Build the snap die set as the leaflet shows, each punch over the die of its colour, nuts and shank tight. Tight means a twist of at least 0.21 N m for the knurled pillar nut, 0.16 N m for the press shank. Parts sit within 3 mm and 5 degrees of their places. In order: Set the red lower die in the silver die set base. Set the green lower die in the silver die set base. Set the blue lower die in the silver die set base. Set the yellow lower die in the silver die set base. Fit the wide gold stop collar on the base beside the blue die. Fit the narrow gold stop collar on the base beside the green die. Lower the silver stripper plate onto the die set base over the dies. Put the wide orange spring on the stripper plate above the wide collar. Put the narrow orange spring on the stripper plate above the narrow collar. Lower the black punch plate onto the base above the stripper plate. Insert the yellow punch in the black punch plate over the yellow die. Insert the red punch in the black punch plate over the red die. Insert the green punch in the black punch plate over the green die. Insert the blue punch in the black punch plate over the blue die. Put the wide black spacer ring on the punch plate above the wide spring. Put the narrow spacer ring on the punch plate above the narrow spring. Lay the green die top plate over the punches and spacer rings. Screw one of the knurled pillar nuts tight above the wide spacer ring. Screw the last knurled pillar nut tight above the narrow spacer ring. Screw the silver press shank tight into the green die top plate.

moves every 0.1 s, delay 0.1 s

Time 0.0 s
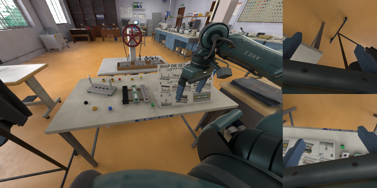C537 R551560327501600499411500454110e616531300 L389564274500600501411500454110e373520201 E473538

hold
R500497500 L500497500
R500490500e500491500 L500490500e500491500
R500482500e500482500 L500482500e500482500
R500479500e500478500 L500479500e500478500
R500481500e500480500 L500481500e500479500
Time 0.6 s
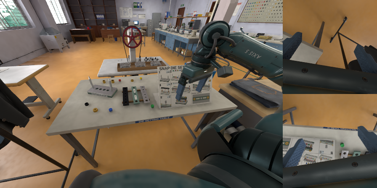C537 R551559328501600499411500454110e616532300 L389563274500600501411500454110e373521201 E473538

R500485500e500483499 L500485500e500483500
R500493500 Le500491500
R500498500
L500500500
hold
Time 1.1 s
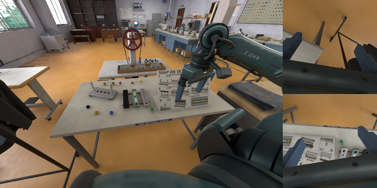C537 R551560327501600499411500454110e616531300 L389564274500600501411500454110e373520201 E473538

hold
R500497500500506500460 L500494501499494500460
R500494501499514500460 L500490502498487499460
R500496502498521500460 L500490506498481498460
R500499502498527500460 L500492509497475498460
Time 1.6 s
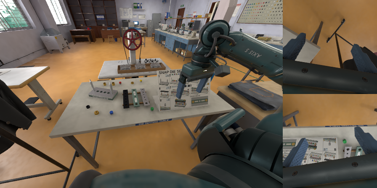C537 R551558328501600498406500467093e616530300 L389561275501600499418500443091e373519202 E473538

R500503503498534500460 L500497513497468497460
R500507505497539500466 L501501516497464496468
R500510505497541501500 L500504518497462496500e502494514
R500511505497542501500 L500506519498460495500e502495512
R500512505497542502500 L501506520499460495500e501498510
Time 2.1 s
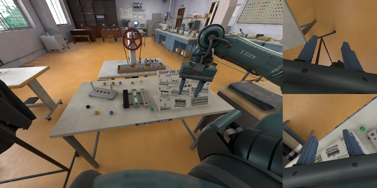C537 R551562330498600494407500536048e616531300 L389561283510599497470500405046e374516210 E473538

R500512506497542502500 L500508520500460495500e501499509
R500513507498541502500 L500510521501461495500
R499514506498541502500 L500510521501461495500
R499514506499542503500 L500510522502460495500
R500515507500542503500 L499511522503460495500
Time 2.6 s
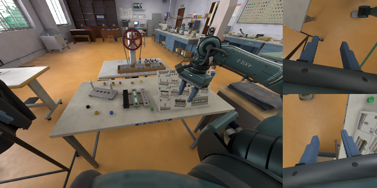C537 R551569333489599495461501592046e618536298 L389565295519598509544500410046e374516214 E473538

R500515507500541503500 L498512522504461496500
R500516507500541503500 L497513522504461497500e500499501
R500517508500541503500 L497514521505461498500e501497502
R500517507501540503500 L497514521505460499500e501498504
R501516505501535503500 L496516520505461499500e502497508
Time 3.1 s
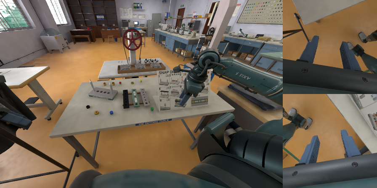C537 R551578337484598506538500592046e620542293 L388573307511595529594500465046e374516216 E473538

R501514505501529502500 L496518518506462500500
R501512503501521501500 L496518513505467500500
R500509501501515501500 L496517509504473500500
L497514505503480501500
R500501500500502500500 L499510503502486501500
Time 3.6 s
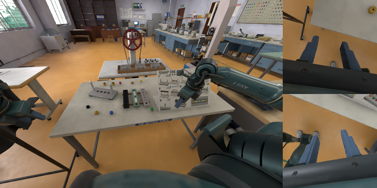C537 R551585339486598515573500568046e621545290 L386582315490592538597500525046e375516221 E473538

L499506501501493500500
hold
hold
hold
hold
B504497494
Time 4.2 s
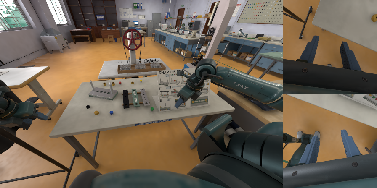C537 R551585339486598515574500567046e621545290 L385584316486591538594500534046e376516223 E473538

B511492483
L501500501 B519485471
B526479460
B533474450
B538470442
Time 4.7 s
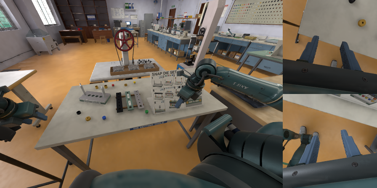C537 R551585339486598515574500567046e621545290 L385584315487591539594500534046e376516223 E473538

B542467436
B544464432
B545462429
B545462428
B544463429
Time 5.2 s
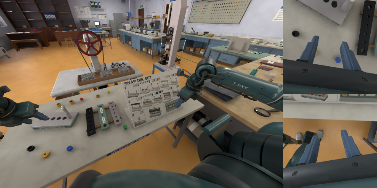C537 R551585339486598515574500567046e621545290 L385584315486591538594500534046e376516223 E473538

B542465433
B539468439
B535472445
B530477454
R500499499 B523482464
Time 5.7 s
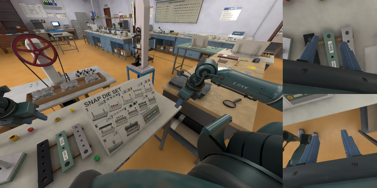C538 R551585339486598515574500567046e621545289 L385584315486591538594500534046e376516223 E473538

B516488476
B508494488
hold
hold
hold
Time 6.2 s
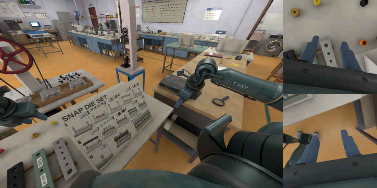C538 R551585339486598515574500567046e621545289 L385584315486591538594500534046e376516223 E473538

hold
hold
E508500
E530501
E562502
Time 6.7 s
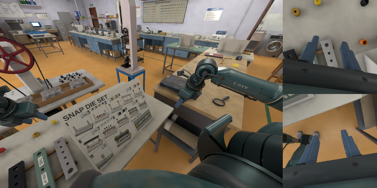C537 R552585339486598515574500567046e621545289 L386584316487591538594500533046e376516224 E473538

E595503
E619504
E630504
E626504
E607503
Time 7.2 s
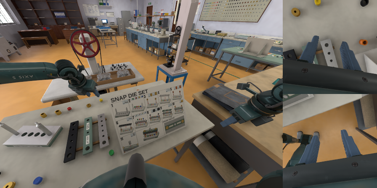C538 R599585301495598520597500523046e636545224 L442584361507591540599500484046e389515285 E502539

E576502
hold
hold
hold
hold
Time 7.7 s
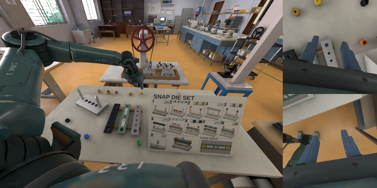C539 R620584257503598520599500483046e624545172 L499584374522591534585500447046e420515325 E525540

hold
hold
hold
L499492501500499500500
L496484503500497500500
L486483511501494499500
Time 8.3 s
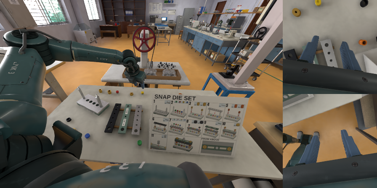C539 R620584257503598520598500483046e623545172 L500581374522591534585500447046e421515325 E525540

L476488519502491499500
L465499527502489499500
L459511532503487499500
L457520533503486499500
L457524532503487500500
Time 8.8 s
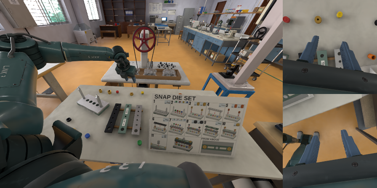C539 R620584257503598520598500483046e624545172 L483580388516589542594500465046e414517322 E525540

L458526532503488500500
L459528531503488499500
L459531530503488500500
L461533529503488500500
L465535527503489500500e505522506
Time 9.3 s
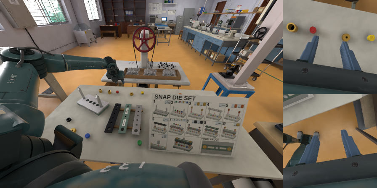C539 R620584257503598520598500483046e624545172 L460596405506587549599500488046e410525322 E525540

L469537524503490500500
L477536517502492500500
L486531511502494500500
L493524506502495501500
L498517502
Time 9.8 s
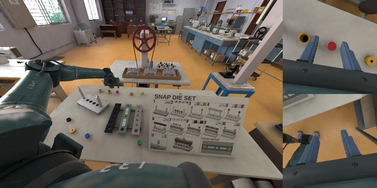C539 R620584257503598520598500483046e623545172 L446615415498585552600500504046e415536325 E525540

L500509500500499500500
L500503500
hold
hold
L504503499
L508507499
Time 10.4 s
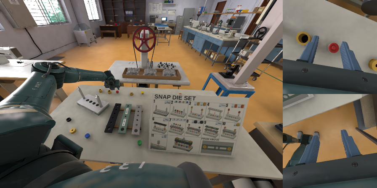C539 R620584257503598520598500483046e624545172 L446619415497585553600500506046e417538326 E525540

L509511499
L508513500
L505512500
L502509500501500500469
L500505500
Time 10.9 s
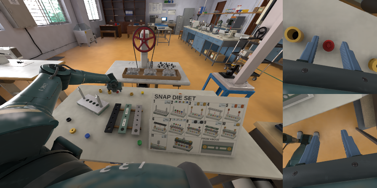C539 R620584257503598520598500483046e623545172 L450624415497585553600500506046e420541328 E525540

hold
L500500500
hold
hold
L500498500
L500490499
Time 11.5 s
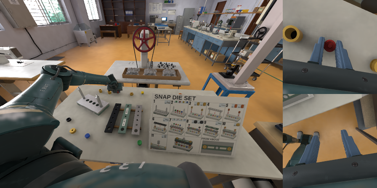C539 R620584257503598520598500483046e624545172 L450626415497585553600500506023e421542328 E525540

L497480498
L489473491
L478470483
L465473474
L456479467e453491463
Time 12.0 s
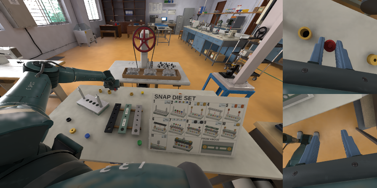C539 R620584257503598520598500483046e623545172 L445615411497584554600500506023e411536323 E525540

L451484463e453496457
L450490462
L449496462499500500500
L452501464
L460509470
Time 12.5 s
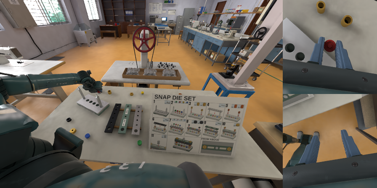C539 R620585257503598520598500483046e623545172 L418607391497585553600500506023e386536299 E525540

L468516476
L481519486
L492518494
L498511499
hold
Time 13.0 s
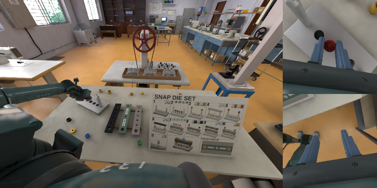C539 R620584257503598520598500483046e624545172 L404615380497585553600500506023e380539286 E525540

hold
hold
hold
L502500501501500500500
L504501502502500500500
L504503502502500500500
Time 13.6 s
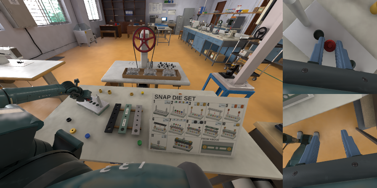C539 R620584257503598520598500483046e623545172 L404616381497584554600500506023e380539287 E525540

L503505502502500500500
L502508501
L501510500
L499509500
L499512500
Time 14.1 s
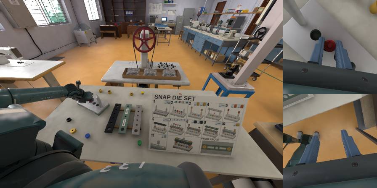C539 R620585257503598521598500483046e623545172 L405619382497583556600500506023e381539289 E525540

hold
hold
hold
L500503500500500500510
L500503500500500500509
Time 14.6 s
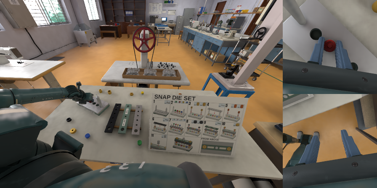C539 R620585257503598520598500483046e623545172 L405621382497583556600500506023e382539290 E525540

hold
hold
L499499499499501500500
L499491497499503500500
L504484488500510500514
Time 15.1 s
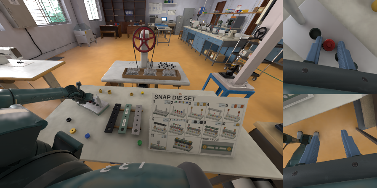C539 R620584257503598520598500483046e623545171 L405621381498583556600500504032e382539289 E525540

L512483473500520500500
L524487462500527500500
L536492456500532499500
L546495454500534499500
L550497456500533500500
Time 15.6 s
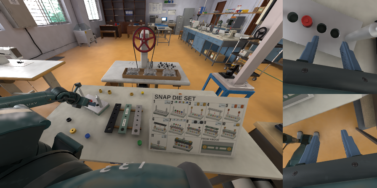C539 R620584257503598520598500483046e623545172 L418614363522583551592500460046e376539273 E525540

L552499458499531500500
L554499459499530500500e500498501
L556500460499530500500e501501508
L556501461499529500500e503502516
L555501463499527500500
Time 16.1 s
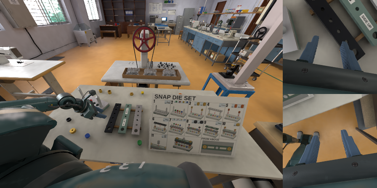C539 R620584257503598520598500483046e624545172 L447613340546584530555501416046e376537270 E525540

L554500465499525500500
L554501464499525500500
L554501465499524500500
L553501466499523500500
L552501466500522500500
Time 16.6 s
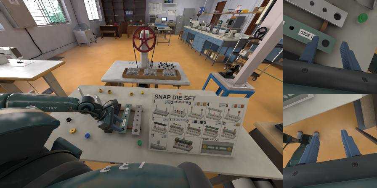C539 R620584257504598520598500483046e624545172 L478613320554584505509500400046e381538289 E525540

L546502469500520500500e536503550
L540503473500517500500
L530505480500514500500
L518508485500511501500
L509507492500508500500
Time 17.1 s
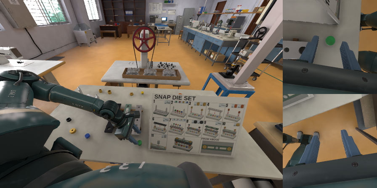C539 R620584257503598520598500483046e623545172 L499616305552585487476500403046e400540314 E525540

L504503497
hold
hold
L500506500
L501512499
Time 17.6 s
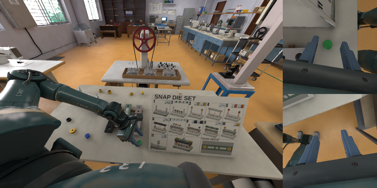C539 R620584257503598520598500483046e623545172 L501617304551585484471500404046e403541318 E525540

L501515499500499501500
L501517500
L501514500
L500511500500500500469
hold
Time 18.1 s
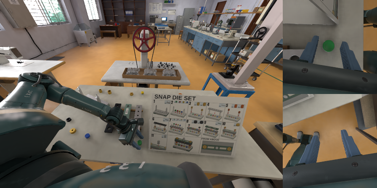C539 R620584257503598520598500483046e623545172 L502625303550585484472499404046e406545319 E525540

L500502500
hold
L500500500
hold
L500498500
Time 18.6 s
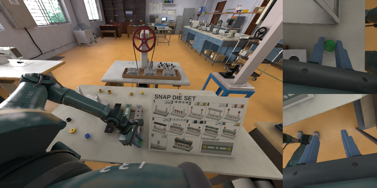C539 R620584257503598520598500483046e623545172 L502626303550585485472499404023e407546319 E525540

L499490503500498500491
L498481507500495499500
L492473516500489499500
L484468525500484499500
L474466534500478498500
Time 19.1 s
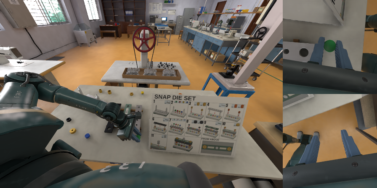C539 R620584257503598520598500483046e623545172 L499617309553585491484499401023e402542316 E525540

L466467540500474498500
L460469543500471499500
L458472543500470499500
L455474543501469499500
L453477542501469500500e485503463
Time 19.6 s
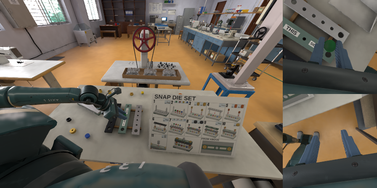C539 R620584257503598520598500483046e623545172 L478599331553583519536499407023e383537293 E525540

L451479542501467500500e490506470
L449480542501466500500e493506477
L447482541501465500500
L446484540500464501500
L444487540500462501500
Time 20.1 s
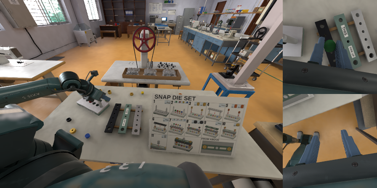C539 R620584257503598520598500483046e624545172 L450588354530582548585499448023e377539277 E525540

L442490539500461501500
L441495537500460501500
L442501536500459501500
L443511534499458501500
L447523529498458501500
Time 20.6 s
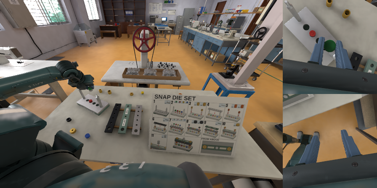C539 R620584257503598520598500483046e623545172 L417585375489583555598499521023e379538282 E525540

L454537524498461501500
L464547518499466500500
L477548511499474500500
L489544505499483500500
L496534501500490500500e512502519
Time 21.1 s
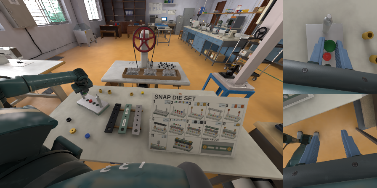C539 R620584257503598520598500483046e624545171 L397607385461585535566500575023e387537299 E525540

L499523499500494500500
L501511500500497500500
hold
hold
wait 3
L499499500
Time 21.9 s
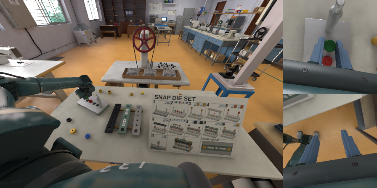C539 R620585257503598520598500483046e623545171 L397616385458585531559500580023e391539305 E525540

hold
hold
hold
L500504500
L501508501
L501511500
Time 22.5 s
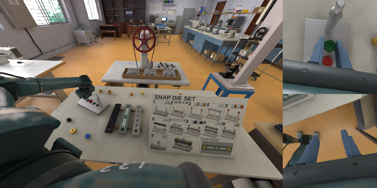C539 R620585257503598520598500483046e623545172 L396617385458585532559500580023e391539305 E525540

L500512500
L500510500
L500509501
L501504501
hold
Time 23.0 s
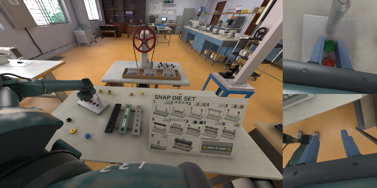C539 R620585257503598520598500483046e623545172 L396622385458585532559500581023e392540307 E525540

hold
L501503501500500499510
L501503501500500499509
hold
L500503501499501500500
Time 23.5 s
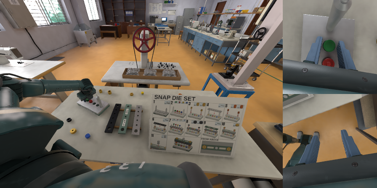C539 R620585257503598521598500483046e623545172 L396622385458585532559499581032e392540307 E525540

L500502501
L501495500499502500500
L502487499499504499514
L505481492499513498500
L510482482497523497500
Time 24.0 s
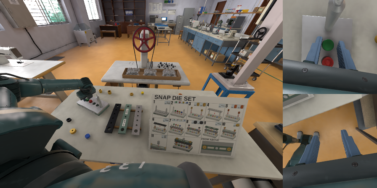C539 R620585257503598520598500483046e623545171 L397619385459586532562500578036e391539305 E525540

L515486472495530496500
L520491464494535496500e477500455
L522495459493538496500e480503453
L523498456493539497500e485503455
L523500453493539498500e488500459
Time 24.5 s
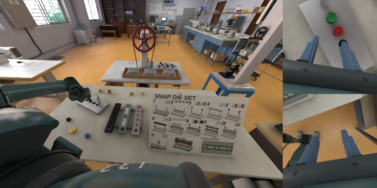C539 R620584257503598520598500483046e624545172 L405611369487591540595500531046e379537283 E525540

L523501451492539499500e492499465
L522501451492539501500
L521502450493539502500
L519503450493539502500
L518503450494539503500e499495479
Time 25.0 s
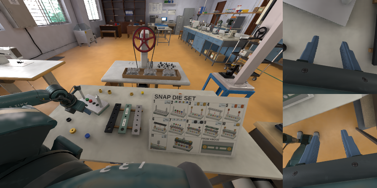C539 R620584257503598520598500483046e624545172 L418612342512595528591501459046e375536264 E525540

L517504452495538504500e499497481
L514505456495537504500
L510507464496532503500
L507509475498526503500
L504509485499519502500
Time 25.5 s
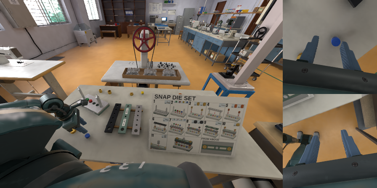C539 R620584257503598520598500483046e623545172 L426614318518598509543500410046e374533256 E525540

L502509493499513501500
L501506498499506500500
L500502499
L500500499500500500500
hold
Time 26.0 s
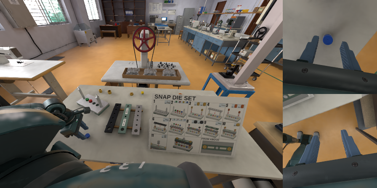C539 R620584257503598520598500483046e623545172 L427618313517598504523500403046e375532258 E525540

L499501501
L499505501
L499511500e500505504
L499515501
L499516501
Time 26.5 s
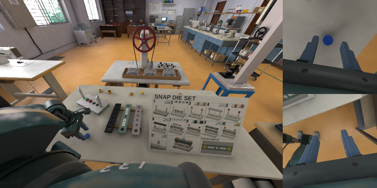C539 R620584257503598520598500483046e623545172 L427621313517598504523500403046e374532259 E525540

L499514500
L500510500500500501469
L500505500
L500502500
hold
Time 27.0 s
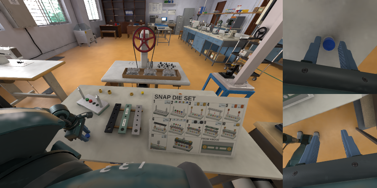C539 R620584257503598520598500483046e623545172 L426627314516599504523500403032e375533263 E525540

L500500500
hold
L500499501
L499493503500501500500
L499486508500502500500
L497483520500503500500
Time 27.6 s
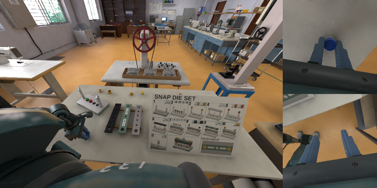C539 R620584257503598520598500483046e624545172 L426626314516599504523500403023e375533263 E525540

L495483533500505501500
L494485545500507501500
L493487552500508500500
L492489556500509499500
L493491558500509499500
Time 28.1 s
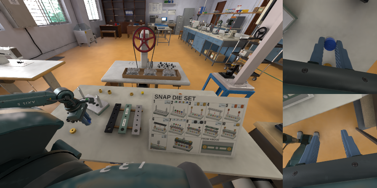C539 R620584257503598520598500483046e623545172 L424617334516599502512500401023e376535274 E525540

L495493558500509500500
L497494555501509500500
L499497548501508500500
L500501538501507500500
L501506526501505500500
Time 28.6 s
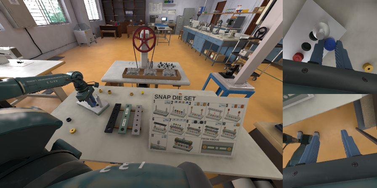C539 R620584257503598520598500483046e623545172 L422614364517598499495499400023e386538297 E525540

L501510515501504501500
L500507506
hold
hold
L498502497
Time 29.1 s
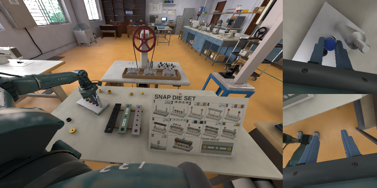C539 R620584257503598520598500483046e623545172 L422617372516599498488500401023e391539304 E525540

L497506496
L498509498
L499511500
L500511500
L500510499
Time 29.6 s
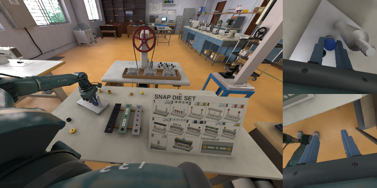C539 R620584257503598520598500483046e623545172 L421620371516599498489500401023e390540304 E525540

L500506499
hold
hold
L499503500499500500510
L499503500499500500509
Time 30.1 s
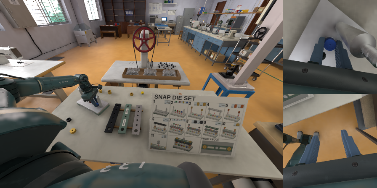C539 R620584257503598520598500483046e623545172 L421623371517599499489500401023e391540305 E525540

L499503500500500500500
hold
hold
hold
L500502501
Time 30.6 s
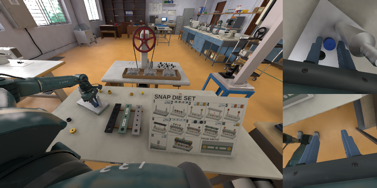C539 R620584257503598521598500483046e623545172 L421622371517599499489500401031e391540305 E525540

L500494501500498500500
L500484503500494500500
L500478508500484499500
L501478513500473499500e499493501
L502483518499464500500
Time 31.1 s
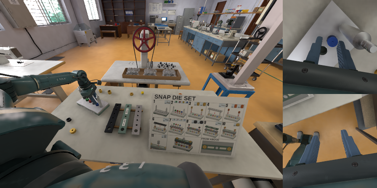C539 R620584257503598520598500483046e623545172 L421616374518598502507501400032e390539304 E525540

L505488521500460500500
L508493522500458500500
L510496521500457500500
L512500521500457501500
L513503520500457501500e514497517
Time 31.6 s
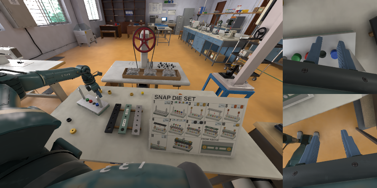C539 R620585257503598520598500483046e623545172 L425611385512598513575500434032e393538308 E525540

L514506519500457501500
L514506518500458501500
L512510514500464500500
L509512511501470500500
L506513507500477500500
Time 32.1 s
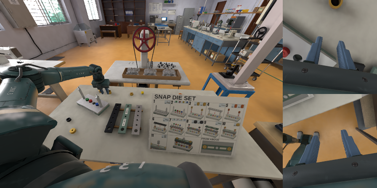C539 R620584257503598520598500483046e623545172 L432614394500598517600500502032e403538317 E525540

L503511503500485500500
L501507501501492500500
hold
hold
hold
B500500496
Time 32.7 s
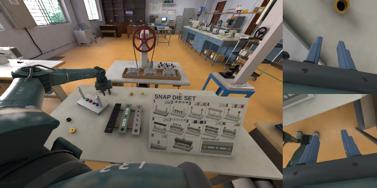C539 R620584257503598520598500483046e624545172 L434618396496598518597500522032e407540320 E525540

B502498483
B506496466
B508494451
B510492441
B511491436
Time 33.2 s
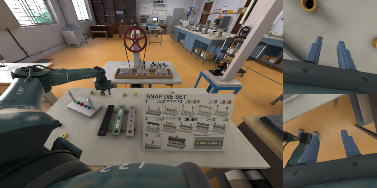C539 R620584257503598520598500483046e624545171 L434618396497598518598499522032e407540320 E525540

B510492437
B509493444
B507495456
B505497471
hold
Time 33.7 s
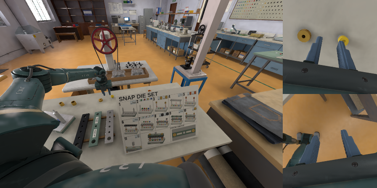C539 R620584257503598521598500483046e623545172 L434618396496598517598500522032e407540320 E525540

hold
hold
hold
hold
L500495501500505500514
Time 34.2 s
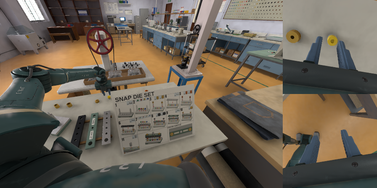C539 R620584257503598520598500483046e624545172 L434618396496598518598500522032e407540320 E525540

L501491502500510500500
L501497503500512500500
L501507503499510500500
L501508502499506500500
hold
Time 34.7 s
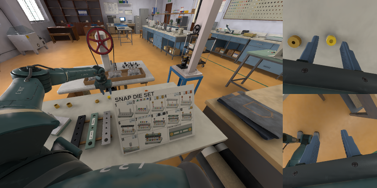C539 R620584257503598520598500483046e623545172 L434617397499598517600500507046e407540321 E525540

hold
L502504498
L503510498
L504515498
L504516498501499500500
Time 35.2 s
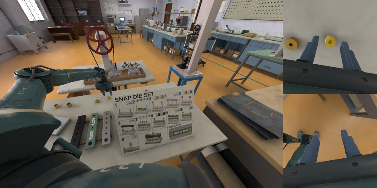C539 R620584257503598520598500483046e623545172 L435620396499599517600500505046e408541321 E525540

L502514499
L500510500500500500469
L500505500
hold
hold
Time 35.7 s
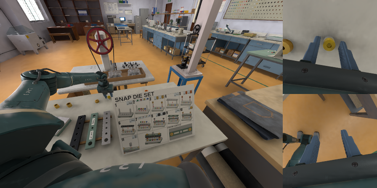C539 R620584257503598520598500483046e623545172 L436627396499598518600500505034e409543322 E525540

L500500500
hold
L500498500
L499490500500501500500
L497480498500504500500
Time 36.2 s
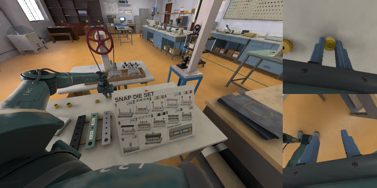C539 R620584257503598520598500483046e623545172 L436626396499598518600500505023e409543321 E525540

L489472491500509500500
L480467483500515499500
L469470473500521499500
L459475465500525500500
L454481461499526500500
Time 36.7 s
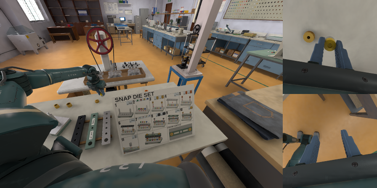C539 R620584257503598520598500483046e623545172 L425611386504598518597500478022e396538311 E525540

L453486460499526499500
L452490459500526499500
L452492459500526500500
L451494459499526500500e484503457
Re500503502 L451496459499527500500e488506460
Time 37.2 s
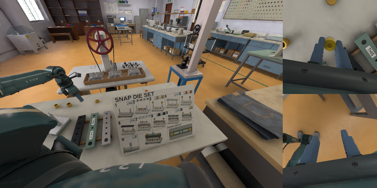C539 R620584257503598520598500483046e624544172 L398604364512598514575500434022e380536285 E525540

L451499458500527500500
L451501458500527499500
L451506459500527500500
L454510462500526500500e498504479
L462518468500524500500e499506488
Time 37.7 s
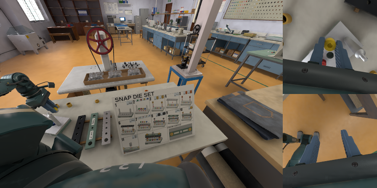C539 R620584257503598520598500483046e623545172 L370605341517598506533500406022e375538266 E525540

L472524477500520500500e500504497
L484523487500514501500e500503503
L493519495500509501500e501503503
L498510498
L500503499500501500500
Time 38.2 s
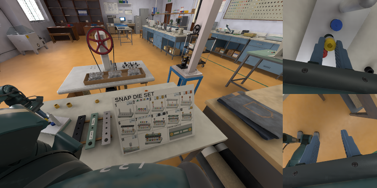C539 R620584257503598520598500483046e623545172 L359617332518598501506500400022e375540263 E525540

hold
hold
L501503501
L501507502
L501510502
L501512501
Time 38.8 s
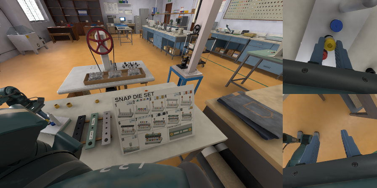C539 R620584257503598520598500483046e623545172 L360618332518598501506500400022e375541264 E525540

L500510500
L500507500
L500504500
hold
hold
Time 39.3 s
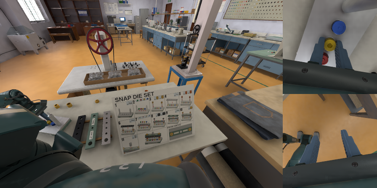C539 R620584257503598521598500483046e623545172 L360622333517598501506500400022e375541266 E525540

L500504500499501500510
hold
hold
L500504501500500499500
L500499501
L500491501500499499500
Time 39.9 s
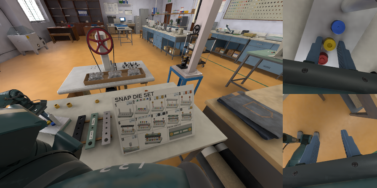C539 R620585257503598521598500483046e623545172 L359622333518598501505500400032e375541266 E525540

L502483505500492498500
L503479512500483495500
L504481521501475493519e501502505
L505487531503469491500e502505508
L506492537505466490500e502505511
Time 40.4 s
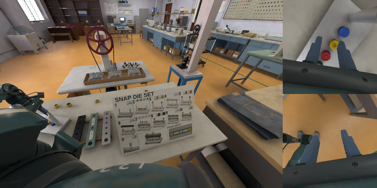C539 R620584257503598520598500483046e623545172 L361614338524597507529500404038e375541266 E525540

L505496539506464491500
L504499540507463492500
L503500540509463493500
L502502540510464495500
L501505538510465496500e501501503
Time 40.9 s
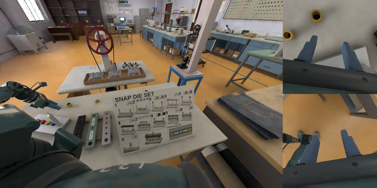C539 R620584257503598520598500483046e623545172 L363612360525589537583500444051e376542271 E525540

L500508533510468497500
L499511525508473499500
L499513516506478500500
L499513509505485500500
L499510504503492500500
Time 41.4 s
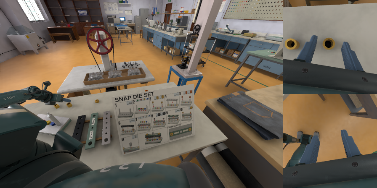C539 R620584257503598520598500483046e623545172 L364616375502580559600500497051e377540276 E525540

L500505502502496500500
L500501500
hold
hold
L501506500499501500500
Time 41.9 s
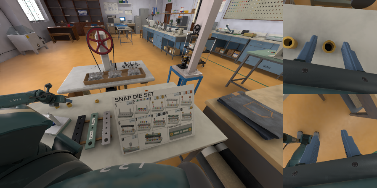C539 R620584257503598520598500483046e623545172 L363619377497578562600500505051e377539277 E525540

L502512501
L502515501499500500500
L502516500
L502514500
L500510500500500500469e503498510
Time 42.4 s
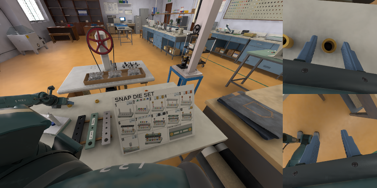C539 R620584257503598520598500483046e623545172 L364625377497579561600500504051e378540282 E525540

L500505501
L499502500
hold
hold
hold
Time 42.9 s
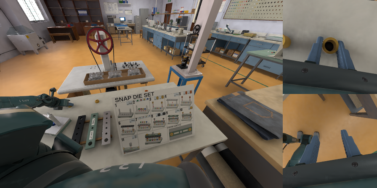C539 R620584257503598520598500483046e623545172 L364628377497579561600500504029e379539284 E525540

L501499500
L500492499500498500500
L500483498500496500500
L500477495500493500500
L501473492500489501500
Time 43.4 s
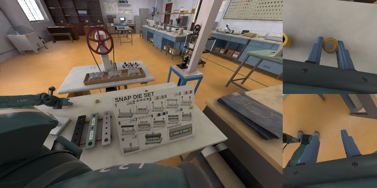C539 R620584257503598520598500483046e623545172 L365625376496579561600500507028e379538282 E525540

L501472489500486501500
L502471484500482500500
L504471479500479500500
L505470475501476500500
L506467468501470500500
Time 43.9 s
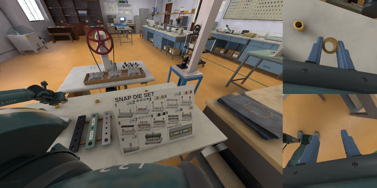C539 R620584257504598520598500483046e623545172 L366610368478580556593500536028e376532270 E525540

L508463460500463501500
L510463456500461501500
L512466454500461500500
L512473454499461500500
L512480457499463500500
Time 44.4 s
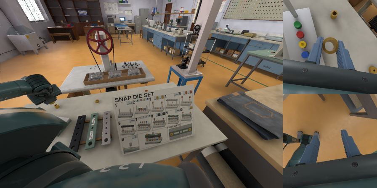C539 R620584257504598520598500483046e623545172 L371590347448579532552499586028e375530259 E525540

L510492466499469500500e500504508
Re500498499 L508503474499474500500e500506510
L505512485499482499500
L503515493499489499500
L501509497
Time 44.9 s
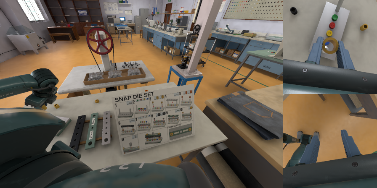C539 R620584257503598520598500483046e624545172 L375587330439579500500500600028e375531263 E525540

L500503499500499500500
hold
hold
hold
hold
L501500501500500498500
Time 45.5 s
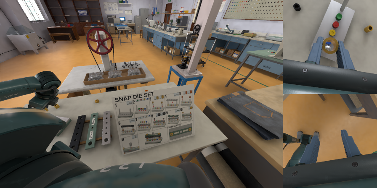C539 R620584257503598520598500483046e623545172 L375589329439579497496500600028e375531265 E525540

L502502501500500496500
L502504501500500496500
L502507501500500496500
L501512501
L500517500
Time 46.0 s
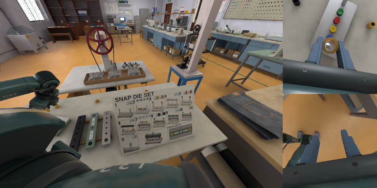C539 R620584257503598520598500483046e623545172 L376592330444583497495500600028e375531264 E525540

L500520500
L500521500
L500524500
L500530501
L499531501
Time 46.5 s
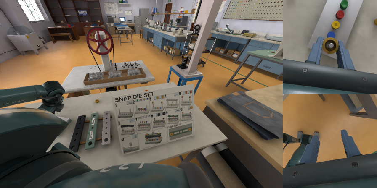C539 R620584257503598520598500483046e623545172 L376604330444583497495500600028e375531268 E525540

L499532501e502506513
L499527501e502506511
L499523501
L499517501
L499511501
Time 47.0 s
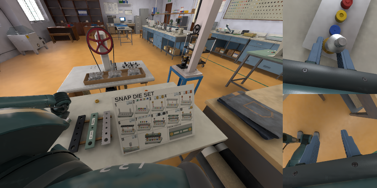C539 R620584257503598520598500483046e623545172 L376619330444583497496500600028e376533274 E525540

L499506501
hold
hold
L499500501500500500510
hold
hold
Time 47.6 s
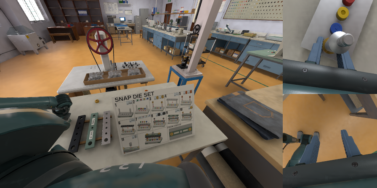C539 R620584257503598520598500483046e623545172 L376621330444583497495500600030e377533276 E525540

hold
L500498500
L500491500
L499482500500500500510
L493474500500502499500
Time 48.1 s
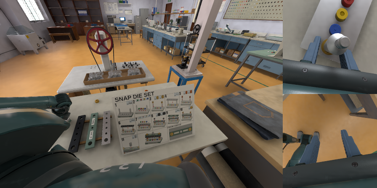C539 R620584257503598520598500483046e624545172 L376619330444583497496500600038e377533275 E525540

L484469501500504499500
L470470508500507499500e496496474
L459475518500509499500e498500483
L457488529500509499500
L459499539500509501500
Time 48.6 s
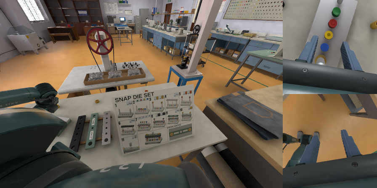C539 R620585257503598520598500483046e623545172 L364605334446584503505500600048e375531264 E525540

L464505548500507502500
L470509551501504503500
L476512551501501504500
L481516550501500504500
L487521540501499504500
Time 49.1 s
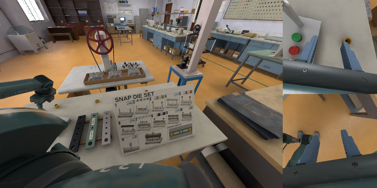C539 R620584257503598520598500483046e624545172 L345607359443582508515500599048e379535284 E525540

L491524528501498503500
L495523515
L498518506500499502500
L500510502
hold
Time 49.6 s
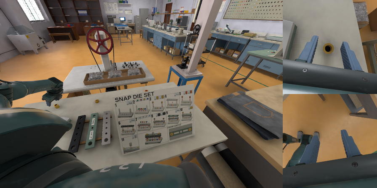C539 R620584257503598520598500483046e624545172 L340618372440579507512501599048e389542302 E525540

hold
hold
L501506500
L502512501
L502516502
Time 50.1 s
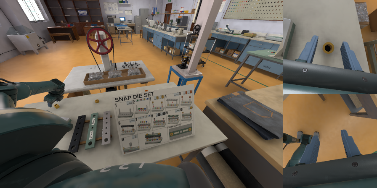C539 R620584257503598520598500483046e623545172 L341621372439579507512501599048e389543303 E525540

L502517502
L501514500
L500510500501501501468
L500506500
L500502500500500500500
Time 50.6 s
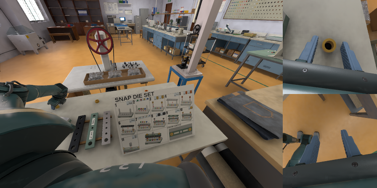C539 R620584257503598520598500483046e623545172 L341628373439579508513500599043e392546306 E525540

L500500500
hold
hold
L500499500
L500492500
L499482498
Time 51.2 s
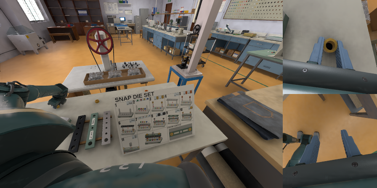C539 R620584257503598520598500483046e624545172 L341628373439579508513500599024e393547306 E525540

L498473493500499500500
L497465487500498500500
L495459479500496500500
L492456471500496500500
L490456465500496500500
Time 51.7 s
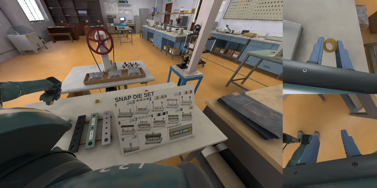C539 R620584257503598520598500483046e624545172 L340612367438579506509500600024e384539295 E525540

L489456462500495500500e482492457
L489460462500495500500e486498459
L489465461500495499500e490497461
L489476463500495499500
L491487468500495500500
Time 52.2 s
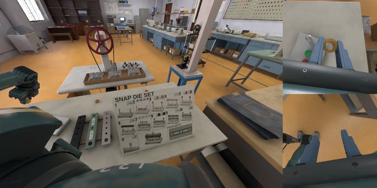C539 R620585257503598520598500483046e624545172 L334590347439579501501499600024e376534271 E525540

L495501480499496501500
L497510492
L499509498500499500500
hold
hold
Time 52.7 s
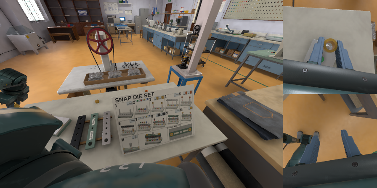C539 R620585257503598520598500483046e623545171 L331590337438579497495500600024e375533264 E525540

hold
L498503501
L497507501
L498512500
L500515499
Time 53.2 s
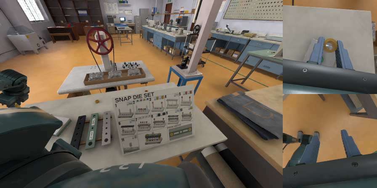C539 R620585257503598520598500483046e623545172 L330591337438579497495499600024e375533265 E525540

L500518500
L500521500
L500525500
L500531501500501499504
L499537501e501508511
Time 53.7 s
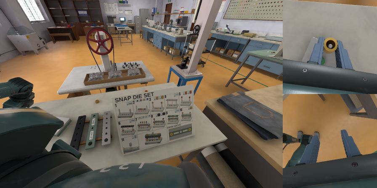C539 R620585257503598521598500483046e623545172 L330601337438578497495499600024e375533268 E525540

L498539501
L498529501501500500500
L498523501
L498519501
L498513501
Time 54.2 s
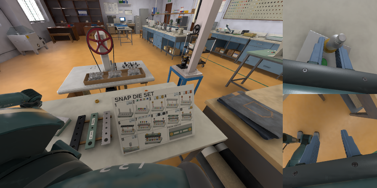C539 R620584257503598521598500483046e623545172 L330617337439579498496499600023e376535274 E525540

L498506501
hold
hold
L498501501500500500511
hold
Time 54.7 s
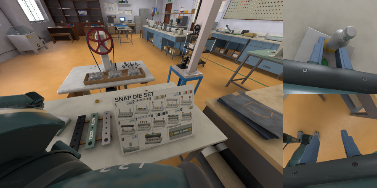C539 R620584257503598520598500483046e623545172 L330621337439579498495499600023e377536276 E525540

hold
hold
L500494500
L500486500
L506477501500502499528
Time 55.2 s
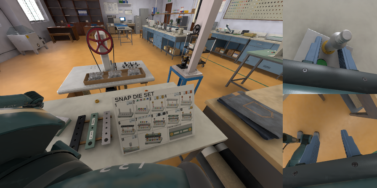C539 R620584257503598520598500483046e623545172 L330619337439579498495499600034e377535276 E525540

L515469506500505498500
L528467510500509496500
L542470513499513494500e497500481
L552474515499516492500
L557481515499517491500
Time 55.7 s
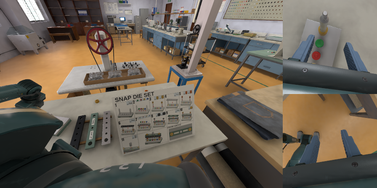C539 R620584257503598520598500483046e623545172 L345603342445583507512499599062e375534267 E525540

L561487512497518491500
L563492510496519491500
L565496507496519490500e500504504
L565499504495519490500
L565502501494520490500
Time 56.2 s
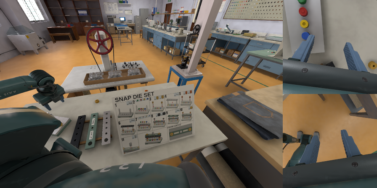C539 R620584257503598520598500483046e623545172 L380597347465592518546500589062e375534266 E525540

L565505497494521490500
L564507493493520491500
L564509490492520492500
L563511487492520493500e505505525
L561514484492520493500
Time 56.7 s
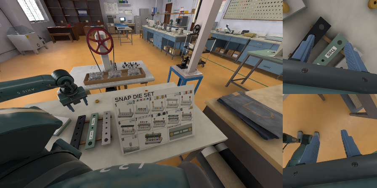C539 R620584257503598520598500483046e624545172 L416600344487598515577500564062e376534275 E525540

L556518482492519494500
L553523480492519495500
L545527480493517496500
L533529484495514497500
L520526489496510498500
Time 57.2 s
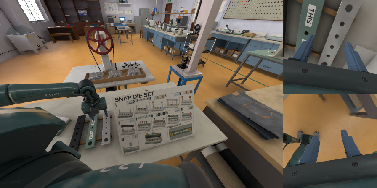C539 R620584257503598520598500483046e623545172 L444612333499600503594500534062e382537291 E525540

L510521495498507499500
L504514498499504500500
L500506499
hold
hold
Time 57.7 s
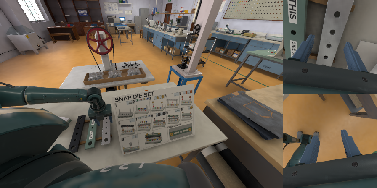C539 R620584257503598520598500483046e624545172 L448621331500600500597500525062e386539297 E525540

hold
L502504500
L503509499
L502512499
L501514499
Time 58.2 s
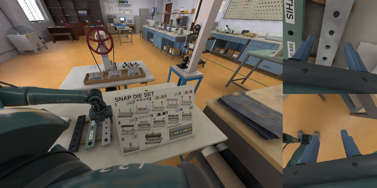C539 R620584257503598520598500483046e624545172 L449623331500600500597500525062e386539298 E525540

L501512500
L501508500500500500472
L500504500
L500502500
hold
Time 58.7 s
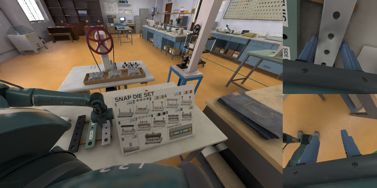C539 R620584257503598520598500483046e624545172 L449628330500600500597500525044e388541300 E525540

hold
hold
L500499500
L500490500500499500500
L497479500500498500500
L489468502500494499500
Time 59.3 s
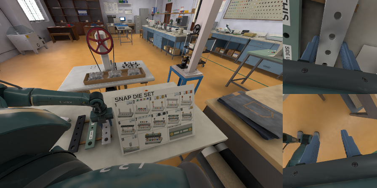C539 R620584257503598520598500483046e624545171 L449625330500600500596500526044e387540299 E525540

L478460503500490500500
L465458506500486500500
L454461508500483500500e482492459
L448466508500482500500e485496460
L445469508500481500500e489499462
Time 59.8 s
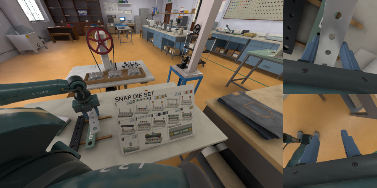C539 R620584257503598520598500483046e624545172 L431605333501600499587500549044e379535283 E525540

L442472509500481500500e493500468
L441474510500481501500e495501475
L441475510500481501500e497501481
L441477510500481501500e499500488
L441479510500481501500e500499495
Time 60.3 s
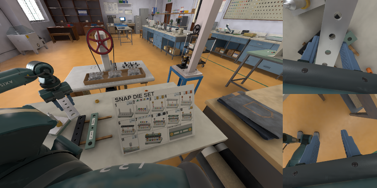C539 R620584257503598520598500483046e624545172 L398591338501600499564500577044e375535267 E525540

L439481510501480501500e500499500
L439486510501480501500e501499506
L441491510500480500500e502499512
L450501510500481501500e502500515
L461512508500484501500
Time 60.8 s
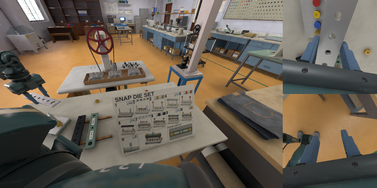C539 R620584257503598520598500483046e624545172 L365584344503600500530499595044e375535268 E525540

L477517505500489501500
L490516502500493501500
L498509501
hold
hold
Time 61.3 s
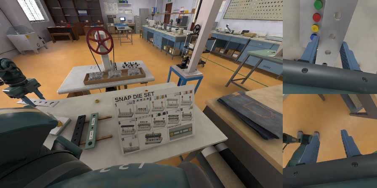C539 R620584257503598520598500483046e624545172 L356592345502600500515500599044e376535272 E525540

L501498501
L501498500
L500498494
L499499488
L499499484
L499499482500501500500
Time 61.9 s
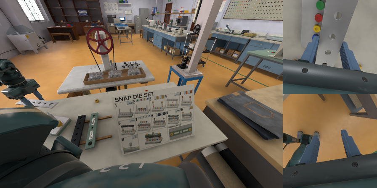C539 R620584257504598520598500483046e624545172 L356592343502600500515500599044e376535270 E525540

L500499484
L500499487
L499499490
L499500491e499503492
L500503494
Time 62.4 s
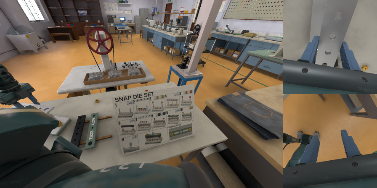C539 R620584257504598520598500483046e624545172 L356592335502600500516500599044e375534262 E525540

L500507497
L501512499
L501515500
L500517500
L500519500
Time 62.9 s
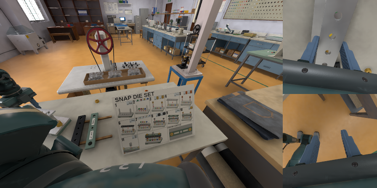C539 R620584257503598520598500483046e624545172 L356599333502600500516500599044e375535261 E525540

L501524501
Re500500501 L500526501e500506504
L500523500
L501520500
L501515500
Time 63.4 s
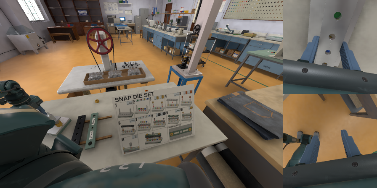C539 R620584257503598520598500483046e624545172 L355612333502600500516500599044e375537263 E525540

L500510500
hold
L500502500
hold
hold
L500503500500501500510
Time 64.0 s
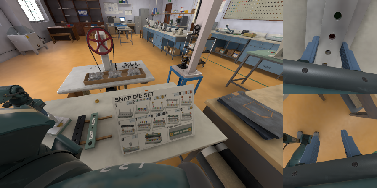C539 R620584257503598520598500483046e623545172 L355617334502600500516500599044e375538265 E525540

L500503500500501500508
hold
hold
L500494500
L500485500500501501500
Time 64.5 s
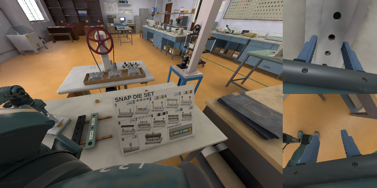C539 R620584257503598520598500483046e623545172 L355617333502600500517500599052e375538265 E525540

L507477504501506503500
L519473510501512505500e499496494
L533475518502517507500e500498500
L545480525503520508500e500499509
L552486529503521508500e502498517
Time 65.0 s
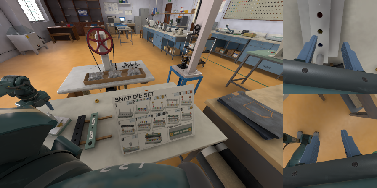C539 R620584257504598520598500483046e624545172 L366605340493600504537499593052e375536263 E525540

L555491531504521507500e503499524
L557495532505521507500e505500528
L556497531505520507500e507501532
L556498531505519506500
L557499532506520505500
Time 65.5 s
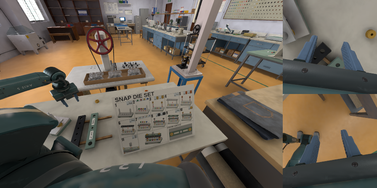C539 R620584257503598520598500483046e623545172 L397601356482597517570500571052e377536276 E525540

L557500532507520504500
L557500532507519504500
L558500532507519504500
L558501532507520503500
L558502532508520502500
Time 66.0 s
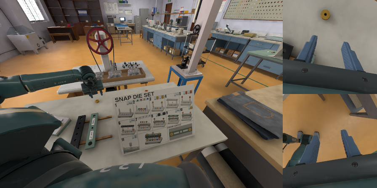C539 R620584257503598520598500483046e623545172 L430601374484592536592500540052e386537298 E525540

L558503532508519502500e528504534
L560503532508519502500e531503533
L559503532509519501500e531503529
L559504531509520500500e534506527
L559505531508520500500e534505524
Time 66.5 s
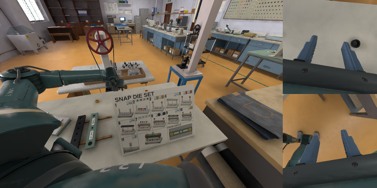C539 R620584257503598520598500483046e623545172 L463603392498585553600500504052e403539317 E525540

L559507531508520499500
L560508531509520498500
L559511529509520497500
L557514528508521497500
L552517526508520497500
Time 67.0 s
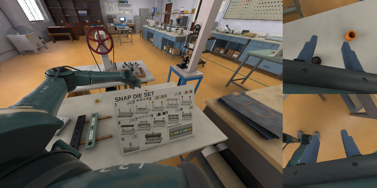C539 R620584257504598520598500483046e624545172 L497607408523575562594500466052e424544329 E525540

L542521521507518496500
L528522514505515496500
L514520508504511497500e516511500
L505514504503507498500e508506499
hold
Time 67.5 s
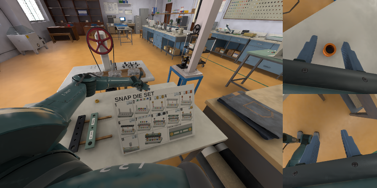C539 R620584257503598520598500483046e624545172 L514618416544567559580500440052e441553332 E525540

hold
L499500500
hold
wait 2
L501505498
L503511497
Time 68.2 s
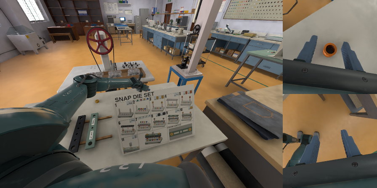C539 R620584257503598520598500483046e623545172 L514619416545567559580500439052e442554332 E525540

L503515497
L502516498
L501514499
L500511500500500500469
L500506500
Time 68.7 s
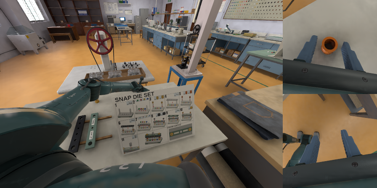C539 R620584257503598520598500483046e623545172 L515627415545567559580500439052e445558331 E525540

hold
hold
hold
hold
L499499500500499500500
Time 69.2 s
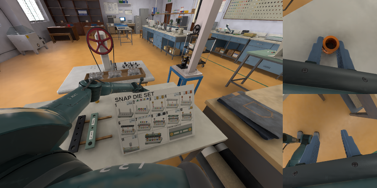C539 R620584257503598520598500483046e623545172 L515628415545567559580500439028e445559331 E525540

L497492499499497500500
L492485498499494501500
L479481493499489501500
L466481487499484501500
L455480482499481501500
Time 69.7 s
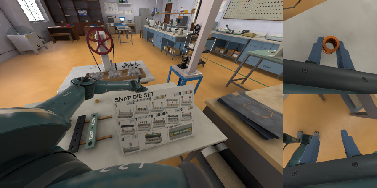C539 R620584257503598520598500483046e623545172 L509622412536568564587500450028e439556331 E525540

L449481477499479500500
L445482474499478500500
L444483472499478501500e461488484
L444484471499478501500e466487484
L445485470499478500500e467489481
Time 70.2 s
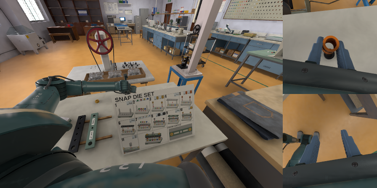C539 R620584257503598520598500483046e624545172 L480611399508569572599500489028e415551323 E525540

L445486469499478500500e469489480
L444486468498478500500
L445487467498478500500
L446487467499478500500
L445487466499478501500
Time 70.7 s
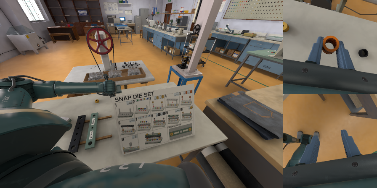C539 R620584257503598520598500483046e624545172 L449602382479570568595499530028e397545311 E525540

L446487465499478501500
L446487464499478501500
L446487464500478500500
L446487463500477500500
L447488462499477501500
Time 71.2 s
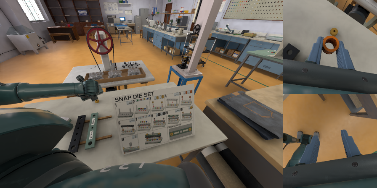C539 R620584257503598520598500483046e624545172 L420595363454570555575499566028e384538295 E525540

L448488462499478501500
L448488462500478501500e488488464
L450489462500478502500e490490464
L452491463500478502500e493490467
L459495467500480502500e495494472
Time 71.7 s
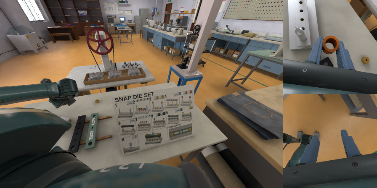C539 R620584257503598520598500483046e624545172 L391588342434568530541500591028e377530275 E525540

L466499473500482501500e498495481
L477504481500484501500
L487507489500488502500
L495505495500494501500
L499502499500498500500
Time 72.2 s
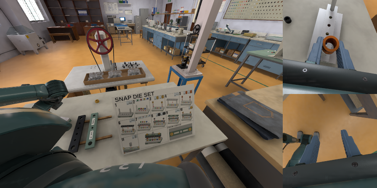C539 R620584257503598520598500483046e624545172 L377589331426567510513500599028e375528267 E525540

L500500500
hold
L500501500
L499505500
L498509499
L499513499
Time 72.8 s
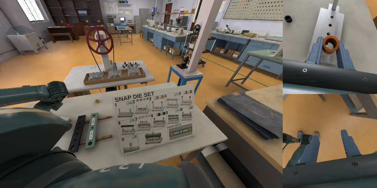C539 R620584257503598520598500483046e624545172 L376591330426567509512500599028e376528267 E525540

L500517500
L500519501
L500520500
L500523500
L499528502
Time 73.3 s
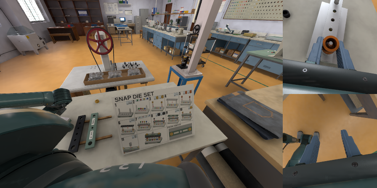C539 R620584257503598521598500483046e623545172 L376601330426567509512500599028e376528272 E525540

L500523501
L499519501
L499514501
L500510501
L500505501
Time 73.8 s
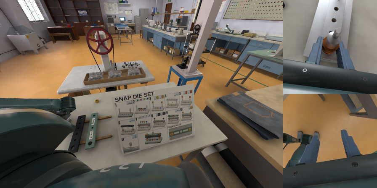C539 R620584257503598520598500483046e623545172 L376612330426567509512500599028e377530277 E525540

hold
L499500501
hold
L499500501500500500510
hold
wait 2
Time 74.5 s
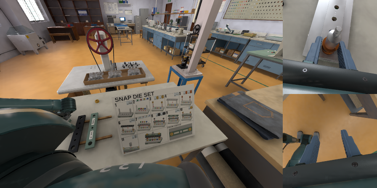C539 R620584257503598520598500483046e624545172 L376613330426567509512500599038e378531278 E525540

L501498500
L501490500
L502482500500501500510
L513476501500509498500e496496481
L526474503499519496500
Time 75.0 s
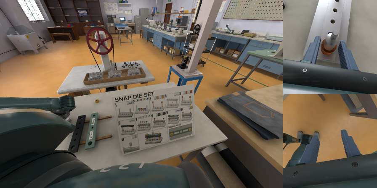C539 R620584257503598520598500483046e624545172 L377608330426567510513500599038e377530276 E525540

L540481512498529496500
L550491523498536496500
L553499529498540496500
L553503530498541497500
L552505528498540498500
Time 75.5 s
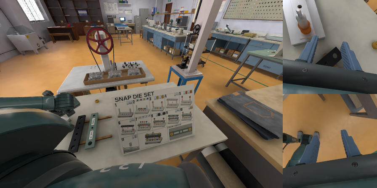C539 R620584257503598520598500483046e623545172 L399600339448573545565500576048e376527270 E525540

L552506527498541499500
L552507525498541499500
L551508522498541499500
L551508520498541499500
L552509517498541499500
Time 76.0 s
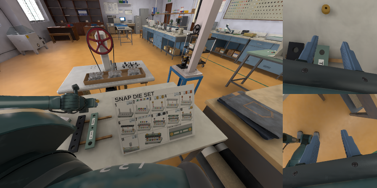C539 R620584257503598520598500483046e624545172 L428603353494575566600501508048e377528276 E525540

L553509513499541500500
L553508510499541500500
L549507506499538500500
L544507503499534500500
L543508500499533500500
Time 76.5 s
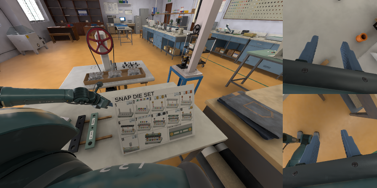C539 R620584257503598520598500483046e624545172 L457607359541577550578500437048e381534289 E525540

L546510496499535501500
L546513493500535501500
L540515491500532501500
L530517491499527501500
L517516493500520501500
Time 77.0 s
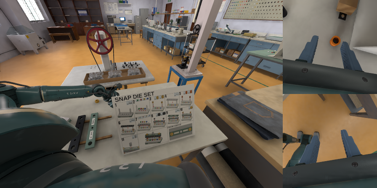C539 R620584257503598520598500483046e623545172 L481614357561578516526500403048e391546304 E525540

L508513495500513500500
L502507498500506500500
hold
hold
L500506499e502499502
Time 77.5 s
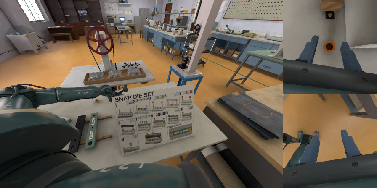C539 R620584257503598520598500483046e624545172 L486619355562578503505500400048e396551308 E525540

L500512498500500501500
L501515498
L500517497
L500514499
L500510500500499500469
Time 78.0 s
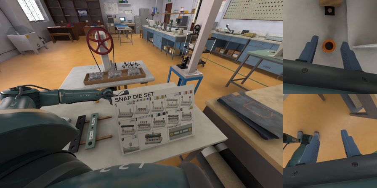C539 R620584257503598520598500483046e623545172 L486626354561579503505500400048e397553309 E525540

L500506500
hold
hold
hold
hold
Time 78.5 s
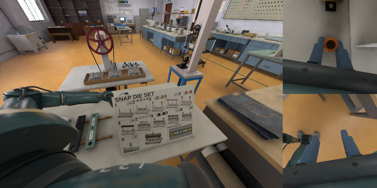C539 R620584257503598520598500483046e623545172 L486629354561579503506500400024e398554309 E525540

L500498501500500500493
L497492503500497500500
L492485505500491500500
L478481508500482500500
L462479510501473500500
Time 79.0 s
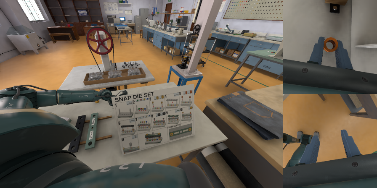C539 R620584257503598520598500483046e623545172 L483624356561579509515500401024e396552308 E525540

L448479510501467500500
L440481507500464500500
L435482505500461500500
L434482503500461500500
L433483501500462500500e487474464
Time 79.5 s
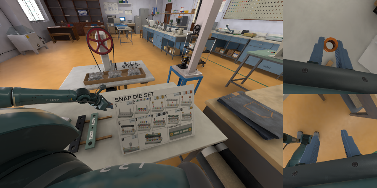C539 R620584257503598520598500483046e624545172 L452613360542579545573500432024e382535291 E525540

L433484498500462500500e489481463
L432484497500461500500
L431484495500462500500
L432485493500462500500
L433485491500463500500
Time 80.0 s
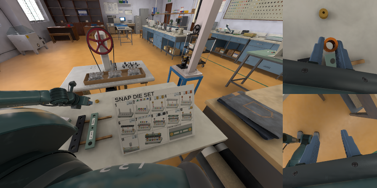C539 R620584257503598520598500483046e624545172 L414604358502579561600500497024e377524271 E525540

L433485489500464500500
L433485488499464500500
L433485486499464501500
L435485485500464501500
L435485484500465501500
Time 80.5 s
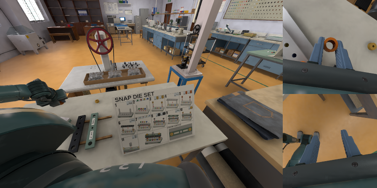C539 R620584257503598520598500483046e623545172 L376596351462579548579500562024e376520260 E525540

L435486483500466500500
L436487481500466500500e499505502
L440488481500466501500
L447492483500469501500
L458496486500473501500
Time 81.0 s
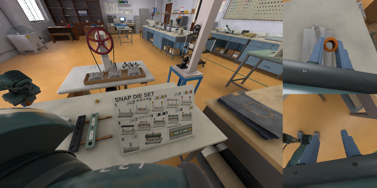C539 R620584257503598520598500483046e624545172 L341589341441579514524500597024e376521261 E525540

L473501490500479501500
L487505494500486501500
L495504497500493501500
L499501500500498500500
hold
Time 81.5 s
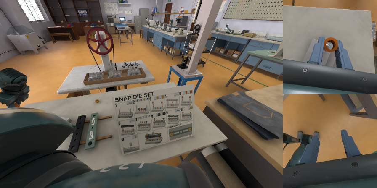C539 R620584257503598520598500483046e623545172 L331590337439579497495500600024e376523268 E525540

hold
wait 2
L500505499
L499510498
L499514498
L500517499
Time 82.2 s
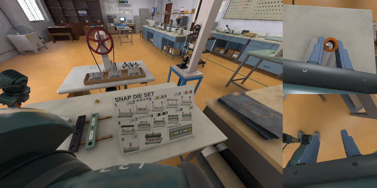C539 R620584257503598520598500483046e623545172 L331592337439579497495500600024e376524268 E525540

L500518500
L500520501
L500523501
L498528501
L499523501
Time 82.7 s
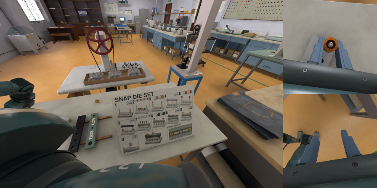C539 R620584257503598520598500483046e623545172 L331603337439579496495500600023e376525272 E525540

L498520501
L498515501
L498510501
L498505501
L498502501
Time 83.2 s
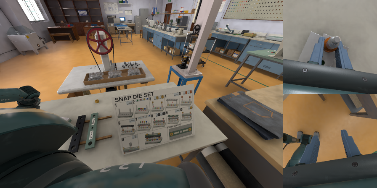C539 R620584257503598520598500483046e623545172 L331613337439579497495500600023e377528276 E525540

hold
hold
L498500501500500500511
hold
hold
hold
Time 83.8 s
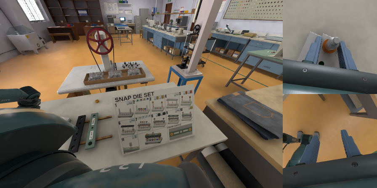C539 R620584257503598520598500483046e624545172 L331613337439579497495500600034e377528277 E525540

L500494500
L500486500
L505476501500502498528e497496485
L515468502500506495500
L527465503500510492500
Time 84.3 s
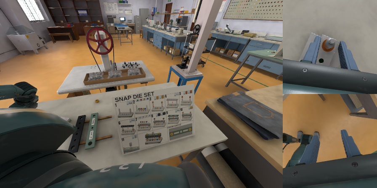C539 R620584257503598520598500483046e624545172 L332605337441581498497500600042e377526273 E525540

L542467505499515488500
L554473505498519486500
L561480503497522486500e499497480
L564488500495524486500e499501484
L565495496494526485500e500500490
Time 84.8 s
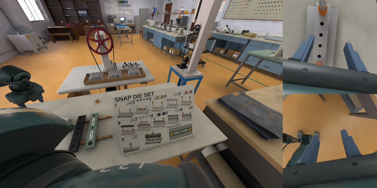C539 R620584257504598520598500483046e623545172 L359590339462592512531500595062e376522260 E525540

L565501492493527486500e500501493
L566506487492529488500e500501497
L562514482491530489500e499502498
L557522477491530491500e499504501
L549532475491529493500
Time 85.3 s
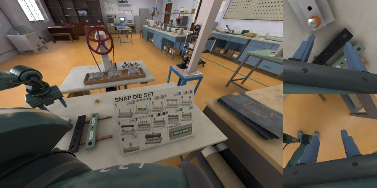C539 R620584257503598520598500483046e623545172 L394593332490599510576501565062e376522256 E525540

L538541475492527494500
L525545479494522496500
L513542485496515498500
L506535492498509499500
L502525497499505499500
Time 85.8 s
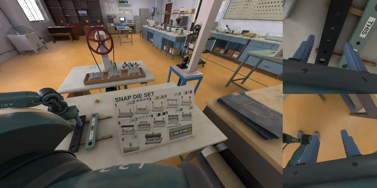C539 R620584257503598520598500483046e623545172 L409615321499600501596500529062e376523262 E525540

L501515499499503499500
L500506500
hold
hold
L501504499
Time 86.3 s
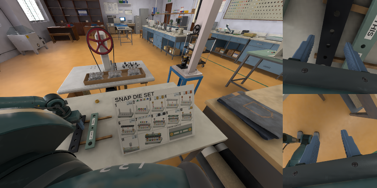C539 R620584257503598520598500483046e623545172 L410621320500600500597500525062e376525267 E525540

L501509499
L501513500
L501514500
L501512500e500506505
L500508500501501500472
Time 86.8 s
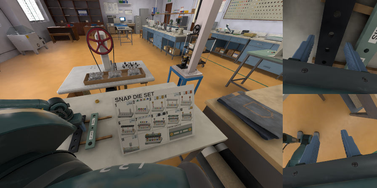C539 R620584257503598520598500483046e623545172 L410627320500600500597500526062e376526270 E525540

L500504500
L500502500500500500500
hold
hold
hold
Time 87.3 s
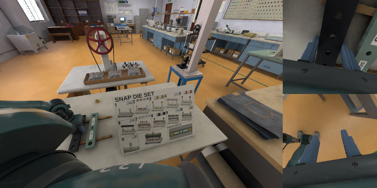C539 R620584257503598520598500483046e624545172 L410628320500600500597500525044e376527271 E525540

L501499501
L501491502500499500500
L500482505500497500500
L495472512499493500500
L489463520499488500500
L481460528499483500500
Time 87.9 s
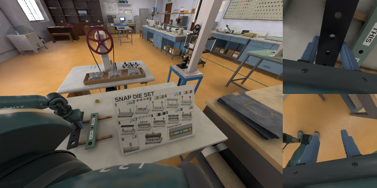C539 R620584257503598520598500483046e624545172 L409620324500600499594500533044e376526269 E525540

L473461533500479500500e499506499
L465463533500476500500
L459465529501474500500
L454468523501474501500
L450470517501473502500
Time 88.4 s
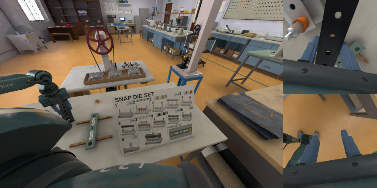C539 R620584257504598520598500483046e624545171 L390600340502600498571500570044e376528268 E525540

L448474512501473502500
L448478507501474502500e500504505
L453485503501477501500
L462492500500481501500
L473499499500484501500
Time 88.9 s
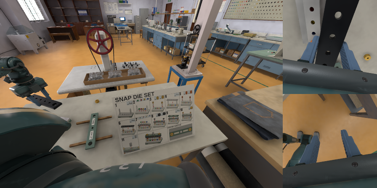C539 R620584257504598520598500483046e624545171 L363590345501600500530500595044e376528271 E525540

L484503499500488501500
L493502499500494501500
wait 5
L501497499
hold
hold
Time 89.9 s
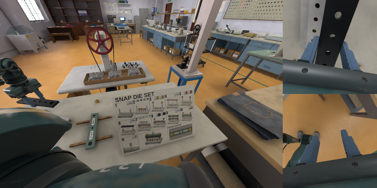C539 R620584257504598520598500483046e624545171 L357592345501600499516501599044e377529272 E525540

hold
L500498493
L500498487
L499497482
L499497481500499500500
L499498484
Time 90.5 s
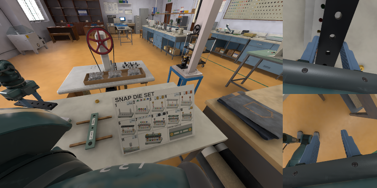C539 R620584257504598520598500483046e624545171 L357592340501600499516500599044e376527268 E525540

L499498488
L500499491
L500501492
L500505495
L500509498
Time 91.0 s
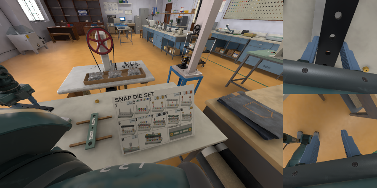C539 R620584257504598520598500483046e624545171 L356594333501600499515501599044e375525262 E525540

L500513500
L500517500
L501519500e500506502
L500519500
L500515500
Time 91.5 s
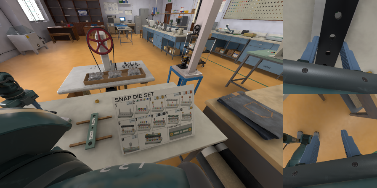C539 R620584257503598520598500483046e623545172 L356603333501600499515501599044e375527263 E525540

L500509500
L500503500
hold
hold
hold
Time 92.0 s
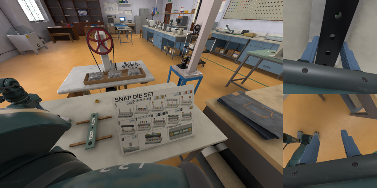C539 R620584257503598520598500483046e624545172 L356608333499600500515500599044e375528265 E525540

L500502500500499499510
L500502500500499499508
hold
hold
L501495500500501499500
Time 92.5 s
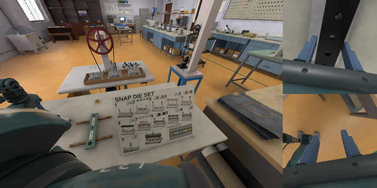C539 R620584257503598520598500483046e624545172 L356609333500600500514500599052e375528265 E525540

L501485501500503500500
L508477505500510501486
L521474510500521502500
L536477515501530503500e500499500
L549482518501536503500e500502503
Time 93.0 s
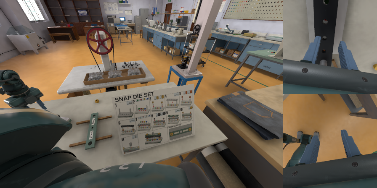C539 R620584257503598520598500483046e624545172 L362598337498600500537500593038e375526264 E525540

L558489519502538502500e500504508
L562494519503538502500
L562497517503537502500
L562500515503536501500
L564501515503536501500
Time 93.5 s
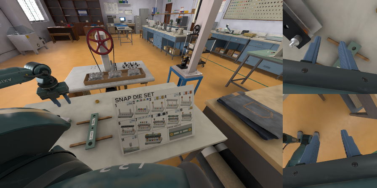C539 R620585257503598520598500483046e623545172 L395594346496600508589500546038e376528269 E525540

L564502514503536500500
L564503513503535499500
L564503513504534499500
L565504512504534499500
L566504511503534498500
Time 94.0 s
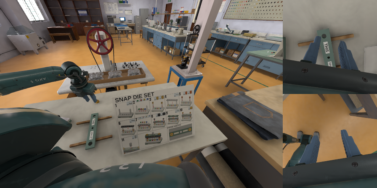C539 R620585257503598520598500483046e623545172 L431595354503599516598500479038e380533285 E525540

L566505510503534498500
L565505509503534497500
L565505508503534497500
L566506508502533496500
L566507507502533496500e536512535
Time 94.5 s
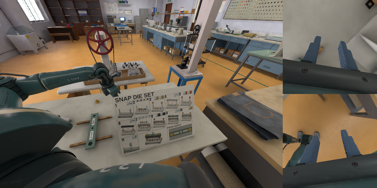C539 R620585257504598520598500483046e623545172 L468598358518597514564500423038e393542307 E525540

L566507506502533496500
L564507505501533496500
L564510503501534496500
L557513502501532496500
L547516501500529496500
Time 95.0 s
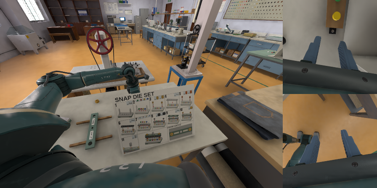C539 R620584257504598520598500483046e623545172 L504603361530596501505499400038e417549325 E525540

L533516500500524496500
L518515500500518497500
L507511500500511498500
hold
L500501500
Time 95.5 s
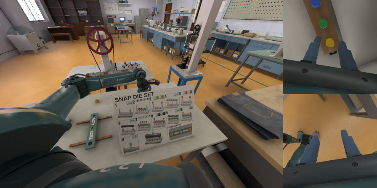C539 R620584257503598520598500483046e623545172 L517610361533594489470500405038e433554330 E525540

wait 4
L499500501
hold
hold
L499500500
hold
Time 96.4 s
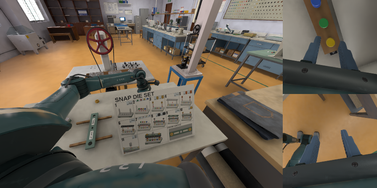C539 R620584257503598520598500483046e623545172 L517610361533594490471500404038e433554330 E525540

L500501500
L500504498
L500508497
L499512497
L500514497500501500500
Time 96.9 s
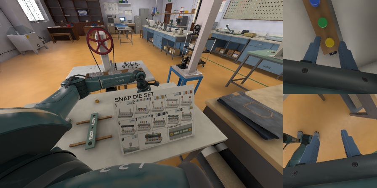C539 R620584257503598520598500483046e623545172 L517612361533594490471500404038e432555330 E525540

L500511499
L500508500500500500473
L500505500
hold
hold
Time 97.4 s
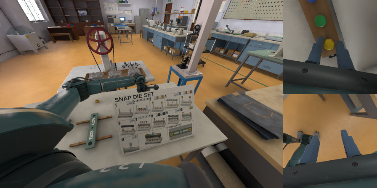C539 R620584257503598520598500483046e623545172 L517617360533594489470500405024e433557329 E525540

hold
hold
L500498499
L500490499
L500479499
L500466500
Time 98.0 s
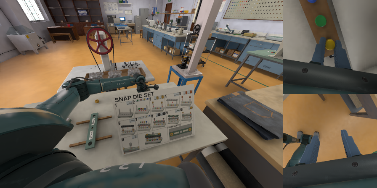C539 R620584257503598520598500483046e623545171 L517616360533594490470500405019e432557329 E525540

L497458499
L483456497500498500500
L466457494500497500500e467477493
L452466492500496500500
L444477490500496500500
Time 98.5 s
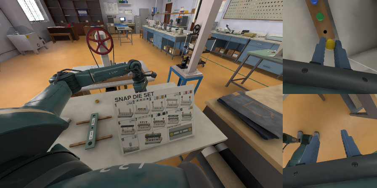C539 R620584257503598520598500483046e623545172 L509594359533594491472500404019e423547328 E525540

L440483489499496500500
L438487489499497501500
L438490489499497501500
L438491489500496500500
L438492489500497500500
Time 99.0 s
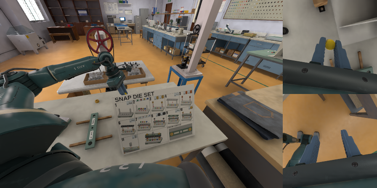C539 R620584257503598520598500483046e623545172 L476584353533594493480500402019e397540312 E525540

L438493489499497500500
L438494489499496500500
L439494489500496500500
L439495489500497501500
L438496489499497501500
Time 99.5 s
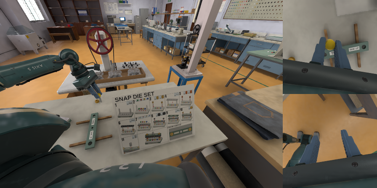C539 R620584257503598520598500483046e624545172 L441580347534594496487500401019e380533286 E525540

L438497490499497500500e491493466
L438497489500496500500e493496467
L438498489500496500500e495497471
L438500489500497501500
L439501490500497501500
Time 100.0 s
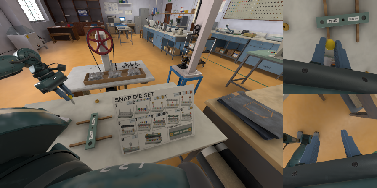C539 R620585257503598520598500483046e623545172 L406579341534594498494500400019e375529267 E525540

L438503490500496500500
L439507490500496500500
L442510490500496501500
L452515492500496501500
L463520494500497501500
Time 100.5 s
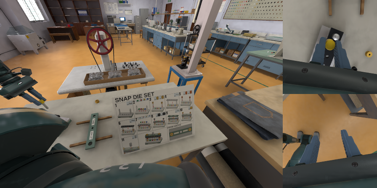C539 R620585257503598520598500483046e623545172 L372582335534594500501500400019e375528262 E525540

L478521497500498501500
L490518499e500507503
L497510500500499500500
hold
hold
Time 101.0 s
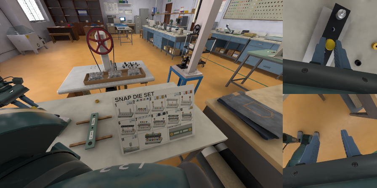C539 R620584257503598520598500483046e624545172 L361591333534594502505500400019e375530264 E525540

hold
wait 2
L501500501
hold
L501500500
hold
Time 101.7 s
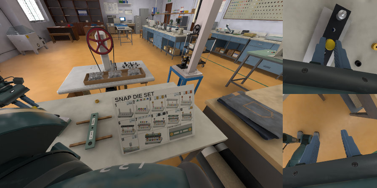C539 R620584257503598520598500483046e624545172 L361591333534594502505500400019e375530265 E525540

hold
L498501498
L496504497
L497507498
L499509500
L500513500
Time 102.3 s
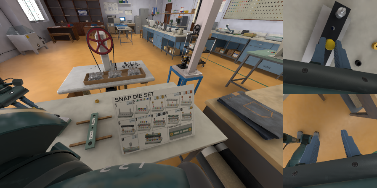C539 R620584257503598520598500483046e624545172 L360593332534594502505500400019e375530264 E525540

L500517500
L500519500
L500519500
L500515500
L500510500
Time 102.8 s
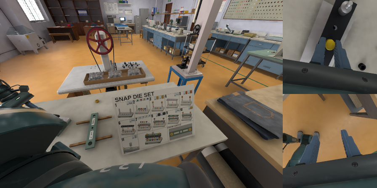C539 R620584257503598520598500483046e624545172 L360602332534594501505500400019e375531266 E525540

hold
L500504500
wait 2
L500496500
L500487500
L500478499
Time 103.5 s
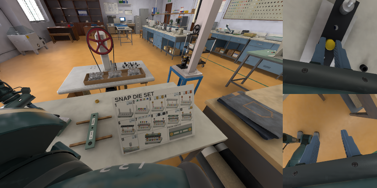C539 R620584257503598520598500483046e623545172 L360603333534594502505500400019e375532267 E525540

L501473499
L500476500
L500483500
L500491500
hold
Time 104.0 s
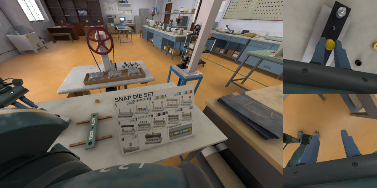C539 R620584257503598520598500483046e624545172 L360592332534594502505500400019e375529264 E525540

hold
hold
L501493504500495500500e500504497
L503488509500488500500e500503496
L507495517500480499500e500500500
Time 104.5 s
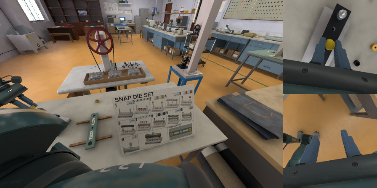C539 R620584257503598520598500483046e624545172 L361589334534594504511500401019e375529264 E525540

L511506526500473499500
L513519536501466499500
L515529542501461499500
L516535544501459499500
L514538542502460500500
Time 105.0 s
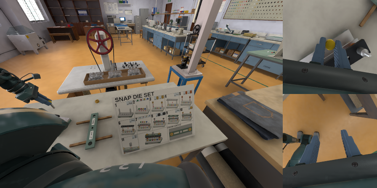C539 R620584257503598520598500483046e624545172 L367598352528593523565499424019e375530267 E525540

L511538534502465500500
L507536524501472500500
L504529514501481500500
L501521506501489500500
L500510502500495500500
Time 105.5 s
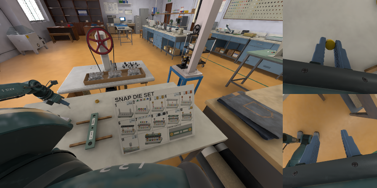C539 R620584257503598520598500483046e624545172 L372616366513592536595500467019e378532278 E525540

hold
hold
hold
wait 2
L499499499
hold
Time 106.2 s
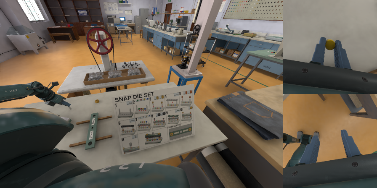C539 R620584257503598520598500483046e623545172 L372618366512592536595500470019e378532280 E525540

L500500500
hold
hold
L500503500501500500500
L500506499
L500507499501500500500
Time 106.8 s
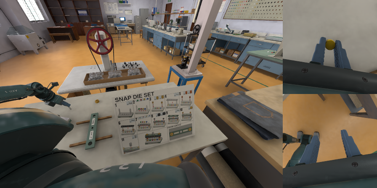C539 R620584257503598520598500483046e623545172 L372618366512592537595500470019e378532280 E525540

L499507500
L499506499
hold
hold
L500506500499500500515
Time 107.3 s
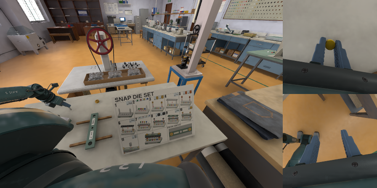C539 R620585257503598521598500483046e623545172 L371619366512591539595500470019e378532280 E525540

hold
hold
L499501500
hold
hold
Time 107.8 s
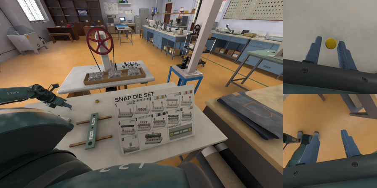C539 R620584257503598520598500483046e623545172 L372621366512592538595500470034e378533280 E525540

L500496500
L500488500
L500482500495497501500e499499496
L500481500486494504500
L500483500481492505504
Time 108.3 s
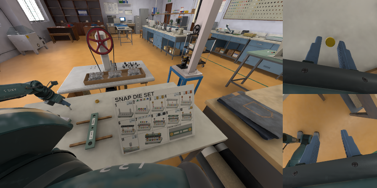C539 R620584257503598520598500483046e624545172 L372615366510594533596499473034e378532279 E525540

L500489499479491505500
L501496499481492504500
L501502499486494503500
L500504499492496502500
hold
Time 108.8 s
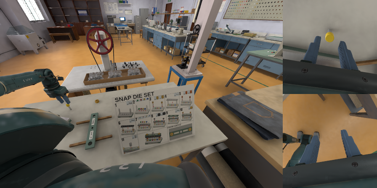C539 R620584257503598520598500483046e623545172 L372612365500600502599500487038e382536291 E525540

hold
hold
hold
hold
L500505500
L501510501
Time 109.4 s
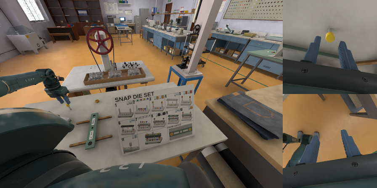C539 R620584257503598520598500483046e624545172 L372612365500600501599500488038e383537293 E525540

L501513501
L501513501499501500500
L500511500
L500509500500500500473
L500505500
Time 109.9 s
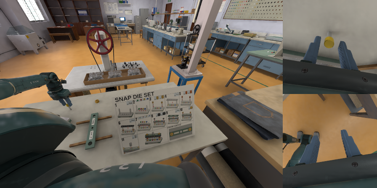C539 R620584257503598520598500483046e623545172 L372618365500600499599500487038e384538295 E525540

hold
hold
hold
hold
L500499500
L500491500
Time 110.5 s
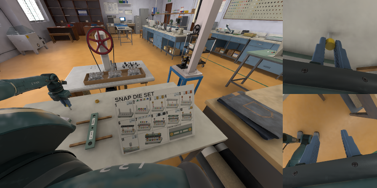C539 R620584257503598520598500483046e623545172 L372620365500600500599500487019e385539295 E525540

L499481498500499500500
L496472490500498500500
L493465481500497500500
L489461471500496499500
L486461463500495499500e486485457
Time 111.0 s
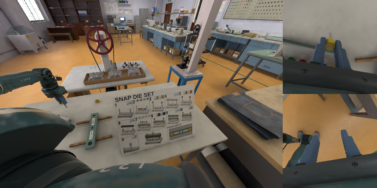C539 R620584257503598520598500483046e624545172 L370608361499600500599501490019e381534288 E525540

L484463457500494500500e488486453
L483467455500494500500e491487455
L485477459499494499500e495490461
L487489465499495499500
L491502478499496500500
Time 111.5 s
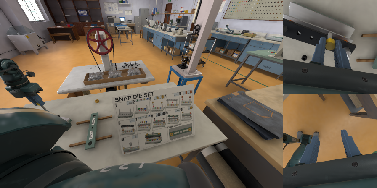C539 R620584257503598520598500483046e624545172 L362590339500600501600500500019e375527264 E525540

L496510490
L499509497500499500500
hold
hold
L500500500
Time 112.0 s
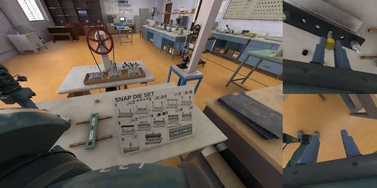C539 R620584257503598520598500483046e624545172 L359592332500600500600500505019e375526259 E525540

hold
hold
L501504500499500500500
L502509500
L501515500499500500500
L500519500
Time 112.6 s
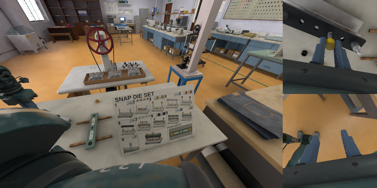C539 R620584257503598520598500483046e623545172 L360595332500600499600500505019e375526260 E525540

L500520500
L500519500
L500515500
L500510500
L500505500
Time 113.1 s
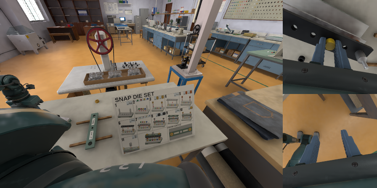C539 R620584257503598520598500483046e623545172 L360605332500600499600500505019e375527262 E525540

hold
hold
Le499508500
L500504500e499513496
Le498517497
Le499518495
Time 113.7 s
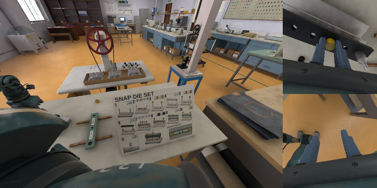C539 R620584257503598520598500483046e623545172 L360604333500600499600500505019e375529262 E525540

Re500502501 Le499519497
L500505499e500521497
Le501521497
Le501521499
Le502520499
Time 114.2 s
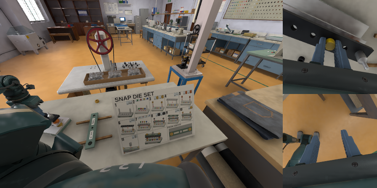C539 R620585257503598520598500483046e623545172 L359605333500600500600500505019e374541259 E525540

L501506499499500499500e502521500
Le503521501
Le504523501
hold
Le502509500
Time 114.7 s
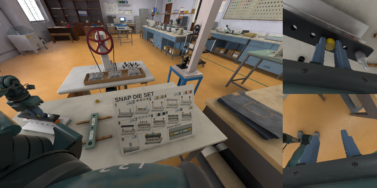C539 R620584257503598521598500483046e623545172 L359604333500600500600500505019e376551259 E525540

hold
hold
L501506500499500499510
hold
hold
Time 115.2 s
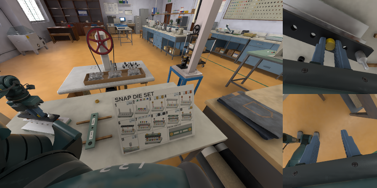C539 R620584257503598521598500483046e623545172 L359604333500600500600500505020e376553259 E525540

hold
hold
L498498500500501500500
L500488502500502500510
L514480509501507499500
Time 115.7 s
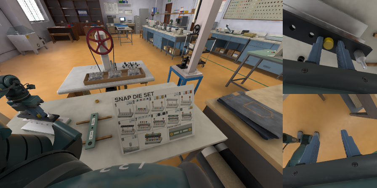C539 R620584257503598520598500483046e624545172 L360603333500600499600500504029e376553259 E525540

L530479515503512500500
L545485519504515500500e501501509
L555491520504516499500e501501512
L560496519503517499500e500496514
L563499517503517499500e501494519
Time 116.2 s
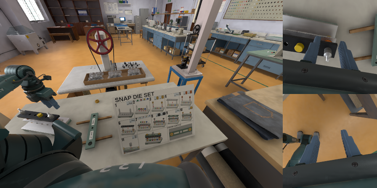C539 R620584257504598520598500483046e624545172 L382595342501600505598500479038e376551263 E525540

L563500516503517498500e502493522
L562501516503517498500e503490526
L562503515503517498500
L563503514503517497500
L563504513503516497500
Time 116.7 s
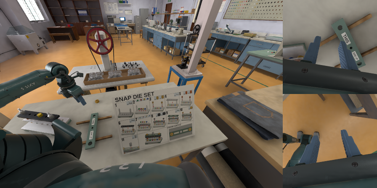C539 R620584257504598520598500483046e623545172 L417595350505599509585500448038e378546277 E525540

L564504513503516497500
L564504513503517497500
L563504513503517497500
L563504512502517497500
L563504512502517497500e537477544
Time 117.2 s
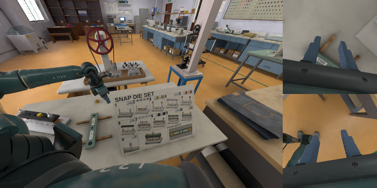C539 R620584257504598520598500483046e624545172 L453598357513599511564500423038e387534299 E525540

L564504512502517497500e540480541
L564503512502517497500e545487539
L564505510502517497500e547493535
L564505511502517496500e548496530
L565504510501517496500e552500527
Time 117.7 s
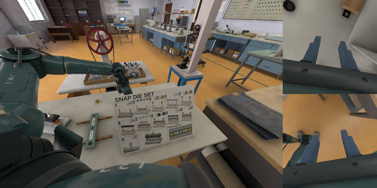C539 R620584257504598520598500483046e623545172 L488600362521597508536500407038e410525322 E525540

L565504510501517497500e553505523
L564504509501517496500e555508519
L564505509501518496500
L563506508501518496500
L562507507500518496500
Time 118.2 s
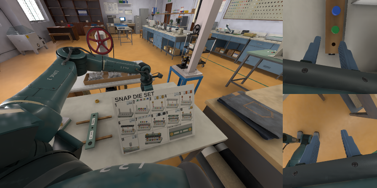C539 R620584257504598520598500483046e624545172 L524603366528596500503499400038e440528333 E525540

L555509506500517497500
L545511505500516497500
L530512503500513497500
L517512502500510497500
L507508501500506498500
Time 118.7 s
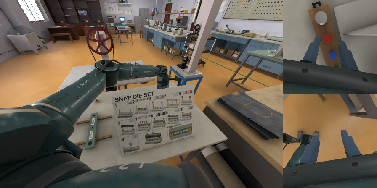C539 R620584257504598520598500483046e623545172 L548608368532594490473499404038e468539333 E525540

L502503501
hold
L500500500
hold
L500504500
L500508500
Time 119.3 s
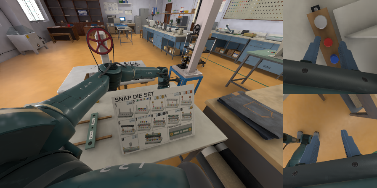C539 R620584257503598520598500483046e624545172 L549610368533594489470500405038e471541332 E525540

L500512500
L500513500
L500512500
L500509500501499500472
hold
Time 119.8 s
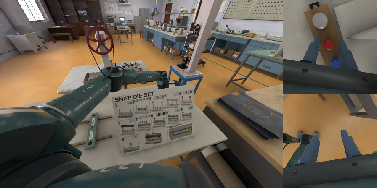C539 R620584257503598520598500483046e623545172 L549616368533594490470500404038e472545332 E525540

L500502500500500500500
hold
hold
hold
L500499500
L500491500
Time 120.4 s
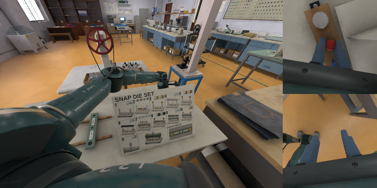C539 R620584257503598520598500483046e624545172 L549617368533594490471500404019e472545332 E525540

L500481500
L500468500
L498459499
L484456497500499500500
L466459494500497500500e455468506
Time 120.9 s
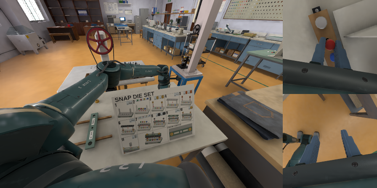C539 R620584257503598520598500483046e623545172 L549604368532594490471500404019e469538333 E525540

L450467492499497500500
L442477490499497500500
L439484489499497500500
L439488488499497500500
L438490488499497501500
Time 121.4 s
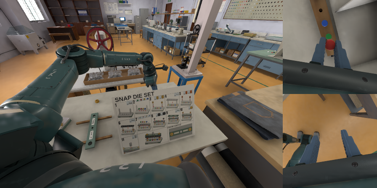C539 R620584257503598520598500483046e623545172 L523588364534594492476500403019e438526333 E525540

L438492489500497501500
L438493489500498500500
L437494489499498500500e449502469
L437494489499497500500
L437495488500497501500
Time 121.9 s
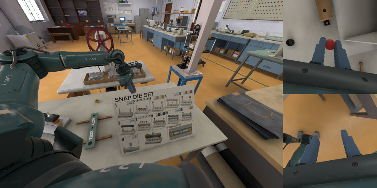C539 R620584257503598520598500483046e623545172 L489583358534594494482500402019e407526319 E525540

L437495489500498501500
L437495489499498500500
L437497489499497500500
L437497489500497501500
L437497490500497501500
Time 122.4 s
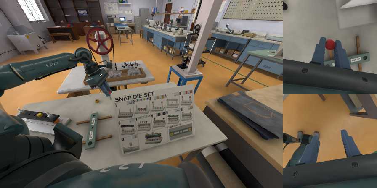C539 R620584257503598520598500483046e623545172 L454580351534594496487500401019e385534297 E525540

L437498489
L436499489499498501500e488517464
L436499489499497501500e492516470
L437499489500497500500e494513472
L436500489500497500500e496510477
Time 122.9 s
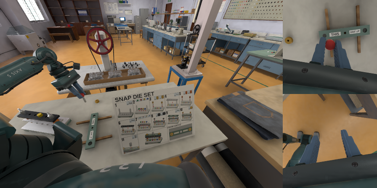C539 R620584257503598520598500483046e624545172 L420579345534594497492500400019e377544277 E525540

L436501489500497501500e497503482
L435501489499497501500e496490484
L436502489499497501500e496482487
Re500498500 L436504489500497501500e497485492
L437507489501497500500e499489497
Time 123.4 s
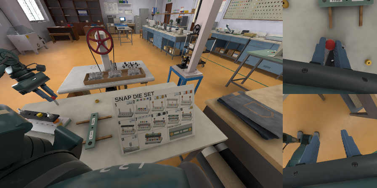C539 R620584257503598520598500483046e624545172 L385579339534594499498499400019e375542266 E525540

L439510490501497500500e500489503
L448514492500497501500
L459518493500497501500
L474519496500498501500
L486518498500498501500
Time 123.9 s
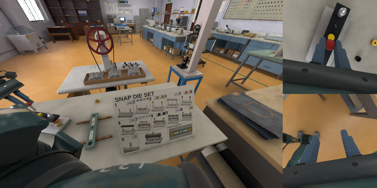C539 R620584257503598520598500483046e623544172 L356586334535594501504500400019e375538269 E525540

L495511500
hold
hold
L498504499500500501500
L497509499500500502500
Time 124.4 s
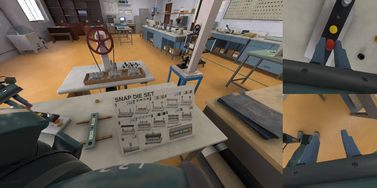C539 R620584257503598520598500483046e624544172 L352591334534594502505500400019e376538270 E525540

L498515500
L500519500
L500521500
L500520500
L500516500
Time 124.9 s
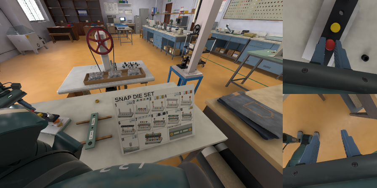C539 R620584257503598520598500483046e624544172 L351599334532595502505501400019e376539270 E525540

L501511500
L501506500
hold
hold
L501496499
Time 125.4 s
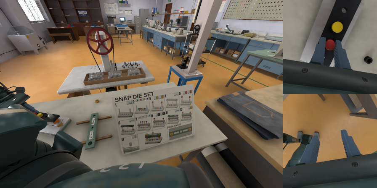C539 R620584257503598521598500483046e623545172 L351603334532595503505501400019e376540272 E525540

L500487500e500502496
L500476500
L500471499
L500475499
L500482500
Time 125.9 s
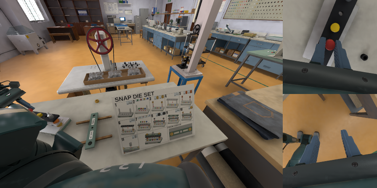C539 R620584257503598520598500483046e623544172 L351594334532595502505501400019e375539270 E525540

L500490500
hold
hold
hold
hold
L502493504500495500500
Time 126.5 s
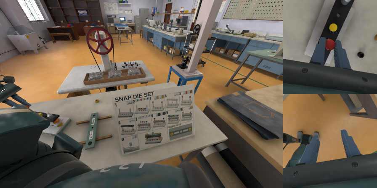C539 R620584257503598520598500483046e624544172 L351589334532595502505500400019e375538270 E525540

L504488509500488499500
L507495517500480498500
L511507527501473498500
L514521537501466498500e502507500
L515531542502460498500e500508504
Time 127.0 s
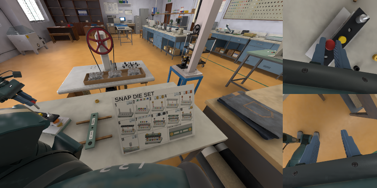C539 R620584257503598520598500483046e624544172 L355589343532594514540500408019e376538270 E525540

L515538543502459498500e502505504
L514541541502460498500e502503510
L512540535503465498500
L508537524502473499500
L504529513502482500500
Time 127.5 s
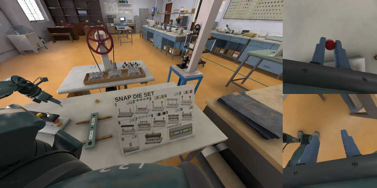C539 R620584257503598520598500483046e623544172 L363610365518592536590500456019e377540275 E525540

L501521506501489501500
L500511502500495500500
hold
L499500500500500500500
hold
L500500499
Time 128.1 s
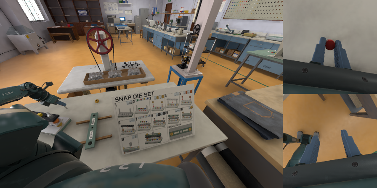C539 R620584257503598520598500483046e624544172 L363617367512591539595500470019e378540279 E525540

L500503499
L500506500501499500500
L500508500
L500509499
L500510499
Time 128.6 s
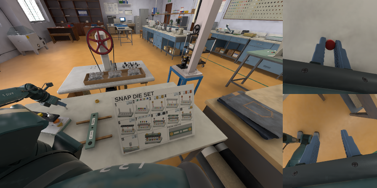C539 R620584257503598521598500483046e623544172 L363618368512590541596500471019e377540279 E525540

hold
hold
L500510499498501500515
hold
hold
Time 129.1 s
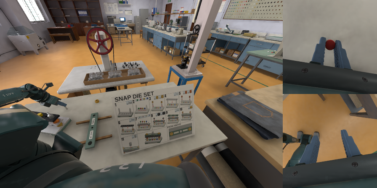C539 R620584257503598521598500483046e623544172 L363618368512590542596501471019e377540279 E525540

hold
hold
hold
L500497499
L500490499500499500500
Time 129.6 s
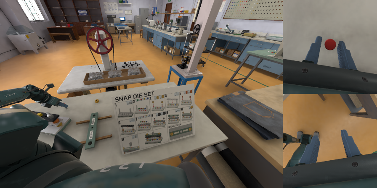C539 R620584257503598520598500483046e624544172 L363621367512591540596500470034e378540280 E525540

L499483499497497501500
L499480499489491503500
L499481500481485504504
L500487500478483504500
L501493500478483503500
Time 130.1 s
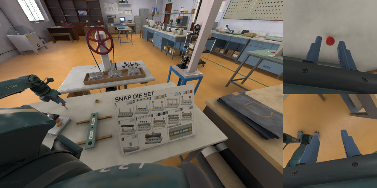C539 R620584257503598520598500483046e623544172 L363612367503597523599500487038e379537282 E525540

L500499499483486501500
L501503499489491500500
L500503499494496500500
hold
hold
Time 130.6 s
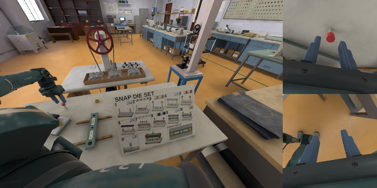C539 R620584257503598520598500483046e624544172 L363612366500600500600500505038e385538297 E525540

hold
hold
hold
L501505500
L502509500
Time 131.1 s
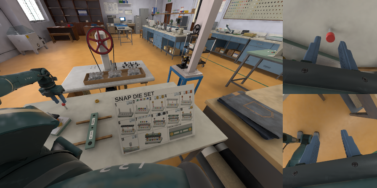C539 R620584257503598520598500483046e624544172 L363612366500600500600500505038e385538297 E525540

L502512501
L501513501
L500511500
L500508500501500500473
L500505500
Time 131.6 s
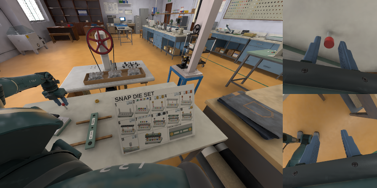C539 R620584257503598520598500483046e624544172 L364618367500600500600500505038e387539299 E525540

L500502500500500500500
hold
hold
hold
L500498500
L500491499500498500500
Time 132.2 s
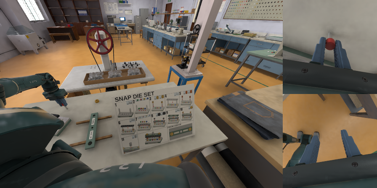C539 R620584257503598520598500483046e624544172 L364619367500600500600500505019e387539299 E525540

L499481497500496500500
L496471490500489500500
L493465481500481500500
L488461470500473500500
Re499500500 L484460461499468500500e483505456
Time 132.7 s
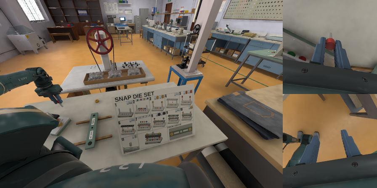C539 R620584257503598520598500483046e624544172 L362607362500600501598500522019e382537290 E525540

L482463456499464500500
L483469455500463500500
L484479460499467500500
L487490468499472500500
L492503481499479500500e499505484
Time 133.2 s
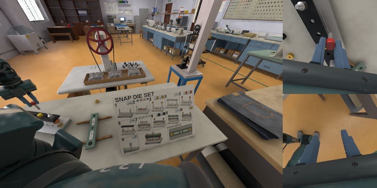C539 R620585257503598520598500483046e623545172 L353589340500600501564500577019e375540267 E525540

L497511491500487500500
L499509497500494500500
hold
hold
hold
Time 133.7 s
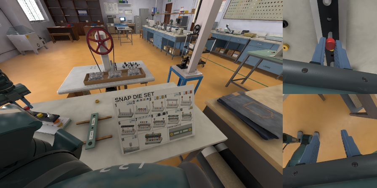C539 R620584257503598520598500483046e623545172 L350592334500600500545500589019e375541262 E525540

L501504500499500499500
L502509500499500498500
L502514501
L501518500
L500520500
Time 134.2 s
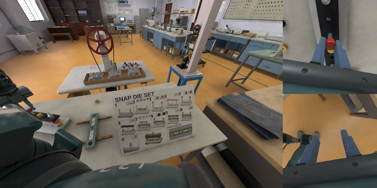C539 R620584257503598520598500483046e623545172 L351597334501600499546500589019e375541263 E525540

L500520500
L501516500
L500511500
L500505500
hold
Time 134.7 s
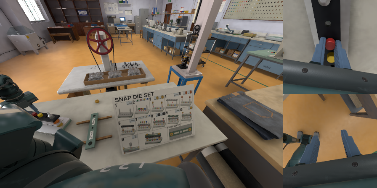C539 R620585257503598521598500483046e623545172 L351604334501600500546500589019e375542263 E525540

hold
L500505500499500499510
hold
hold
hold
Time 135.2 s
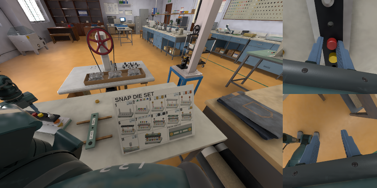C539 R620585257503598521598500483046e623545172 L350604334501600499545500589028e375542263 E525540

L502500503500501500500e500504501
L502491503
L507480502499502500509
L520473503500505500500
L535475506500507500500
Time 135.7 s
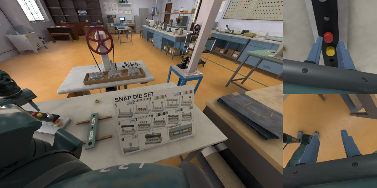C539 R620584257504598520598500483046e624545172 L354598334501600499548500588035e375542262 E525540

L547481508500508500500e500500499
L556487510500508500500e500501504
Re500498500 L559491510500508500500e501501510
L561494510499509500500e501498514
L561497510500508499500e502495519
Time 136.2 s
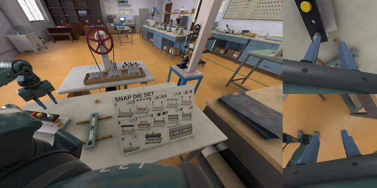C539 R620584257503598520598500483046e624545172 L382590339500600499561500579038e375542263 E525540

L560499510500508499500e503498522
L561499511500508500500e505496529
L560501511500508500500e507495532
L560501510500508499500
L560501510500508499500
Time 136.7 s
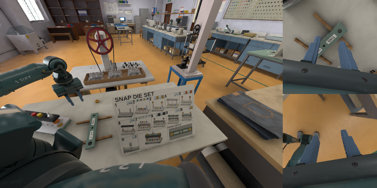C539 R620584257503598520598500483046e623545172 L416589345500600499573501569038e377539278 E525540

L560502511500507500500
L560503511500507500500
L560503510500508499500
L561503511500508499500
L560504511500508500500e537492543
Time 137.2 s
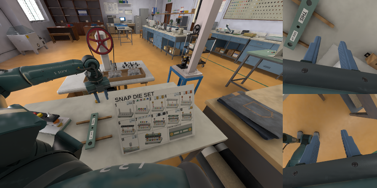C539 R620584257504598520598500483046e624545172 L450591350500600499582500557038e388535302 E525540

L560505511501508500500e542492541
L561505511501507499500
L560507510500507499500
L559508510500508500500
L560509510501508500500
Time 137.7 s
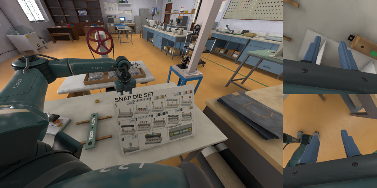C539 R620584257504598520598500483046e624545172 L484594356500600499589501545038e412532324 E525540

L560510511501508499500
L558512511500508499500
L556516510500509500500e558506511
L549519509501508500500
L539522507501507499500
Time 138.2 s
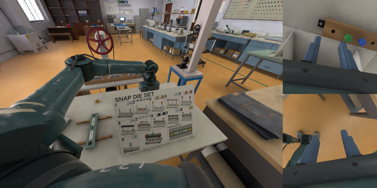C539 R620584257504598520598500483046e623545172 L516601361499600499595501530038e444535334 E525540

L526522505501506499500
L513520504501504500500
L504514502501503500500
L501506501
hold
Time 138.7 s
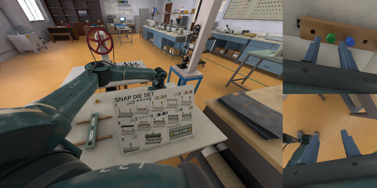C539 R620584257503598520598500483046e623545172 L527611363500600500598500521038e458541334 E525540

hold
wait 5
L501504500
L502509500500499500500
L502512500
L502513500
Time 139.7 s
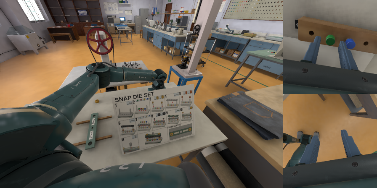C539 R620584257503598520598500483046e623545172 L527614363500600500597500522038e459542334 E525540

L501511499
L500508500499500500473
L500504500
hold
L500500500
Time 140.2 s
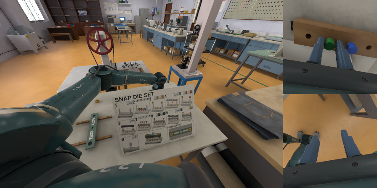C539 R620584257503598520598500483046e623545172 L528618363500600499597500522021e460545334 E525540

hold
hold
L500499500
L500491500
L500480500
L500466500
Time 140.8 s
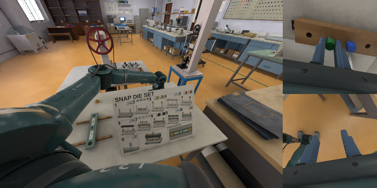C539 R620584257503598520598500483046e623545172 L527615363500600499597500522019e460544334 E525540

L497458500500499500500
L482456497500496500500
L463459494500493500500
L449468493500492500500
L442478491500491500500
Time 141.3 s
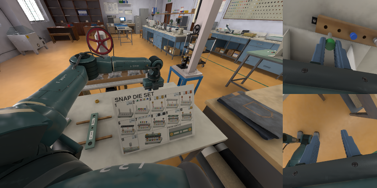C539 R620584257503598520598500483046e623545172 L516593361500600500596499529019e449533335 E525540

L440485490499491500500
L438488490499492501500e443492481
L437490490499493501500
L437491490499492501500
L437492490500492500500
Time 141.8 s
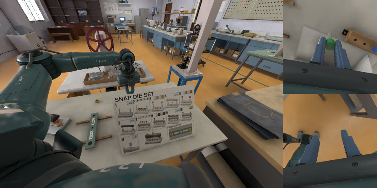C539 R620584257503598520598500483046e623545172 L483585356500600500590500544019e417529326 E525540

L437493491500492500500
L437494491499492501500
L437495491499493501500
L437496490500493500500
L438496490500492500500
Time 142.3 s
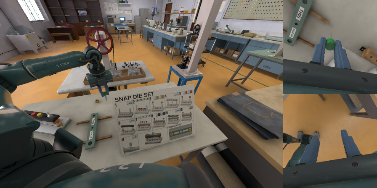C539 R620584257503598520598500483046e623545172 L448582351500600500582500557019e391533305 E525540

L438496491500492501500
L438496491500493501500
L437497491500493500500
L437498490499492500500e489511465
L437498491500492501500e492511470
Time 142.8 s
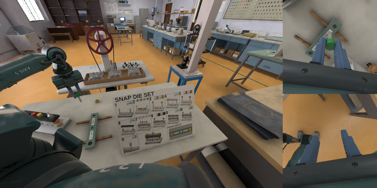C539 R620584257503598520598500483046e623545172 L412580346501600500573499568019e379538282 E525540

L438499491500493501500e494509473
L438500491500492501500e496506478
L438500491500492500500e497499482
L437501491500492500500e498496486
L438504491500492501500
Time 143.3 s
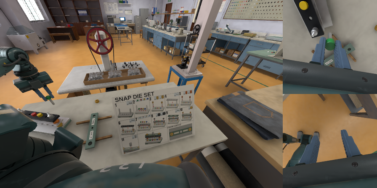C539 R620584257503598520598500483046e624545172 L377580341501600500562500578019e375542268 E525540

L439507492500492501500
L442510493500492501500
L450515494501492501500
L462519495500493501500
L478519498500495501500e501504505
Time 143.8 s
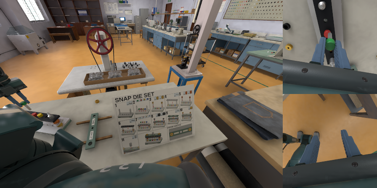C539 R620585257503598520598500483046e623545172 L347586336501600500549500587019e375540266 E525540

L490517501500497501500
L497509501
L500502501500499500500
hold
hold
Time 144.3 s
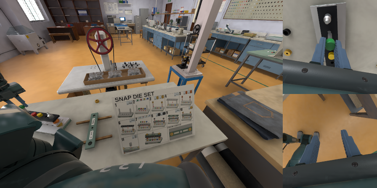C539 R620584257503598520598500483046e624545172 L342591336500600500545500589019e375540268 E525540

L500500500
hold
hold
L500500499
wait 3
L501504500500500499500
L501509499
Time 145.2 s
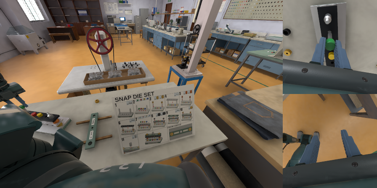C539 R620584257503598520598500483046e624545172 L342591336500600500545500589019e375540268 E525540

L500515499500500499500
L500519499
L500521500
L500520500
L500515500
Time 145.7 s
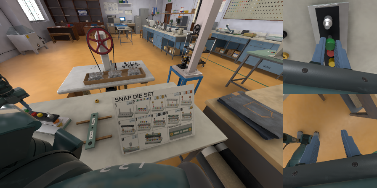C539 R620584257503598520598500483046e624545172 L342600335501600500545500589019e375541268 E525540

L501510500
L501505500
hold
hold
Le500507501
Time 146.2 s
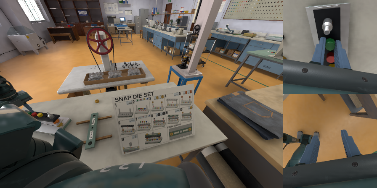C539 R620584257503598521598500483046e623545172 L342604336501600500545500589019e375541268 E525540

L501505500e501513501
Le502516501
Le502516502
Le502516502
Le503517502
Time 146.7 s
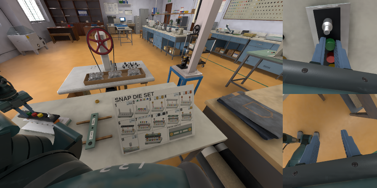C539 R620585257503598521598500483046e623545172 L342604336501600500545500589019e376548269 E525540

L501506501e504517504
L502506501e504516505
Le505517504
Le505517505
L502506501499501498500
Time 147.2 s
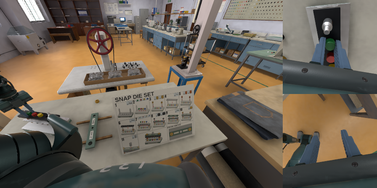C539 R620584257503598521598500483046e623545172 L342604336500600500545500589019e378556270 E525540

Le503506503
hold
L502506501500500499500
hold
hold
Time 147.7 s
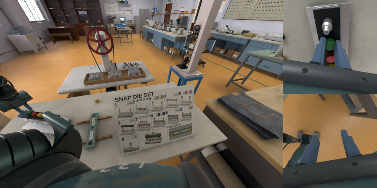C539 R620584257503598521598500483046e623545172 L342604336500600500545500589019e379559271 E525540

L502507501499500498510
hold
L502507501500500499500
hold
L503501504
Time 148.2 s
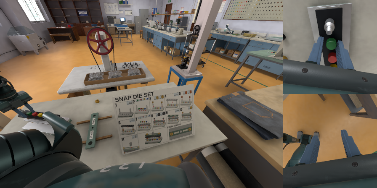C539 R620584257503598521598500483046e623545172 L341604335500600500545500589027e379559271 E525540

L504492504
L510481502499503499509
L522472502500505500500e495488493
L537473506501507500500e493482488
L550480508500508500500e493479488
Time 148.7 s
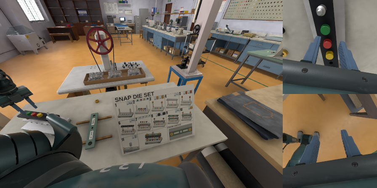C539 R620584257503598520598500483046e624545172 L349595337501600500550500587038e378556269 E525540

L558487509500508500500e494478492
L562491509500508500500e497486498
L563494509500507499500e500495507
L563497510500507499500e501496512
L564498510500507499500e502494518
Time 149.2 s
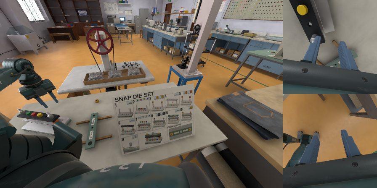C539 R620584257504598520598500483046e624545172 L382589341501600500562500578038e376548267 E525540

L563498510500507500500e503492522
L562499510500507500500e505490528
L563501511500508499500
L563501510500507499500
L563501510500507500500
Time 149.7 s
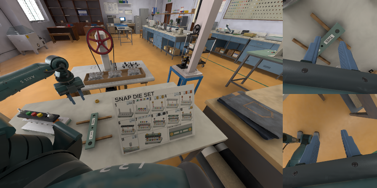C539 R620584257503598520598500483046e624545172 L417589347501600499573500569038e378543280 E525540

L562502510500507500500
L562502511501507499500
L562503511501507499500
L562503510500507500500e536478544
L563503511500507500500
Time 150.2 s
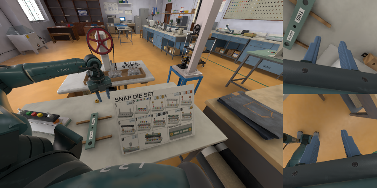C539 R620584257504598520598500483046e624545172 L452591352500600499582500558038e390532304 E525540

L561503511501507499500
L561505510501507499500
L562505511501507500500
L562506511500507500500
L562507510500507499500
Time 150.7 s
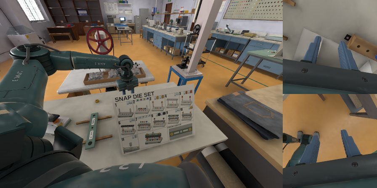C539 R620584257504598520598500483046e624545172 L487593357500600499589501546038e416524325 E525540

L562508511501508499500
L562509511501508500500e561504513
L561512511501507500500e563507508
L558515511501508499500e561512503
L552518509501508499500
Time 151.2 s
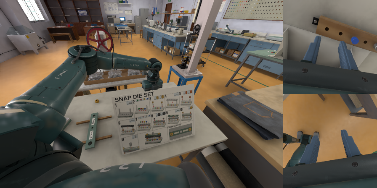C539 R620584257504598520598500483046e623545172 L521599363500600499594501533038e450527334 E525540

L542521508501507500500
L528522506501506500500
L515520505501504499500
L505513504501502499500
L501505502
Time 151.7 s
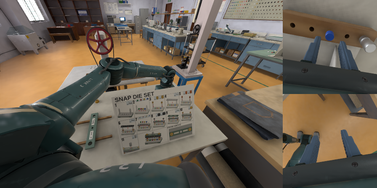C539 R620584257503598520598500483046e623545172 L539610365500600500597500523038e473536332 E525540

hold
hold
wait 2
L499500501
hold
hold
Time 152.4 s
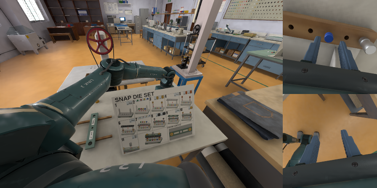C539 R620584257503598520598500483046e623545172 L539611366500600501597500522038e473537332 E525540

hold
L500504500
L499509500
L499513500499501500500
L500513501
L500511500
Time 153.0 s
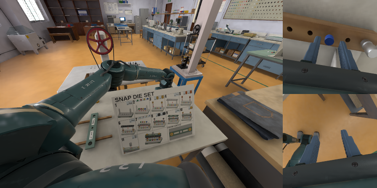C539 R620584257503598520598500483046e623545172 L538614366500600500598500522038e474539332 E525540

L500508500500500500473
L500504500
hold
hold
hold
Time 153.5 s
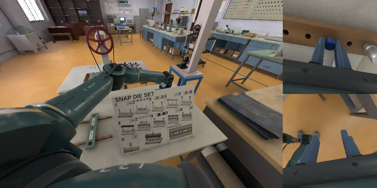C539 R620584257503598520598500483046e624545172 L538618366500600500598500522020e475541331 E525540

hold
L500499500
L500491500
L500480500
L500467500500499500500
L495460500500498500500
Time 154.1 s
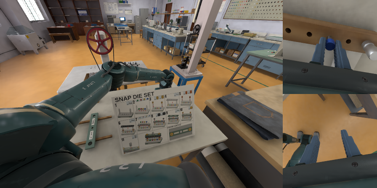C539 R620584257503598520598500483046e623545172 L538613366500600500598500522019e474539332 E525540

L475464498500494500500
L453473495500490500500
L440481493500489500500
L438485491500490501500
L438487491499491501500
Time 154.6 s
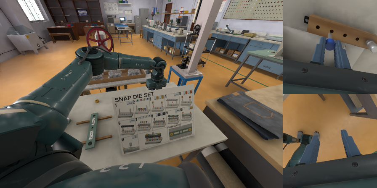C539 R620584257503598520598500483046e624545172 L521596364501600501594499534019e452527334 E525540

L438489491499491501500
L438490491500491501500e444493483
L437489491500491501500e442495477
L438489490500492501500e444501473
L437490490500492501500e447504469
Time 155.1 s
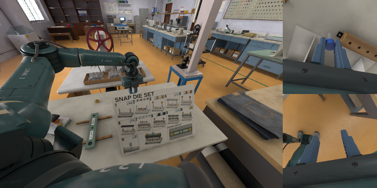C539 R620584257503598520598500483046e623545172 L487589359500600501587499550019e419523326 E525540

L437491490500492501500
L437491489500492501500
L438491489500492501500
L438491489500492501500
L438492488500493501500
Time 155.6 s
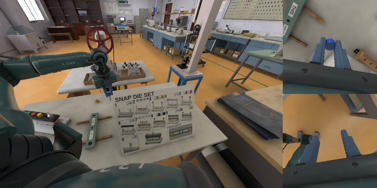C539 R620584257503598520598500483046e624545172 L452584354499600502578499563019e393529306 E525540

L439492487500493501500
L438492487500492501500
L437493487500492501500
L438495486499492501500e489524464
L438496484499492501500e491517464
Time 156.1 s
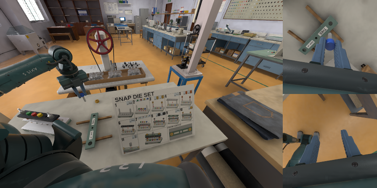C539 R620584257503598520598500483046e624545172 L418579347499600503568499573019e379541283 E525540

L438499483499492500500e492503465
L437501482499492500500e492490464
L440504482500492500500e494484467
L444509482500492501500e497489473
L455518485499492500500e499497480
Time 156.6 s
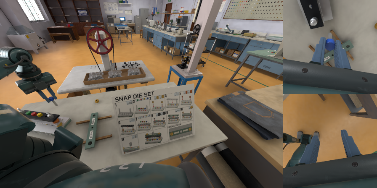C539 R620584257503598520598500483046e624545172 L384579337499600501556500583019e375542264 E525540

L468525488499493499500
L482524493499495500500
L493518497500497500500
L498510499
hold
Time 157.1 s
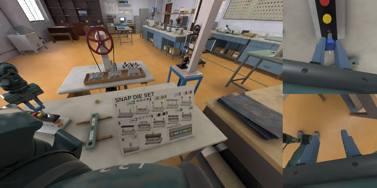C539 R620585257503598520598500483046e623545172 L369591332500600500546500589019e375542257 E525540

hold
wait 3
L501499500
hold
hold
hold
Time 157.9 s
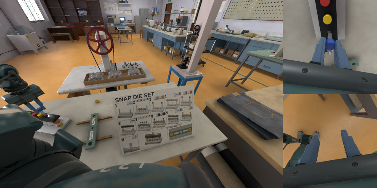C539 R620585257503598520598500483046e623545172 L369592332500600500546500589019e375542256 E525540

L500505499499500499500
L500510498
L500515498
L500518499
L500520500500500499500e500504501
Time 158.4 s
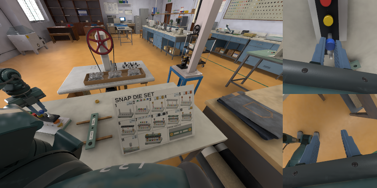C539 R620585257503598520598500483046e623545172 L369597331501600499546500589019e375542256 E525540

L500520500e500504502
L500515500e500502502
L500510500e500501501
L500505500e500501501
Le500500501
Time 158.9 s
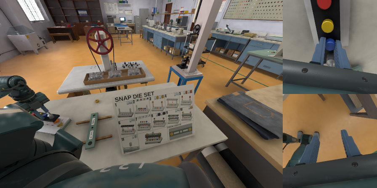C539 R620584257503598520598500483046e623545172 L369604332501600500546500589019e375542257 E525540

hold
hold
L500504500499500500510
hold
hold
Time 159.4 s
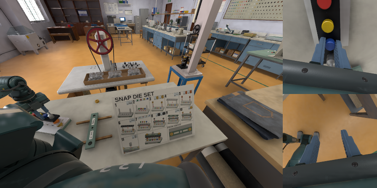C539 R620584257503598521598500483046e623545172 L368604331501600499546500589023e375543257 E525540

L502504503
L502502503
L502495503
L503485504500502500524
L508474507501505502500e500499502
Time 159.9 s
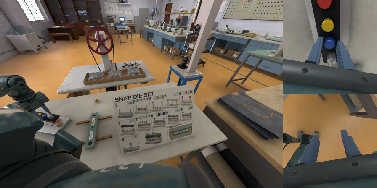C539 R620584257503598520598500483046e624545171 L369602331501600499546501589029e375542256 E525540

L516469512503509504500e500499506
L529475521504513506500e500496513
L541486529504515506500e501497524
L547495532505515506500
L549501532506515506500
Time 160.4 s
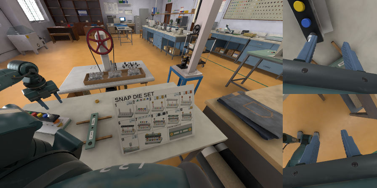C539 R620584257503598520598500483046e623545172 L384590342493600506564500576052e375541263 E525540

L551506531506515506500
L552509531506515505500
L550511530506514504500
L550512530506514504500
L551513530507514504500
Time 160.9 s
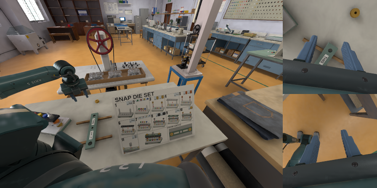C539 R620584257503598520598500483046e623545172 L413595359486597520583500555052e379537282 E525540

L552514530508514503500
L551514530508513503500
L551514530507513503500
L552515529507513502500e530500538
L552515529508513502500e532499536
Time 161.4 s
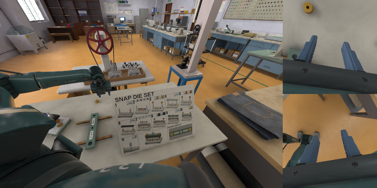C539 R620584257504598520598500483046e623545172 L442603376487592537595501532052e391537305 E525540

L551515530508514502500
L551516530508514501500
L551517529508514500500
L548517527508513500500
L541517523508512500500
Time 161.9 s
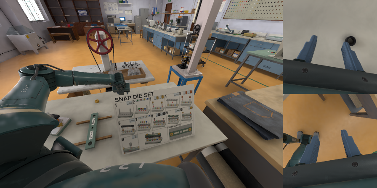C539 R620584257504598520598500483046e623545172 L471612392497585552600500506052e411539323 E525540

L532516519507511500500e524507511
L520515513506510499500
L511512508505508499500
L503508503
L500502501501501500500
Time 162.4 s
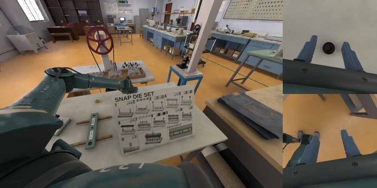C539 R620584257503598520598500483046e624545172 L484620399507579560599500488052e423544328 E525540

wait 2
L500500500
hold
L501503500
L502508499
L502513498
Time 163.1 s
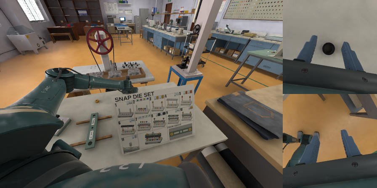C539 R620584257503598520598500483046e624545172 L484620399507579561599500488052e423545329 E525540

L502516498
L501515499
L501512499
L500507500500500500468
hold
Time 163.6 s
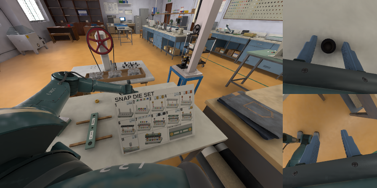C539 R620584257503598520598500483046e624545172 L486628398508579561599500488052e425549329 E525540

hold
L498503500
hold
L498502500500500501500
L497497500500499501500
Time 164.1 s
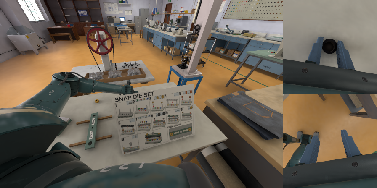C539 R620584257503598520598500483046e623545172 L486628399508579561599499488028e425549329 E525540

L497488500500498501500
L494476497500495500500
L484468490500489500500
L471464484500484500500e477481492
L461465478500481500500
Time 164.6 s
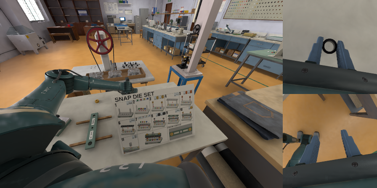C539 R620584257503598520598500483046e623545172 L482619396502579562600500497028e421545328 E525540

L453467472500479500500
L449471469500478500500
L447474469500477500500
L446477468500477500500
L445478467500477501500
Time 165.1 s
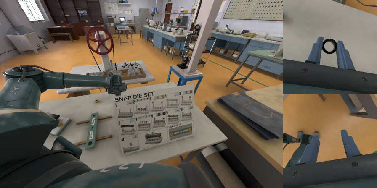C539 R620584257503598520598500483046e624545172 L456602382479579558594499535028e403538317 E525540

L446479466500477501500
L446480465499477500500
L446481466499477500500
L444482465500477501500
L445484465500477501500
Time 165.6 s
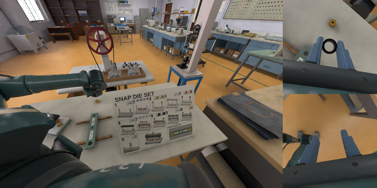C539 R620584257503598520598500483046e623545172 L426591363457579543570500571028e387537299 E525540

L446485464500476500500
Re500500501 L445487463500476500500e484506458
L445490464499476501500e486507458
L447494464499476500500e491505462
L452501467500477500500e493497466
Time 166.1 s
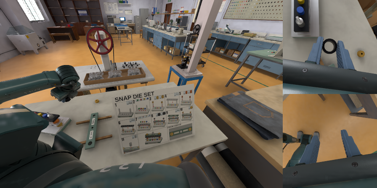C539 R620584257503598520598500483046e624545172 L396583343442579520533500595028e377538276 E525540

L462509473500479501500e496494477
L473515481500482501500e498491490
L486517490500488501500e499493499
L495513496500494500500e500497503
L499506499500498500500
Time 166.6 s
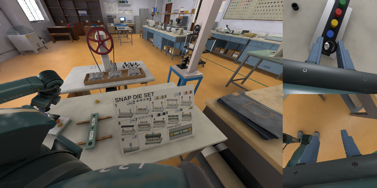C539 R620585257503598520598500483046e624545172 L377589330438579498497500600028e375536266 E525540

hold
hold
L500500500500500498500
L500501500500500495500
L499501500501500493500
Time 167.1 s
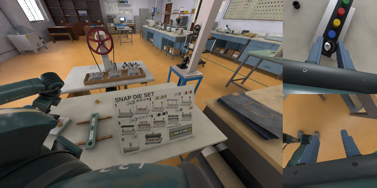C539 R620585257503598520598500483046e623545172 L377591330439579497495500600028e375536266 E525540

L499501499501500493500
L499501499500500494500
L499501500500500496500
L499500500500500498500
hold
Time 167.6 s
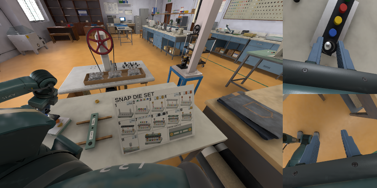C539 R620585257503598520598500483046e623545172 L376591330448586497495500600028e375536262 E525540

hold
hold
L500505500
L500511499
L500515500
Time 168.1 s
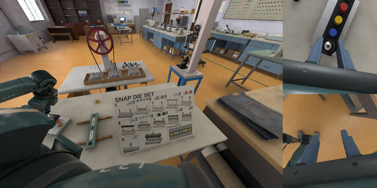C539 R620585257503598520598500483046e623545172 L376593330449586498495500600028e375536262 E525540

L500517500
L500518500
L500518500
L500515500
L500511501
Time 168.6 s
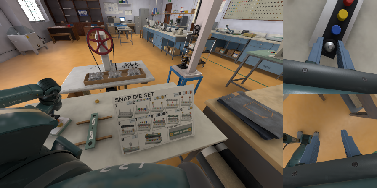C539 R620585257503598521598500483046e623545172 L376601330448586497495500600028e375536264 E525540

L500509501
L500503500
L500503500
hold
L500503500500500499510
hold
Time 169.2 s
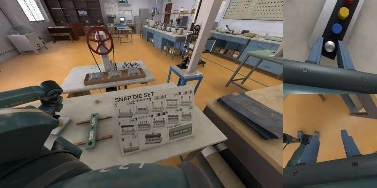C539 R620585257503598520598500483046e623545172 L376603330448585498495500600028e375535265 E525540

hold
hold
L499502502
L499495501
L498486499499497500510e499503496
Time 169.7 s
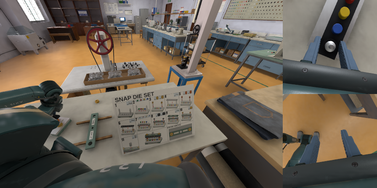C539 R620585257503598520598500483046e623545172 L376603330449586498495499600038e375535265 E525540

L493478492499489501500
L486478484500480502500
L477489474500471502500
Re500500501 L470500466499465502500e500488492
L467508462498463503500e500484494
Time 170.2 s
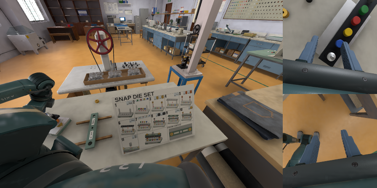C539 R620584257503598520598500483046e623545172 L370595323450585483466500594048e374536261 E525540

L466513462498462503500
L467517462498462503500
L468521462497462502500
L470525465497463501500e500507504
L473528468497465501500e500511508
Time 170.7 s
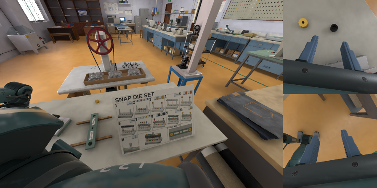C539 R620585257503598520598500483046e623545172 L351603302473581449412500547048e375532259 E525540

L479529476498471501500e500512513
Re500502502 L486528484498478501500e501512517
L493523491499486501500
L498516497500491500500
L499508499
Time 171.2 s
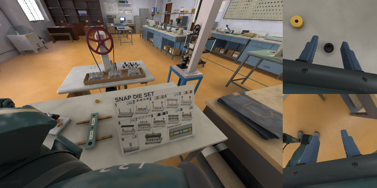C539 R620584257504598520598500483046e624545172 L341618290501579439400500499048e375538266 E525540

L499503500
hold
hold
L500505500
L498511500499500500500
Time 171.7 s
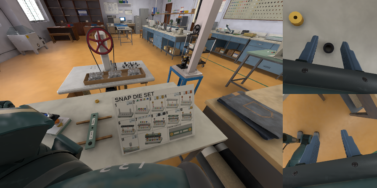C539 R620584257503598520598500483046e623546172 L341620290503579439400500495048e375539268 E525540

L498516501
L498517501
L499514501
L500510501501500500469
L500506500
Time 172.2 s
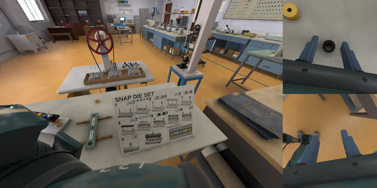C539 R620584257503598520598500483046e623545172 L340628290503578438400500495048e377542275 E525540

hold
L499502500500500500500
hold
hold
hold
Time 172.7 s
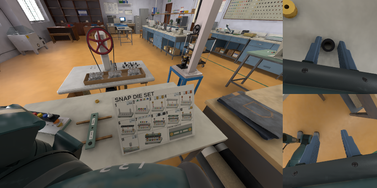C539 R620584257503598520598500483046e623545172 L339629290502579438400499495030e377542277 E525540

hold
L502500499
L502492500500502499500
L500481502500504500500
L497468509500511500500e496490481
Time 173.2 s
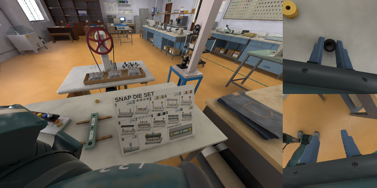C539 R620584257503598520598500483046e624545172 L340628290502579438400500497024e377541275 E525540

L494459517500519500500e496489483
Re500499499 L492454529500527500500e498488491
Re500500499 L491453540500533500500e500489499
L490454548500538500500e501492504
L489456551499540500500e501495507
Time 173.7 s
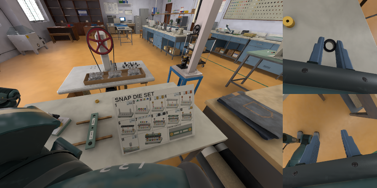C539 R620584257503598520598500483046e623545172 L337606303478579443407500536024e375535268 E525540

L490461554500541501500
L491467554500541501500
L493479547500537500500
L495493538500530500500
L496507524500522500500
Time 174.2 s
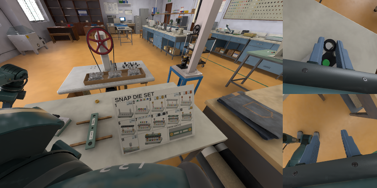C539 R620585257503598520598500483046e623545172 L332587330445579473456500590024e376533271 E525540

L498514511500513500500
L500510503500506500500
hold
L500500500
hold
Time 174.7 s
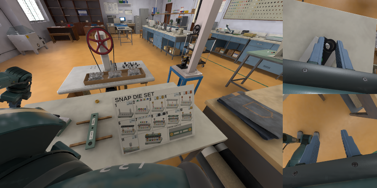C539 R620585257503598520598500483046e623545172 L331590337440579486478500597024e376532271 E525540

hold
L499501499501500499500
L499502499501500498500
L498503499501500497500
L499504499
L500507499500500499500
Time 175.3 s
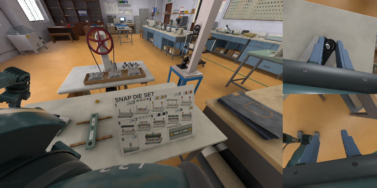C539 R620585257503598520598500483046e623545172 L331591337442581487478500597024e376532271 E525540

L500510499
L500514500e500505503
L500517500
L500517500
L500517500
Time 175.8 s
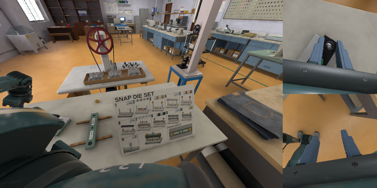C539 R620584257503598520598500483046e623545172 L331597337443581487478500597024e376533272 E525540

L500515501500500500504
L499517501
L499512501
hold
hold
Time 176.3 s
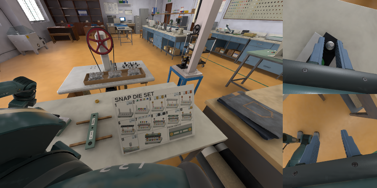C539 R620584257503598520598500483046e623545172 L331603337442581487477500597023e376534274 E525540

hold
hold
hold
L499504501500500499511
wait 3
L499499499500501499500
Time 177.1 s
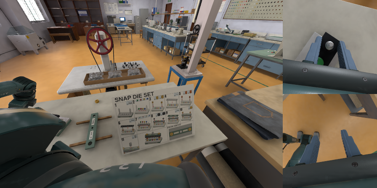C539 R620584257503598520598500483046e623545172 L331603337443581487477499597034e376534274 E525540

L500490499
L509479498500504497528
L524473497501509494500
L540475496501514491500e496499470
L554483496500518489500
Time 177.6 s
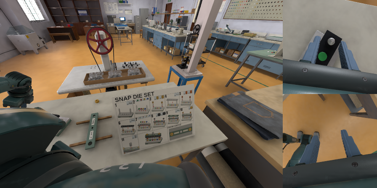C539 R620584257503598520598500483046e623545172 L336595336446584492485500599044e375532267 E525540

L563491497500521488500
L567496497499523488500
L568501497498525488500e500504486
L567506497496526488500
L568510496495527489500
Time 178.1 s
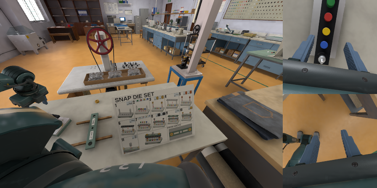C539 R620585257503598520598500483046e623545172 L369590334465593509525500597062e374532255 E525540

L568513495495527490500e500501507
L567517493494528490500e500503513
L565520492492530490500e500503520
L562525491492530492500e501503527
L557531489492530494500e502503532
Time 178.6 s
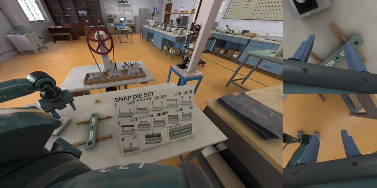C539 R620584257504598520598500483046e624545172 L406598331489599511571500570062e375533260 E525540

L547535490493527495500
L532537492494522496500
L518533494496516497500
L508525497498510498500
L502516499499506499500
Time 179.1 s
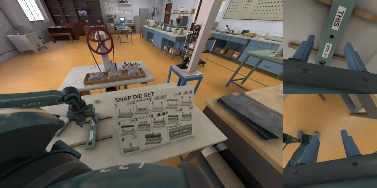C539 R620585257503598520598500483046e623545172 L428617325500600501595500531062e377535276 E525540

hold
L500501500
hold
hold
L501504500
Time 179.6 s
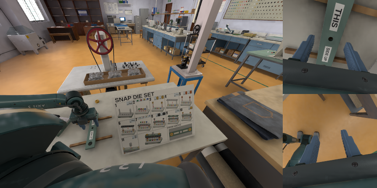C539 R620585257503598520598500483046e623545172 L429621325501600500597499526062e377535279 E525540

L502509500
L503513500
L502514500
L501512500
L500508500500500500472
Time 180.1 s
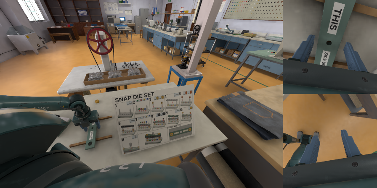C539 R620585257503598520598500483046e623545172 L430627325501600500597499526062e379535282 E525540

L500504500
hold
hold
hold
hold
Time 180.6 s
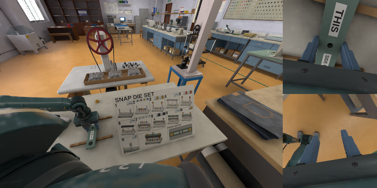C539 R620585257503598520598500483046e623545172 L430628325500600500597500526044e379536283 E525540

L501499500
L500491500500499500500
L498480501500498500500
L492467503500494500500e493498479
L483457505500489500500e492500470
L470454509500485500500e493498467
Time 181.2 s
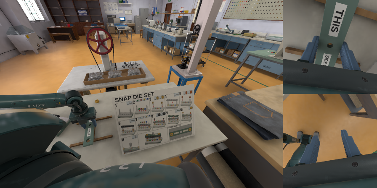C539 R620584257503598520598500483046e623545172 L427618326501600499595500532044e377535278 E525540

L459456511500481500500e495497469
L452461513500479500500e497498474
L448464514500478501500e498500481
L446468515500478501500e499501488
L445470516501478501500e500499495
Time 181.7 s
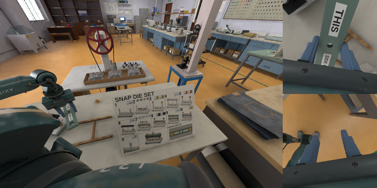C539 R620584257504598520598500483046e624545172 L402597333501600499576500565044e375534263 E525540

L445472515501478500500
L443474515500477500500
L442479516500476501500e501501514
L444486516500476502500e502503518
L453499514500478502500
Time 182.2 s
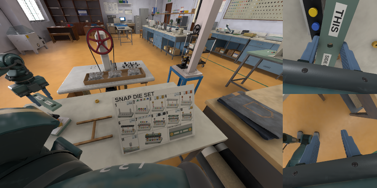C539 R620584257504598520598500483046e624545172 L371584341502600499540500592044e375534265 E525540

L464511511500481501500
L479516506500488501500
L491515502500493501500
L499508501
hold
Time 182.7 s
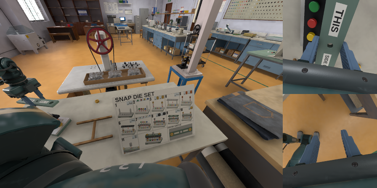C539 R620584257504598520598500483046e624545171 L357592345502600499515500599044e376534272 E525540

L501497500500500501500
hold
hold
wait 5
L500497493
L500497487
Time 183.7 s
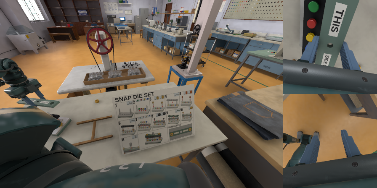C539 R620584257504598520598500483046e624545172 L357592345501600499515501599044e376534272 E525540

L499497482
L499497481
L499498483
L500498487e499502486
L500498490
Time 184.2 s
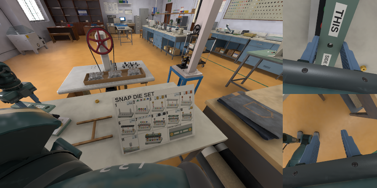C539 R620584257504598520598500483046e624545172 L356592336501600499515501599044e375533264 E525540

L500498492500499500500
L500502495
L500506498
L500511499
L501514499
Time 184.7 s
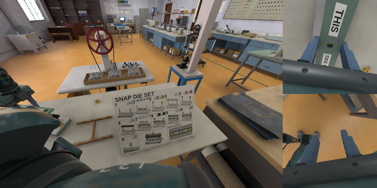C539 R620584257504598520598500483046e624545172 L356595333501600499514501599044e375534260 E525540

L501512500
L500508500
L500504499
hold
hold
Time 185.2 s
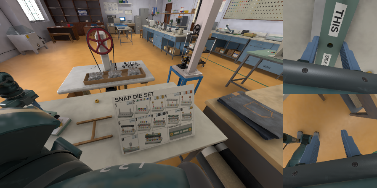C539 R620584257503598520598500483046e624545172 L356601333501600500515500599044e375534261 E525540

L500501499500499500510
L500501499500499500508
hold
hold
L500495500
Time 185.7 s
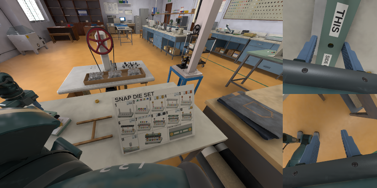C539 R620584257503598520598500483046e623545172 L356601333501600500514500599052e375534261 E525540

L501486500e500500498
L505477505e500500502
L513471513e500500509
L525476524
L536489535
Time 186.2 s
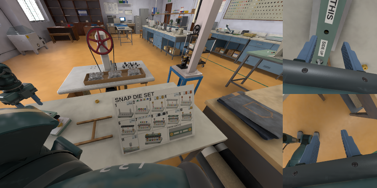C539 R620585257503598520598500483046e623545172 L360591337501600500514500599052e375535262 E525540

L543501542
L545508543
L545513542500499501500
L544517542
L543520542
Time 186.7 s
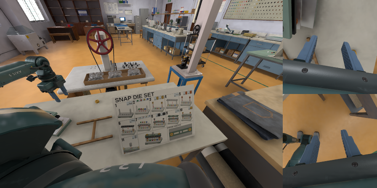C539 R620585257503598520598500483046e623545172 L384594360500600499513500599052e379534282 E525540

L542522541
L541526539
L539530537
L532533531
L523535523501500500500
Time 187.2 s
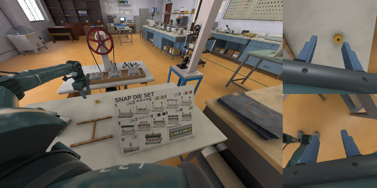C539 R620585257503598520598500483046e623545172 L407609381501600499513501599052e392540306 E525540

L514531514
L506524506
L501515502
L500506501
hold
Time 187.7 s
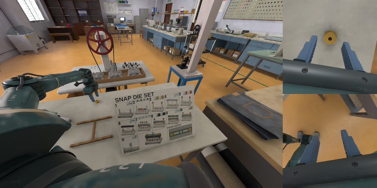C539 R620585257503598520598500483046e623545172 L412622387500600500513500599052e401546315 E525540

hold
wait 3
L499499501
hold
L500500500
hold
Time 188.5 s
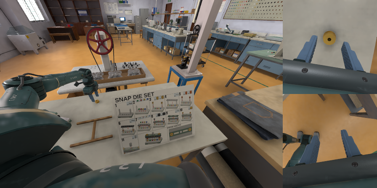C539 R620585257503598520598500483046e623545172 L412622387501600500513500599052e401546315 E525540

hold
L502505500500499501500
L503511500
L503515501
L503516501
L501513500
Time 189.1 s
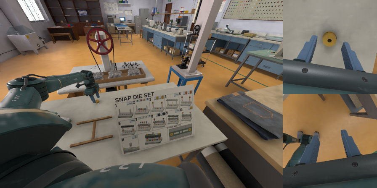C539 R620585257503598520598500483046e623545172 L413626387500600500512500599052e403547316 E525540

L501509500501500500469e501500501
L500505500
hold
hold
L500501500
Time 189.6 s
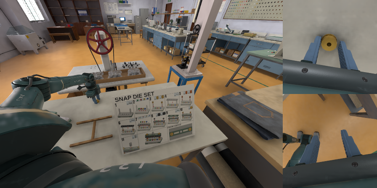C539 R620584257503598520598500483046e623545172 L414630387500600501512499599032e404548317 E525540

hold
L500499500
L500492499500499500491
L499482498500498500500
L496471494500495500500
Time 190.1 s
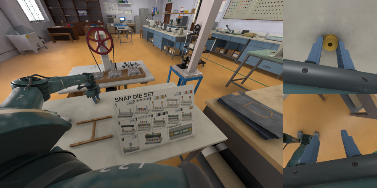C539 R620584257503598520598500483046e624545172 L414629387499600501511499599029e403547316 E525540

L492464488500490500500
L487460478500485500500
L481459469499482500500
L477461462499480500500
L476464459500478500500
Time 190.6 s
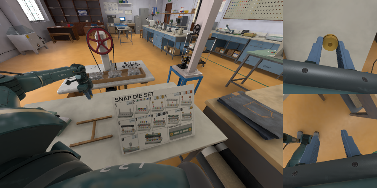C539 R620584257503598520598500483046e623545172 L408609377499600501490499599029e391539305 E525540

L474467457500477500500
L473469456499477499500
L472472455499476499500e482495453
L472474454499475500500e486498452
L472479453499475500500e490499453
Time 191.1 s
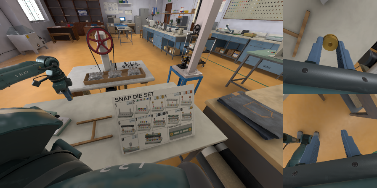C539 R620584257503598520598500483046e624545172 L393591354500600501448499586029e378534279 E525540

L473485455499476500500e493500453
L477498462499478500500
L482511471499481500500
L489517483499487500500
L496515494500493500500
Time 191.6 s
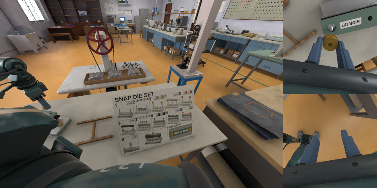C539 R620584257503598520598500483046e623545172 L380587332500600500417500556029e375534257 E525540

L499509499
L500503500500499500500
hold
hold
L500505500
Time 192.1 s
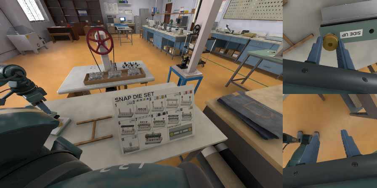C539 R620584257503598520598500483046e623545172 L379591330500600500413500550029e375534255 E525540

L499510500
L499511500
L500510500501503500500
L500506500501516500500e500503500
L500502500500532500500e500503501
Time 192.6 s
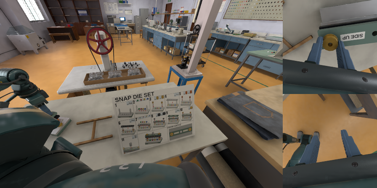C539 R620584257503598520598500483046e624545172 L378596330500600500414500552029e375534255 E525540

L500501500500544500500
L499501501500552499500e500500501
L499501501500555499500
L499501502500555500500e500501501
Re500497499 L498501502500556500500
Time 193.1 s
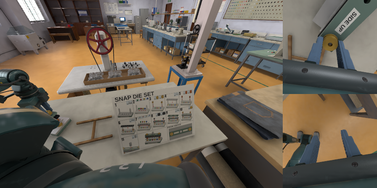C539 R620584257503598520598500483046e623545172 L379596330500600500480500598029e374534255 E525540

L498501503501556499500e500501500
L498501503501556499500
L499501504501556500500e500501502
L499501504501556500500e500502501
L499501505501556499500e499504501
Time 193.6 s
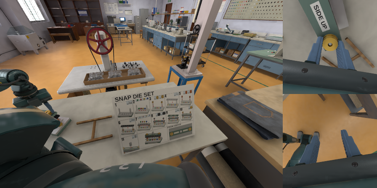C539 R620584257503598521598500483046e623544172 L378596330500600499575500566029e374533255 E525540

L500501505501555499500e500503501
L500501505502556499500e500501501
L501501505502556498500e500501501
L502501505502556498500e500501501
L502501505501556498500e500501501
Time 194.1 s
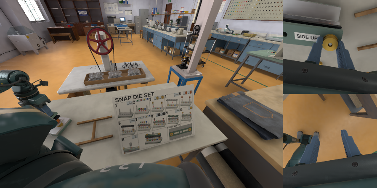C539 R620585257503598521598500483046e623545172 L378597329499600499594500466029e374535255 E525540

L503501505501556498500e500501502
L503501505501555498500e500501502
L503500504501556498500e500501502
L504500504500556498500e500500502
L504500503500556498500e500500502
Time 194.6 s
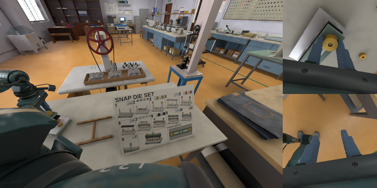C539 R620585257503598520598500483046e624545172 L377597330499600499518500402029e375535255 E525540

L504500503500557498500e500501502
L504500502500556498500e500501502
L504500502500556498500e500500502
L504500501499554498500e500500501
L503500501499549498500
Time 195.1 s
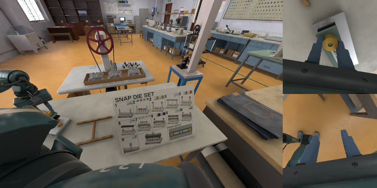C539 R620585257503598520598500483046e624545172 L378597330499600500423499436029e375535255 E525540

L503500501500540499500
L502500500500524499500
hold
hold
hold
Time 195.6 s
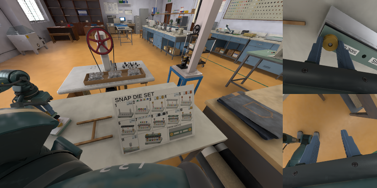C539 R620585257503598520598500483046e624544172 L378597330499600500401499490029e375534255 E525540

L501500500500476499510e500503500
L501500500500451500509
L501500500500442500500e500500501
L501500500500442500500
L500500500500442500500e499503499
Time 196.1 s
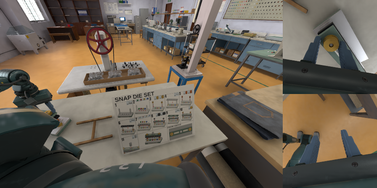C539 R620584257503598520598500483046e623544172 L378596330499600499423499437038e374534255 E525540

L500500500500442501500
L500500500501441501500
L500500500500442501500e500501499
L500499500500442500500
L500500500501442500500e500501499
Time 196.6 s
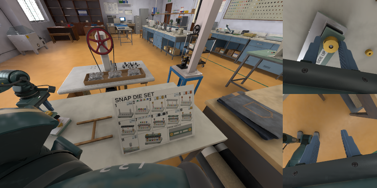C539 R620585257503598520598500483046e623545172 L378597330500600499523500403038e374534255 E525540

L500500500500442501500
L500500500500443501500e500500501
L500500500500443501500
L500500500500442500500e500501500
L500500500500441500500
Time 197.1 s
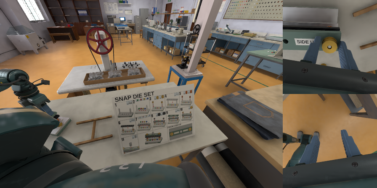C539 R620584257503598520598500483046e624544172 L378596330500600500597500476038e375534255 E525540

Re500500501 L500500500500442501500e500502499
L500500500500442501500
L500500500500443501500e500500501
L500500500500442501500
Re500500501 L500500500500442501500e500501500
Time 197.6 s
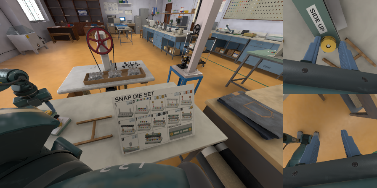C539 R620584257503598520598500483046e624544172 L378596330500600500564500577038e375534255 E525540

L500500500500442500500
L500500500500442500500e500500501
L500500500500442501500
Re500500501 L500500500500450501482e500501500
L500500500500491500500
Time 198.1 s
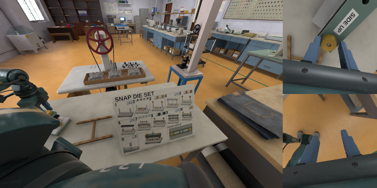C539 R620584257503598520598500483046e624545172 L378596330500600500459500591038e375533255 E525540

L500500501500535499500
L499500502500555499500e500500501
L499500502501559499500
Re500500501 L499500502501559500500e500503500
L499500503501560500500
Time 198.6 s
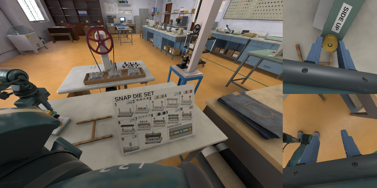C539 R620584257503598520598500483046e623545172 L378596330500600500508500600031e374533255 E525540

L499500503501560499500e500500502
L499500503501559499500
L500500504501559499500e499503500
L500500504502560499500e500504500
L500500504502560499500e500502500
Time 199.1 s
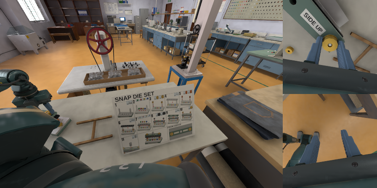C539 R620584257503598520598500483046e623545172 L378597330500600499593501537031e374535255 E525540

L501500504502560499500
L501500504501560498500
L501500504501559498500e500501501
L501500504501560498500e500503501
L502500504501560498500e500502501
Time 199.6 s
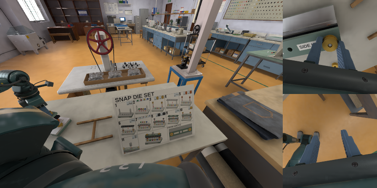C539 R620584257503598520598500483046e623545172 L378597330499600499575500433031e375534255 E525540

L502500503501560498500e500501501
L502500503500560498500
L502500503500560499500e500499503
L502500503500559499500
L502500502500559499500e500501502
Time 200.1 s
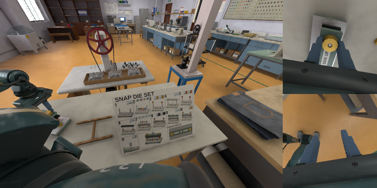C539 R620584257503598520598500483046e624545172 L378596330499600500473499404031e375534255 E525540

L502500502500559499500
L502500502500560499500e500501502
Re500495499 L501500502500556499500
L501500502500535499500
hold
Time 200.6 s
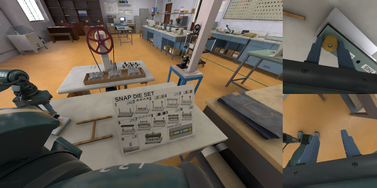C539 R620584257503598521598500483046e624544172 L378596330499600500402499479031e375534255 E525540

hold
hold
L501500501500477500510e499505500
L501500501501452500507
L501500501501443500500
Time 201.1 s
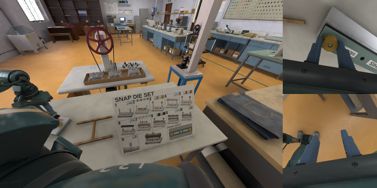C539 R620584257503598520598500483046e623544172 L378597330499600499403499474031e374535255 E525540

L501500501500442500500e500500501
L501500502500442500500
L502500502500442501500e500501501
L501500500500443501500
L500500500501442501500e500501499
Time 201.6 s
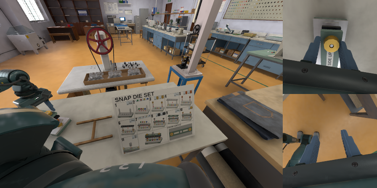C539 R620584257503598520598500483046e624544172 L378597330500600499479499402038e374534255 E525540

L499500500500442501500
L500500500500442500500e499502499
Re500499501 L500500500500442500500
L500500500500442501500
L500500500500442501500
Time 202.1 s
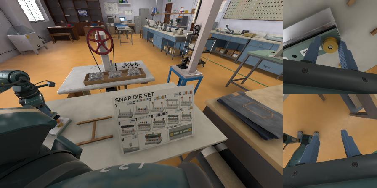C539 R620584257504598520598500483046e624544172 L378597330501600500578499437038e375535255 E525540

L501500500500442501500
L500500500500442501500e499501499
L500500500500442501500
L500500500501443500500
L500500500500442501500e500500499
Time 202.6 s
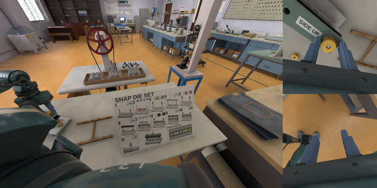C539 R620585257504598520598500483046e623544171 L378597330500600500591500542038e375535255 E525540

L500500500500442501500
L500500500500442501500e500500501
L500500500500442500500
L500500500500442500500e500500501
L500500500500442501500e500501501
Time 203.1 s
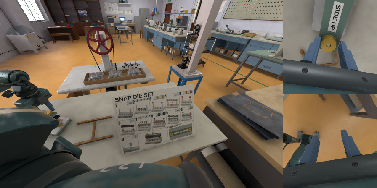C539 R620584257503598520598500483046e624544172 L378597330500600500503500600038e375534255 E525540

L500500500500450501482
L500500500500491500500e500500500
L500500501501535499500
L499500502501555499500e500501501
L499500502500559500500
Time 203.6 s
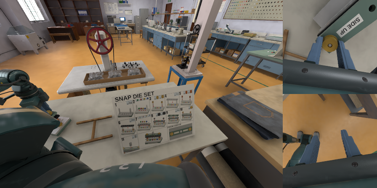C539 R620584257503598520598500483046e624544172 L378596330500600500465500594030e374533255 E525540

L499500502501559500500e500501501
L500500503501560499500
L500500503501560499500e499504501
L501500502501560499500
L501500503501559499500e500501500
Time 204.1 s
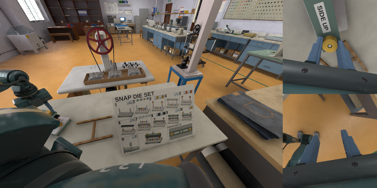C539 R620584257503598520598500483046e623544172 L378597330500600500568500573029e374535255 E525540

L501500503501559499500
L501500503500560499500e500501501
L501500503500559499500
L501500502501560498500e500500501
L501500502501560498500e500502500
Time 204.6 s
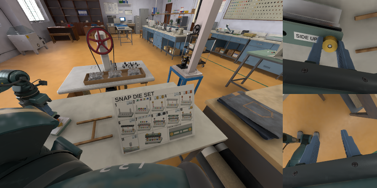C539 R620584257503598520598500483046e624544172 L378597330499600499596501472029e375534255 E525540

L501500502500559498500
L501500502500559498500e500500503
L501500502500560498500
L501500502500560499500e500501502
L501499502500559499500
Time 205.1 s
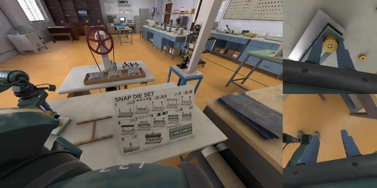C539 R620584257503598520598500483046e624544172 L378597330500600500517500402029e375534255 E525540

L501499503500560499500e499504502
L501499503500559499500
L501499503500560499500
L501499502500560499500e500501501
L501499503500556499500
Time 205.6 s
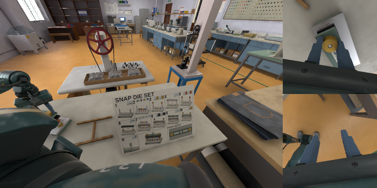C539 R620585257503598520598500483046e624544172 L378598330499600499420499440029e375534255 E525540

L501499503501535499500
L501499503501513499500
hold
hold
L501499503501477500510e500502501
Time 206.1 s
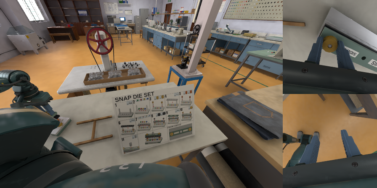C539 R620584257503598520598500483046e624544172 L378597330499600499401499489029e375534255 E525540

L501499503501452500509
L501499502501443500500e500501501
L500500500501443501500
L500501499501442501500e500501499
L500500500500442500500
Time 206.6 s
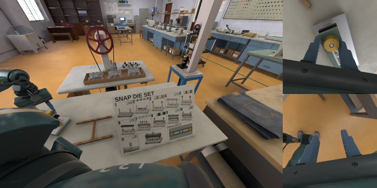C539 R620584257503598520598500483046e624544172 L378596330500600500439500421038e375533255 E525540

Re500500501 L500500500500442500500e500502500
L500500500500442501500
L500500500500442501500e499502499
L500500500500442500500
L500501500501442500500
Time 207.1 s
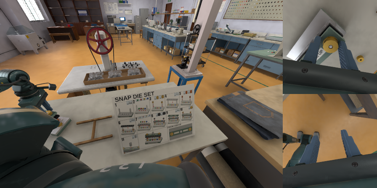C539 R620584257503598520598500483046e623544172 L378597330500600500544500410038e374535255 E525540

L500501500500442501500e500501499
L500499500500442501500
L500499500500442500500e500501500
L500500500500443500500
L500500500500442501500e500500501
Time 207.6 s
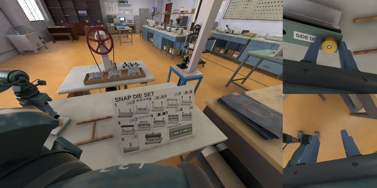C539 R620584257503598520598500483046e623544172 L378597330500600500600500499038e374534255 E525540

L500500500500442501500
L500500500500442501500e500501501
L500500500500441500500
Re500500501 L500500500500442500500e500502500
L500500500500442501500
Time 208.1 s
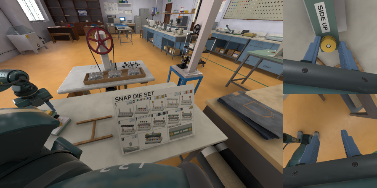C539 R620584257503598520598500483046e624544172 L378596330500600500546500589038e375533255 E525540

L500500500500442501500e500499501
L500500500500442501500
L500500500500450500482e499503500
L500500500500491500500
L500500500500535500500
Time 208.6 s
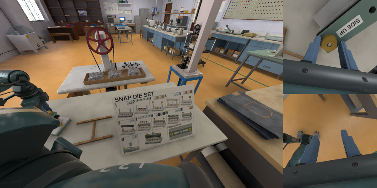C539 R620584257503598520598500483046e623545172 L378597330500600500445500583034e374535255 E525540

L499500501500555500500e500500500
L498500502500558499500
L498500502500559499500e500501501
L498501503501560500500
L498500503501560500500e500500501
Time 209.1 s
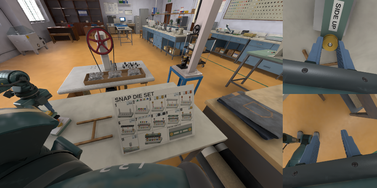C539 R620584257503598521598500483046e623545172 L378597330501600499530500596029e374534255 E525540

L498500504501559499500
L499500504501560499500e500501501
L499501505502560499500e500502501
L500501505502560499500e500501500
L500501505502559498500e500500500
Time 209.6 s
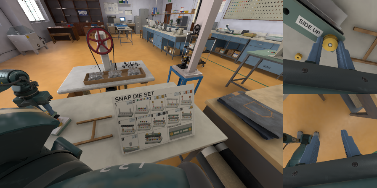C539 R620584257503598521598500483046e623545172 L378596329500600498599500515029e374534255 E525540

L501501505502560498500e500501501
L501500505502559498500e500501501
L502500504501560498500e500501502
L502500504501560498500e500501502
L503500504500560498500e500500503
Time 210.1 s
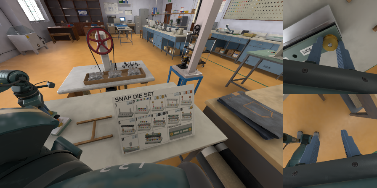C539 R620584257504598521598500483046e624545172 L378597330499600499558500419029e375534255 E525540

L503500503500560498500e500500503
L503500503500560498500
L503500502500559498500e500500502
L503500502500559498500
L503500502500560498500e500501502
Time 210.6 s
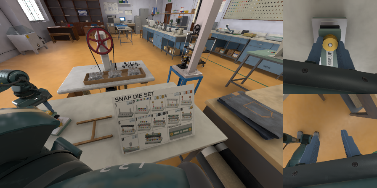C539 R620584257503598520598500483046e624545172 L378597330499600500453499411029e375534255 E525540

L503500501500560498500
L502500501500556499500e499503500
L502500501500535499500
L501500500500513499500
hold
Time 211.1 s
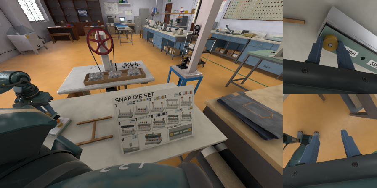C539 R620585257503598520598500483046e624545172 L378598330499600500401499487029e375535255 E525540

L501500500
L501500500500496499510
L501500500500476499509
L501500500500455500500e500501500
L500500500500445500500
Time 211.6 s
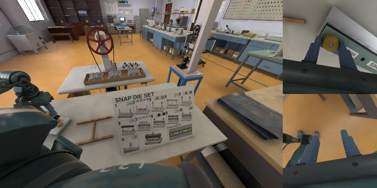C539 R620585257503598520598500483046e623545171 L378598330500600500403500474039e374535255 E525540

L500500500500443500500e500501500
L500500500500443500500
L500500500500442501500e500500501
L500500500500442501500
L500500500500443501500e500500500
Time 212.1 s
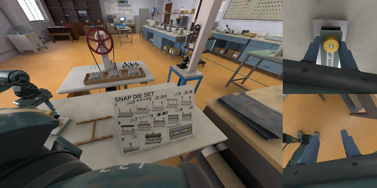C539 R620584257503598520598500483046e624545172 L378597330500600500477500403038e374534255 E525540

L500500500500443500500
L500500500501443500500e500501499
L499500500500443501500
Re500500501 L500500500500444501500e500502500
L500500500500443501500
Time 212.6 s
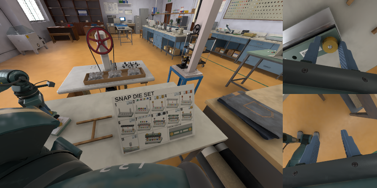C539 R620584257503598520598500483046e624545172 L378597330500600500576500435038e375533255 E525540

L500500500500442500500e500500500
L500500500500443500500e500501501
L500500500500443501500
L500500500500442501500e500500500
L500500500500443501500
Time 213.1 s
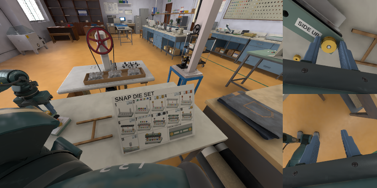C539 R620584257503598520598500483046e624545172 L378597330500600500593500538038e375533255 E525540

L500500500500443501500e499502499
L500500500500443500500
L500501500500443500500e500501499
L500501500500443501500
L500499501500443501500e500500500
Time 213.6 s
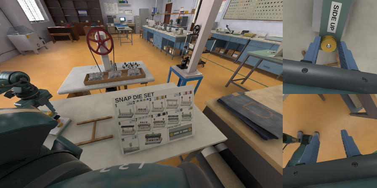C539 R620585257503598520598500483046e623545172 L378598330500600500509500600038e375535255 E525540

L500499500500451500482
L500500500500492500500
L500500500500534500500e500500501
L499500502500554500500
L499500502500558499500e500501501
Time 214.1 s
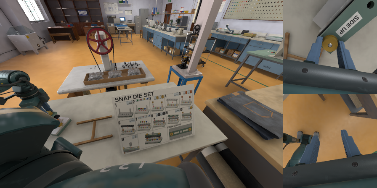C539 R620584257503598520598500483046e623545172 L378597330500600500471500596031e374534255 E525540

L499500502500559499500
L499500503500559499500e499503501
L499500503501559500500
L500500503501558500500e500501500
L500500504501558499500
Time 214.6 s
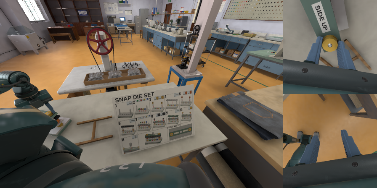C539 R620585257503598521598500483046e623545172 L378598330500600499572500569031e374535255 E525540

L500500504501559499500
L500500504502559499500e500501500
L501500504502559498500e500504499
L501500504501559498500e500502501
L501500504501559498500e500500501
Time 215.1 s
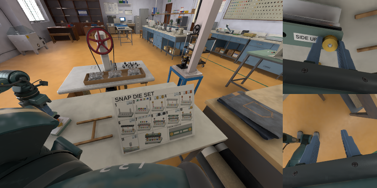C539 R620584257503598520598500483046e624545172 L378597330499600499595500468031e375534255 E525540

L501500504501559498500e500500501
L501500503500559498500e500500502
L502500503500559498500
L502500503500559498500e500501502
L502500503500559498500
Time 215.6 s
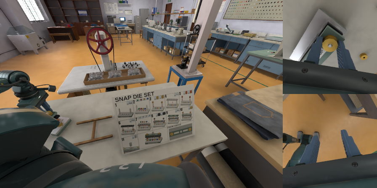C539 R620584257503598520598500483046e624545172 L378597330499600500515500401031e375534255 E525540

L502500502500559499500e500501503
L502500502500559499500
Re500500501 L502500502500559499500e500502502
L502500502500559499500
L501500502500555499500e500500502
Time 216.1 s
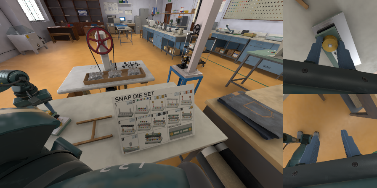C539 R620584257503598520598500483046e624545172 L378597330500600500419499441031e375534255 E525540

L501500502500535499500
L501500501500513499500
hold
hold
L501500501501479500510e500501500
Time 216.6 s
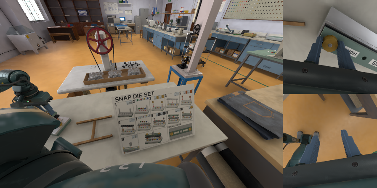C539 R620584257503598520598500483046e624545172 L378597330499600499401499489031e375533255 E525540

L501500501501456500507
L500500500500448500500e499503499
L499500500500448500500
L500500500500448501500
L500500500500447501500e500501500
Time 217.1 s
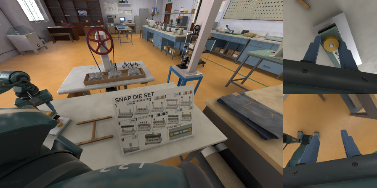C539 R620585257503598521598500483046e623545172 L378598330500600500433500426038e375535255 E525540

L501500500501447500500
L500500500500452500482
L500500500500471500500e500500501
L500500501500489500500
hold
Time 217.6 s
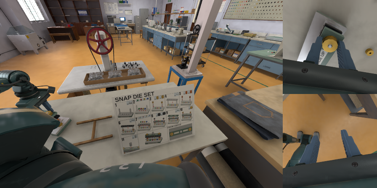C539 R620584257503598520598500483046e624545172 L378597330500600499512499401031e375534255 E525540

L501500502501504500500
L501500502501524500500
L501500502501544500500e500501502
L501500502500553499500
L501500502500554499500e499503501
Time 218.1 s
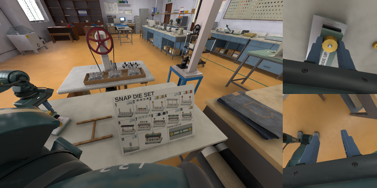C539 R620584257503598520598500483046e624545172 L378597330500600499481499402030e375534255 E525540

L500500503501555499500
L500500503501551499500
L500500503501533500500
hold
hold
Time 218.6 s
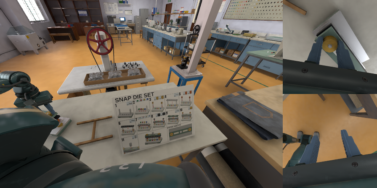C539 R620585257503598520598500483046e623545172 L378598330500600499413499450029e374534255 E525540

hold
L501500502501503500511
hold
L500500501
hold
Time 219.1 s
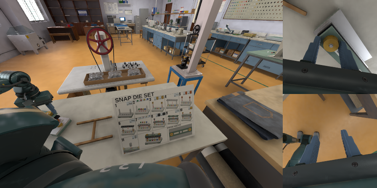C539 R620585257503598520598500483046e623545172 L378598330500600500412500452040e374534255 E525540

L500495500500500500500e500504499
L500486500500497500500
L503482500500489500500
L508484500499478500500
L514490500499469500500
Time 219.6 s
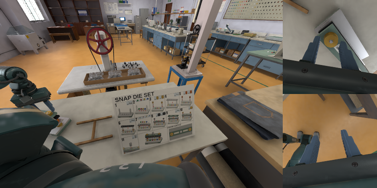C539 R620584257503598520598500483046e623545172 L379593330500600500416500446040e375534255 E525540

L518496500500463500500e500500502
L521501499500458500500e500502502
L523505499500457500500e500501503
L523508499500458500500e500501504
L523510499500457500500e500501504
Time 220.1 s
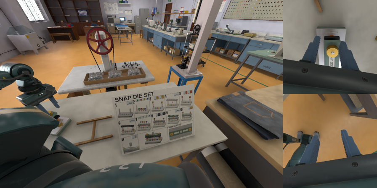C539 R620584257503598520598500483046e623545172 L389591330501600499471500404040e374534256 E525540

L524511500500456500500e500500506
L524512500500456500500e500500507
L524512500501457500500e500502507
L523513500501458500500e500501507
L523514499501457499500e500501507
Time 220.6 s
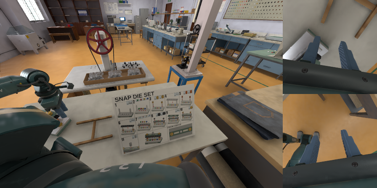C539 R620584257503598520598500483046e623545172 L402597330501600500551500414040e374534259 E525540

L523516499501457500500e500501509
L523517500501457500500e501502514
L522519500501458500500
L518520500501461500500
L514520499500466500500
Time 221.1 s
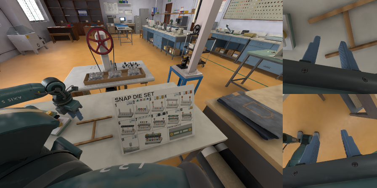C539 R620584257503598520598500483046e623545172 L415606330501600503597500478040e375535266 E525540

L509518500500473500500
L505515500501481500500
L502511500501488500500
L500505500500495500500
hold
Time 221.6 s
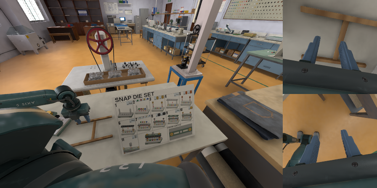C539 R620584257503598520598500483046e623545172 L420616329499600504597500523040e376535272 E525540

hold
hold
B500501504
B500502514
L500500500 B500504528
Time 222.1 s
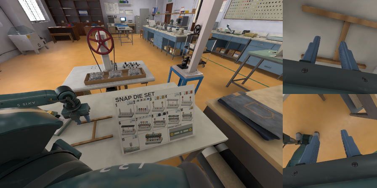C539 R620584257503598520598500483046e623545171 L419616329499600503597500523040e376535272 E525540

B500506542
B499507553
B499508562
B500509568
B500510571
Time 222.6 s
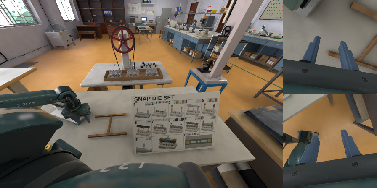C539 R620584257503598520598500483046e623545168 L419616329499600503597500523040e378535275 E525540

B499510571
B499509567
B499508560
B500507550
B500505539
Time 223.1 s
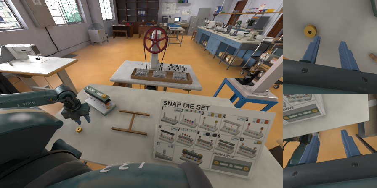C539 R620584257503598520598500483046e623545169 L419616329500600503597500523040e377535274 E525540

B500503525
B500501510
hold
hold
hold
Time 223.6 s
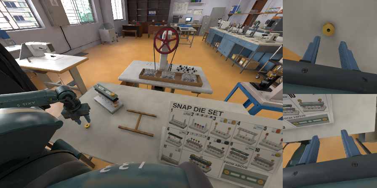C539 R620584257503598520598500483046e623545172 L420616329500600503597500523040e376535272 E525540

hold
L499499500499497500500
L498499499499494500512
L496506499499491499500
L495515498498490499500
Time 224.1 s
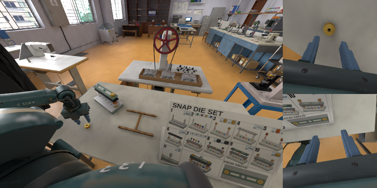C539 R620584257503598520598500483046e623545172 L419616329500600502596500529047e376535272 E525540

L497516499498492500500
L499513499499495500500
hold
hold
L500500500
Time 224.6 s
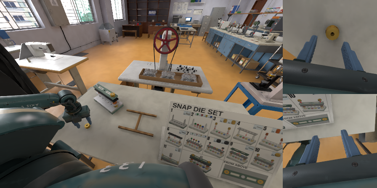C539 R620584257503598520598500483046e623545172 L418622329500600500592500539052e376535274 E525540

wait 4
L501501501
hold
hold
hold
L500504502
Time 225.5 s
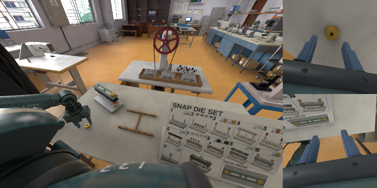C539 R620584257503598520598500483046e623545172 L418622329500600500592500539052e376535274 E525540

L500509505
L500513506
L500515505
L500513502
L500510501500500500469
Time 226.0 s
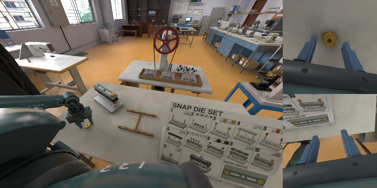C539 R620584257503598520598500483046e623545172 L418627331500600500592500539052e378535279 E525540

hold
L500502500
hold
L500500500
hold
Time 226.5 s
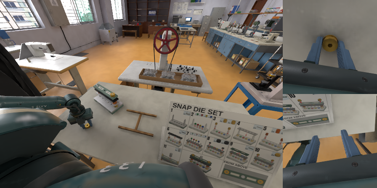C539 R620584257503598520598500483046e623545172 L418630331500600500592500539030e378536281 E525540

L500498500
L500490501500499500500
L500481503500496500500
L501470508500488500491
L501462516500481500500
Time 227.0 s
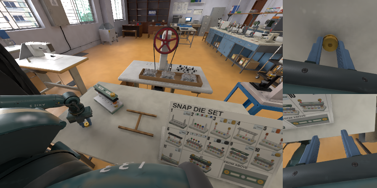C539 R620584257503598520598500483046e623545172 L418626332500600500591500542029e378535279 E525540

L501459529500472500500
L500459540500465500500
L501461547500462501500
L501464549500460501500
L501467551500458500500
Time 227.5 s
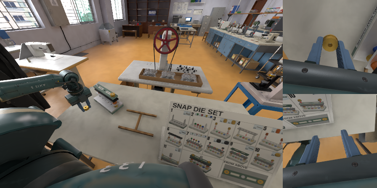C539 R620584257503598520598500483046e624545172 L418604349500600500555500584029e380536285 E525540

L501470551500459500500
Re500501500 L502473552500459501500e525496540
L501476552500459501500e530493538
L500481551501459501500e533491538
L500489547501461502500e535494535
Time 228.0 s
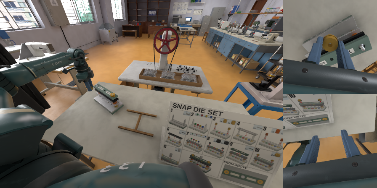C539 R620585257504598520598500483046e623546172 L419587378501600499478501598029e393535307 E525540

L500500539501465502500
L500511528500471501500
L499517516501480501500
L499518507501488501500
L499511502
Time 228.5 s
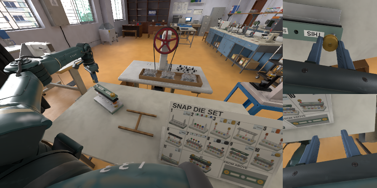C539 R620585257503598520598500483046e623545172 L420588396500600500427501568029e408534321 E525540

L500503500500499500500
L500500500
hold
hold
L499502502
L498504503
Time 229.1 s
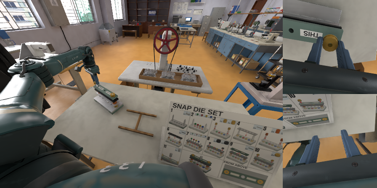C539 R620585257503598520598500483046e623545172 L420591397500600500424500565029e409535322 E525540

L499507503
L500509501
L500509500
L500508500500502500500
L500505500500516500500
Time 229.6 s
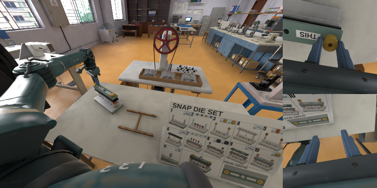C539 R620585257503598520598500483046e623545172 L419595398500600500424500565029e410537323 E525540

L499502500500531500500
L499501500500544500500
L499501500500551500500
L499501500500554499500
L499501501500554499500
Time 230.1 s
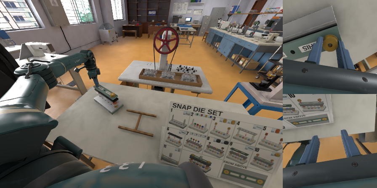C539 R620585257503598520598500483046e623546172 L419597398500600500477500597029e410538323 E525540

L499501501500553499500
L499501501500554500500
L499501502500555500500
L499501502500555499500
L499501502501554499500
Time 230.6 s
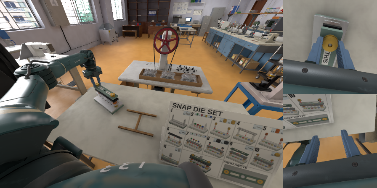C539 R620585257503598521598500483046e623546172 L419597397500600499572500570029e410538323 E525540

L499501503501554499500
L500501503501554499500
L500501503501554499500e500497501
L501501503501554499500
L501500503501554498500
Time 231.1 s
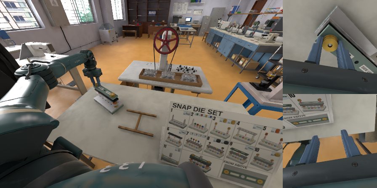C539 R620584257503598520598500483046e623546172 L419597397500600499597500474029e411538323 E525540

L501500503501554498500
L502500502501555498500
L502500502500555499500
L502500502500555499500
L502500502500555498500
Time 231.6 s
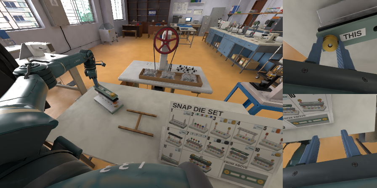C539 R620584257504598520598500483046e624545172 L419596397499600500527500404029e410538323 E525540

L502500501500554498500
L502500501500554499500
L502500501500554499500
L502500500500555499500
L502500500499553499500
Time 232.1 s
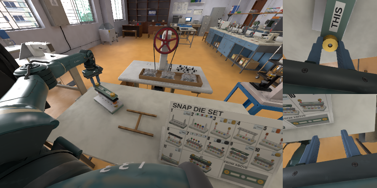C539 R620584257503598520598500483046e624545172 L419596398500600500431500428029e410538323 E525540

L502500500499548499500
L501500500500539499500e500498501
L501500499500522499500
L501500499500507499500
hold
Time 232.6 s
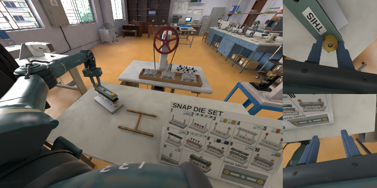C539 R620584257503598520598500483046e623545172 L419597398499600500400499496029e410538322 E525540

hold
L500500500499475500510
L500500500500451500509
L500500500500443500500
L499500499500441500500
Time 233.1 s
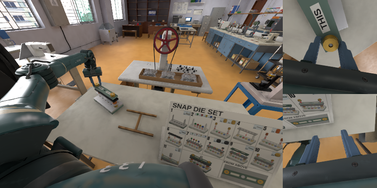C539 R620584257503598520598500483046e623545172 L419597398499600500407500462038e411538323 E525540

L500500500500441500500
L500500500500442501500
L500500500500442501500
L500500500500442500500e499496499
L500500500500442500500
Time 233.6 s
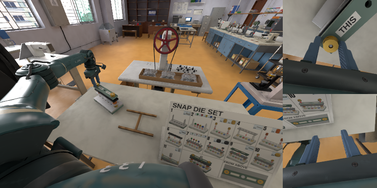C539 R620584257503598520598500483046e623545172 L419597398500600500493500400038e411538323 E525540

L500500500500441501500
L500500500500442501500
L500500500501442501500
L500500500501442501500
L500500500500443500500
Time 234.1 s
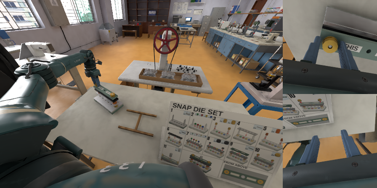C539 R620584257503598520598500483046e623545172 L419597398500600500587500450038e410537323 E525540

L500500500500442500500
L500500500500442501500
L500500500500442501500
L500500500500442500500
L500500500500442500500
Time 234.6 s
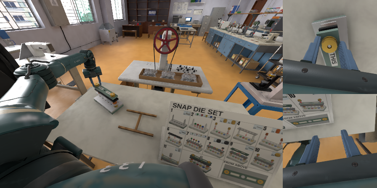C539 R620584257503598520598500483046e623545172 L419597398500600500583500555038e410538323 E525540

L500500500500442501500
L500500500500442501500e500496501
L500500500500442501500
L500499500500443500500
L500500500500450500482
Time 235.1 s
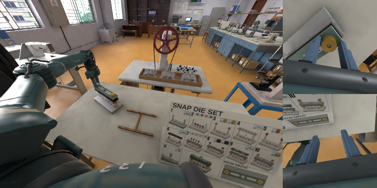C539 R620584257503598520598500483046e623545172 L419597398500600500488500599038e410537323 E525540

L500501500500491500500
L500501500500535500500
L499500501500555499500
L499500501500559499500
L499500501500559500500
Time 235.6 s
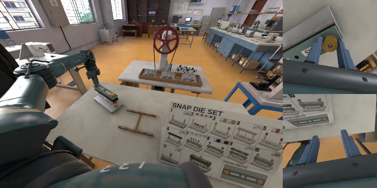C539 R620584257503598520598500483046e623545172 L419597398500600500494500600031e410537323 E525540

L499500502500559500500
L499500502500559499500
L499500502501559499500
L499500502501558499500
L500500502501559499500
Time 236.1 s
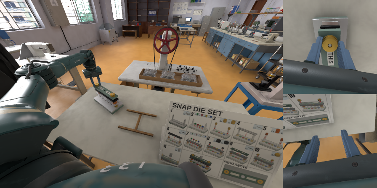C539 R620584257503598520598500483046e623545172 L419597397500600499587500550031e410538323 E525540

L500500502501559499500
L500500502501560499500e499497501
L500500502501559498500
L500500502500559498500
L501500502500559498500
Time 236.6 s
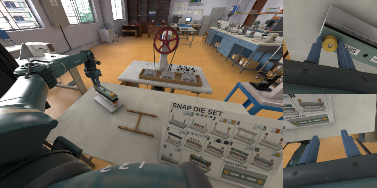C539 R620584257503598520598500483046e623545172 L419597397499600500583501445031e410538323 E525540

L501500502500559498500
L501500502500559498500
L501500502500559499500
L501500501499559499500
L501500501499559499500
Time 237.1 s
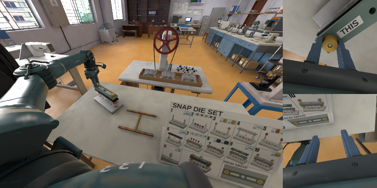C539 R620584257503598520598500483046e623545172 L419597398500600500488500401031e410538323 E525540

L501500501500559499500
L501500501500559500500
L501500501500559500500
L501500501500554499500
L500500501500533499500
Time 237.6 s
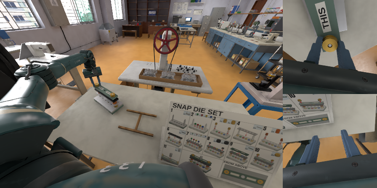C539 R620584257503598520598500483046e623545172 L419597398500600500405500468031e410539323 E525540

L500500501500512500500
hold
hold
L500500500500475500510e499496499
L500500500500450500507
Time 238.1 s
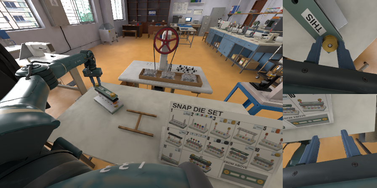C539 R620584257503598520598500483046e623545172 L419597398500600500400500498031e411539323 E525540

L500500501500442500500
L500500500500442501500
L500500500500442501500
L500500500501442501500
L500500500501442501500
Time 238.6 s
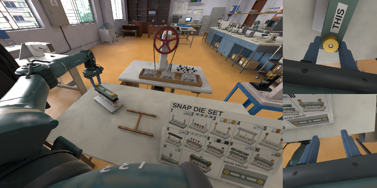C539 R620584257503598520598500483046e623545172 L419597398500600500451500413038e411538323 E525540

L499500500500442500500
L500500500500442500500
L500501500500442501500
L500500500500442501500
L500500500500443500500e500497501
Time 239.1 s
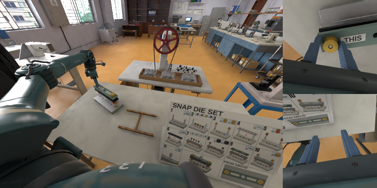C539 R620584257503598520598500483046e623545172 L419597398500600500557500418038e411538323 E525540

L500500500500443500500
L500500500500442501500
L500500500500442501500
L500500500500442501500
L500500500500441501500
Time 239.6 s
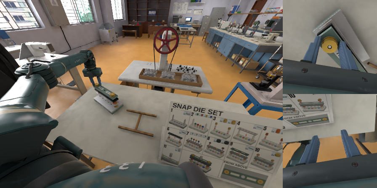C539 R620584257503598520598500483046e623545172 L419597398500600500599500513038e411538323 E525540

L500500500500442501500
L500500500501442501500
L500500500501442501500
L500500500500442500500
L500500500500441500500
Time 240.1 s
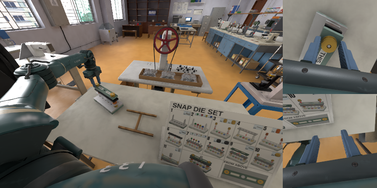C539 R620584257503598520598500483046e623545172 L419597398500600500532500595038e410538323 E525540

L500500500500442501500e500496500
L500500499500450501482
L501500500500492500500
L500500500500535499500
L499500501500554499500
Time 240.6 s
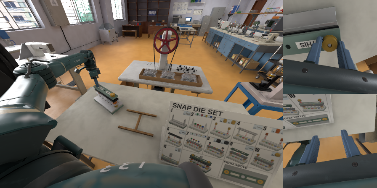C539 R620584257503598520598500483046e623545172 L419597398500600500455500589029e410537323 E525540

L499500501500559499500
L499500501500559500500
L499500502500559500500
L499500502500559499500
L499500502500559499500
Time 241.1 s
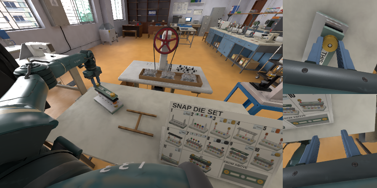C539 R620584257503598520598500483046e623545172 L419597397500600500557500582029e410538323 E525540

L499500502501560499500
L499500502501559499500
L500500503501559499500
L500500503501560498500
L500500503501559498500
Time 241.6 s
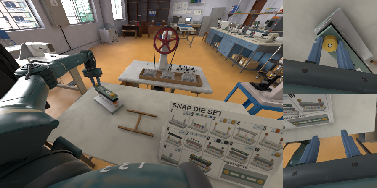C539 R620584257503598520598500483046e623545172 L419597397499600499599501486029e410538323 E525540

L500500502500559498500e500498499
L501500502500559499500
L501500502500559499500
L501500502500560498500
L501500502500559498500
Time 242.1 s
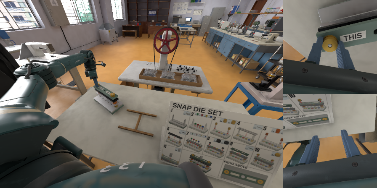C539 R620584257503598520598500483046e624545172 L419597397499600500532500405029e410538323 E525540

L501500502500559499500
L501500501500559499500
L501500501500559499500
L501500501500559499500
L501500501499559499500
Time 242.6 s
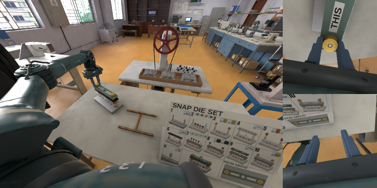C539 R620584257503598520598500483046e623545172 L419597398499600500429500430029e410538323 E525540

L501500501499554499500e502497500
L500500500500533499500
L500500500500511499500
hold
hold
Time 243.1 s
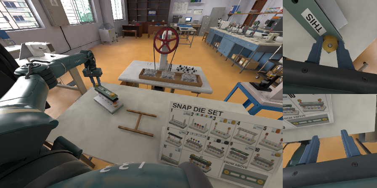C539 R620584257503598520598500483046e623545172 L419597398499600500400499497029e411538323 E525540

L500500500500475500510
L500500500500451500509
L500500500500443500500
L500500500500442500500
L500500500500442501500
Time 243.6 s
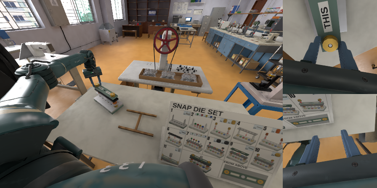C539 R620584257503598520598500483046e623545172 L419597398500600500418500442038e411538323 E525540

L500500500500441501500
L500500500501441501500
L500500500500442501500
L500500500500442500500
L500501500500442500500e499496499
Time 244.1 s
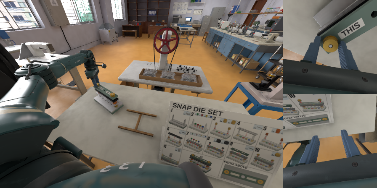C539 R620584257503598520598500483046e623545172 L419597398500600500515500401038e411538323 E525540

L500500500500442501500
L500499500500442501500
L500500500500442501500
L499501500500441501500
L500500500501442501500
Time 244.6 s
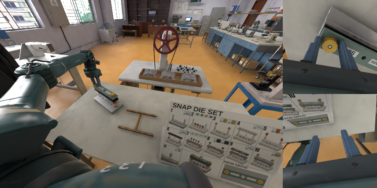C539 R620584257503598520598500483046e623545172 L419597398500600500595500470038e411537323 E525540

L500500500501442501500
L500500500500442500500
L500500500500442500500
L501500500500442501500
L500500500500442501500
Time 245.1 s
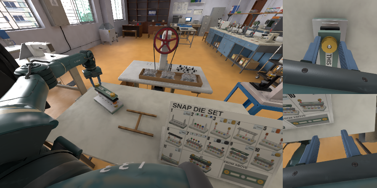C539 R620584257503598520598500483046e623545172 L419597398500600500569500572038e410538323 E525540

L500500500500442500500
L500500500500443500500
L500500500500442501500
L500500500500450501482
L500500500500491500500e500496501
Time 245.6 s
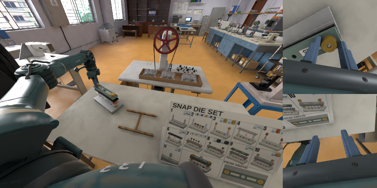C539 R620584257503598520598500483046e623545172 L419597398500600500467500594038e411538323 E525540

L500500500500535499500
L500500501500554499500
L500500501500558499500
L499500501500560499500
L499500501500559499500
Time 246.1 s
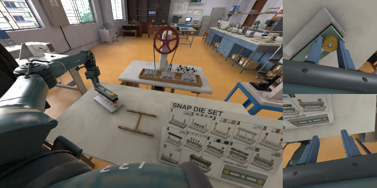C539 R620584257503598520598500483046e623545172 L419597398500600500516500599031e410537323 E525540

L499500502500560500500
L500500502501559500500
L500500502501559499500
L500500502500559499500
L500500502501559499500
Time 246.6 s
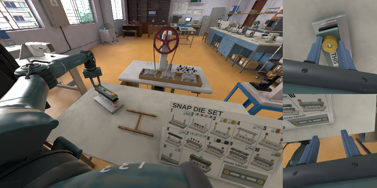C539 R620584257503598520598500483046e623545172 L419597397500600499595500530031e411538323 E525540

L500500502501560498500
L500500502500559498500
L500500502500560499500
L500500502500559498500
L500500502500559498500e500497500
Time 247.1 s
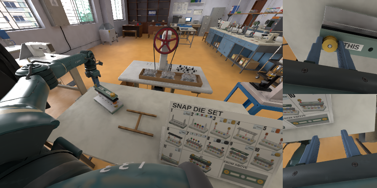C539 R620584257503598520598500483046e623545172 L419597397499600499569500428031e411538323 E525540

L500500502500559498500
L500500502500559499500
L500500501500560499500
L500500501500560499500
L500500501500559499500
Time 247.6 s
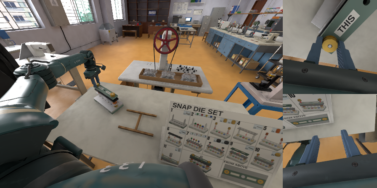C539 R620584257503598520598500483046e623545172 L419597397500600500466500406031e410538323 E525540

L500500501500560499500
L500500501500558499500
L500500501500554499500
L500500501500533500500
L500500501501511500500
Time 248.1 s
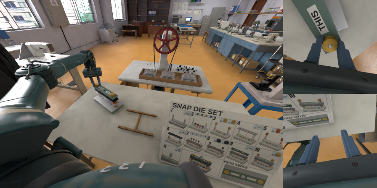C539 R620584257503598520598500483046e623545172 L419597398500600499401500487031e411538323 E525540

hold
L500500501500500500500
hold
hold
L500500501501476500510
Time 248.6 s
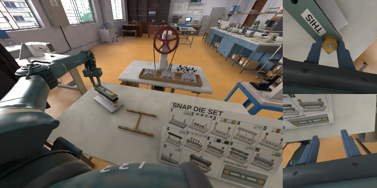C539 R620584257503598520598500483046e623545172 L419597398500600499400500497031e411538323 E525540

L500500501501451500507
L500500500500442500500e500497501
L500500500500442501500
L500500500500442501500
L500500500500442500500
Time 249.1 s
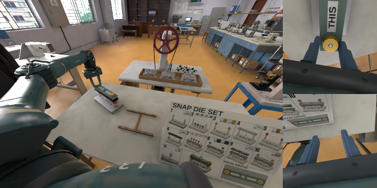C539 R620584257503598520598500483046e623545172 L419597398500600500433500426038e411538323 E525540

L500500500500443500500
L500500500500442501500
L500500500500442501500
L500500500500443501500
L500500500500443501500
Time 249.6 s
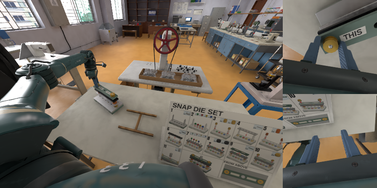C539 R620584257503598520598500483046e623545172 L419597398500600500536500407038e411538323 E525540

L500500500501442501500
L499500500501442500500
L499500500500443500500e500497500
L500500500500442500500
L501500500500442501500
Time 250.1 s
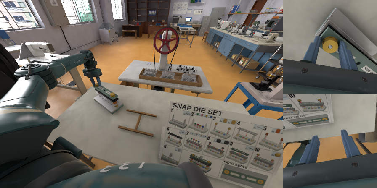C539 R620584257504598520598500483046e624545172 L419597398500600500600500490038e411538323 E525540

L500500499500443501500
L501500500500443500500
L500500500500442500500
L500500500500443501500
L500500500500443501500
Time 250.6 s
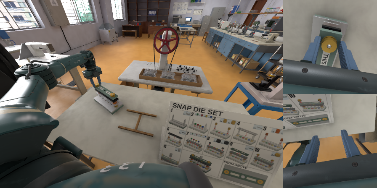C539 R620585257503598520598500483046e623545172 L419597398500600500553500585038e410538323 E525540

L500500500500442500500
L500500500500442500500
L500500500500442501500e500496500
L500500500500442501500
L500500500500446500500
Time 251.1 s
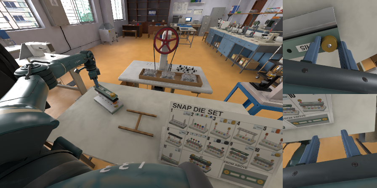C539 R620585257503598520598500483046e623545172 L419598398500600500449500586038e410538323 E525540

L500500500500467500500
L500500500500489500500
hold
hold
L500500500500523500482
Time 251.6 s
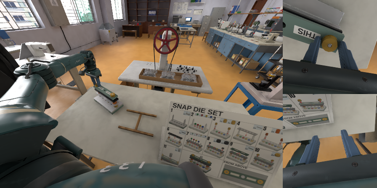C539 R620585257503598520598500483046e623545172 L419597398500600500413500549038e410537323 E525540

L500500500500546500500
L500500500500554499500
L499500500500554499500
L498500500500553500500
L498500501500553500500
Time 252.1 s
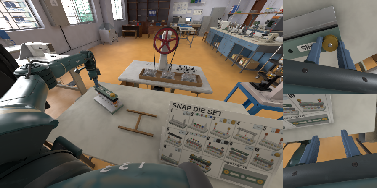C539 R620585257503598520598500483046e623546172 L419598398500600500471500596031e410538323 E525540

L498500501500554500500
L498500502500554500500
L498500502500553500500
L498500502500554500500
L498500503500554500500
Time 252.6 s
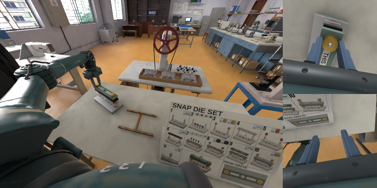C539 R620585257503598520598500483046e623545172 L419598397501600500566500575031e410538323 E525540

L499500503501554500500
L499500503501553500500
L500500503501554499500e500495501
L500500503501554499500
L500500503501554499500
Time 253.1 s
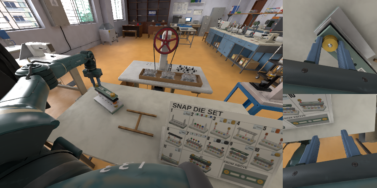C539 R620584257503598520598500483046e623546172 L419597397500600499598500482031e411538323 E525540

L501500503501554498500
L501500503501554498500
L501500503500554498500
L501500502500554498500
L502500502500554498500
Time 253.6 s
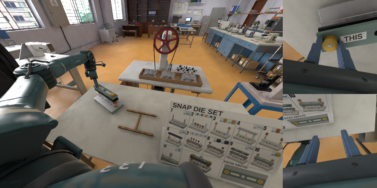C539 R620584257503598520598500483046e623545172 L419597397499600500535500406031e410538323 E525540

L502500502500553499500
L502500501500554499500
L502500501500555499500
L501500501500554499500
L501500501500550500500
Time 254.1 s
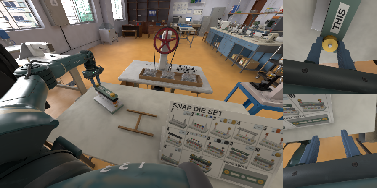C539 R620584257503598520598500483046e624545172 L419597398500600500438500422030e410538322 E525540

L501500501500531500500
L501500501500511500500
L500500501500503500500
hold
hold
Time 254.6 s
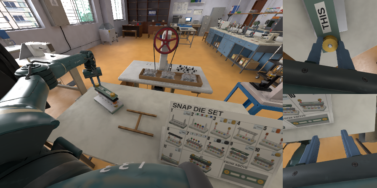C539 R620584257503598520598500483046e623545172 L419597398500600500409500458029e411538323 E525540

L500500500500502500511
hold
hold
hold
L500498500
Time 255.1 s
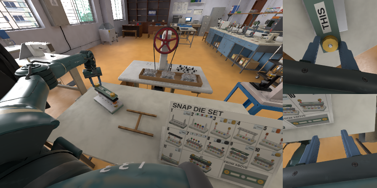C539 R620584257503598520598500483046e623545172 L419597398500600500408500460040e411538323 E525540

L500492500500499500500
L502484500500497500500
L509477497500491500500
L519474494500483500500
L533480489500473500500
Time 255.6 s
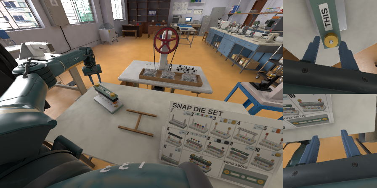C539 R620584257503598520598500483046e624545172 L421591397500600500411500454040e410536322 E525540

L545489486500466501500e499494499
L552497484500464501500e503495502
L554503483500463500500
L553508484500463499500
L553511484500463500500
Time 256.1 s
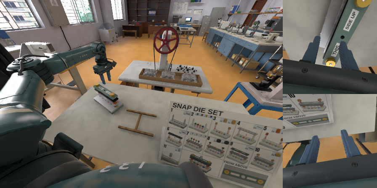C539 R620584257503598520598500483046e623545172 L445586389499600500454500411040e410533322 E525540

L550515484500464500500
L546519485500466500500
L536522489500472500500
L525524493500478500500
L513521496500485500500
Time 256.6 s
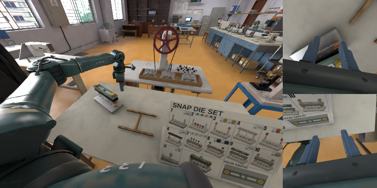C539 R620584257503598520598500483046e623545172 L471595381499600500516500401040e418537327 E525540

L505517498500491499500
L501509500
L500502500500499500500
hold
L500500500
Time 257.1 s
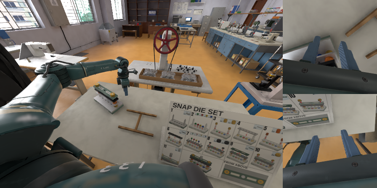C539 R620584257503598520598500483046e624545172 L475602380500600500531500405040e421540328 E525540

B500500499
B501497493
B503491482
B506484470
L502499500 B507478459
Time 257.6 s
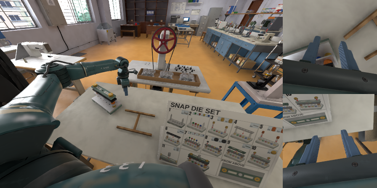C539 R620584257504598520598500483046e624545172 L475602380500600500531500405040e421540328 E525540

B508473449
B510469442
B511467436
B510466433
B510466434
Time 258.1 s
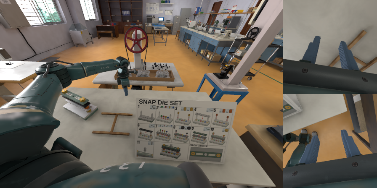C539 R620584257504598520598500483046e624545172 L475602380500600499531499405040e421540328 E525540

B510467437
B509470442
B508474450
B507479460
B505485470
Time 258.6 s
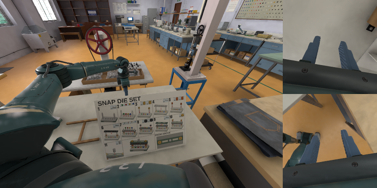C539 R620584257503598521598500483046e623546172 L475602380500600500531500405040e420540328 E525540

B503491482
hold
hold
B500500500
E512500
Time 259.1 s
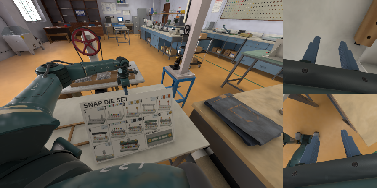C539 R620584257503598521598500483046e623545172 L475602380500600500531500405040e421539328 E525540

E538500
E569500
E590500
E592500
E572500
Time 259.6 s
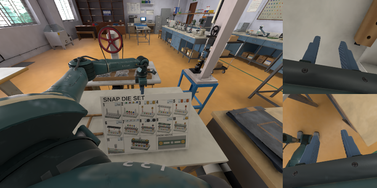C539 R623584228508598519592500460046e607545144 L512602382500600500508500400040e447540344 E539540

hold
hold
hold
hold
hold
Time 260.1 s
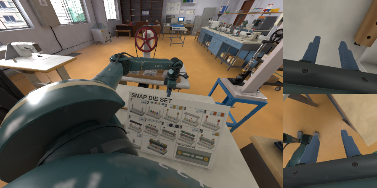C539 R620584198513598516579500438046e583545121 L549602375500600500483500401040e477540354 E553540

hold
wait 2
Le502490501
Le502484501
Re500497500 Le503484500
L500501499e503483499
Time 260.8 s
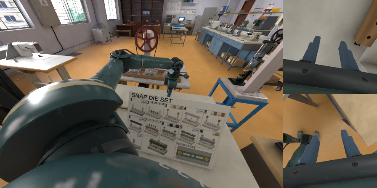C539 R620584198513598516579500438046e582546121 L550602375500600500483500401040e478536355 E553540

Le504484499
Le505485499
Le504485498
hold
hold
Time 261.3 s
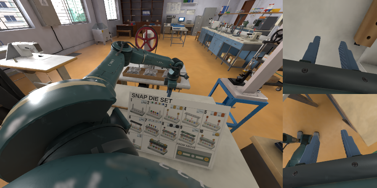C539 R619584198513598516579500438046e582545121 L550602375500600500483500401040e480527354 E553540

hold
hold
L502491498500496500500
L505482495500491500503
L514479486500483500500
L524481476500474501500
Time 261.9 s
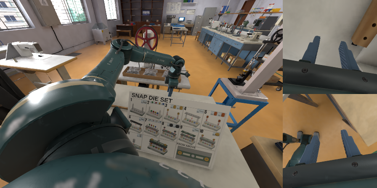C539 R620584198513598516579500438046e583545121 L551598374500600500490500401043e480525354 E553540

L535487466500467501500
L541494460500462500500
L543501457501459500500e540492487
L543506457501459500500e543495484
L543510458500460500500e544500481
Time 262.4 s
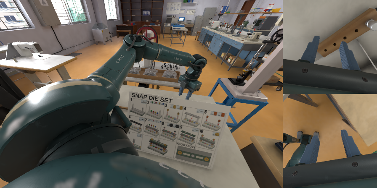C539 R620584198513598516579500438046e583545121 L570593355500600500551500414043e496520349 E553540

L541515460500461500500
L533521467501466500500
L523524477500473500500
L513523487500481499500
L506519495500489499500
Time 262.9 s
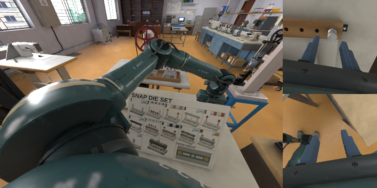C539 R619584198513598516579500438046e582545121 L589602335500600500593500464043e517524339 E553540

L502510499
L500503500500499500500
hold
hold
L499505500
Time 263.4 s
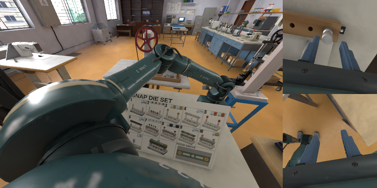C539 R619584198513598516579500438046e582545121 L591607334500600500597500474043e520527338 E553540

L498510500
L497514501
L497515501
L498514500
L500510500501500500473
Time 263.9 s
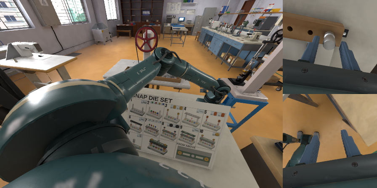C539 R619584198513598516579500438046e582545121 L590614334500600499596500474043e520529338 E553540

hold
L500501500
hold
hold
hold
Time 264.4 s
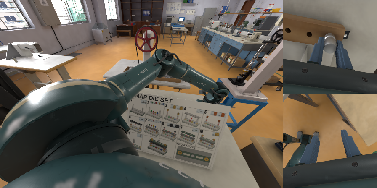C539 R619584198513598516579500438046e582545121 L590615334500600500596500474024e520531338 E553540

L500499500500500500492
L500491500
L499481501500499500500
L490471503500493500500
L478466507500486500500
L463469512500481500500
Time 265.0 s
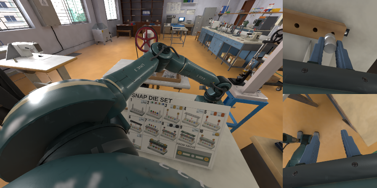C539 R619584198513598516579500438046e582545121 L586606335500600500598500481024e517526339 E553540

L450475515500479500500e452474520
L444479517499478500500e444481520
L442482518499479501500e440492518
L441486519500479501500e437502515
L441488519500479501500e435509511
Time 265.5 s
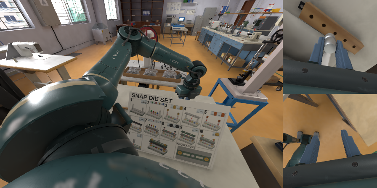C539 R619584198513598516579500438046e582545121 L558593344501600500598499521024e489515350 E553540

L440488519500480501500
L440489519500480501500e435516500
L440490519500480501500e435521494
L440492519500480501500
L440492519500480501500
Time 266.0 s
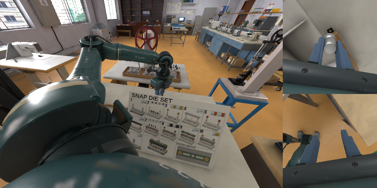C539 R619584198513598516579500438046e582545121 L525587355501600500583499556024e453522351 E553540

L440492519500480501500
L440493519500480501500
L439493520500480501500
L440493520500480501500
L439494520500480501500
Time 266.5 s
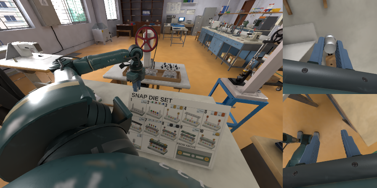C539 R620584198513598516579500438046e583545121 L492583365501600500555499583024e425539339 E553540

L439494520500480501500e476517473
L438494520499480501500e476504473
L438495519500480501500e478493475
L438495519500480502500e480485477
L439494520500480501500e484478481
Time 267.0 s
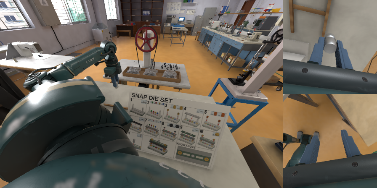C539 R619584198513598516579500438046e582545121 L459580376501600500520500598024e410546323 E553540

L439495520500481501500e486475482
L439496520501480501500e491479488
L439497520501480501500e496490494
L440499520500480501500e500497500
L440501520500479501500e503498506
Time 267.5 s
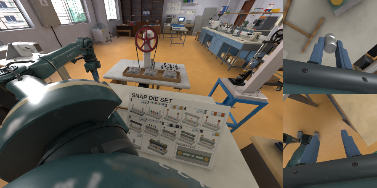C539 R620584198513598516579500438046e582545121 L425579387501600500482500598024e404537315 E553540

L441504520500478501500
L443507519500478501500
L451512516501479501500
L462516512501481501500
L476517508500485501500
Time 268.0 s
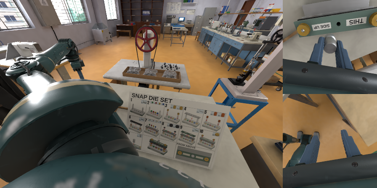C539 R619584198513598516579500438046e582545121 L396583396501600500444500583024e408535321 E553540

L488515504500489501500
L496509502
hold
hold
L500501497
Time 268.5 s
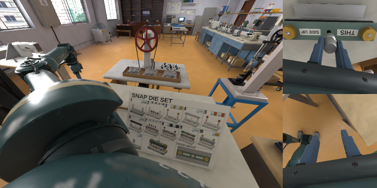C539 R620584198513598516579500438046e582545121 L391588398500600500434500575024e410536325 E553540

L499503495
L499505496
L500506498
L500507499
L500507500500502500500
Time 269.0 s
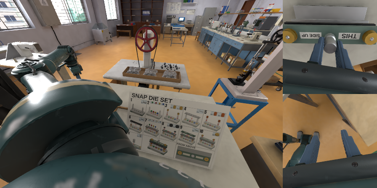C539 R619584198513598516579500438046e582545121 L391591397500600500434500575024e409537323 E553540

L500504500500516500500e500503501
L500503501500534500500e500503501
L500503501500547500500
L500503502500555499500
Re500500501 L500503502500557499500e501502501
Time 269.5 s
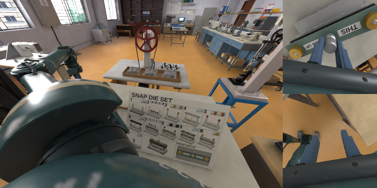C539 R619584198513598516579500438046e582545121 L391591396500600500483500599024e409537323 E553540

L500503502500558500500
L500503503500558500500
L500503503500558499500e502502502
L500503503500558499500
L500503504500558500500
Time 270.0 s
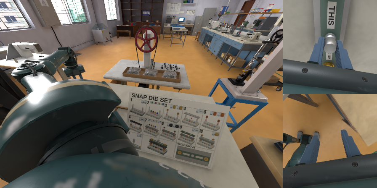C539 R619585198513598517579500438046e582546122 L390592396500600500580500561024e409538323 E553540

L501503504501559499500
L501503504500558499500e502501501
L501503504500559499500e502504501
L502503504500559499500
L502503504500558499500
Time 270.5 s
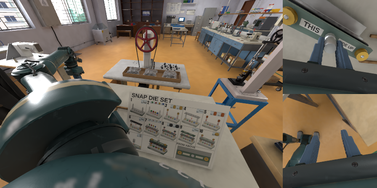C539 R619584198513598517579500438046e582546122 L390592396499600500590501456024e409537323 E553540

L503503504500559498500
L503503504500558498500e502501502
L503503503500558499500e501504502
L503503503500559499500
L503503503499559499500
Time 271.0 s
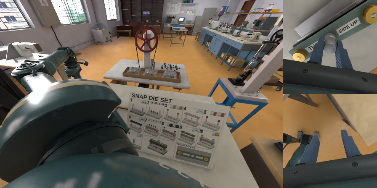C539 R620585198513598516579500438046e583546121 L390593396499600501502501400024e409538323 E553540

L503503502499558499500
L503503502499557499500e502503501
L503503502499551499500
L503503501500542499500
L503503501500525500500
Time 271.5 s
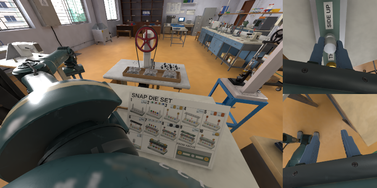C539 R619584198513598516579500438046e582546121 L390592397500600500416500445024e409537324 E553540

L503503501500509500500
hold
hold
L502502501499476500510
L502500500500451500500e500502501
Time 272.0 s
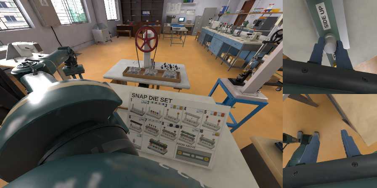C539 R620584198513598516579500438046e583546121 L390592397500600500411500453024e409537323 E553540

L501500500500443500500
L499500500500442500500
L499500500500442501500
L501500500500442501500e499501499
L500500500500442500500
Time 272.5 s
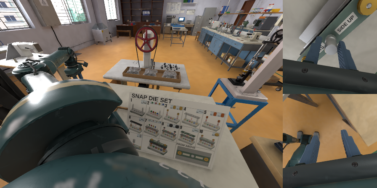C539 R619585198513598516579500438046e582546121 L391593397500600500500500400034e409537323 E553540

L499499500500442500500
Re500498500 L500499500500442501500e500502500
L501500500500442501500
L500501500500442500500
L499501500500442500500
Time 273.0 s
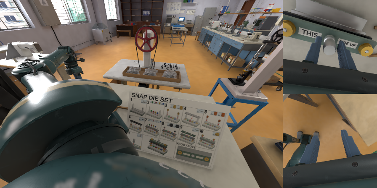C539 R620584198513598516579500438046e583545121 L391592396500600500590500456034e409537323 E553540

L500500500500443501500e500501499
L501500500500442501500
L500500500500442501500e500502500
L499500500500442501500
L500500500500442500500
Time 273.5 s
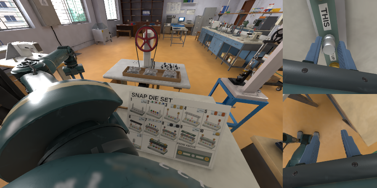C539 R619583198513598516579500438046e583545121 L390591396500600500580500560034e409536323 E553540

Re499500500 L500500500500442500500e500501500
L500500500500442501500
L500500500500442501500
L500500500500442501500e500501500
Re499498498 L501500500500443500500
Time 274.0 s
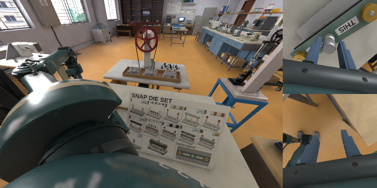C539 R619584198513598516579500438046e583546121 L390592396500600500481500598034e409537323 E553540

L500500500500443500500
L499500500500450500478
L500500500500491500500e500502500
L501500500500534500500
L499500500500555500500
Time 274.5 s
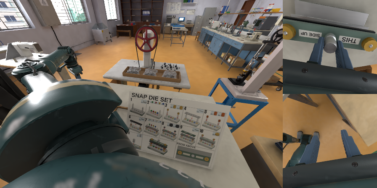C539 R619584198513598516579500438046e582545121 L391591396500600500429500571024e409537323 E553540

Re499500500 L499500501500559499500e500501500
L499500501500559499500
L499500501500558499500
L499500502500559500500
L499500502500558500500e501500501
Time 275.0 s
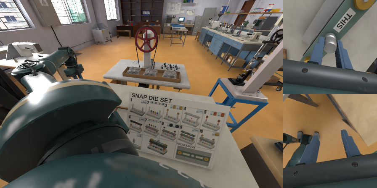C539 R619584198513598516579500438046e582546121 L391592396500600500531500595024e409537323 E553540

Re499497498 L499500503501558500500
L499500503501559499500
L499500504500559499500e503500503
L500500504501559499500e502503502
L500500504501559499500e501503501
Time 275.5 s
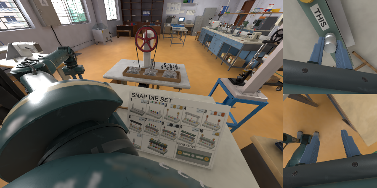C539 R619584198513598516579500438046e582545121 L390592396500600499599501514024e409536323 E553540

L501500504501559498500
L501500504501559498500
L502500504500559498500
L502500504500558498500e503502503
L503500503500559498500e501502502
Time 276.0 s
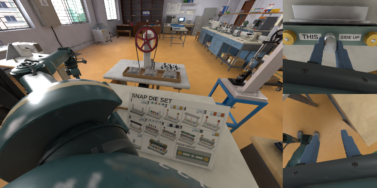C539 R619585198513598516579500438046e582545121 L390593396499600500557500418024e409537323 E553540

L503500503500560498500
L503500502500559499500
Re500500501 L503500502499558499500e502501503
L503500502499559499500
L503500501500559499500
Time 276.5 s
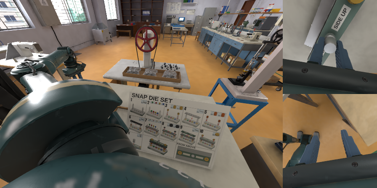C539 R620584198513598516579500438046e583546121 L390593396500600500452500412024e409537323 E553540

L503500501500555499500e501502501
L502500500499535499500
L502500500
L502500500500502500500
hold
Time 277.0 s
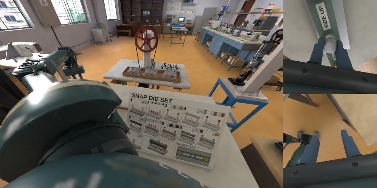C539 R619584198513598516579500438046e583546121 L390592396500600500409500458024e409537323 E553540

hold
L502500500500476500510
L502500500500451500500
L502500500500443500500
L500500500500442501500e500501500
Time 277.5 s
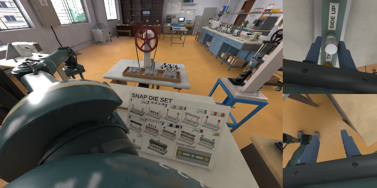C539 R619584198513598516579500438046e582546121 L391592397500600500438500421034e409537323 E553540

L499500500500441501500
L500500500500442500500e500502499
L500500500500442500500
L500500500500442501500
Re500499500 L500500500500442501500e500502500
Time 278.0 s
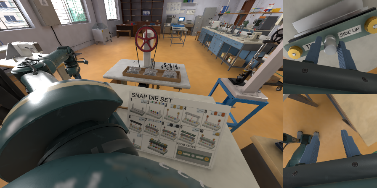C539 R620584198513598516579500438046e583546121 L390592396500600500543500410034e409536323 E553540

L500500500500441500500
L500500500500441500500
L500500500500443501500e500500500
L500500500500443501500
L500500500500442501500
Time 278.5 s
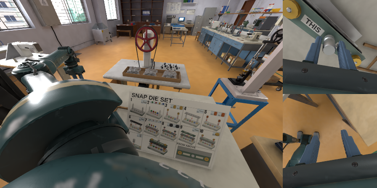C539 R620584198513598516579500438046e583546121 L391592397500600500600500498034e409537323 E553540

L500500500500442501500e500502500
Re500498500 L500500500500442500500
L500500500500442500500e501503500
L500500500500442501500
L500501500500443501500
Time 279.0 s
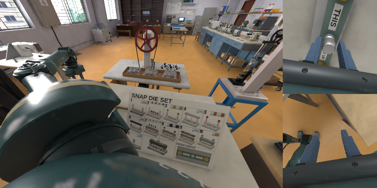C539 R620585198513598516579500438046e583546121 L391593397500600500546500589034e409538323 E553540

L500500500500442500500
L500500500500442500500e500501500
L500500500500442501500
L500500500500442501500
L500500500500450500478e501501500
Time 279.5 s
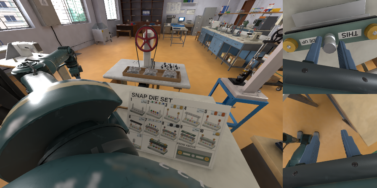C539 R619584198513598516579500438046e583545121 L391592397500600500441500581034e409537323 E553540

L500500500500491500500
L500500500500535499500
L499500500500555500500e500500499
L499500500500558500500
L498500501500559499500
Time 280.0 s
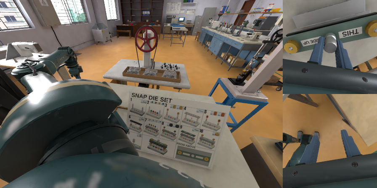C539 R619584198513598516579500438046e582545121 L391592396500600500466500594024e409537323 E553540

L498500501500559499500e502501501
L498500502500559500500
L498500502500559500500
L498500503501559500500e501501502
L498500504501559500500
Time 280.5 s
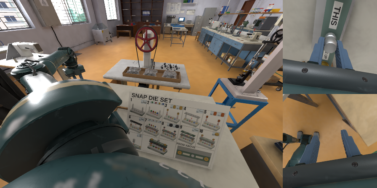C539 R619584198513598516579500438046e582546121 L391593396500600499568500573024e409537323 E553540

L499500504501560499500
L499500505501560499500
L500500505501559499500e502503502
L501500505501559499500
L501500505501559498500
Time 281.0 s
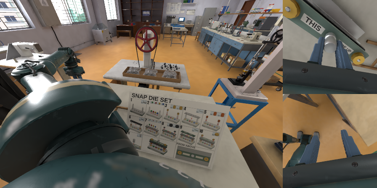C539 R619584198513598516579500438046e582546121 L390593396499600499596501471024e409537323 E553540

L502500505501559498500
L503500504500559498500e502500503
L503500504500559498500e502501503
L503500503500560498500e502501503
L504500503499560499500
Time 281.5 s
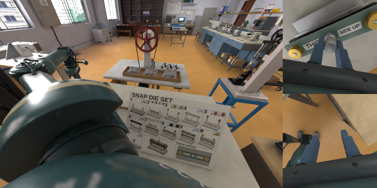C539 R620584198513598516579500438046e583545121 L390592396499600500517501401024e409536323 E553540

L504500502499560499500
Re500500501 L504500501499559499500e502502502
L503500501499559499500e502504502
L503500500499555499500
L503500500500535499500
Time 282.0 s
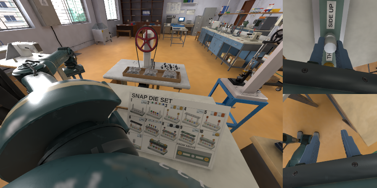C539 R620584198513598516579500438046e583546121 L390593397500600500420500440023e409537323 E553540

L503500500500513500500
hold
hold
L502500499499476500510
L502500499500452500500
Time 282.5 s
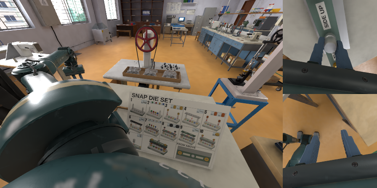C539 R620584198513598516579500438046e583546121 L390593397500600500412500453023e409537323 E553540

L502500500500444500500e500500500
Re499496498 L500500500500442500500
L500500500500441500500
L500500500500441501500e500501500
L500500500500442501500
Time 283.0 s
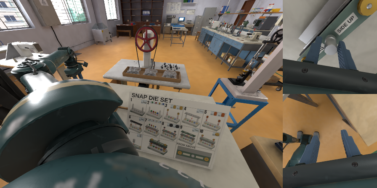C539 R619584198513598516579500438046e583545121 L390593396500600500500500400033e409536323 E553540

L500500500500442500500
L499500500500442500500e501502501
L500500500500442501500
L501500500500443501500
L500500500500442500500e500500500
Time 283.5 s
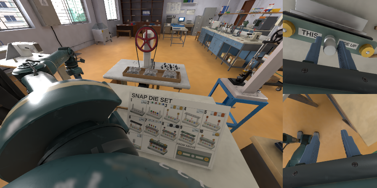C539 R620584198513598516579500438046e582545121 L391593396500600500590500455033e409537323 E553540

L500500500500442500500
L500500500500442501500e500502500
L500500500500442501500
L500500500500442500500
L500500500500443500500e500500500
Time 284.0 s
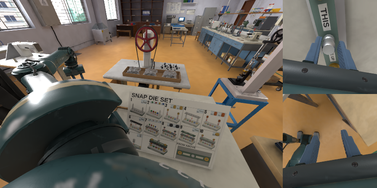C539 R620584198513598516579500438046e583545121 L391593397500600500579500561033e409537323 E553540

L500500500500443501500
Re500501501 L500500500499442501500e500502500
L500500500500442500500
L500500500500442500500
L499500499500442501500e500503500
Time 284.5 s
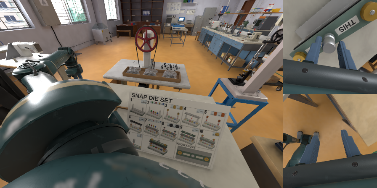C539 R620584198513598516579500438046e583546121 L391593397500600500481500598033e409537323 E553540

L500500500500443501500
L500500501500450500478
L500500500500490500500
L501500500500535500500
L499500500500555500500e500502500
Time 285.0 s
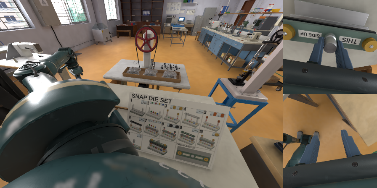C539 R619585198513598516579500438046e582546121 L391593396500600500430500571024e409538323 E553540

L499500500500557499500
L499500501500558499500
L499500501500558500500
L498500502500558500500e501500502
L498500502500559499500
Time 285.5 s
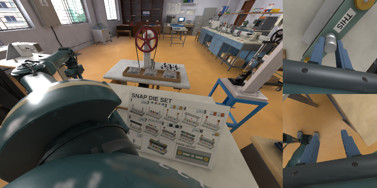C539 R619584198513598516579500438046e582546121 L391593396500600500531500595024e409537323 E553540

L499500503500559499500
L499500503501558500500e501500502
L499500504501558500500
L500500504501558499500
L500500504501558499500e501501502
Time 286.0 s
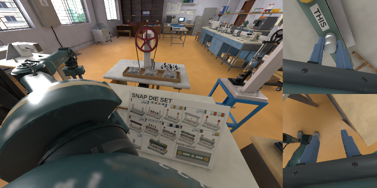C539 R619584198513598516579500438046e582546122 L390593396500600499599501515024e409537323 E553540

L501500505501559499500e501502502
L501500504501559498500e501501502
L502500504500559498500e502500503
L502500504500559498500e502499503
L503500504500559498500e503501503
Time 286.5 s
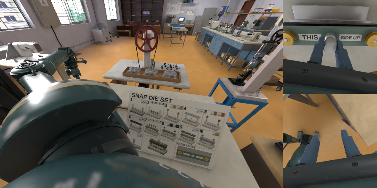C539 R620584198513598516579500438046e583546121 L390593396499600500557501418024e408537323 E553540

L503500503499558498500e503500503
L503500502499558499500
L503500502499559499500
Re500500501 L503500501499559499500e502502503
Re499497499 L503500501499558499500
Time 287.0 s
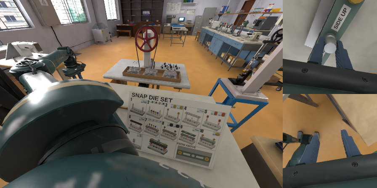C539 R620584198513598516579500438046e583546121 L390592396500600500451500413024e409536323 E553540

L503500501499554499500
L503500500500535500500
L502500500
hold
hold
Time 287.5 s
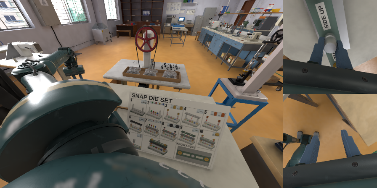C539 R620584198513598516579500438046e583546121 L390593397500600500409500458024e409537323 E553540

L502500500499476500510
L502500500500452500500
L502500500500443500500e500502500
L500500500500442500500
L500500500500443500500
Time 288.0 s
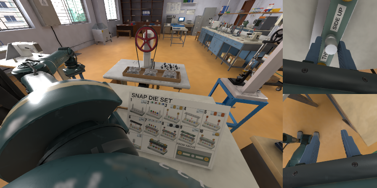C539 R619584198513598516579500438046e582545121 L390593397500600500456500410034e409537323 E553540

L500500500500443501500e500501500
L500500500500443501500
L500500500500444500500
L500500500500443500500e500500500
L500500500500442501500
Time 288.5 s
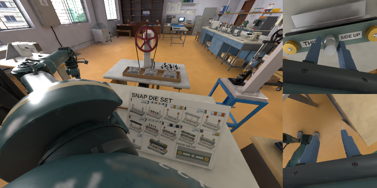C539 R620584198513598516579500438046e583546121 L390593397500600500559500419034e409537323 E553540

L500500500500443501500e500502500
Re499498499 L500500500500443500500
L500500500500442500500e501502500
L500500500500442501500
L500500500500443501500
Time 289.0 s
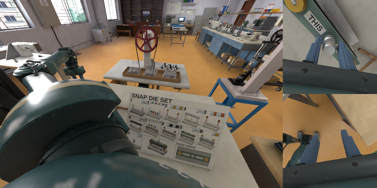C539 R620585198513598516579500438046e582546121 L391594397500600500599500516034e409538323 E553540

L500500499500443501500
L500500500500443500500e500501500
L500500500500444500500
L500500500500443500500e500503500
Re499498499 L500500500500443501500
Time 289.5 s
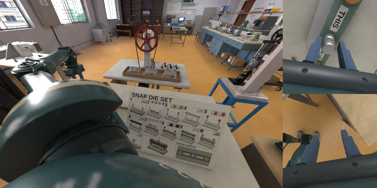C539 R619583198513598516579500438046e583545121 L391592396500600500532500595034e409537323 E553540

L500500500500443501500e500501500
L500500500500443500500
L500500500500444500500
L500500500500451501478
L500500500500492500500e500501500
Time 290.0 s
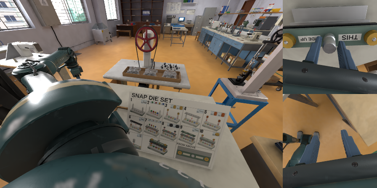C539 R619584198513598516579500438046e583546121 L390593397500600500432500573034e409537323 E553540

L500500500500534499500
L499500500500554499500
L499500500500558500500e501502501
L499500501500558500500
L498500501500558499500
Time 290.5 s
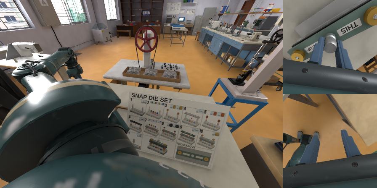C539 R619585198513598516579500438046e582546121 L391594396500600500494500600024e409538323 E553540

L498500502500558500500
L498500503500558500500e502501502
L499500503500559500500
L499500504501558499500
L499500504501558499500e501499502
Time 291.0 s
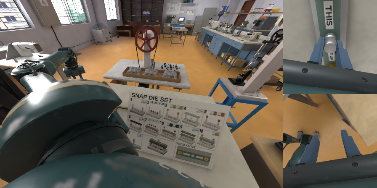C539 R619584198513598516579500438046e582546121 L391593396500600499586500551024e409537323 E553540

L500500504501558499500e502502502
L500500505501558499500e502503502
L501500505501558499500
L501500505501559498500
L502500504501558498500
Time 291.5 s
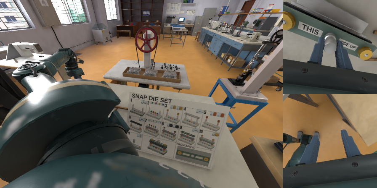C539 R619585198513598516579500438046e582546121 L390594396499600499585501448024e409538323 E553540

L502500504500558498500e502500502
L503500504500559499500e502501503
L503500503500559499500e502501502
L503499503500559498500
L503499502500559498500
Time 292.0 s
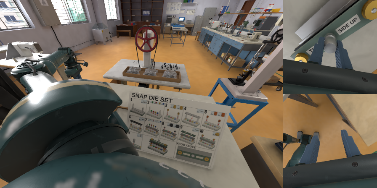C539 R620584198513598516579500438046e583546121 L390593396499600500493500400024e409537323 E553540

L503499502500558499500e502503501
L503499501500558499500
L503499501500555499500
L503499500500534499500
L502499500500513499500
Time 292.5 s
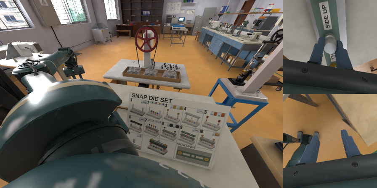C539 R620584198513598516579500438046e583546121 L390594396499600500412500453024e409537323 E553540

hold
hold
L502499500500501499511
hold
hold
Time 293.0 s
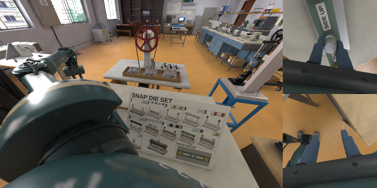C539 R620584198513598516579500438046e583546121 L390593396500600500410500457030e409537323 E553540

L501500500500501500500
L500499500
L499491500
L501481499500499500500
L512475496499493499500
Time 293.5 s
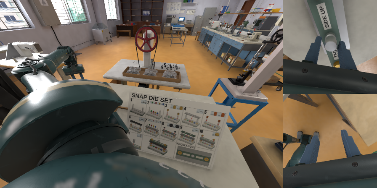C539 R619584198513598516579500438046e583546121 L391590396500600500409500458035e409536323 E553540

L524472492497487499500e495498494
L538473487496483498500
L549477483496480497500e492495487
L553480479495480497500e492484485
L557481478496480496500e494476488
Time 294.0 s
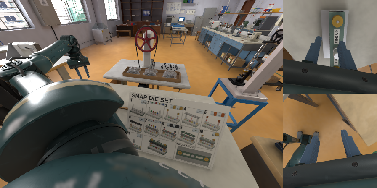C539 R619584198513598516579500438046e583546121 L410577390505600495425500434035e406534319 E553540

L558482478496480495500
L558483478496481495500
L558483478497481495500e498490494
L558483478497480495500e499488495
L557484478497481494500e501494500
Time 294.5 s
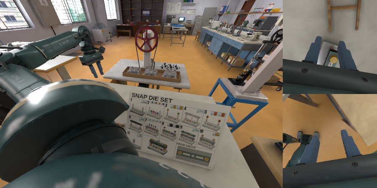C539 R620584198513598516579500438046e583546121 L441566377515599493454500411035e404526313 E553540

L559484478498481494500e502499503
L558484478499481494500e503501506
L557484478499481494500
L558484478499481494500
L557484478499481494500
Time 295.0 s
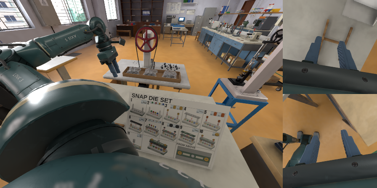C539 R620584198513598516579500438046e583546121 L473557365526596498489501401035e405524315 E553540

L556485478500481493500
L555486478501481493500e517507525
L548490481501482494500
L539494485501483494500
L527500490501486495500
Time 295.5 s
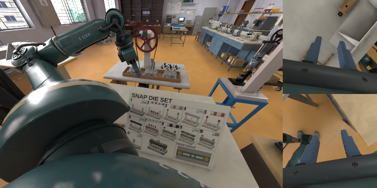C539 R619584198513598516579500438046e582546121 L501550353536593510524501403035e413526327 E553540

L516504494501489496500
L507504497500493497500
hold
hold
hold
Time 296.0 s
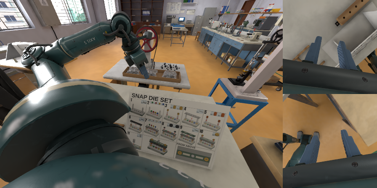C539 R620584198513598516579500438046e583546121 L507551351539591516538500407035e416527331 E553540

hold
hold
hold
hold
hold
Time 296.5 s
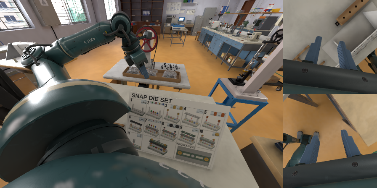C539 R619584198513598516579500438046e582546121 L507551351539591515538500407035e416527331 E553540

hold
hold
hold
hold
hold
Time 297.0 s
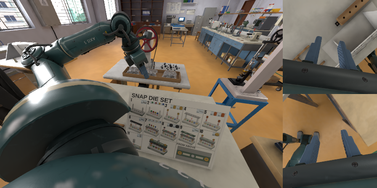C539 R619584198513598516579500438046e582546121 L507551351539591515538500407035e416527331 E553540

done
